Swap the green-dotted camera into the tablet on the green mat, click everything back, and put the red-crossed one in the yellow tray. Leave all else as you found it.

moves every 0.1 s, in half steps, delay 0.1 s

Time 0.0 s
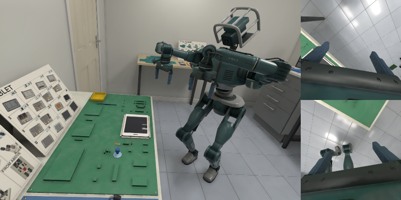C527 R527598518500600501434499575110e524554591 L570584446500600501566501425110e641541421

hold
R500494500 L500494500
R500482500e500482500 L500482500e500482500
R500464500e500464500 L500464500e500464500
R500452500e500454500 L500452500e500454500
R500448500e500454498 L500448500e500452502
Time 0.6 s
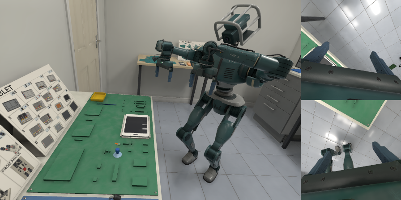C527 R527592518500600501434499575110e524550591 L570578446500600501566501425110e641537421

R500452500e500456498 L500450500e500454502
R500458500e500458500 L500458500e500460500
R500468500e500462502 L500470500e500464498
R500484500e500474502 L500484500e500476498
hold
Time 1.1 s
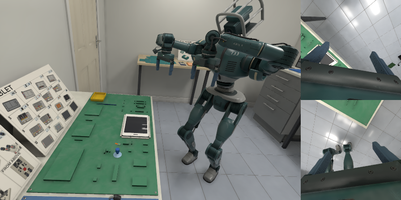C527 R527581518500600501434499575110e524538591 L570567446500600501566501425110e640525421

hold
L500500500
hold
R500498500
B503501497
B510504491
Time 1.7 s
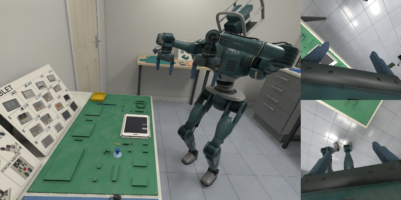C527 R527581518500600501434499575110e524537591 L570567446500600501566501425110e641524421

B519508483
B528511475
B535514468
B542516461
B549518455
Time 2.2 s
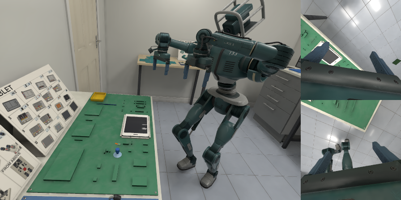C527 R519581516500600501440499580110e523537589 L556567440500600501560501420110e627524411

B555520451
B560522446
B563523443
B565523441
B567524439
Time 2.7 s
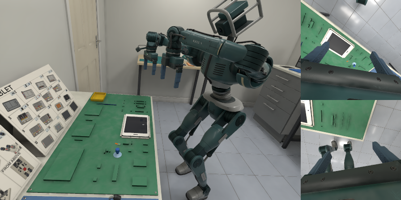C527 R500581512500600501457499590110e518537584 L522567431500600501543501410110e587524390

B567524439
B567524440
B564523442
B561522445
B556520449
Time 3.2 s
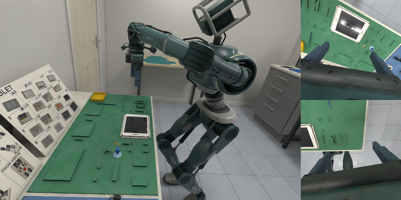C527 R478581513500600501478499598110e512537580 L482567429501600501522501402110e536524375

B550518455
B543516460
B537514466
B529512473
B521509481
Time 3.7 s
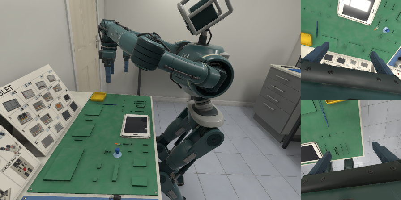C527 R464581517501600501493499600110e507537577 L454567433501600501507501400110e498524371

B512505488
hold
hold
hold
hold
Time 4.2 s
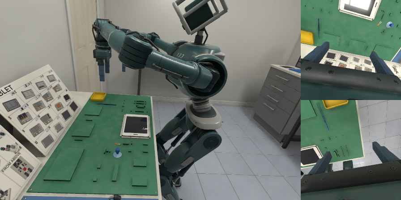C527 R462581518501600501496499600110e505537577 L450567435501600501504501400110e488524371

hold
hold
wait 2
R501502496498502500500
R504504487494504499500
R506508479489508496500
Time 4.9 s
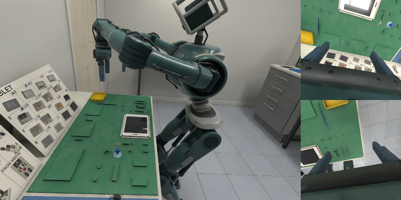C527 R462581518500600500496500600110e505537577 L449567435500600501504501400110e488524371

R508512468485510495500
R512514455480516491500
R518512444475520488500
R520512435471526485500e498508500
R523510427466530482500e498506498
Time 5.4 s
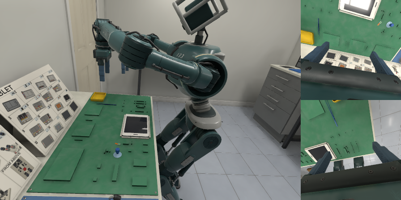C527 R464584508506599485509515598110e504540577 L449567435500600501504501400110e488524371

R527506418463536474500
R530500411460542469500
R529490407458546461500
R529480405457550453500
R525470404455556445500e498524500
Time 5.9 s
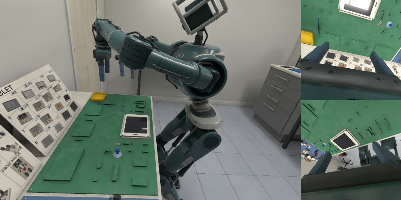C527 R471585486517585449548538579110e503544576 L449567435501600501504501400110e488524371

R518464409455560435500e498524500
R509456415456562425500e500526502
R498452423458564414500e497528496
R484450434458564406500
R468454447459566398500
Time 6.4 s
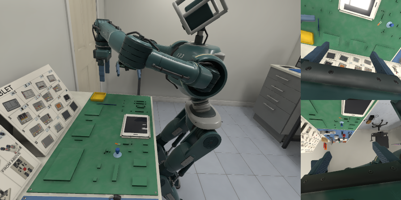C527 R475575462518545413596512526110e502550575 L449567435501600501504501400110e488524371

R452466462461566389500
R441480476462564385500
R433496490462564381500
R427516503461564377500
R429536513462562373500
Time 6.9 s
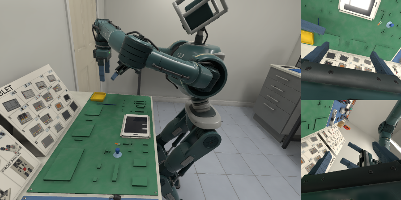C527 R462568453484508402561422484110e502558575 L449567435501600501504501400110e488524371

R437556520462562373500e499528494
R451568523464560374500
R466576525465560376500
R484578523470560382500e485504486
R504578520475558389500e479492484
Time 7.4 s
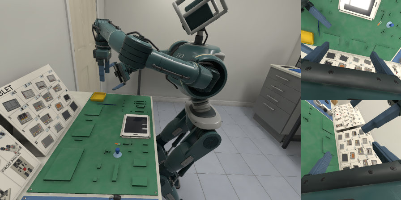C527 R447582458445521419449415513110e502565573 L449567435500600501504501400110e488524371

R520572519481556396500e474480480
R536566518486556403500e472478479
R548558519493554410500e474478480
R557550522499552419500e473472476
R564542527506550426500e476472480
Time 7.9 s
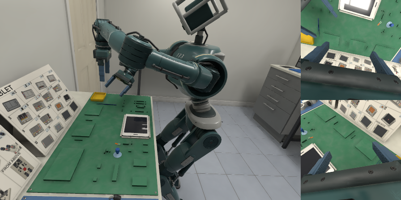C527 R453600463448563442421490560110e496562568 L449567435501600501504501400110e488524371

R567534530512548435500e476470478
R567526532516544444500e478470478
R568522536519542450500e483474483
R564514537521540458500e485476483
R558508538522536463500e487478484
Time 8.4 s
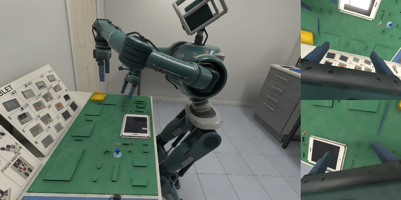C527 R471609471474591468458519589110e490554563 L449567435501600501504501400110e488524371

R554504537523530469500e488476488
R547498534522526476500e487476486
R538496532521522480500
R531494527517518485500
R524496520514514489500
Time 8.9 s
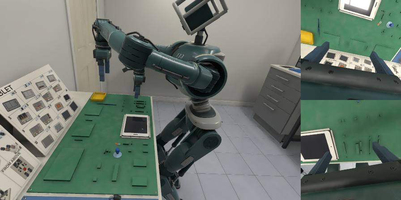C527 R485610480494599492488507599110e487549559 L449567435500600501504501400110e488524371

R519496515511510492500
R512498508505506495500
R505498503
hold
hold
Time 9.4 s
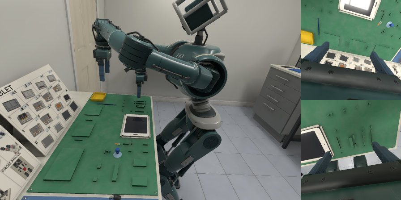C527 R489609484500600500497500600110e487548558 L449567435500600501504501400110e488524371

R500524480492500499460 L510522480500518500460
R500548457484500499460 L520544456500536500460
R502564443477500498460e493546483 L527560438500548500460
R501566441475500498500e495546485 L532568431500556498460
R504560446477500498500 L535572428500560498460
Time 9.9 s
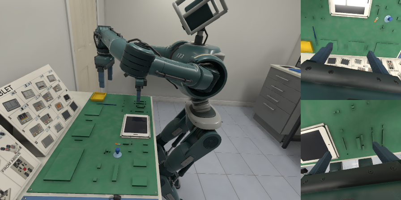C527 R489617476501599490497510599110e485554556 L453575427500600501482501402088e491529362

R503546459482500499460 L535572428500558500466
R502526475488500500460 L534572429500558500500
R501508492496500501460 L534570429500558500500
R500500500500500500461 L534570429500560500500
L534570429500560500500e560528448
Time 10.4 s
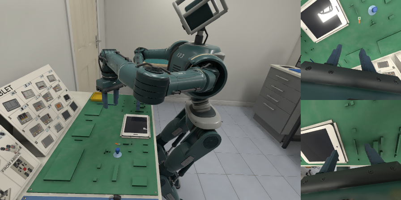C527 R489627468501597477497523597066e485562554 L462594408500600501434500425045e503541344

R500500500 L534572429500560498500
L534572429500560500500
L534570429500558500500
L532566431500556500500
L528556442498548500500
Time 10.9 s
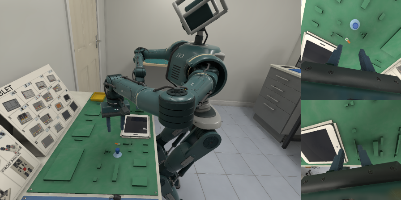C527 R489627468501597477497523597036e485562554 L470613389500600501405500470045e519549332

L521542458498536500500
L510524478500520500500
hold
L500500500
hold
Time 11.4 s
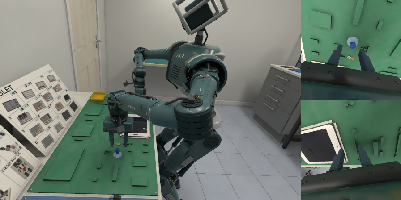C527 R489627468501597477497523597036e485562554 L475623379500600500400500497045e528552328

hold
hold
L495516495
L490534490
L492544491
L497542496
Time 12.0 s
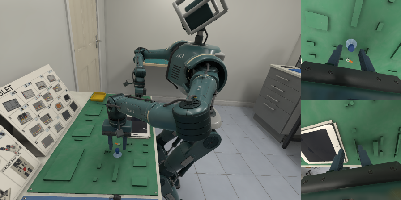C527 R489627468501597477497523597036e485562554 L473627378500600500400500496045e527553329

L502526500
hold
L500500500
L498500500500500500460
L498500500500500500460
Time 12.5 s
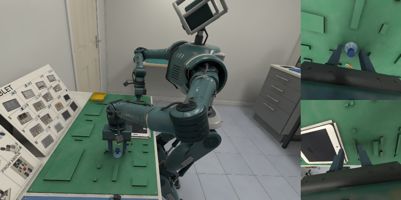C527 R489627468501597477497523597036e485562554 L473632378500600500400500496045e526554329

L500500500500500500460
L500500500500500500467
hold
L500500500
L500496500
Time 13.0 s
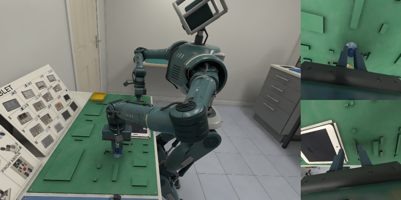C527 R489627468501597477497523597036e485562554 L473632378500600500400500496015e526554329

L500484500
L500470500e504484497
L500464500
L500464500
L500478500
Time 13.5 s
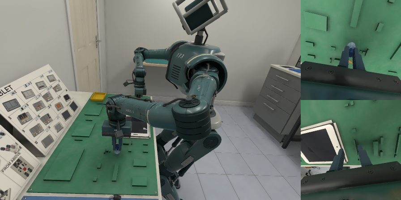C527 R489627468501597477497523597036e485562554 L473626378500600500400500497011e527552329

hold
hold
hold
L512500534
L523500571
L532498596
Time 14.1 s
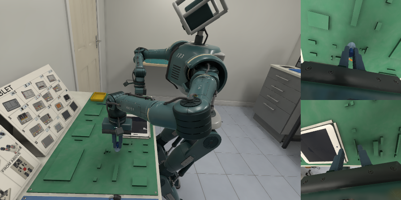C527 R489627468501597477497523597036e485562554 L474624380500600500400500496011e526551329

L535498603
L539500609e428506542
L537500609e422504551
L536498607
L536498605
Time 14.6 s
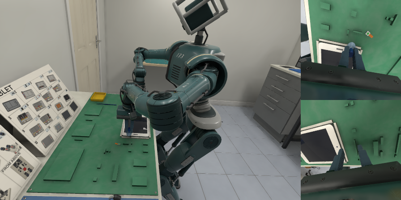C527 R489627468501597477497523597036e485562554 L483624407500600500400500496011e509553339

L531498590
L525500571
L514500540
L503500516
hold
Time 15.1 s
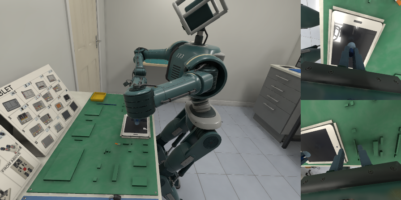C527 R489627468501597477497523597036e485562554 L491623428500600500400500496011e494557354

hold
R499504472498500500500 L497516496
R498508445496500501500 L495532495
R498514435496502501500 L495534495
R498516443496502501500 L498524498
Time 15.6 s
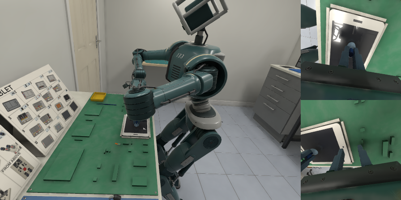C527 R489628460501597476497524597036e483564549 L490628428500600500400500496011e495559354

R500518467 L500512500
R499520484e495504485
R500514490e496500489
R501504486e495502485
R501500484
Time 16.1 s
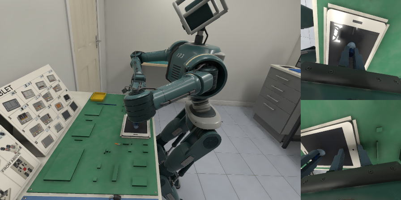C527 R489632453501597475497525597037e480567541 L490629428500600500400500496011e495560354

R500500480
R500500480
L500504502
hold
R501500484492498501506
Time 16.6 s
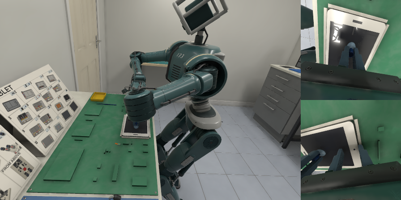C527 R489632452501597477498523597040e479567538 L490629428500600499400500496011e495560354

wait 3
L500506502
hold
hold
L500498502
L500490502
hold
L500492502
L500498500
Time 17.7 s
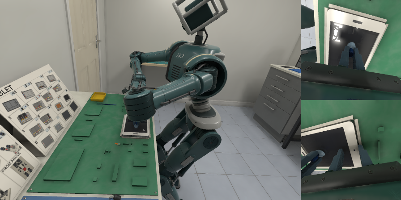C527 R489632452501597477497523597039e479567538 L490628428500600500400500496011e495559354

hold
R501500486
R500498498
R499494514
R498484533
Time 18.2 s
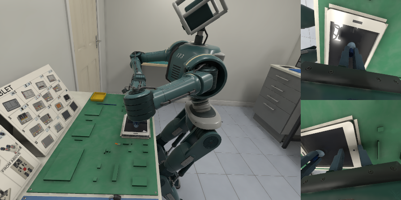C527 R489632453501597475497525597036e479567539 L490628428500600500400500496011e495559354

R499474549 L500496500
R498474555 L500476500
R498482553 L500458500
R500492535 L500466500
R500498512
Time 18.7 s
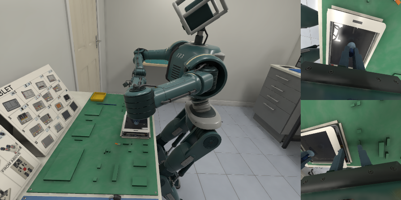C527 R489627465500596474497526596036e485563553 L490622428500600500400500496011e495557353

hold
hold
hold
R499496494497480507540 L468502492e502492498
R499490486495460515540 L436504483e503490495
R499492482494446521540 L412506478e503494495
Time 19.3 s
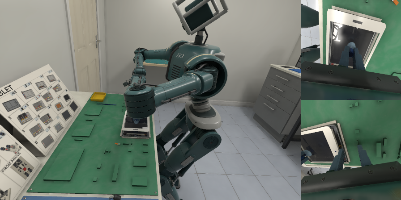C527 R489627466500596473491527596040e485562554 L488622427500600500400500497011e495556353

R500496480492440524540 L404506475500500502500e500498500
R500498480490438524540 L398506474e496496503
R500498478490438524500 L400506474e492496510
R500498478492438524500e493484493 L400506474
R500500480492438524500 L398506474
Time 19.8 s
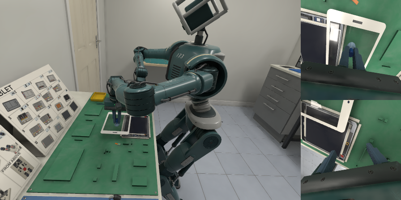C527 R488625460496593465438525574085e484560553 L463624421501600501400501496011e494555354

R500500480490438524500 L398506474
R502500479490438524500 L400506474498500502500
R502500477492438524500 L402506474
R502504479492440522500e492484491 L410506476
R501510484491448520500 L432512482
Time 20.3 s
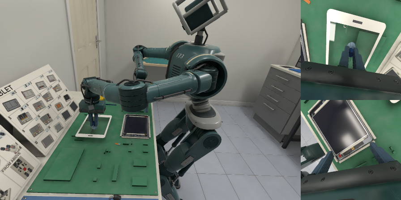C527 R489625454498590456404511526098e483557551 L436625414501600500400501496011e489556362

R502518487495460515500 L455520490
R501514492498478509500 L479522496
L494520499
R500500500
hold
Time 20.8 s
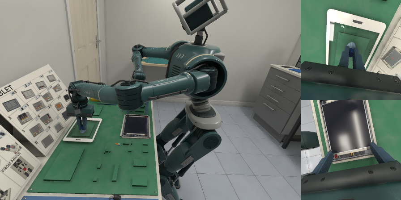C527 R489628451502588452400500497098e481556549 L425630412500600501400500496011e486560369

R500500500500500500500
hold
L500504502500500502500
L502504502499500506500e501492494
R500502500 L502506502498500513500
R500512502 L504506501499502518500
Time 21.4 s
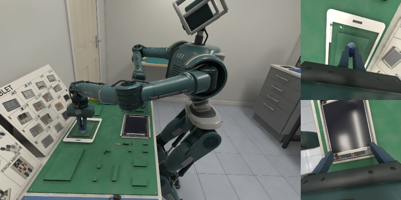C527 R489628452501588452400500497098e482556549 L425630412498600500400498496011e486559368

R500524502 L504506501500502524500
R500524500 L504506501500500524500
R500518500 L504508501500500522500
R500510500 L504510501
R498504500
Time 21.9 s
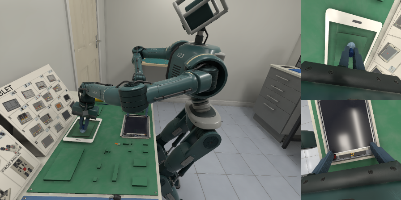C527 R489632452501588452400500497098e482559549 L426629412479598499402479497011e490557361

L502506502
R498500500500500500485 L502506502500500500500
hold
hold
hold
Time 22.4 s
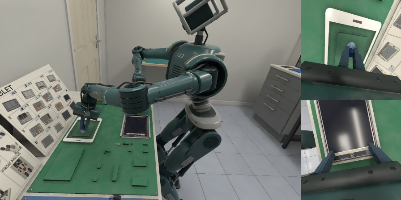C527 R489633452502588452400500497090e482560549 L426629412476597499403476497011e490557360

R500498500 L502504500
R500492500500500500492 L502496500501500496500
R500484500 L502484500501500494500
R500474500 L498474500500500488500
R500468502 L496472501501500484500
R500478500 L498482500500500488500
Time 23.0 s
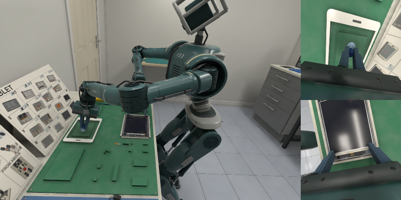C527 R489629452501588452400500497089e482558549 L426627412481598500402481497011e489556361

hold
hold
R500500500
R501500506
R501502536
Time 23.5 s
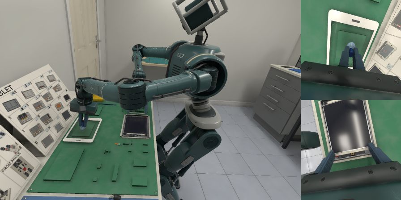C527 R489627452502588452400500497089e482556549 L426624412486599500401486497011e488555363

R503504571
R503504595
R505504605502498500500e568474593
R506504609
R506506609
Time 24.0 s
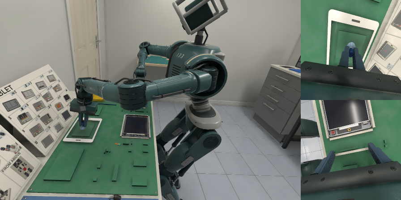C527 R490627473501588452400499496089e493553567 L426624412486599500401486497011e488555363

R504506611502500498500
R504504611
R504502609
R505504603504500499500
R504514579
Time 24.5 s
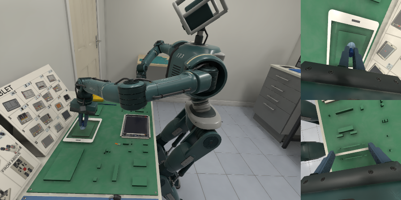C527 R491628502501588453400500497089e521551587 L426624412486599500401486497011e488555363

R503526548
R500530522
R499526508
hold
R500504498
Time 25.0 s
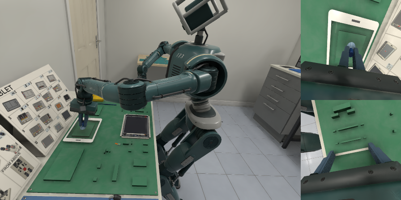C527 R492634511502589454400500497089e531552590 L426624412486599500401486497011e488555363

hold
R500502500
hold
R500504500
R500506500
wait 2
R500504500
R500502500500500498510
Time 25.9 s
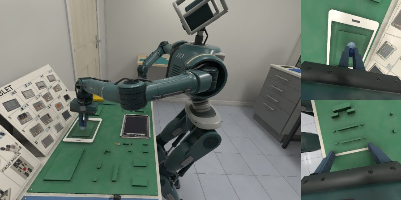C527 R492634511501589454400499497089e531552590 L426624412486599500401486497011e488555363

R500500500500500498509
hold
hold
R497498496
R498484490
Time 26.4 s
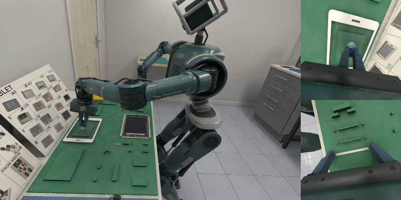C527 R492634511501589454400500497098e531552590 L426624412486599500401486497011e488556363

R500470476
R500474443502500500500
R500488411504500501500
R499498394504500501500
R500498388504500501500
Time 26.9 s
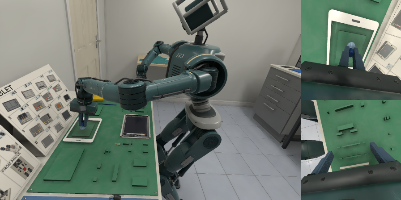C527 R492629497502590455400500496098e521551587 L426624412486599499401486497011e488555363

R500496388
R500496388502500500500e393514408
R498498392504502499500e404514398
R498498391504502501500e414516388
R498496391502500502500e430518389
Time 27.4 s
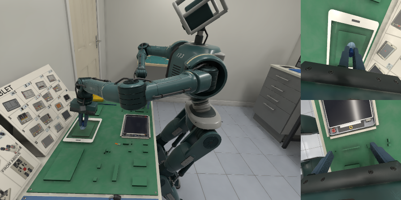C527 R491629468502591459400501497098e491555564 L426624412486599500401486497011e488555363

R500496390502500502500e440512387
R500498390
R498496391502500502500
R500496392504500499500
R500496392504500499500
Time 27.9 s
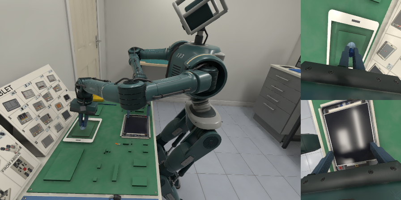C527 R491628438501592462400500496098e476559534 L426624412486599500401486497011e488555363

R500498390e493502385
R499498398502500502500e501498394
R500498414502500502500
R500498435
R498498466
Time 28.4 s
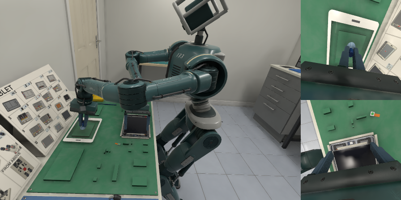C527 R491628412502594465400500496098e475560505 L426624412486599500401486497011e488555363

hold
R498500500500500500500
hold
hold
R500514500
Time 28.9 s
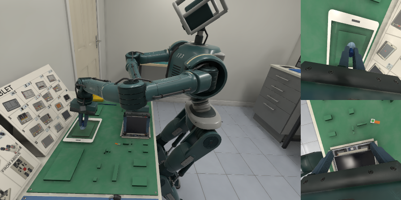C527 R491627410502594465400500496098e476561501 L426624412486599500401486497011e488555363

R498528500
R498528500
R500520500
R500510500
hold
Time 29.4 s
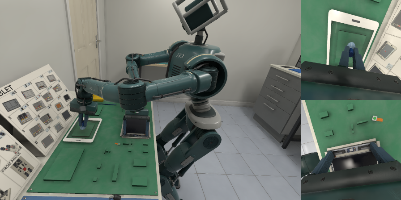C527 R491633410502594465400500496098e476563500 L426624412486599500401486497011e488555363

hold
R500500500500500502485
hold
hold
hold
hold
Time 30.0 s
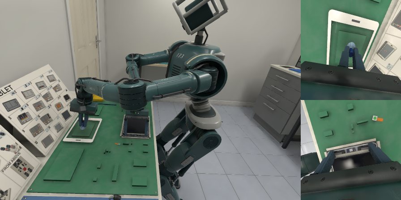C527 R491633410501594465400500496090e476564500 L426624412486599500401486497011e488555363

R500494500500500500492
R500486500
R500472500
R500468502
R500478502
R500492500
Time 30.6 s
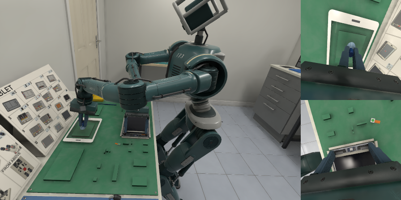C527 R491628410501594465400499496089e476561501 L426624412486599500401486497011e488555363

hold
hold
R500502531
R500504565 L507500503
R501504591e491490583 L534500510501500496500
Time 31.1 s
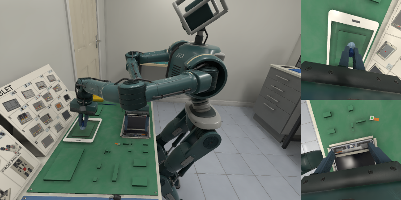C527 R491627414501594465400499496089e475561503 L426624412486599500401486497011e488555363

R502504599502500498500e495484593 L568500518501500494500
R503504603 L594500523501500494500
R504506607 L609500529501500494500e519490470
R503506605 L613500530501500492500
R502506608 L616498531500498490500
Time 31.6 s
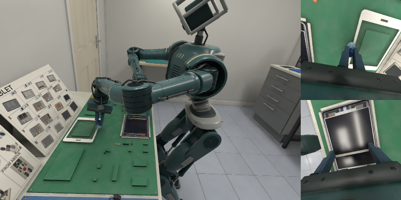C527 R491628441501594465400500497089e475558528 L447624417490600500401490497011e492554356

R503506605 L615498529500498490500
R503506603e543486600 L613500530501500492500
R503506603e552480602 L611500530501500492500
R502506608e564480602 L609500529501500492500
R503506605 L594500525501500492500
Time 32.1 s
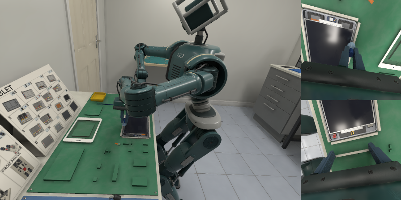C527 R492630469501594465400500497089e485555556 L477624425497600500400497496011e495555353

R504506599 L573498519501500494500
R502510579 L541500511
R501514559
R502518530500498498500
R500520512
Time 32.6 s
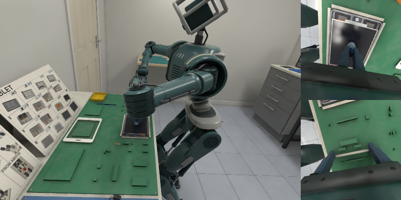C527 R493632490501594465400500496089e504553577 L490624428500600500400500496011e494557354

R498514502502500500500
hold
hold
R500502498500500498510
R500502498500500500509
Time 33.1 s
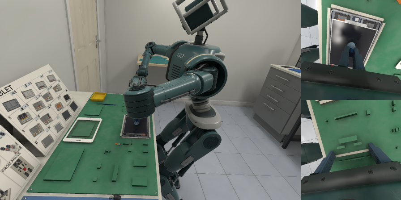C527 R493634490502594465400500496089e505554577 L490624428500600501400500496011e494557354

hold
hold
R500498500
R500478500
R500458498500504498500
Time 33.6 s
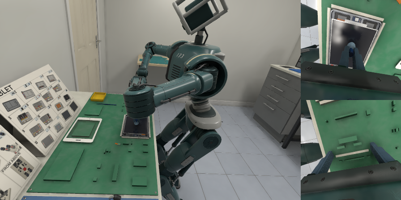C527 R493634490501594465400500496098e504554577 L490624428500600501400500496011e494557354

R498456488501522492500e493478493
R496466476502542487460
R494482469505554483460
R493492465505560481460
R493498465505562481460
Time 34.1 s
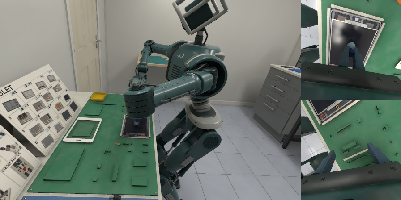C527 R492625485500594467404510528082e501550575 L490624428500600500400500496011e494557354

R493500465505564481460
R493500465505564481468
R495502464505564481500e464506462
R493502465505564483500
R493500465503564483500
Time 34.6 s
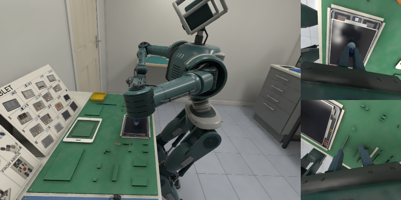C527 R490626476500596472439522576037e492553565 L490624428500600500400500496011e494557354

R496500466503564481500
R496502466505562481500
R496506470503552483500
R498510476502542487500
R498508488501526494500
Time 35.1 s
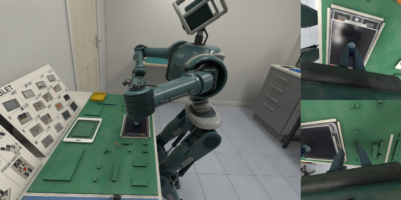C527 R489626467501597475490525596036e485557555 L490624428500600501400500496011e494557354

hold
hold
R500500500
R501500496 L500502500
R501504473e485498472 L502516498
R503508451 L504532497500500502500
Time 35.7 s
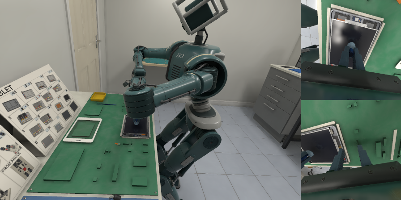C527 R489627466501597475497525597036e484559553 L490624428500600501400500496011e494557354

R504514442500498502500 L501534496
R503518453 L500524498
R503520471 L500512500
R502518487498500500500
R500512490
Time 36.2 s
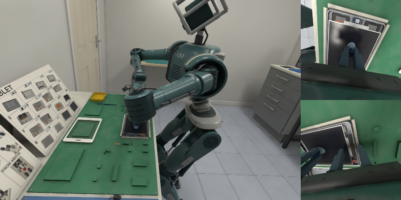C527 R489631454501597475496525597036e479562541 L490630428499600501400499496011e495560354

R499504486
R501500482
R500500480
hold
hold
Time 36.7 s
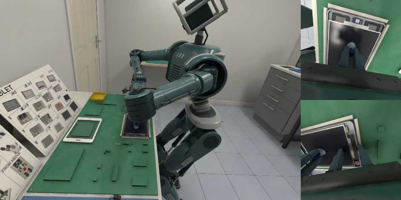C527 R489632453500597477497523597039e478563538 L490630428499600500400499496011e495560354

hold
R501500484494498499507 L502498502
L502492502
L502490502
hold
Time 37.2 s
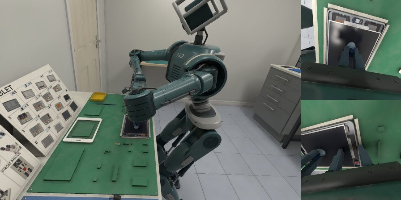C527 R489632452501598478497522597040e478563537 L490629428499600500400499496011e495560354

hold
hold
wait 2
R500498498
R499494516
R498482533
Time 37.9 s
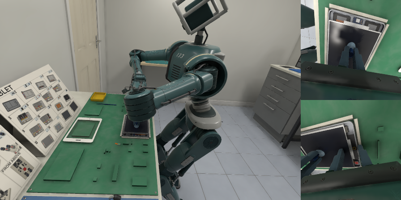C527 R489632453501597476496524597037e478563538 L490628428499600501400499496011e495559354

R499474547e515476550 L500494500
R498476553e518472556 L498476500e498480500
R498484555 L498458500
R499492537 L500466500
hold
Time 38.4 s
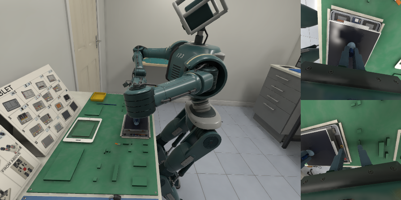C527 R489627466501597474496526597036e483559551 L490623428499600501400499496011e495556353

R500500500
hold
hold
L478500478
L456502451
L438504430
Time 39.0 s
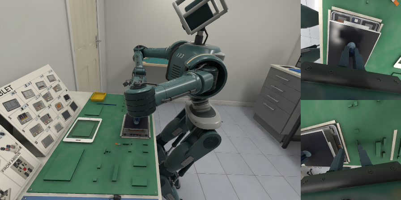C527 R489627466501597475496526597036e484558553 L488622426499600500400499496011e496555352

L432504421
L428504418500498502500
L428504418
L426504418
L426504418
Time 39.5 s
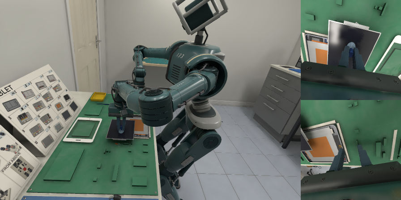C527 R489627466501597475496525597036e484558553 L471623406499600501400499496011e507553341

L428504418e512490490
L430504417
L428504418
L427504416
L428504418498502502500
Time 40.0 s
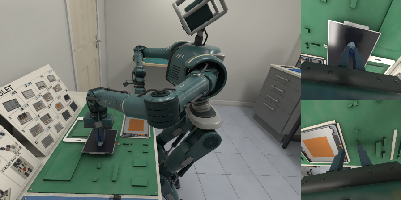C527 R489627466501597475496525597036e484558553 L451625384500600501400500496011e510552338

L428504418
L428504418498500500500
L433504425
L447510443
L466518461
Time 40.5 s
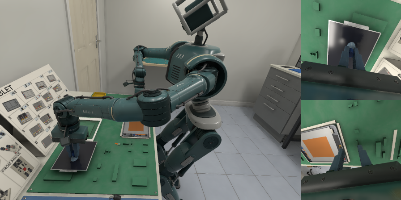C527 R489627466501597475496525597036e484558553 L432626363500600502400500496011e504555343

L482522481498500502500e484506515
L493520495
L500512500
hold
hold
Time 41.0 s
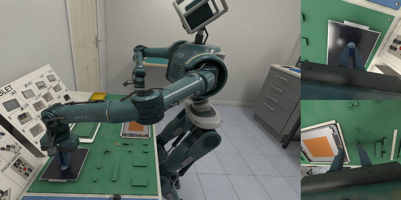C527 R489627466501597475496525597036e484558553 L428630357498600501400499496011e501556347

L502506500499500506500
L502506502498500513500
L504506501499500518500
L504508501500500522500
L504508501500500524500
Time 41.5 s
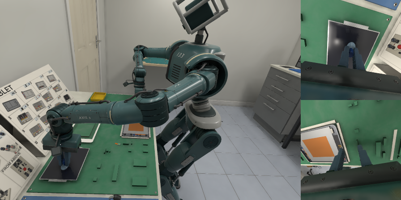C527 R489627466501597475496525597036e484558553 L428629357491600500401491496011e504556343

L505508503500500522500
L505510503501500514500
L502504502
L500496502501502496500
L500486502501500492500
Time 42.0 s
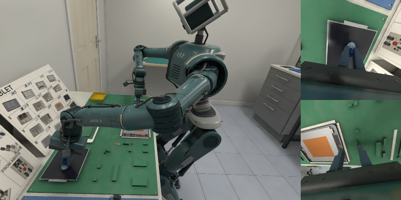C527 R489627466501597475496525597036e484558553 L428629357475597500403475496011e512556337

L498476500500500488500
L498472498499500484500
L498482500500500488500
hold
hold
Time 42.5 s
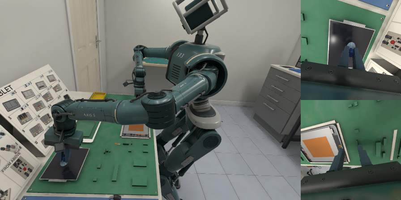C527 R489627466501597475496525597036e484558553 L428624358486599500401486496011e508554340

L520500523500500498500
L542500549
L559500568501500496500e519490484
L567500577e516488487
L570500581501500496500
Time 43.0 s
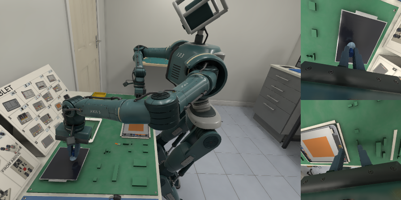C527 R489627466501597475496525597036e484558553 L436624366487599500401487496011e510553338

L570500583501500494500
L572500582
L572502582501500494500
L572502580503500493500
L572500582
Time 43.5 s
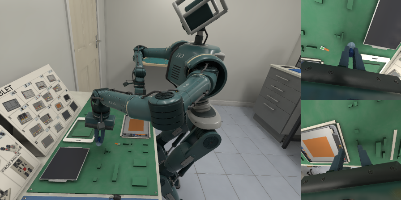C527 R489627466501597475496525597036e484558553 L454624387491600500401491496011e512552337

L570500583501500496500e477498517
L570500581501500494500
L570500581501500494500
L572500580501500494500
L570500581
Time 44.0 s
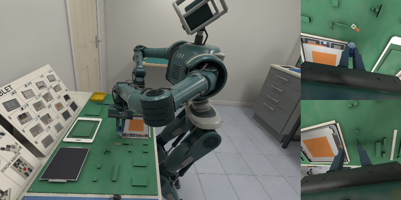C527 R489627466501597475496525597036e484558553 L473624409495600501400495496011e506553341

L565500575499500496500
L556500563499500496500
L541500547501500496500
L523500526
hold
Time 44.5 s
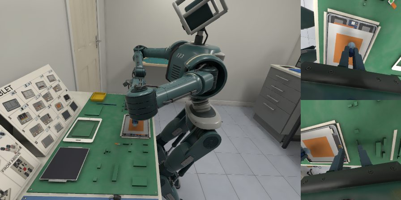C527 R489627466501597475496525597036e484558553 L489624427498600500400498496011e496557352

hold
hold
R501504473500502500500 L498518500
R501510449 L498536500500502500500e497510507
R502516443 L500536500e497512507
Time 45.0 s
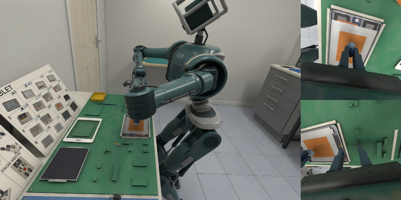C527 R489627464501597475496526597036e483559551 L490625428499600501400499496011e495558353

R501518453 L500522500
R503518471 L502512500
R499518486 L500508500
R498512490
R499504486
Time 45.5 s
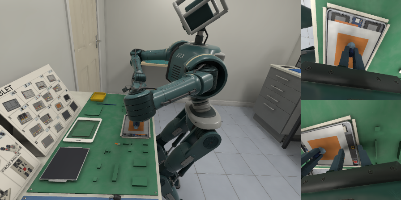C527 R489632454501597475497525597036e479563540 L490630428499600501400499496011e495559354

R501500482
R500500480
R501500482496500501500
hold
R501500484494500501500
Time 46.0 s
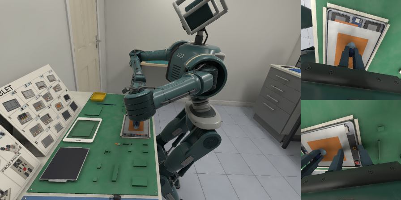C527 R489632452500597477497523597040e478564537 L490630428499600500400499496011e495559354

R501500484494500501506
hold
R501498482 L500506500
L500500500
L500492500
L500490500
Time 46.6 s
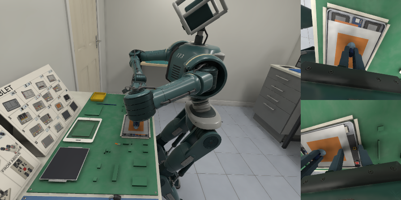C527 R489632452500598478497522598039e478563537 L490630428499600500400499496011e495559354

hold
hold
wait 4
L499500496
hold
hold
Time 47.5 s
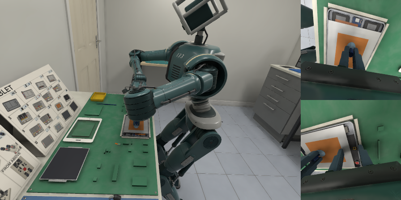C527 R489632452500598478497522598039e478563537 L490629428499600501400499497011e495559354

hold
R500498498
R499494514e510494531
R498482533e513482546
R499474549e516474552 L500496500
R498476555 L500476502
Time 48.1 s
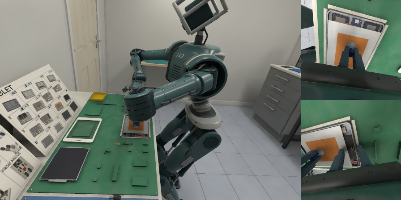C527 R489631456500597475497525597036e479562542 L490629427499600501400499496011e495559353

R500484553 L500458500
R500492535 L500468500
hold
R500500502
L500500500
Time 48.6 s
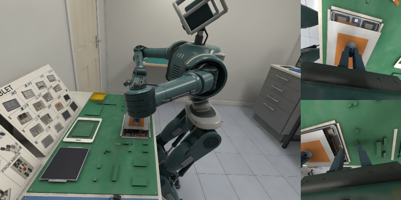C527 R489627466500597474497526597036e484558553 L490623428499600501400499497011e495556353

hold
hold
L500500502
hold
L498500502
hold
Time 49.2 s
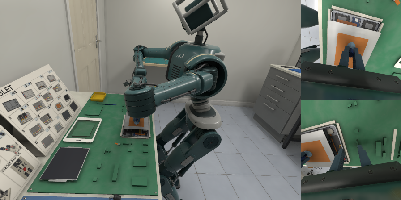C527 R489627466500597475497525597036e484558553 L490623428499600501400499497011e495556353

hold
hold
R499498494499478506540 L502500467
R500496488498456513540 L505502430
R499496482497442517540 L506504403
R501498482495438519536e491484485 L505506395500500498500
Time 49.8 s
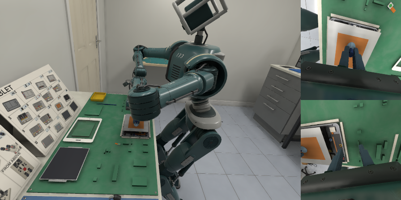C527 R489626465499597474481526595047e483558552 L490623421499600501400499497011e500555347

R499500482496436521500 L504506391
R501500482496436521500 L506506389
R501498482497438519500 L506506389
R501498482497438519500 L504506391
R501500482497436519500 L504506391
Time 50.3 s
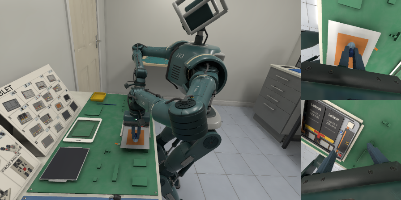C527 R489626460498595470429520567083e481554548 L491625392500600501400500497011e528553328

R501502482495436519500e493486483 L504506391500500498500
R501502482495438519500e492484481 L504504391
R501504484497440519500 L503506398
R501510486497446517500 L503512420
R500514490498460513500 L502520447
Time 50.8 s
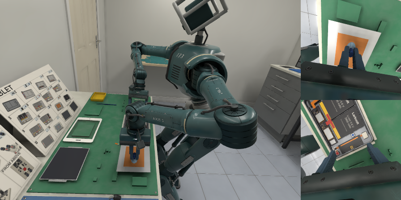C527 R489627455499594466401505516083e479551544 L492626364501600501400501497011e552551323

R499512494499478506500 L501522473
R500504498498492502500 L500520490
L500512500
hold
hold
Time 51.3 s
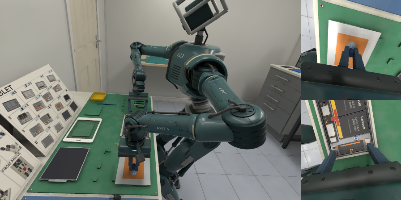C527 R489629454500593464400499497083e478551543 L493630356500600500400501497011e555550323

L500504500
L500502500500500500534
L500500500
hold
hold
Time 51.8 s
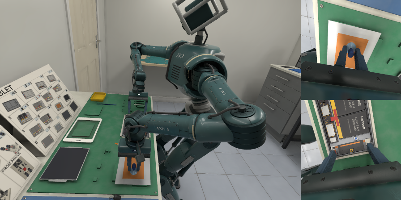C527 R489629454500593464400499497083e478552543 L493630356501600500400501497025e555551323

hold
hold
L498496502
L498474502
L499454504
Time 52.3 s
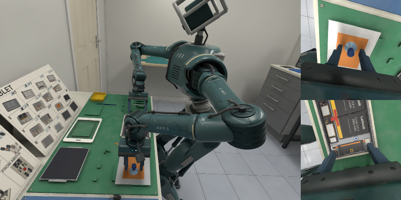C527 R489629454500593464400499497083e478551543 L493629356501600500400501497045e555551323

L498452523504500501500
L497466549508500501540
L492484579511500502540
L492500597513500502540
L493510605516500501540
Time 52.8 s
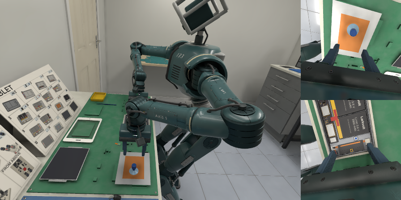C527 R489629454500593464400499497083e478551543 L491621369499600506400499497065e554550323

L493512607517500503536e432502507
L493512607517500503500
L491512605517500503500
L493514607516500501500
L491512605515500503500
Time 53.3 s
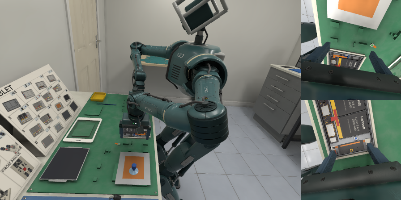C527 R489629454500593464400499497083e478551543 L490624397497598521400498497105e536552326

L493512603515500503500e421514533
L494512599515500503500
L494510587514500501500
L494510568513500502500
L495504538
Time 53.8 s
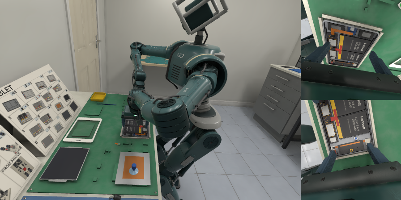C527 R489629454500593464400499497083e478551543 L488627423496594533400497496105e516556335

L498500513
L500500500
hold
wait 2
L500516498
L500530498498500498500
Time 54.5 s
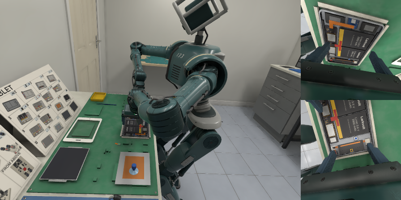C527 R489629454500593464400499497083e478551543 L487627426495594535400496496105e512558337

L500534498
L498524498
L500514500
hold
hold
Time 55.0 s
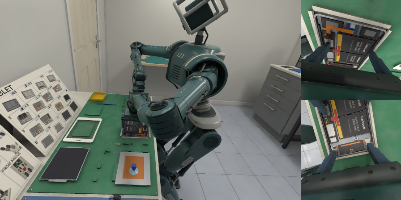C527 R489629454500593464400499497083e478551543 L487632425495594534400496496105e512560338

hold
R500514498
R500526498502498498500
R500526500
R498518500
R498510500
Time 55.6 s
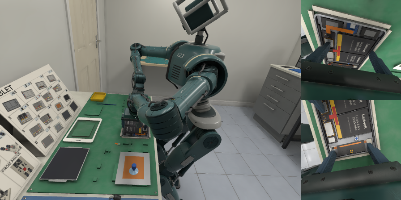C527 R489633453502594465400500496083e478554542 L487632425495594534400496496105e512560338

hold
hold
R498504500500500500486
hold
hold
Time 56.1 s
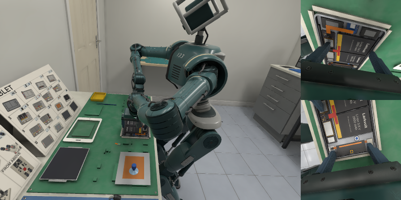C527 R489633453502594465400501496083e478555542 L487632425495594534400496496105e512560338

hold
R496502499
R496496499500502502492
R496488499
R500476500
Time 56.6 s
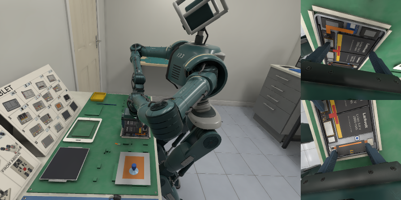C527 R489633454502594465400501496075e478554542 L487632425495594534400496496105e512560338

R498468500
R498476500
hold
hold
hold
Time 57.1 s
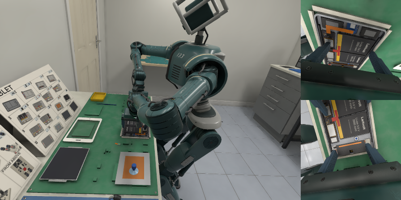C527 R489628454502594465400500497075e478551543 L487632425495594534400496496105e512560338

R463498499e500490498
R425496500e500486500
R400496500e498486500
R394500501
R392500500
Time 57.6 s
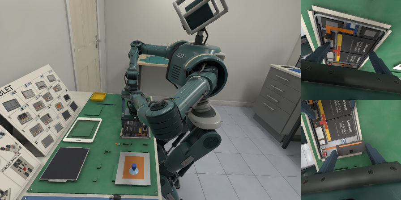C527 R476627454502594465400501497075e478549543 L487632425495594534400496496105e512560338

R400506500502500500500
R425518500
R455532500
R480532500
R492526499
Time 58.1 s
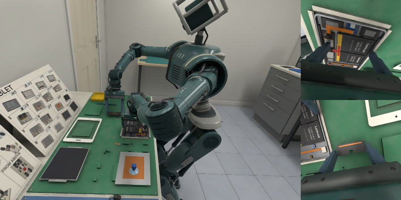C527 R454631454502594466400501497075e477554539 L487632425495594534400496496105e512560338

R500516500
R500506500
hold
hold
hold
R500504500
hold
hold
R498500500
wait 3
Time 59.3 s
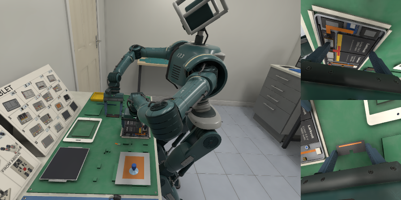C527 R454634454502594466400501497075e477556538 L487632426495594534400496496105e512560338

R500502498500500500510
R500502498500500500508
R500500500
R500484500
R500464500
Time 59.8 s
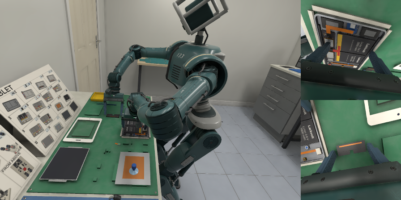C527 R454634454502594466400500497083e477556538 L487632426495594534400496496105e512560338

R508464499504518497500
R520482496509542492460
R528494495510558490460e493472485
R529500495510562490460
R530500496512564490460
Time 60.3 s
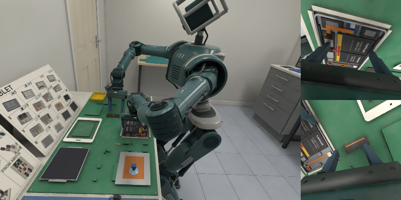C527 R458627453497596471404505528061e477550538 L487632426495594534400496496105e512560338

R532502496512564488466
R532502496512566488500
R532502496510564490500e495488471
R532500496510564490500
R534502496512564488500
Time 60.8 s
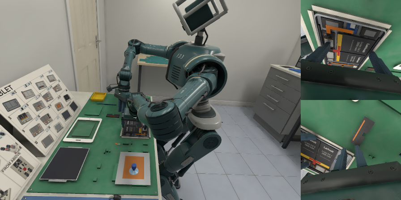C527 R467628452493599484436508576023e475546531 L487632426495594534400496496105e512561338

R533500494512564488500
R534502496512564490500
R532506496510558490500
R526512497506548491500e498504476
R516512497505530495500e497502486
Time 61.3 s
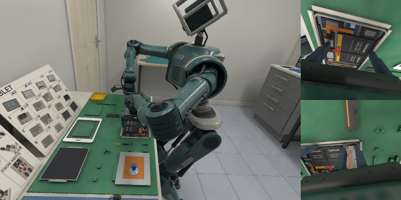C527 R476629451499600497487503599023e474547523 L487632426495594534400496496105e512561338

hold
hold
L502514498
hold
hold
R498512500500502498500
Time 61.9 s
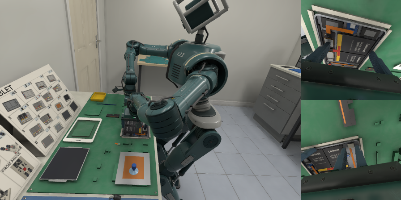C527 R477630451500600498496502600023e474547521 L487632426495594534400496496105e512560338

R498524500
R498528500
R498520500
R500510500
hold
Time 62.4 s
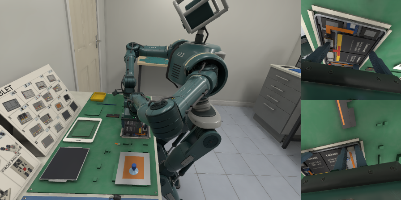C527 R477635451501600498497502600023e474550520 L487632426495594534400496496105e512560338

hold
R500500500500500500487
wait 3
R498500498
R498494498
R498486498
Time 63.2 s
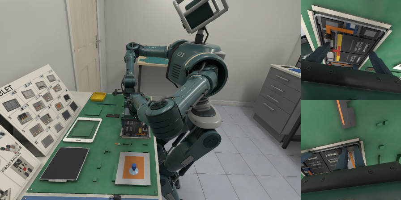C527 R477635451501600498497502600017e474550520 L487632426495594534400496496105e512560338

R498472500
R500468500
R500478500500500500500
hold
hold
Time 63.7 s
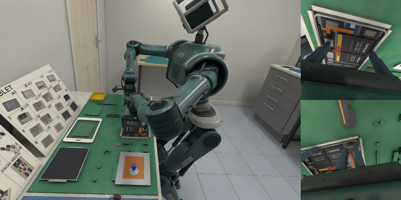C527 R477629451500600498497502600017e474547522 L487632426495594534400496496105e512560338

hold
hold
R495504538
R490508575e509492570
R486512598502500500500e516486587
R486514602
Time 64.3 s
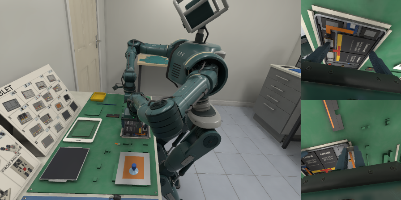C527 R476629461500600498497502600017e475546529 L487632426495594534400496496105e512559338

R488516590504502499500
R490516567
R494520536
R498522513
R500516500
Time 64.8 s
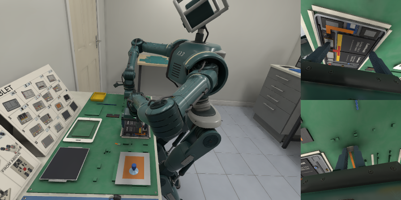C527 R474634478501600500498500600017e480546546 L487632426495594534400496496105e512559338

hold
hold
R500500500
hold
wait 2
R498500498500500500510
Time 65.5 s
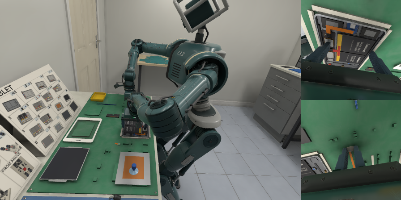C527 R474635479501600500498500600017e480547546 L487632426495594534400496496105e512559338

R498500498500500500506
hold
hold
R500494498
R501476496500500498500
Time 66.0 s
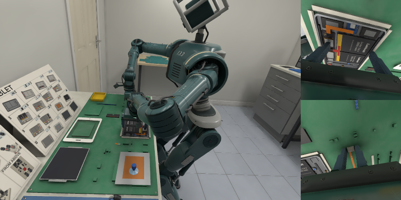C527 R474635478500600500498500600023e480547545 L487632426495594534400496496105e512559338

R516464485500498490500
R544470463501498471500
R567482443500498457494
R581492432501500449500
R586496427500500447500
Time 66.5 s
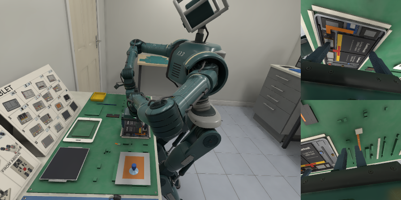C527 R484628470523597500497501600018e478547541 L487632426495594534400496496105e512559338

R586494425500500447500e487548429
R581496430501498449500e493552430
R565504443500498457500e499552441
R547508459498500470500
R523506480499500486500
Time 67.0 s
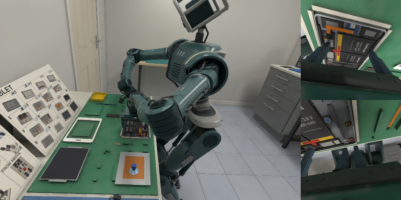C527 R504628452562579501496502600017e475560523 L487632426495594534400496496105e512559338

hold
hold
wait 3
R496502501
hold
hold
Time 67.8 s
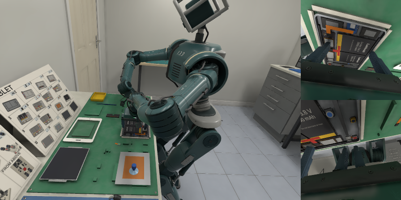C527 R506628451564577501496502600017e475563521 L487632426495594534400496496105e512559338

hold
R500512500500502500500
R502524500502504498500
R502526500
R500518498
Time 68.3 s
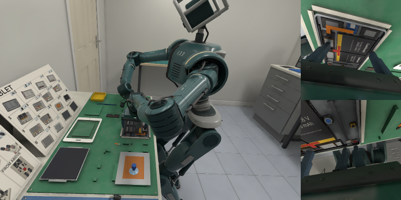C527 R506631451565576500498501600017e476564521 L487632426495594534400496496105e512559338

R498510498
hold
hold
R500504500500500500490
hold
hold
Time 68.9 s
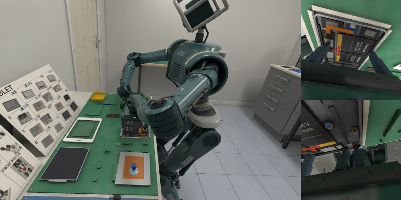C527 R506633451565576501498501600015e476566520 L487632426495594534400496496105e512559338

hold
R500502500
R500496500498500500495
R500486500
R500472500500500500500
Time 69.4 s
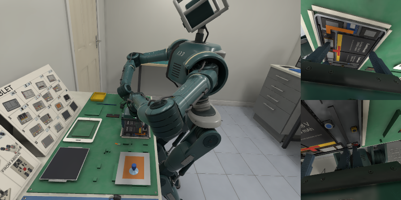C527 R506632451565576500498502600011e476566521 L487632426495594534400496496105e512559338

R500468500
R500478500
hold
hold
hold
hold
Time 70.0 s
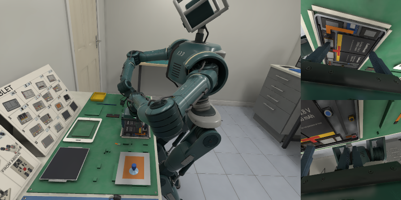C527 R506627451565576500498502600011e475563522 L487632426495594534400496496105e512559338

R500500498
hold
R500500498
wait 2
R465496509
R428494519e498486509
R405496528
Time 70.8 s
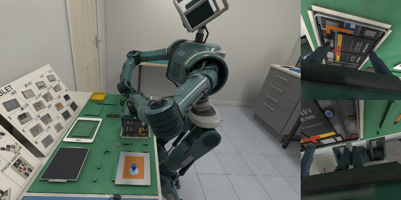C527 R504627451565576500498501600011e475563522 L487632426495594534400496496105e512559338

R400500531502500502500
R398500529
R396500530
R396502530e497496472
R405506528502500500500e500498465
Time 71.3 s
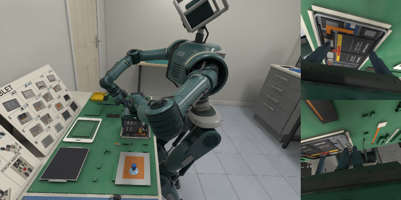C527 R477626459565576500498501600011e475561522 L487632426495594534400496496105e512559338

R433520521
R459534512
R482536503
R496528501500500502500
R500516500
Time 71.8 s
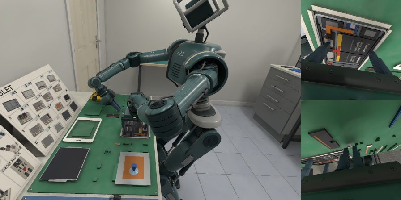C527 R462631464565576501498500600011e475564513 L487632426495594534400496496105e512559338

hold
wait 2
R500504498
hold
hold
R500504500500500500510
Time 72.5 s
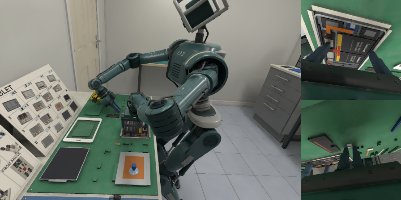C527 R462634464564577501498500600011e476565513 L487632426495594534400496496105e512559338

R500504500500500500506
hold
hold
R498496498
R498478498
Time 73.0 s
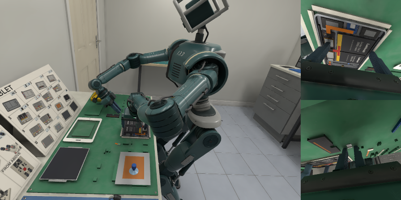C527 R462634464564577501498500600017e476565513 L487632426495594534400496496105e512559338

R502462500500498502500
R518464497494482509500
R533476494487466517483e494464532
R543492490484456521500e495466525
R547500489482450526500
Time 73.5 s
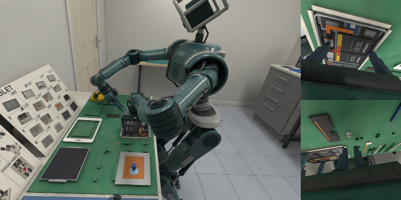C527 R465627463558581505486504599013e474559518 L487632426495594534400496496105e512559338

R550504487482448526500
R548504487482448526500
R548504485482448526500
R550504485480448526500
R550504483480448526500
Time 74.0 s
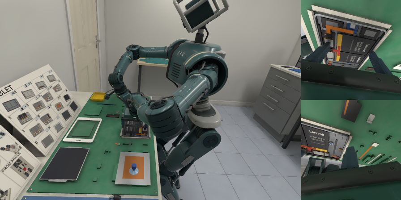C527 R479627460532594513441510580000e474553523 L487632426495594534400496496105e512559338

R548504483480448526500e499482494
R547502481482450526500
R547502481482450526500
R541510482484458521500
R530516486489468516500
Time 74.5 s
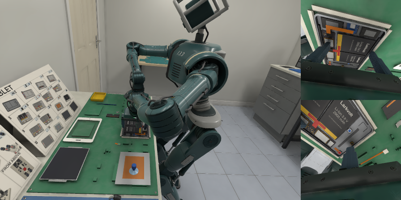C527 R492628455503600504409501542000e474549522 L487632426495594534400496496105e512559338

R517512493494484509500
hold
R500502500500500498500
hold
hold
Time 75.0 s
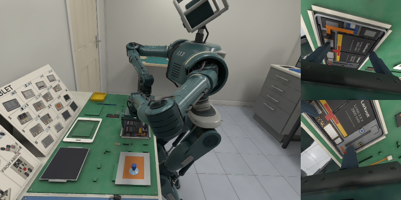C527 R496630453495600498404496528000e474550520 L487632426495594534400496496105e512559338

R498512500500500502500
R498522500
R500522500502500500500
R502516500
R510510500
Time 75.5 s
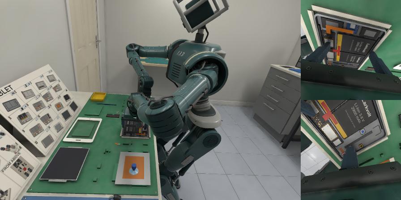C527 R496633453495600499404496528000e474552519 L487632426495594534400496496105e512559338

R518504501
R514500501
R508500501
hold
R508498501
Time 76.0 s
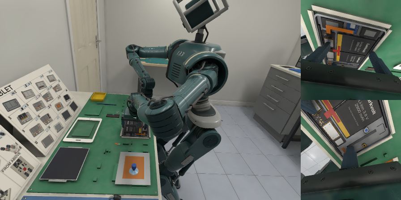C527 R498634453494600499404495529000e474553518 L487632426495594534400496496105e512559338

R508496501
R508494501
R500494500
R498494500
R496490499500500500500
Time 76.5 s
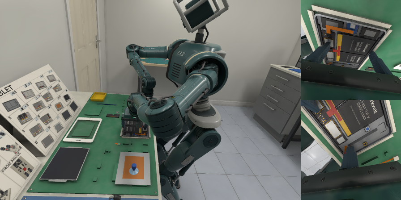C527 R499633453495600499404495528000e474553518 L487632426495594534400496496105e512559338

R493486497496504501500
R495488495490512502500e500490512
R499492494487520505513
R502496491483526505500
R502498489481528506500
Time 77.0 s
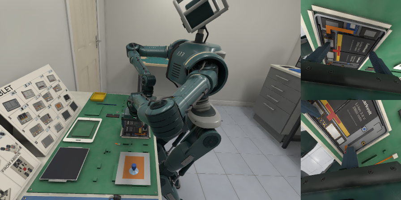C527 R499631453493600494407496536000e474551520 L487632426495594534400496496105e512559338

R502498489481528506500
R502498489481528506500
R501498492483524505500
R501500494487518505500
R502500498
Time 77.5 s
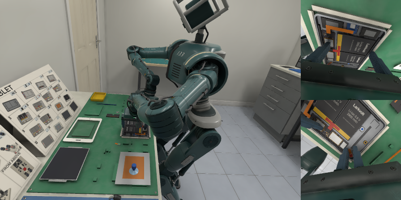C527 R499630450485597480419499559013e475556525 L487632426495594534400496496105e512559338

R498500500498504500500
R498500500
hold
R500502498500498500500 L502512498
R504512497502488500500 L502500498
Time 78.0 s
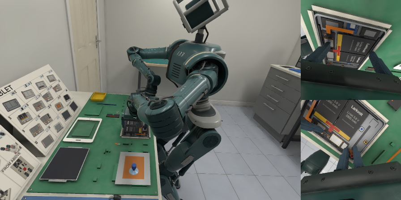C527 R500630450483596478422500562013e475557526 L487632426495594534400496496105e512559338

R506522497502480500500 L501488496498502498500
R506524497502484500500 L494476491496516503500
R502520500 L488472482494534509500
R502514500500498498500 L483484473490550512500
R502508500 L482496467488560514460
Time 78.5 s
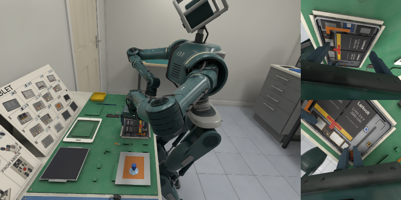C527 R500634449485596477416500554013e475559525 L486628424497595532401494508105e512557337

L480504467488564514460
L480506467488564514460e496486501
L479506465487564517460e496482501
L479506465487564517460
L479506465486564515460
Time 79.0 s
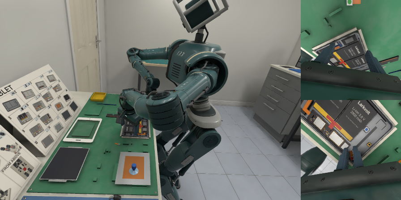C527 R500634449486596477415500553013e475559525 L481628415499597522423485562077e512553337

L477504466488564514460
L477504466489564516460
L477504466489564516465
L477506466486564515500
L478504468486564515500
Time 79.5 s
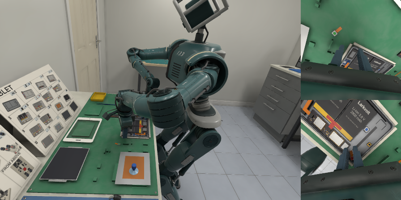C527 R500634449485596477415500553013e475559525 L475630406495599513473486595032e512551336

L478504468488564514500e507490495
L478504468488560514500e506488497
L481504473490552512500
L487502482494538509500
L492502489495522507500
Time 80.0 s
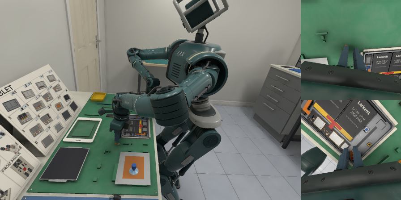C527 R500634449485596477415500553013e475559525 L469631398488599506528497596015e514548335

L497500496498508502500
L500500500
hold
hold
R502504500
R502502500500500500487
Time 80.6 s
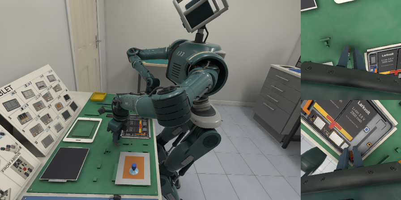C527 R500634449485596477415500553013e475559525 L468631396486599506537500593015e515548335

hold
hold
hold
L498502500
R502496500 L493510497
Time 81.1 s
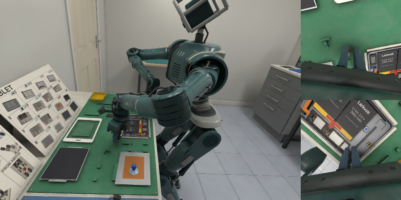C527 R500634449485596477415500553006e475559525 L468631396486599506537500593015e515548335

R502488500 L489518496
R502476500 L493522495
R500468500 L498518498
R500478500 L500510500
hold
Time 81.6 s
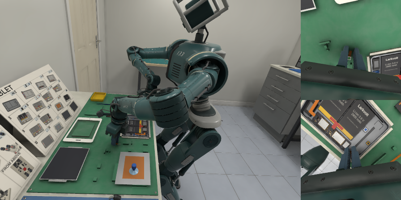C527 R501629449485596477415500553006e475557526 L467634396486599506537500593015e514550336

L500508500500502500500
hold
hold
L500506500
L500504500500500500486
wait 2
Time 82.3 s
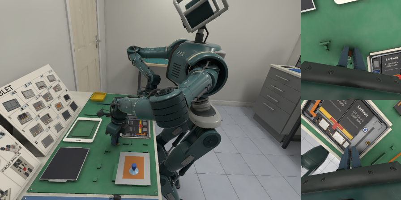C527 R501629449485596477415500553006e475556526 L467634396486599506538500593015e514550336

hold
L500502500
L500496500
L500488500
L500476500
L500470500
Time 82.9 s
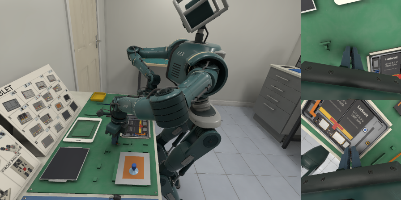C527 R501629449485596477415500553006e475556526 L467633396486599506538500593006e514549335

L498480500
hold
L500500500
hold
R494500503 L503500504500496500500
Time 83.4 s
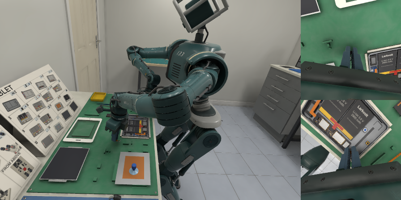C527 R501629449485596477415500553006e475556526 L467629396486599506538500593006e515548335

R471498520e503480528 L510500519498480502500
R442498539 L519498537495462507500
R422496553500502498500 L528498552494448509500
R412496561 L535498559494440509500
R408494564502502500500 L535498559494436509500e437516554
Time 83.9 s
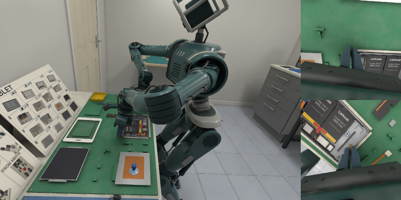C527 R488628458486596477416501554006e477551537 L471629404480598497508504600006e510549338

R406496564 L536498560494434509500e430518570
R406494564 L538498562494434509500
R408494564500502500500 L538498560494434509500
R408494562 L538498560494434509500
R406496562 L538500560492434510500
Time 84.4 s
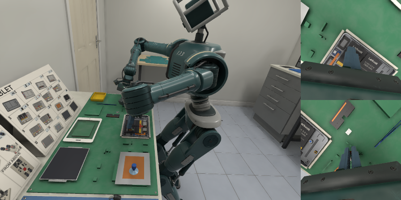C527 R463627475485596477417500555006e484545554 L481628420479596479450508586000e493556356

R413496559e514490520 L537498556494438509500
R448496536 L523498534497462507500e480518555
L508500511498486502500
hold
hold
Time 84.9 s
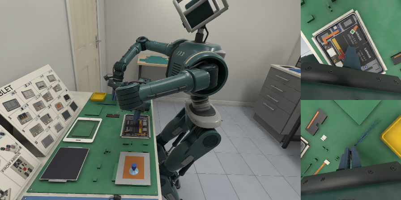C527 R449626485485596477417500555006e487544559 L488628429483593469423507563000e485562374

hold
R473500519 L495502493505508495520
R444500539 L491502485512518490500
R422502553500502500500 L486504480516524487500
R417502556500502500500 L486504480518526487500
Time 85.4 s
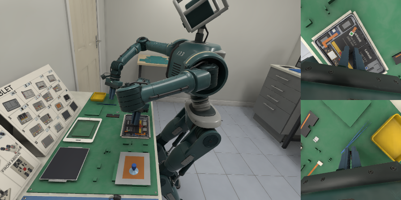C527 R441626490485596478417500555006e488544560 L486628427485596475429507570017e486561369

R415500558500502500500 L486504478517526485500
R417500556e489510486 L485504476519526484500
R428502548 L485504476519526484500
R442500539 L486504478518526487500
R470500522500502500500 L489508484514522489500
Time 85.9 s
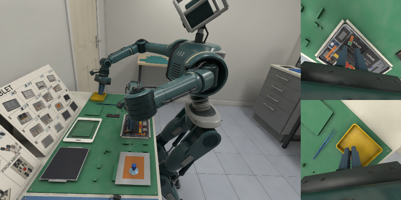C527 R420626504485596478417500556006e486548558 L482629421495600494449503586020e495558353

R489500508 L492512487511516492500
L496516491507510495500
L499516496
L500512500
hold
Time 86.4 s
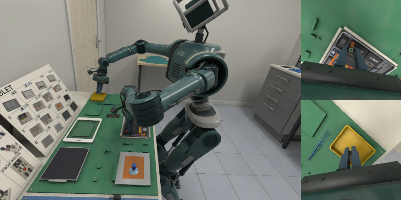C527 R418626506485596478418500557006e485549557 L481633419500600501459499591020e500559348

L500500500
L500500500500500500488
L500500500
hold
hold
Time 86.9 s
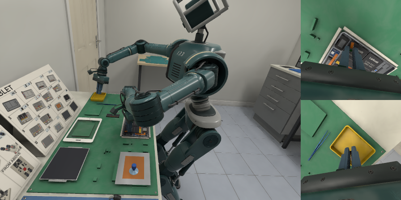C527 R418626506485596478418500557006e485549557 L481633419500600501458499591011e500559348

L500498500
L500494500500500500497
L500490500
L500492500
hold
hold
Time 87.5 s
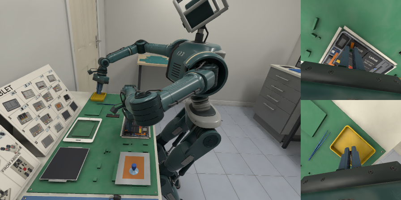C527 R418626506485596478418500557006e485549557 L481632419500600501459499591010e500558348

hold
R500520500 L505500505500488500500
R500538498500498500500 L508500511500478498500
R500540498 L511500516498472498500
R500528498 L513500518498470500500
R500514500 L513500516500472500500
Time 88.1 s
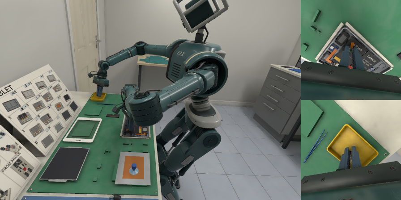C527 R417632506485596478417500556006e485552555 L482632421501600501447500585010e499560349

L510502512500478500500
L506506509500486500500
R500502502 L503508506500492500508
L500506502
hold
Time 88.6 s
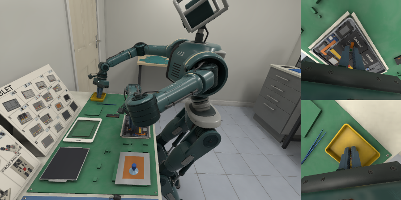C527 R418634506485596478417500556006e485553555 L485632424500600501433500574016e498562351

R500502500
L500498498
L493490493495500505500
L483480487488500512497
L478478482484500515500
L478484480484500515500
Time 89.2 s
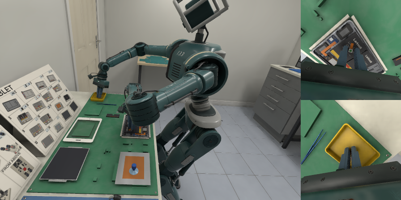C527 R418634506485596478418500557006e485553555 L483631423496600497432500574017e497561352

L486492488490500510500
hold
L500500500
hold
hold
hold
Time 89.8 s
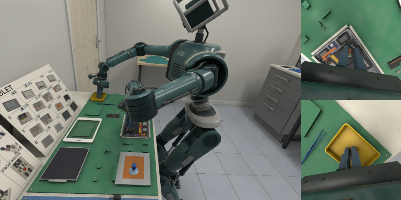C527 R418634506485596478418500557006e485553555 L480629420489599489432501574015e496559353

hold
R500500500500500500510
R500500500500500500509
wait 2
R498496500 L500502500
R498480500 L500512500500504502500
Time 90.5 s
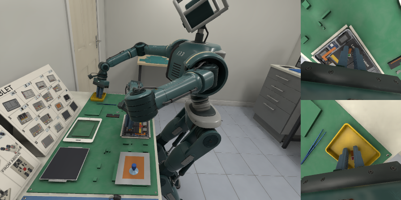C527 R418634506485596478417500557015e485553555 L480629420489599489432501574015e496559353

R502462498e501476506 L498522498500508502500
R511458492503506495500e498468500 L500522498
R523464481508512486500 L500518500
R542480462514524475500 L500512500
R559494444520534466503
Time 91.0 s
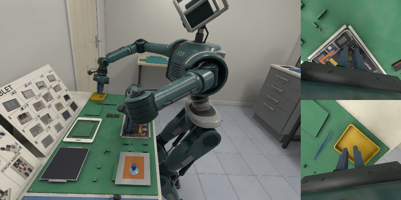C527 R421625504490598482421503562015e484547555 L480633420488599490435500576015e496561353

R568500437523538461500
R571502436523538459500
R571504436523538459500e474502424 Le500500500
R571508434523538459500e477510421
R571510432523540459500e481518418
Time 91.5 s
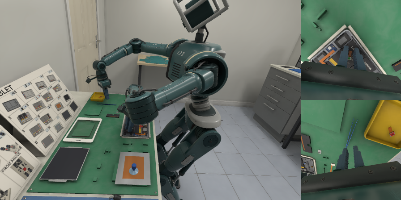C527 R439626487523597500450511586018e477545538 L480633420488599490435500576015e496561353

R571512432521540459500
R569512432521538461500
R567512435521536461500
R558508442518532466500
R546506453514526475500
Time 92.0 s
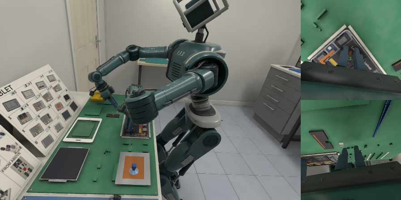C527 R457629469557582504487504599018e474554518 L480633420488599490435500576015e496561353

R525504473508514486500
R508502490503504493500
hold
R500500500500500500500 L500504500
hold
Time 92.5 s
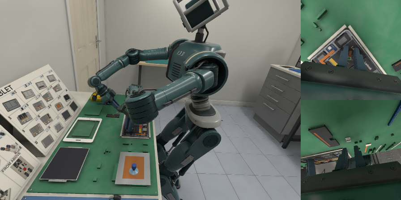C527 R462629464565576503496500600018e474558512 L480633420488599490435500576015e496561353

hold
hold
L500502500500500500485
hold
hold
hold
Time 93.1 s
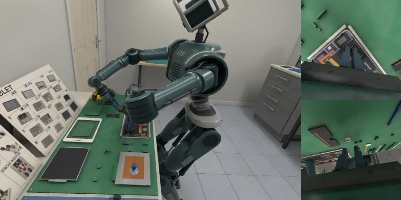C527 R462629464564576503496500600018e474558513 L480633420488599490435500576006e496561353

hold
L500496498
L500488498
L500476500
L500470502
L500478500
hold
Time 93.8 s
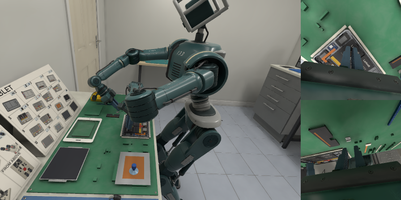C527 R462629464564576503496500600018e474558513 L480629420488599490435500576006e496559352

hold
hold
L514500522494482501500
L528500542489464504500e456514567
L537498556483452507500
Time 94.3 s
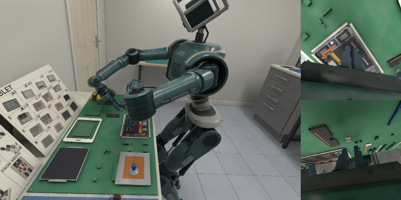C527 R462629464564576503496500600018e474558513 L482628423488598487429501570006e495559354

L542498561483446507500
L547498567483444507500e454518614
L547500567483444507500e458490622
L545498565483444507500e464468625
L544498563483446507500e477472616
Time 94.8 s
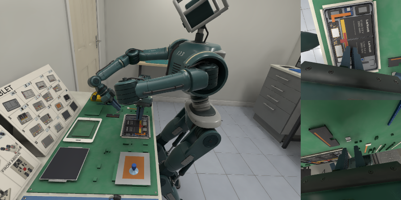C527 R462629464564576503496500600018e474558513 L494627439494594466404503528006e482562382

L539498554487452506500e489480596
L530498541491462506500e497484570
L517498523494478503500e499488539
L506500509
hold
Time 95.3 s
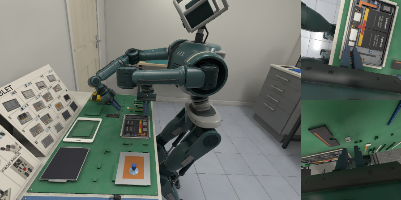C527 R462629464564576503496500600018e474558513 L502627450502590457400500495006e479557405

hold
hold
hold
L502510498500502500500
L504522497
L504524499500502502500
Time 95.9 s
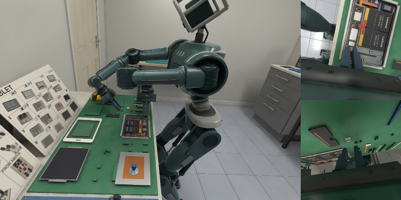C527 R462629464564576503496500600018e474558513 L502628450502590457400500496006e479557405

L502518500
L502510500
L502504500500500500510
L502500500500500500505
L502500500
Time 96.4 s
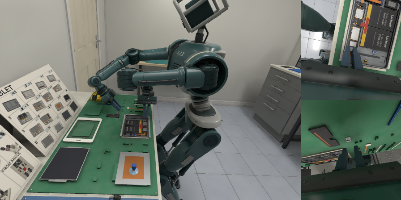C527 R462629464564576503496500600018e474558513 L502631450501590457400499497010e479559406

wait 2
L500500500
L494498501502500498500
L492492501506500499500
L490486502512500500500
L489490506522500500500
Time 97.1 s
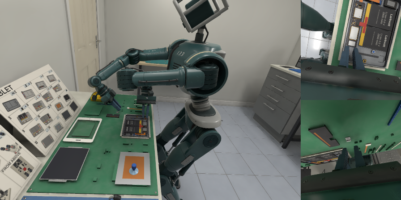C527 R462629464564576503496500600018e474558513 L501631450501591458400500497011e479559404

L487496508531500500500
L490500510535500502500
L490500510533500502500
L491500508529500501500
L491500508522500500500
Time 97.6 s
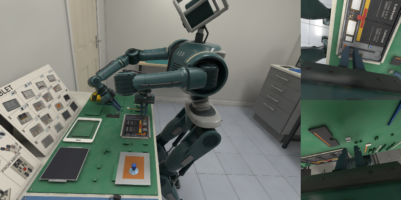C527 R462629464564576503496500600018e474558513 L498629452500599483400500497011e480558391

L495500505514500499500
hold
hold
L510508500498498500500
L520516498498494500500
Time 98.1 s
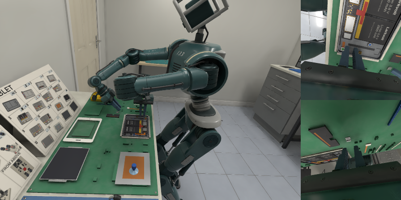C527 R462629464564576503496500600018e474558513 L497629453500600494400500497011e481559384

L516518499
L506516499500500502500
L500510500500506502500
L500504500500510500500
hold
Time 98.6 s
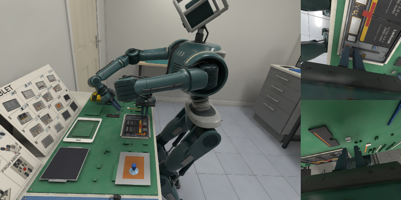C527 R462629464564576503496500600018e474558513 L500633453499600494400499496011e481561386

L500504500
L500510500
L500516500
L500516500
hold
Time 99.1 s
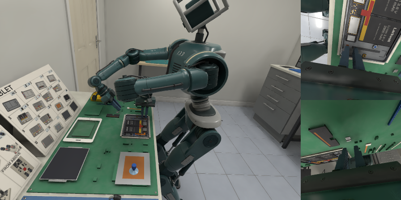C527 R462629464564576503496500600018e474558513 L500633453499600494400499499011e481561386

hold
R498512500 L502492498
R496522501 L501472492
R498522498 L497468462
R500516498500500500492 L495476428502500500534
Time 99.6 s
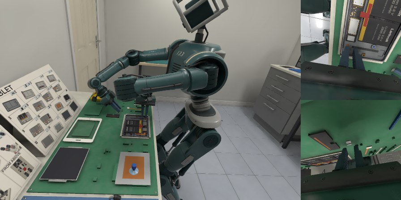C527 R461632464565576503496500600018e475560512 L500630452499600494400499499011e481560385

R500510500 L492486404e533472394
L491488396502500500500e546468388
R498500500500500502497 L492490394502498500500e560468385
R500500500 L494490391e574474386
L494490393502500498500
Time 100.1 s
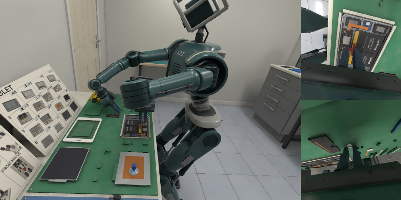C527 R461634464564577503496500600012e475561511 L497626425499600496400499498016e491552358

L492490394502500500500
L492490392
L492490392502498500500
R500494500 L490492394
R500486500 L490492392
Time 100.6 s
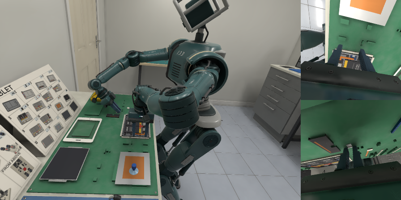C527 R462634464564577503496500600011e475561511 L495623397500600498400500497045e519547332

R500476500 L492490392500500500500
R500474500 L492490392502500500500
R500482500e496484503 L490492392
L491492398500500500500
L492494414
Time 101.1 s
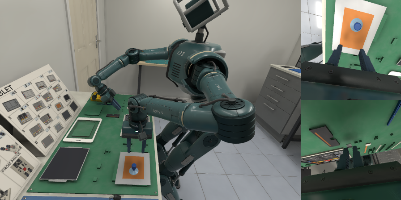C527 R461629464564577503496500600011e474558512 L493621368500600500400500497045e548547323

L494494434500500500500
L497498464
hold
hold
hold
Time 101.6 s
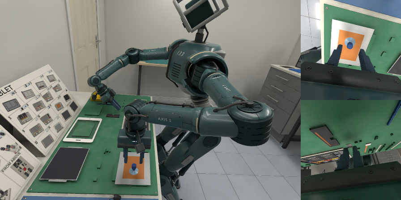C527 R462629464564577503496500600011e474557512 L492620356500600500400500497045e557548323

R532500488
R565500476498504500500
R588500467498506500500e498486533
R593500466500506498500e500486524
R597500464500506498500e501492516
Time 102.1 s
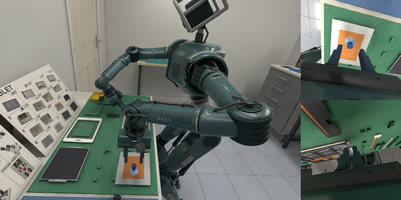C527 R475629459564577500499501600011e474556517 L492620356500600500400500497045e557548323

R597500464500506498500e499496506
R582500469500506500500
R565500476
R536498487498502500500
hold
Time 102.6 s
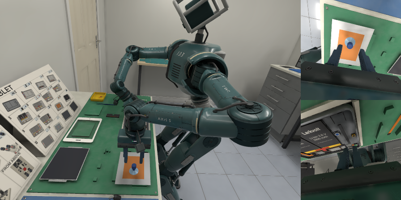C527 R497629451564577498503501600011e474554518 L492620356500600500400500497045e557549323

hold
L500500500
R502500500
R518504499
R535508500
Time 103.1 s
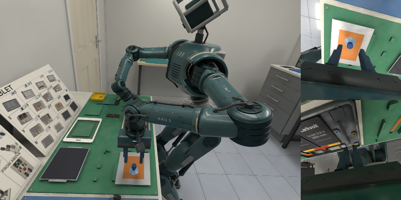C527 R498629450564576497503501600011e474554519 L492620356500600500400500497045e557548323

R539512501
R533512500
R520514500
R508516501500500500506
hold
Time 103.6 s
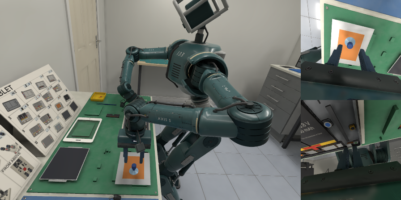C527 R506632450564576497503501600011e474556519 L492620356500600500400500497045e557548323

hold
R500500500
hold
R493488497500494500500
R487476494500490500500e497480486
R489480496500492500500
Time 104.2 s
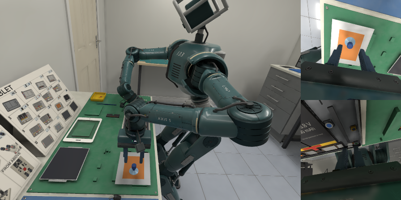C527 R505631450564576499500501600017e474557518 L492620356500600500400500497045e557548323

R496494499
hold
hold
R500500500500500500483
hold
hold
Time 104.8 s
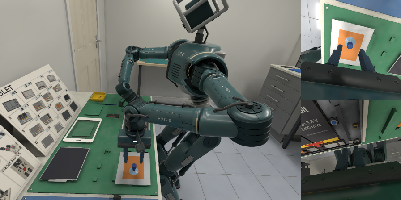C527 R504630450564576500498501600012e474555517 L492620356500600500400500497045e557548323

hold
hold
R502506500500508500500
R502510500500514500500
R502516502500510500500
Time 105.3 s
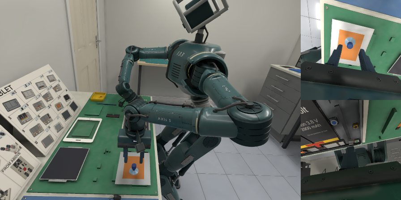C527 R504630450564577499500501600000e474555517 L492620356500600500400500497045e557548323

R500518500500504502500
hold
R500504500500500500500
R500502500500492500500
R500500500500482500500
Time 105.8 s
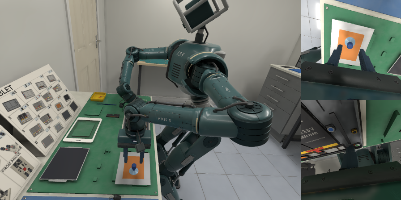C527 R504633450564577496505501600000e474556518 L492620356500600500400500497045e557548323

R500500500500478500500
R500502500500482500500
R500508502500488500500
R500514502
hold
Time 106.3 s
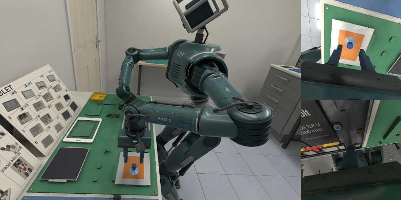C527 R504633450564577506490501599000e474557513 L492620356500600500400500497045e557548323

R500514500
hold
R500512500
R500508500
R500490500
R497470505499502504500
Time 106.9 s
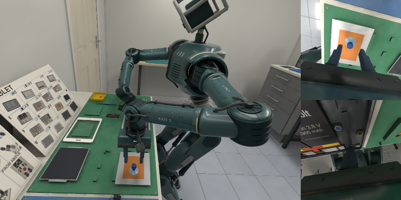C527 R504633450564576506489501599000e474558513 L492620356500600500400500497045e557548323

R478462522499502516500e495448529
R453474543498504531523e497430547
R430492564498506545500
R419504578498506553500
R410504584497506560500
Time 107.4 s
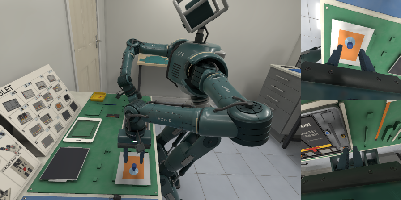C527 R493628460542590503493500600017e474545523 L492620356500600500400500497045e557548323

R413504581498506557500
R425510569499504549500
R446518551498502535500e513498548
R469514528500502520500e507512529
Re502508512
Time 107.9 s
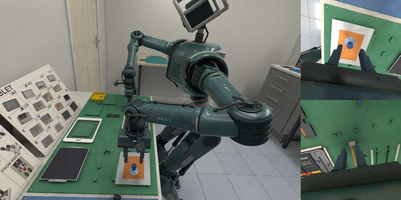C527 R475630478502600500497500600023e478534539 L492620356500600500400500497045e557548323

R498500500500500502500
hold
R502504500
R500512500
R500520500
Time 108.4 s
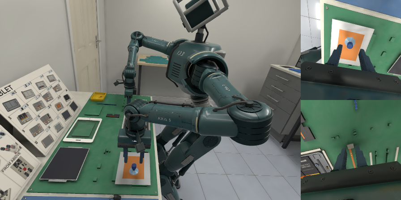C527 R474631478500600500497500600023e479535541 L492620356500600500400500497045e557548323

R500522500500502500500
R500518498
hold
R500502500
hold
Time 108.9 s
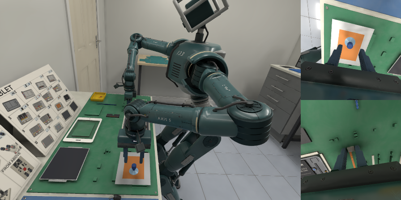C527 R474635478500600500498500600023e478538540 L492620356500600500400500497045e557548323

R500500500500500500487
R500500500
hold
hold
R500498500
R500492500
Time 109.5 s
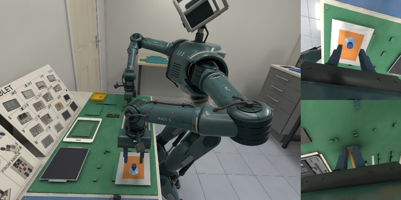C527 R474635478500600500498500600017e478538540 L492620356500600500400500497045e557548323

R500482500
R500474500
R500476500
hold
R500498500
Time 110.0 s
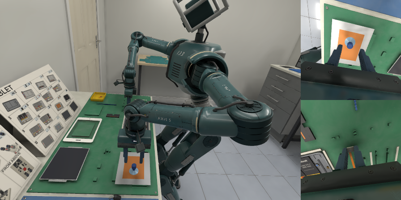C527 R474630478500600500498500600017e479535541 L492620356500600500400500497045e557548323

R500500500
hold
R503500481
R507500448e485500450
R509502417498500498500e479508429
R510502400e480514412
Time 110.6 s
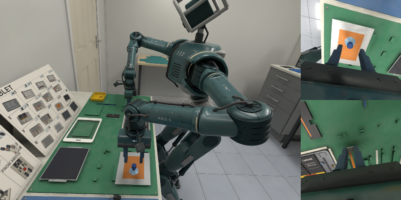C527 R475630471500600500498500600017e477535537 L492620356500600500400500497045e557548323

R511502404498500498500e485516419
R511502419e491516430
R507500442498500498500e496514454
Re498508480
R499500496
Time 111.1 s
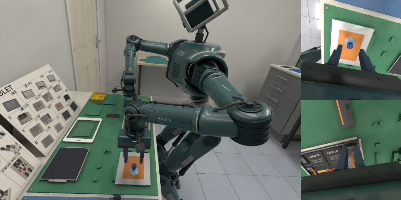C527 R477631451502600499498501600017e474539517 L492620356500600500400500497045e557548323

hold
hold
hold
R500510500502498500500
R502520500
R502522498
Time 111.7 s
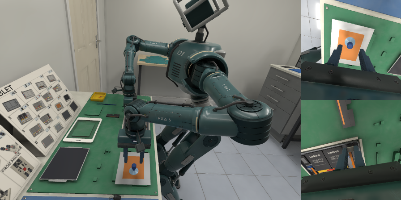C527 R477631451502600499497501600017e474540517 L492620356500600500400500497045e557548323

R500516498500500500510
R498508500500500500505
hold
R500500500
R504498499
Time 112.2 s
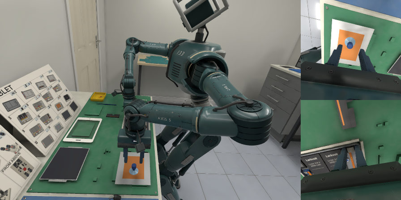C527 R477635451502600500497501600022e473542516 L492620356500600500400500497045e557548323

R516488499
R532478498
R551480499498500502500e502474491
R561490499499500504500
R541496501
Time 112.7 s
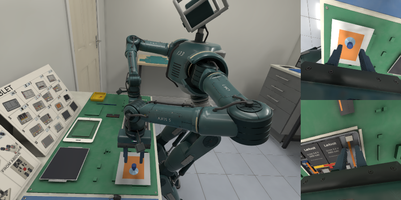C527 R485631451501600499497501600022e474539515 L492620356500600500400500497045e557548323

hold
R500500500
hold
R502500500500500500478
R500500500
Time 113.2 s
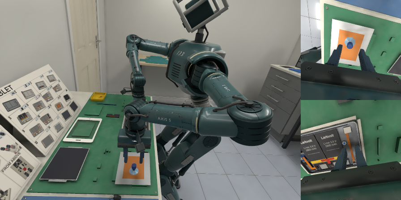C527 R489631450500600499497501600022e474538514 L492620356500600500400500497045e557548323

hold
hold
hold
hold
R500502500
R502512500
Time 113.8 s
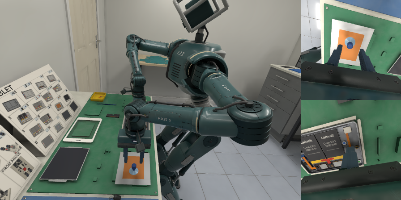C527 R489631450500600499497501600000e474538514 L492620356500600500400500497045e557548323

R502524498
R502526498
R500522500
hold
hold
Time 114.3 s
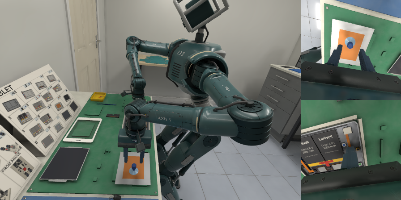C527 R489634450500600499497501600000e474540513 L492620357500600500400500497045e557548323

hold
hold
R500494500
R498474500500498500500
R490462500498486502500
R480466502495474505540
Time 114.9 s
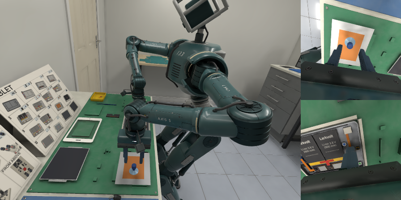C527 R489632450500600499496501600000e474539513 L492620356500600500400500497045e557548323

R466482504493458505540
R456494504491446508540e502488530
R450498505490442510540e503492528
R452498503490442510540e502498534
R452500503490440510540e502504534
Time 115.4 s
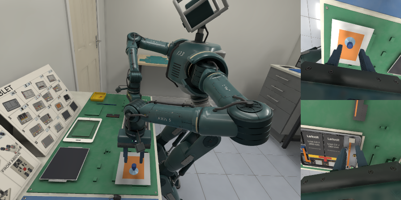C527 R480628451496600491458506591029e474535520 L492620356500600500400500497045e557548323

R452500503490440510540e503506536
R454500504490440510536e504504532
R456500504490440510500
R454500504490440510500
R454500503489440508500
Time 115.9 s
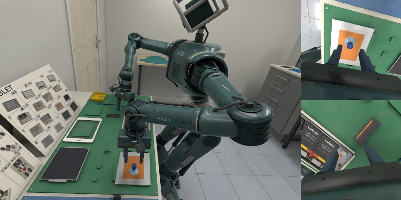C527 R467627452494597478417507555074e475537529 L492620356500600500400500497045e557548323

R456500502490440510500
R458502504488442510500
R464510505489452508500
R472518503493462505500
R486514501497478505500e498514498
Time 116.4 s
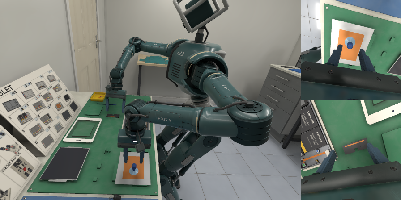C527 R456628453500594467400502506083e476544536 L492620356500600500400500497045e557548323

hold
hold
hold
R498510502500502500500
R498518502500504500500
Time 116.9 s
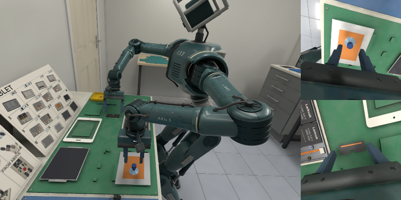C527 R454630453501594466400500497083e476546536 L492620356500600500400500497045e557548323

R498520502
R498514500
R500508500
R500504500
hold
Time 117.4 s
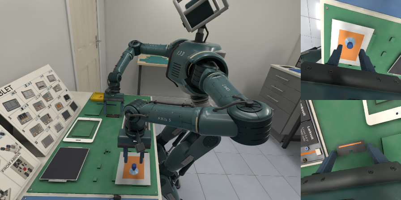C527 R453634454501594466400500499083e476548535 L492620356500600500400500497045e557548323

R500500500500500500486
hold
hold
hold
hold
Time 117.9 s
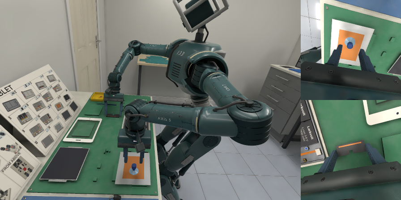C527 R454634454501594466400500499075e476548535 L492620356500600500400500497045e557548323

R500494500500500500492
R500486500
R500478500
R500474500
R500482500
R500492500
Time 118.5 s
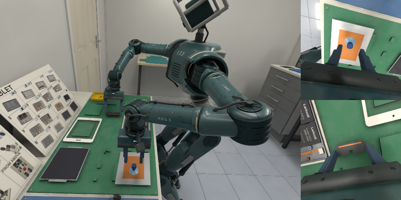C527 R454630454501594466400500499075e476546536 L492620356500600500400500497045e557548323

hold
hold
R531500500e500490502
R565500500e504480509 Le502504500
R587500500498498500500e504478509
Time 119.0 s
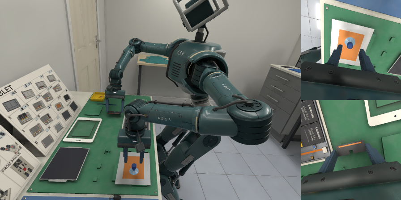C527 R458629454501594466400500499075e476545537 L492620356500600500400500497045e557547323

R594500501 L502504500
R596498501 L502516500500498500500
R598500500500500498500 L506536499
R583500499 L504544499
R563500500500498498500 L502542500
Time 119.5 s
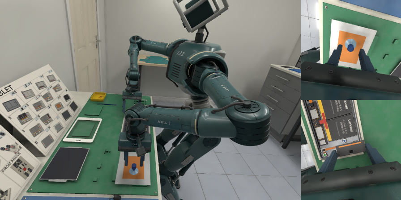C527 R483628453501594465400500498075e477541539 L493625356500600500400500496045e556548323

R537500501e499502496 L502528500
R514500499e499498496
Re499498496
L498498500500498500460
L498500500500498500460
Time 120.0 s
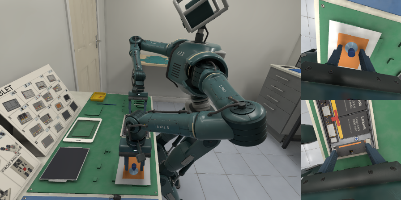C527 R489628453502594465400501497075e477542538 L493630356500600500400500496045e555548323

L500500500500500500460
L500500500500502500465
hold
L500500500
hold
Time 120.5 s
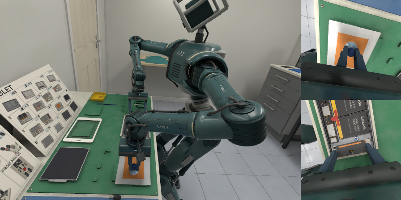C527 R489629453502594465400501497075e477542538 L493630356500600500400500496016e555548323

L500492500
L500484500
L500472500
L500466500
L500476500
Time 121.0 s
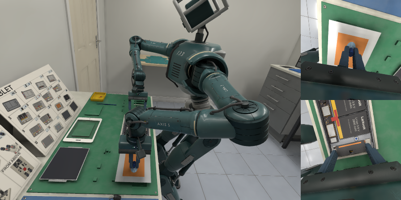C527 R489629453502594465400501497075e477542538 L493625356500600500400500496011e556548323

hold
hold
hold
R500512502
R500524502498500500500
R500524502
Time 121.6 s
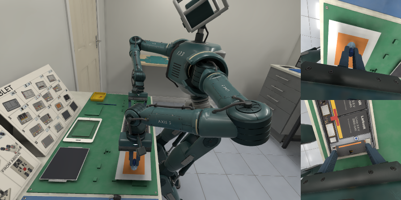C527 R489630454502593465400501497075e477542538 L493623356500600500400500496011e557548323

R500518500500502500510
R500510500500502500508
hold
hold
R504498499
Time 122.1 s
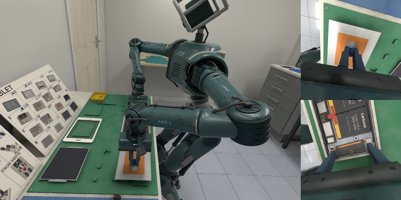C527 R489633454502593464400501498083e477545538 L493623356500600500400500496011e557548323

R516488497
R531478490
R550480485500500502500
R560488483
R543496488e494506477
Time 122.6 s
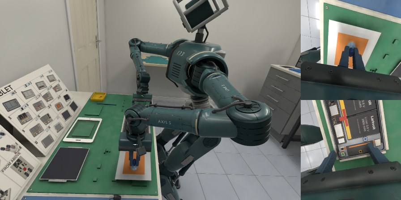C527 R497630452501593464400501498083e476545536 L493623356500600500400500496011e557548323

hold
hold
hold
R500514500500498500500
R502526500500498502500
R502530502
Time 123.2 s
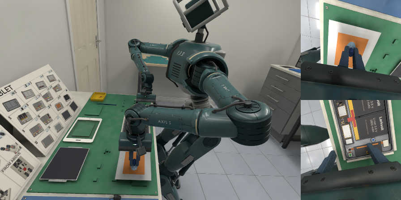C527 R501630450502593464400501497083e475547533 L493623356500600500400500496011e557548323

R500524502
R500520502
hold
hold
R500494502
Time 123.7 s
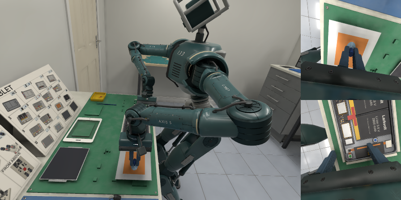C527 R501633450499593463400497496083e476550533 L493623356500600500400500496011e557548323

R497472507505500493500
R484464525513500495500
R473472550524500500460
R461484572533500500460
R454490582536500499460e510442508
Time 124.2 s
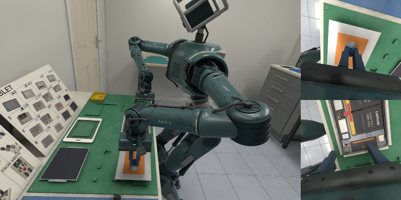C527 R498628456500596473400499497080e476541534 L493623356500600500400500496011e557548323

R459490575535500500460
R466490559529500501460
R480494534516500501460
R492500514506500501460
R498502502502500500465
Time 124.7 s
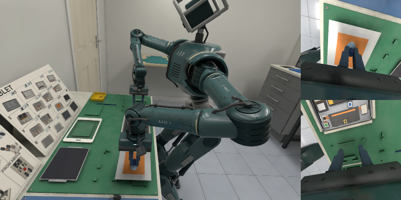C527 R489625472500600498400500497035e478531536 L493623356500600500400500496011e557548323

hold
hold
hold
L496500531
L489502563
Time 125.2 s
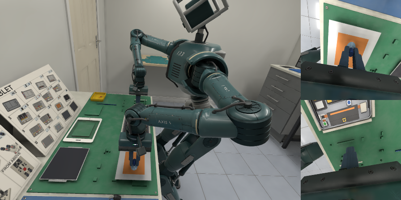C527 R489626473500600499400500497000e478531536 L493623356500600500400500496011e557548323

R500500500 L486502588500500500500e429496503
Re500498500 L486504598e414490510
L486504602e406490518
L485502603502500502500e399494525
L486502602e397496535
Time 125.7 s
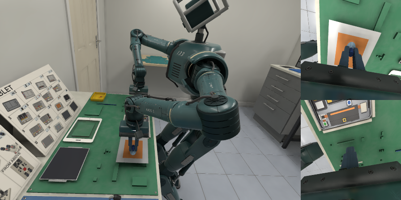C527 R489626473500600499400500497000e478531536 L489624378500600500400500496011e537547325

L486502600502500500500
L484502601
L483504603
L484504601
L485504596e416508575
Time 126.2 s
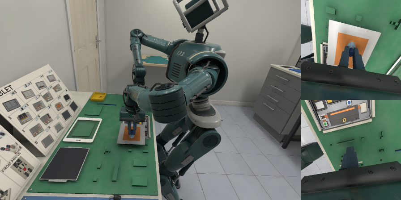C527 R489626473500600499400500497000e478531536 L485625406500600501400500496011e510547338

L489502581e435502565
L489502563
L494500536
hold
hold
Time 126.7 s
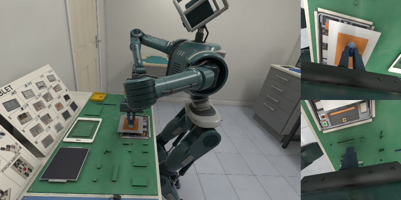C527 R489626473500600499400500497000e478531536 L483626425500600501400500496011e494549353

hold
hold
hold
L513504506
L527508511498500500500
L534512516498500498500
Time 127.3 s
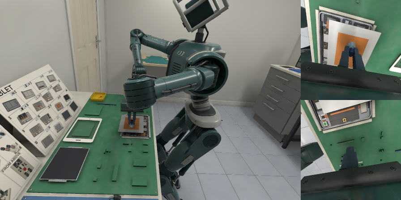C527 R489626473500600499400500497000e478531536 L485626426500600501400500496011e494549353

L531512515
L520514509
L507516503
L500512500
L500506500
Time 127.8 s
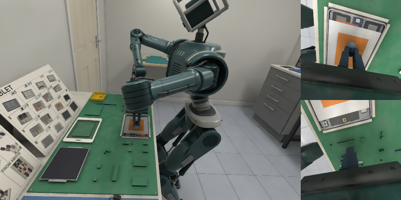C527 R489626473500600499400500497000e478531536 L490630428501600500400501496011e492552356

hold
hold
L500504500499500506500
L502504500498500513500
L502502500499500518500
L502502500500500522500
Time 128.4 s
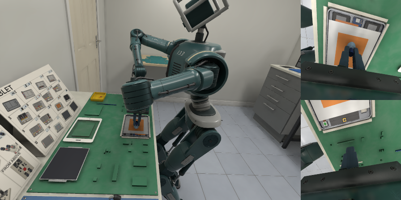C527 R489626473500600499400500497000e478531536 L490629428495600500400495496011e492552357

L502502500498500525500e494500509
L502502500498500525500
L502504500
L502502500
L500492500500500498500
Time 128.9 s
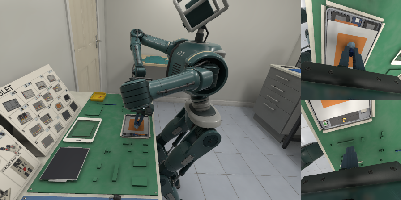C527 R489626473500600499400500497000e478531536 L490629428478597499403478496011e491553358

L500482500499500494500
L498474500500500488500
L498474500501500484500
L498482500502500487500
hold
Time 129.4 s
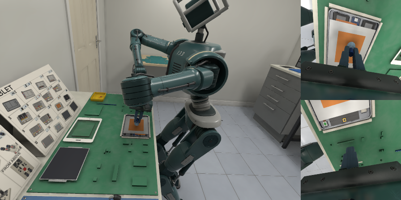C527 R489626473500600499400500497000e478531536 L490624428487599499401487496011e492549357

hold
hold
R502504465 L479500475
R503506430 L456500451500500498500
R504508404 L438502430501500496500
R505508397 L433502423501500496500
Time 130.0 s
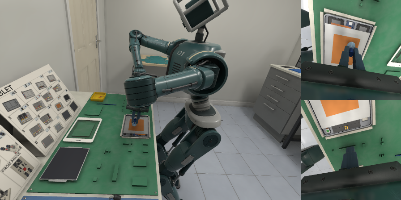C527 R489626466500600499400500497000e476532529 L486624423488599499401488496011e496547352

R507510393e494522399 L428500420499500496500
R505508397e502516402 L428498420
R505510406e506522413 L428500418500500498500
R502512424 L430500419501500496500
R501520453 L428498418
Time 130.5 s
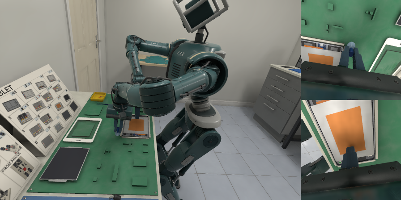C527 R490629439501600499400501497000e475538504 L467624403492600500400492496011e507545340

R500526480 L428500418499500496500
R499528496 L428500418e500498500
R500524500 L428500418499500496500e489498508
L428500418e486500511
L428502418499500496500
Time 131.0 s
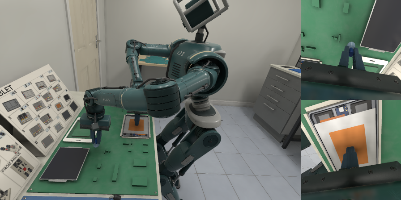C527 R490634432500600499400500497000e475543497 L448624381497600501400497496011e508545339

R500512500500498500500 L428500418
L431498423498500498500
L443498433498500498500
L456500451
L475502474
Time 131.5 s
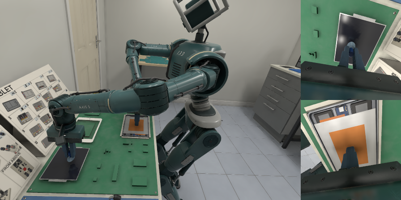C527 R490634432500600499400500496000e476543497 L431623361500600501400500496011e501548345

L490500490
hold
hold
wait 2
L498502498
L498504498500500498500
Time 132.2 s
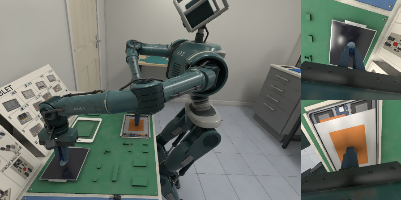C527 R490634432500600499400500496000e476543497 L428623358499600501400499496011e500549347

hold
hold
hold
R500490502 L500518500502500500500
R499470508 L500532500
R498466535 L500532502502502500500
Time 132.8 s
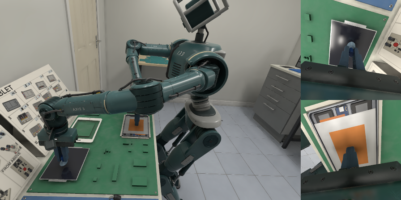C527 R490633432500600499400500496000e475543497 L427625357500600501400500496011e499550348

R496476568e492466565 L500522502
R495488594e493466585
R495490607
R494492609
R493492607
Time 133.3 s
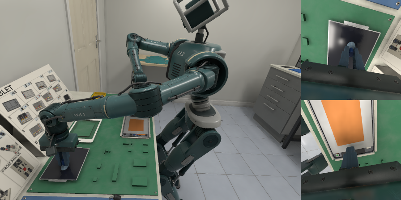C527 R490627451500600498400500496000e474535515 L428630358501600502400501496011e499552349

R495494594e516480588
R498496576e517482570
R499498541
hold
hold
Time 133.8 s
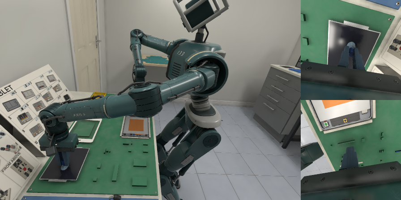C527 R489626472500600498400500496000e478531536 L427630358501600502400501496011e498552349

hold
L500508502
hold
hold
L500498502
L500486502
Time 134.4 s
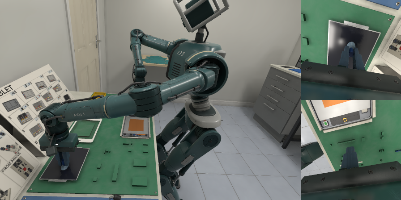C527 R489626473500600499400500496000e478531536 L427629358500600502400501496011e499552349

L500472500
L500464498
L500476500
Le500490500
hold
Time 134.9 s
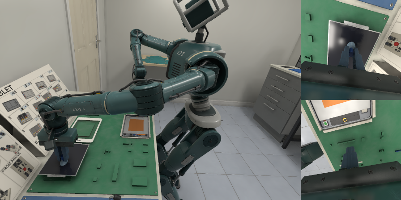C527 R489626472500600499400500496000e478531536 L428624358501600502400501497011e499550347

hold
hold
L521502525
L544502553
L561502576
L569500585e522486478
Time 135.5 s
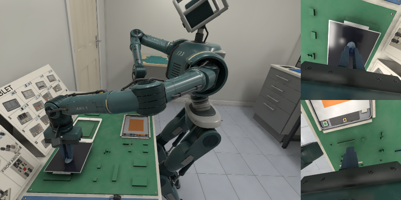C527 R489626472500600499400500496000e478531536 L432624363500600501400500497011e502548345

L571502588e517488483
L571502588502498500500e512490490
Re500498500 L572502590e505494495
L571502588e498492502
L571502586
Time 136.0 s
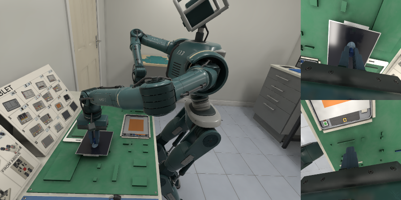C527 R489626472500600499400500496000e478531536 L450624386500600501400500496011e506545341

L571500586502500498500
L571500588
L571502588
L569502587
L569502585
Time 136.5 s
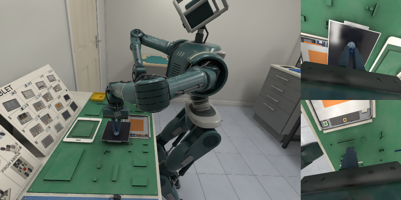C527 R489626472500600499400500496000e478531536 L469625409500600501400500496011e502545345

L558500571e463502543
L544500553
L524500528
L508502511
hold
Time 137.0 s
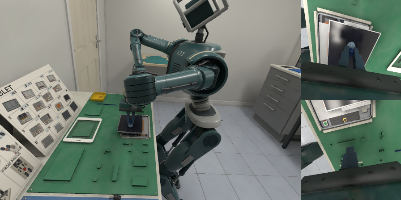C527 R489626473500600499400500496000e478531536 L482625425500600501400500496011e494546354

hold
L513502506
L527508511
L535510514500502502500
L533510512
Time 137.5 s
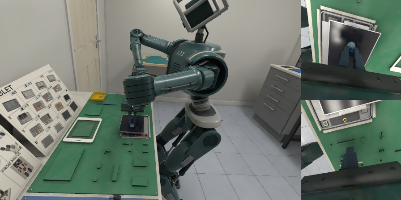C527 R489626472500600499400500496000e478531536 L485626426500600501400500496011e493547355

L520514509
L507516503
L500512500
L500504500
hold
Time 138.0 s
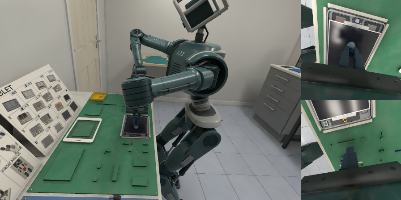C527 R489626472500600499400500496000e478531536 L489629428500600502400500497012e492550356

hold
L500504500499500506500
L502504500498500513500
L502504500499500518500
L504504499500500522500
L504504499498500525500e494506511
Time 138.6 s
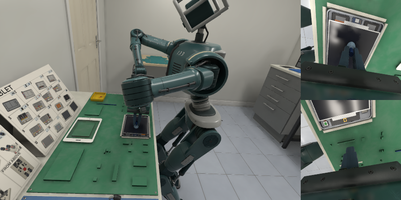C527 R489626473500600499400500496000e478531536 L490629428492600501400492496012e492550356

L504504499498500523500
L502504500499500514500
L500500500
L500494500500500498500
L500482500501500494500
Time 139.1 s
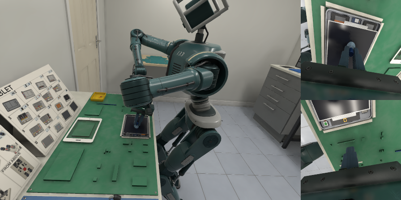C527 R489626472500600499400500496000e478531536 L490629428477597500403477496012e491551358

L498474500502500487500
L496474499501500484500
L496484499500500488500
hold
hold
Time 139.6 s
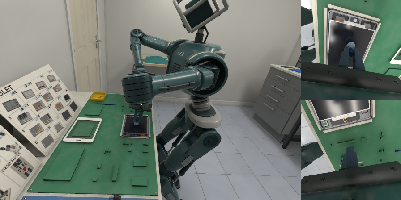C527 R489626472500600499400500496000e478531536 L490623428487599501401487496012e492546356

hold
hold
hold
L502498502
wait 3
L470502491500500498500
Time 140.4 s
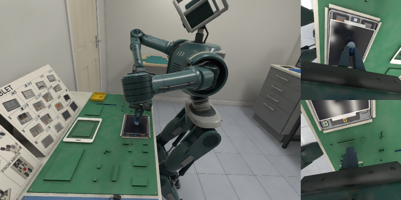C527 R489626472500600499400500496000e478531536 L490623428487599501401487496012e492546356

L440502485
L417502479501500496500
R499500494 L406502475501500496500e505486495
R500502465 L402502476501500496500e500488500
R502506433 L402502476499500496500
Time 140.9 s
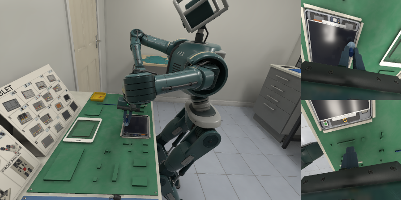C527 R489626472500600499400500496000e478531535 L474624424490600501401490496012e494545354

R506508409 L403502473499500494500
R506506399 L402500474
R505506393 L402502474499500496500
R505508395e502520400 L404502475499500496500
R505508407 L404502475499500496500
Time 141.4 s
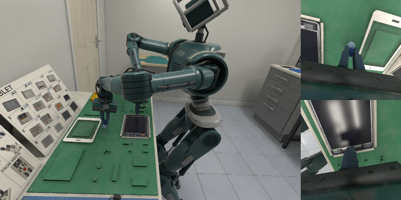C527 R490627449500600499400500496000e474536513 L448624418496600501400496497012e491546358

R504510424 L406500477499500496500
R501518453 L423500480499500496500e476508545
R500528480 L440500485
R499528496 L466500490
R500522500
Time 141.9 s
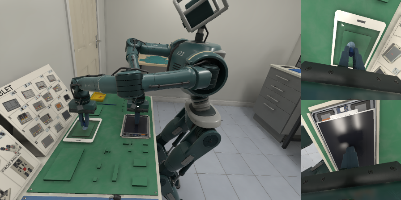C527 R490632433500600499400500496000e475542498 L427624412500600501400500497012e485549369

R500514500 L498500500500500500500
hold
hold
hold
R500492500 L500500498
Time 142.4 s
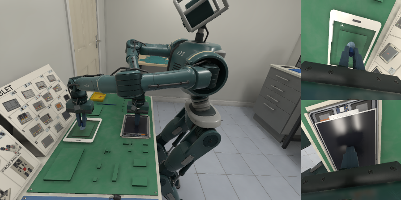C527 R490633432500600499400500496000e475543497 L425625412500600501400500497012e485549370

R499472506
R500468531494502499500
R501480561490500500540e491474571
R502496587486500501540e492478599
R502500597484500499540e499482616
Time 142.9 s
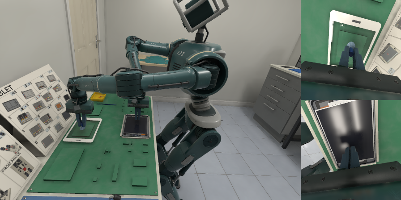C527 R490628441500600494400500496007e474539506 L425624412500600501400500497012e485549369

R503502603484500499540
R503502603484500499540
R505502603484500499540
R505502603483500497540e551510645
R505502601483500497540e576538657
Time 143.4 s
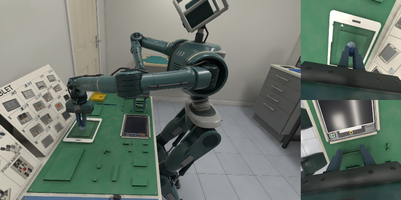C527 R492629468501598478400500496052e478537540 L425624412500600501400500497012e485549369

R504502599486500499540e598552657
R504506587488500500533e601548626
R502510567490500500500e587532586
R501510538e551516545
R501504514
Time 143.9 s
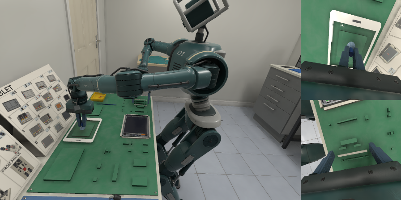C527 R492630490501594466400500496097e501547575 L425625412500600501400500497012e485549370

hold
hold
R500512500
R500520500500500498500
R500522498
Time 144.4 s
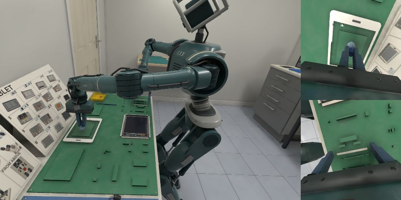C527 R493632491501594466400500496098e503547576 L425624412500600501400500497012e485549370

R500516498
R500510500
hold
hold
R500502502500502500485
hold
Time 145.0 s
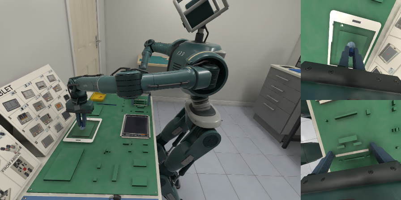C527 R493634491502594466400500496098e502549576 L425624412500600501400500497012e485549370

hold
hold
R500500500
R500496500502500498492
R500488500
R500476500500500500500
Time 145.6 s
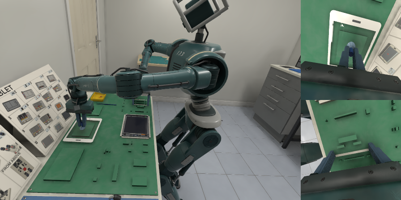C527 R493634491502594466400501497089e502549576 L425625412500600501400500497012e485549370

R500472500
R500480498
hold
hold
hold
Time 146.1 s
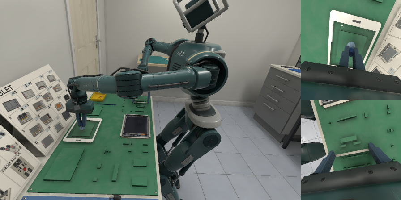C527 R492629491502594466400501497089e504547577 L425625412500600501400500497012e485549370

R498500470
R498500437
R498500411
R497498399498502502500e422512409
R499496394
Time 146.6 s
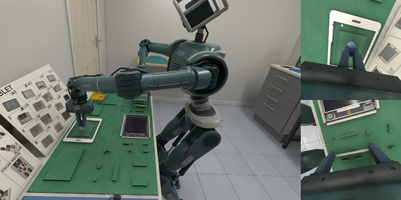C527 R492629477502594466400501497089e493549567 L425625412500600501400500497012e485549370

R498496392
R498498392
R498498392
R499498394e468512392
R499498394498502500500e476510395
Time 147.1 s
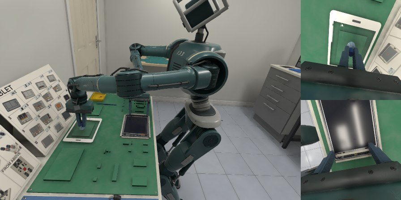C527 R492629448501594466400501497089e478553540 L425625412500600501400500497012e485549370

R498496392e485512397
R499498394e493514398
R499498396500502502500e500512400
R498498401e506512403
R498496415e510510421
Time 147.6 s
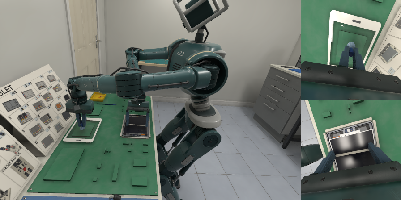C527 R491628420501594466400500499089e474556512 L425624412500600501400500497012e485549370

R498498437498500500500e510506443
R500500465
hold
R500500500
hold
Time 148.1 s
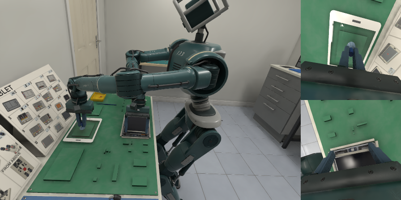C527 R491628409500594465400500499089e476558499 L425625412500600501400500497012e485549370

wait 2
R498510500
R496520503502500500500
R496524503
R498518500
R500510502
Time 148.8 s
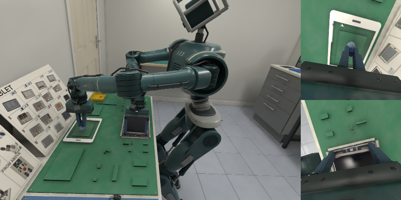C527 R490631410500594466400500499089e476560499 L425625412500600501400500497012e485549370

R500502502500500500510
R500500502500500500509
hold
hold
R500498500
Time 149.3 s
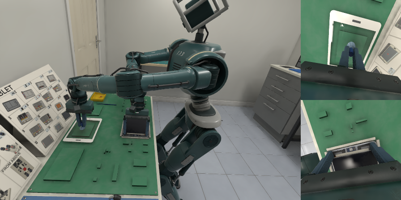C527 R490633410500594466400500499098e476560499 L425625412500600501400500497012e485549370

R506488501
R516478501
R533482500498498500500
R549492501
R555496502498498498500
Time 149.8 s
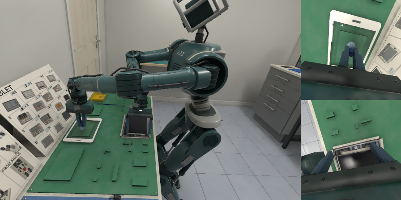C527 R495629410501594465400500498098e476559499 L425625412500600501400500497012e485549370

R551496501
R531498500500498500500e501494492
R510500500
hold
hold
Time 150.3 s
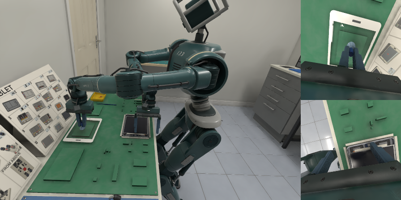C527 R504629410501594465400500497098e476559497 L425625412500600501400500497012e485549370

R502512500
R502526498500498500500
R502530498
R500524500
R500518502
hold
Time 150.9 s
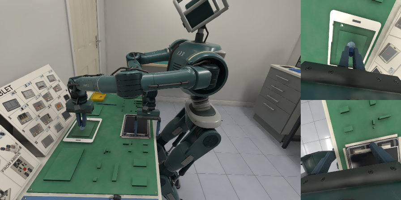C527 R504632410500593464400499496098e477561496 L425624412500600501400500497012e485549370

hold
hold
R500494500
R501474504
R497468525499500494500
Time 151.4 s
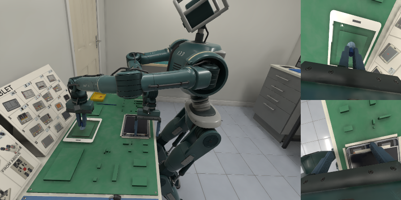C527 R504632410500594465400498496098e477561496 L425625412500600501400500497012e485550370

R494476554
R490490579498500498500e486482578
R487496594496500499500
R486500602496500499500
R487502604
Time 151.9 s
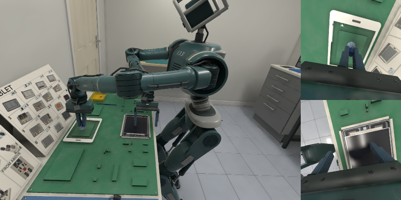C527 R502627425502593463400501496098e474556513 L425624412500600501400500497012e485549370

R487502604498500500500
R486502602496500501500
R488502602496500499500e534478616
R487502604498500498500
R487500604498500498500
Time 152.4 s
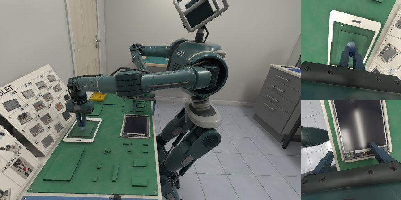C527 R499628453502591459400500496098e479553544 L425625412500600501400500497012e485549370

R489500604498500498500
R487500604496500501500
R486500602496500501500
R487502604498500498500e607494594
R487502604498498498500e617506584
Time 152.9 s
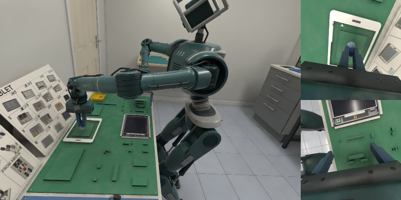C527 R495627481502590456400500497098e499547573 L425625412500600501400500497012e485549370

R489502606496498499500e625510570
R488502602
R489510583498500500500
R491518561498500500500
R496514535
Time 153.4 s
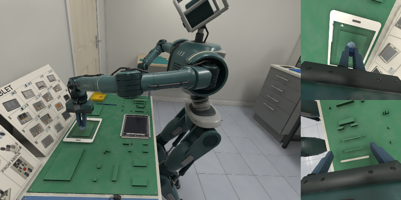C527 R492628507502588453400500496098e528549589 L425624412500600501400500497012e485549370

R498506513
hold
hold
R500510500502498500500
R502520500
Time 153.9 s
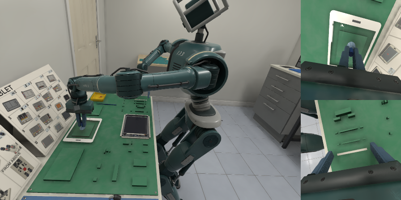C527 R491630511502588453400500496098e532549590 L425625412500600501400500497012e485549370

R502522500
R500516502
hold
R500502500
R500502500500500500485
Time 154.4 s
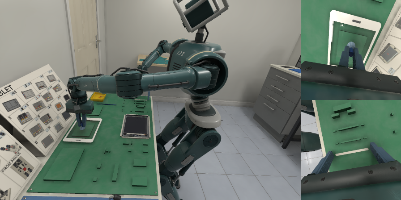C527 R492634511502588453400500496098e530550590 L425624412500600501400500497012e485549370

hold
hold
hold
R502498500
R500492500500498498492
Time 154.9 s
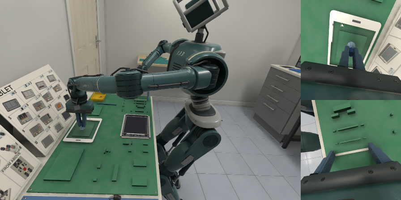C527 R492634511502588453400500496090e530550590 L425625412500600501400500497012e485549370

R500482498
R500474498500500500500
R500476500
hold
R500496500
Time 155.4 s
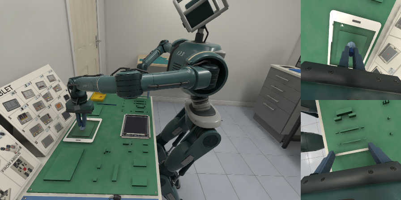C527 R492630511503588453400500495089e532549590 L425625412500600501400500497012e485549370

hold
R500500500
R499500482 L500510502
R497500452 L500526502
R496500423 L500534502
R495500405500502500500 L500528500
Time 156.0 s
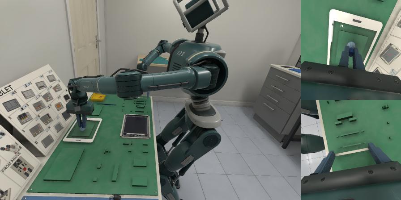C527 R491629507503588453400501495089e527549589 L425627412500600501400500497012e485551370

R495500397 L500516500
R494500393e394512434 L500510500
R494500393e399510425
R493498396500502502500
R495498395
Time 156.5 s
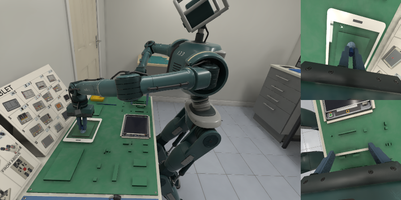C527 R490629480503588453400501495089e500552574 L425630412500600501400500496012e484553371

R493498398
R495500405
R496500423500502500500
R497500450
R498498476
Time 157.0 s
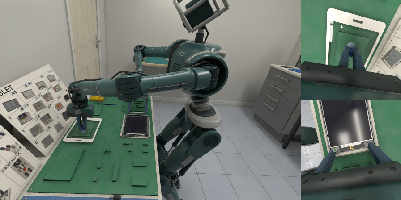C527 R489629455502589454400501497089e483558551 L425630412500600501400500496012e484553371

hold
hold
hold
hold
R500510502 L500500500
R500518502 L500488500
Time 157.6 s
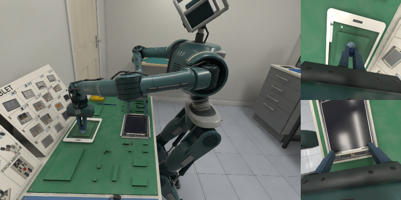C527 R489629452502589454400500497089e482558549 L425630412500600501400500496012e484553371

R500520502 L500472500
R500514500 L500462500
R500508498 L500474500500500498500
R500504498500500500510 L500490500
R500502500500500500509
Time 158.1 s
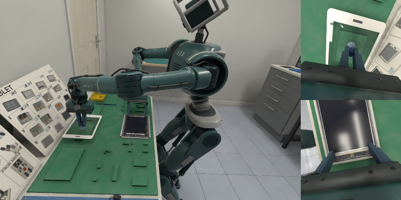C527 R489632452502589454400501497089e482561548 L425624412500600501400500497012e485550370

hold
hold
R502498500
R508488499
R516478499
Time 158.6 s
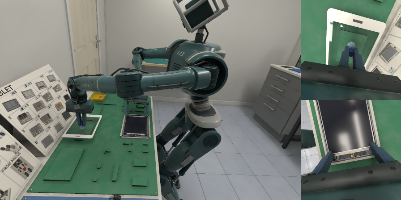C527 R489632452502589454400501497098e482561548 L425624412501600501400501497012e485550370

R533480500498500500500e500494502
R547490499e500504500
R553496500498500500500
R551496499498498500500
R533498500
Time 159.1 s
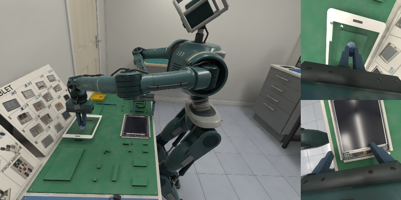C527 R500629452502588452400500497098e482561548 L425624412501600501400501497012e485550370

hold
hold
hold
R502514500
R502526500
R502528500
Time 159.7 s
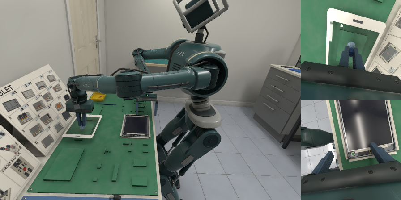C527 R503630452502588452400500496098e483563548 L425624412501600501400501497012e485550370

R500522500
R500520500502500498500
hold
hold
hold
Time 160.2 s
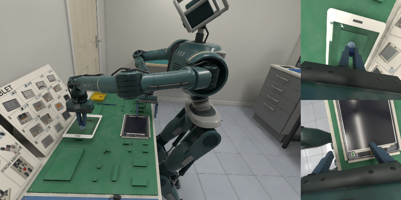C527 R503632452500588452400498496098e483566548 L426624412501600501400501497012e485550370

R500492500
R499472504505500493500
R489468516511500496500
R478476535524500498460
R466488549533500500460e486440488
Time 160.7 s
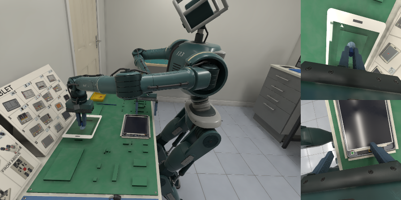C527 R502628453502589455400500496098e482562548 L425624412501600501400501497012e485550370

R462494556537500501460
R460496558539500501460
R462494556539500501460
R467494551535498502460
R473496542529498501460
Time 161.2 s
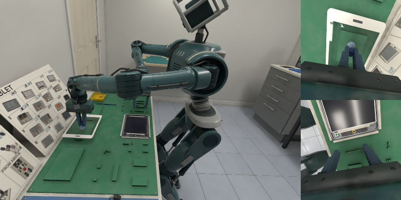C527 R492626467501599486400501497059e479548545 L425624412501600501400501497012e485550370

R484498523516500501460
R495500507506500501460
R500500500
hold
hold
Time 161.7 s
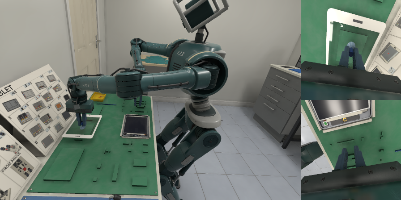C527 R489626473501600500400501496014e478545543 L425624412501600501400501497012e485550370

hold
L532500508e507488482
L566502516e517484462
L589502520e524484453
L598504522e524486455
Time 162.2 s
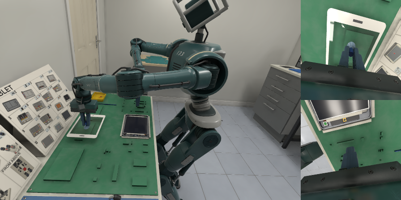C527 R488626473501600500400501496000e478545543 L432624414500600501400500497012e486548366

L602504526e524490463
L602502526e519494470
L602502524e518494474
L602504524e513494481
L602504524e510496486
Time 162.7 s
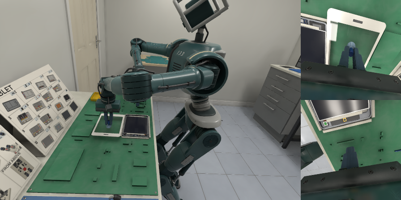C527 R488625473501600500400501496000e478545543 L458625420500600500400500497012e492545357

L598502522e506498491
L583502519500498500500
L562500515
L534500510
hold
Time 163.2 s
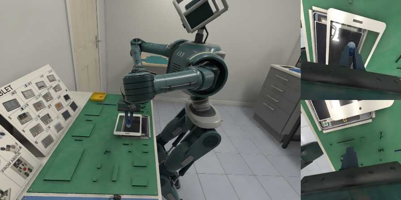C527 R489625473501600500400501496000e478546543 L481625425499600500400499496012e493545355

hold
L500500500
L502500500
L513502506
L526506509
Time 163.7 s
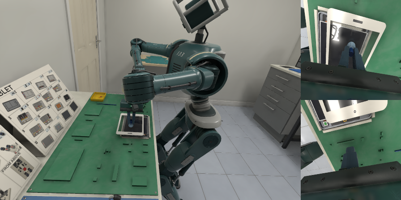C527 R488625473501600500400501496000e478546543 L483626425500600500400500496012e493546355

L533510512
L531510513500502498500
L520510509
L507510503
L500508500
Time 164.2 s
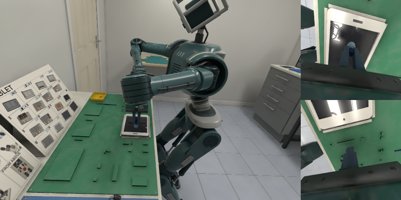C527 R488625473501600500400501496000e478546543 L490628428500600500400500497012e491548357

L500504500
hold
hold
L500502500499500506500
L502504500501500514500
L502502500500500520500
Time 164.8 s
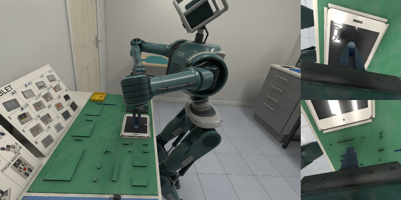C527 R488625473501600500400501496000e478546543 L490629428499600500400499497012e491548357

L504502499498500523500e495500507
L504502499498500525500
L504502501500500522500
L502504502501500514500
L500500500
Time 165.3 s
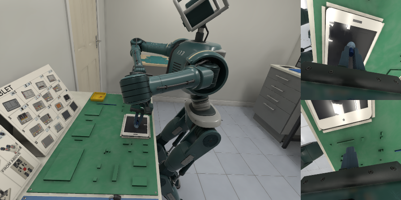C527 R488626473501600500400501496000e478545543 L490628428480598499402480496012e491549358

L500492500500500498500
L500482500499500494500
L496474499500500488500
L496474499501500484500
L498484500502500487500
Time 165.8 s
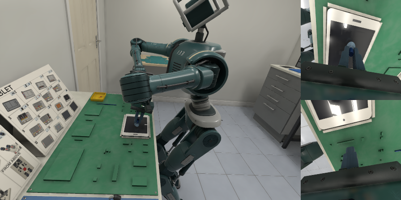C527 R488625473501600500400501496000e478545543 L490625428482598499402482496012e491547358

hold
hold
R502502465 L488500466500500498500
R503506430 L477500429499500494500
R504508404 L470502404501500492500
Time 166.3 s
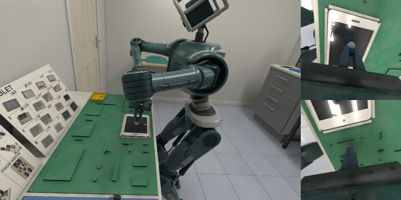C527 R488626470501600499400501496000e478546540 L489623426488599500401488497012e493545354

R503506396e481514398 L466502396501500492500
R505506393e488510394 L464502393499500494500e581490434
R505506395 L466502392499500492500e575488445
R505508407 L466502392499500492500
R505512426498500500500 L465502397499500492500
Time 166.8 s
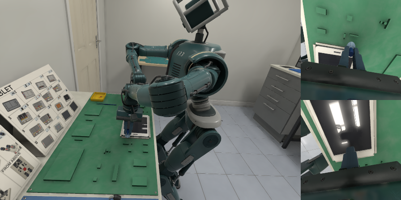C527 R490627443501600500400501496000e473550513 L480623399495600500400495497012e514542335

R502520455 L469502412499500494500
R500526480 L477500431499500496500
R499528496 L486500460
R500522500 L495500487
R500514500
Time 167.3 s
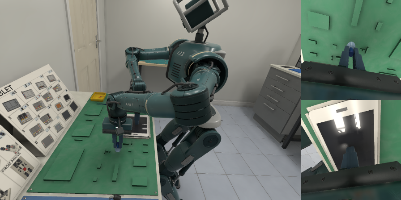C527 R490633432501600499400501496000e475555503 L473624378500600500400500496012e525543330

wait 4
L498500500
hold
hold
hold
R500516502 L498522498
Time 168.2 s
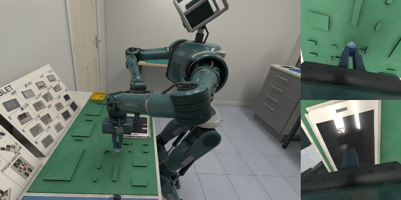C527 R490633432501600499400500496000e475555502 L473624378500600499400500496012e525543330

R500518502 L498540500502500498500
L500544500
L500532500500500500534e491504504
L500518498e494498503
hold
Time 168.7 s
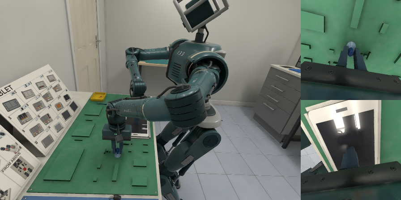C527 R490633432500600499400500496000e475555502 L473632378501600500400501496021e522545331

hold
L498500500
hold
L498498500
L498480500
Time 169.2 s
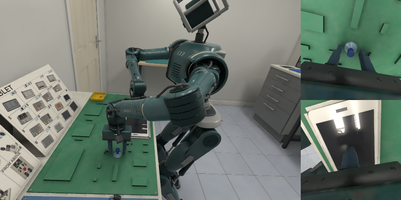C527 R490633432500600499400500496000e475555502 L473632378500600500400500496046e522545331

L498462498
L500454498
L500458500
L498474500
hold
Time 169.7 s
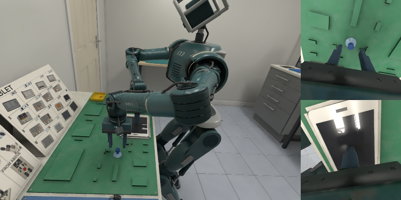C527 R490633432500600499400500496000e475555502 L473622378500600500400500496046e524543330

hold
hold
R500494500 L507468484502500500515
R501470504 L515438469
R504446520 L518428466
R506434542500500500540e492456544 L517438472
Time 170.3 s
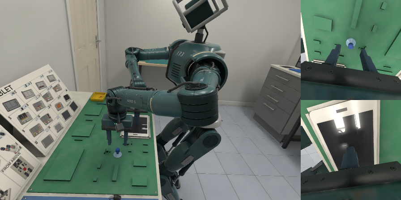C527 R490631433501600499400501496000e475554503 L474616375500600501400500496057e530542328

R507428560500500500540e493446560 L511462484e522494496
R511424569500500500540
R512432565500500500540
R510446551502500500540
R505470529502500500532
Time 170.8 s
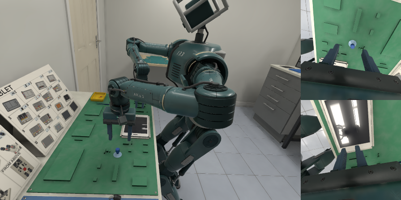C527 R492612447500600499400500496028e474541519 L477607371500600501400500497061e536541326

hold
hold
R500500500
R500500500
hold
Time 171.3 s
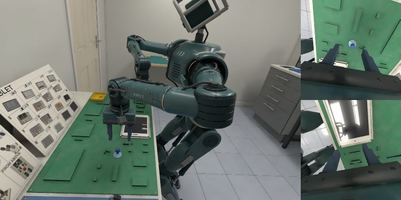C527 R493608451500600499400500496060e474539522 L477607371500600501400500496061e536541326

hold
hold
hold
hold
hold
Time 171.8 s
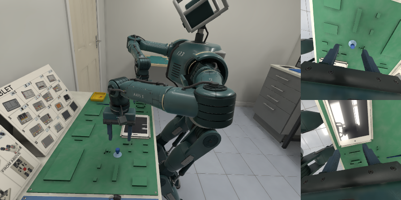C527 R493608451500600499400500496060e474539522 L477607371500600501400500496061e536541326

hold
hold
hold
hold
hold
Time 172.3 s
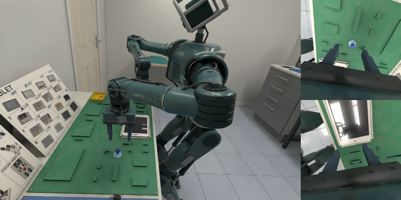C527 R493608451500600499400500496060e474539522 L477607371500600501400500496061e536541326

done
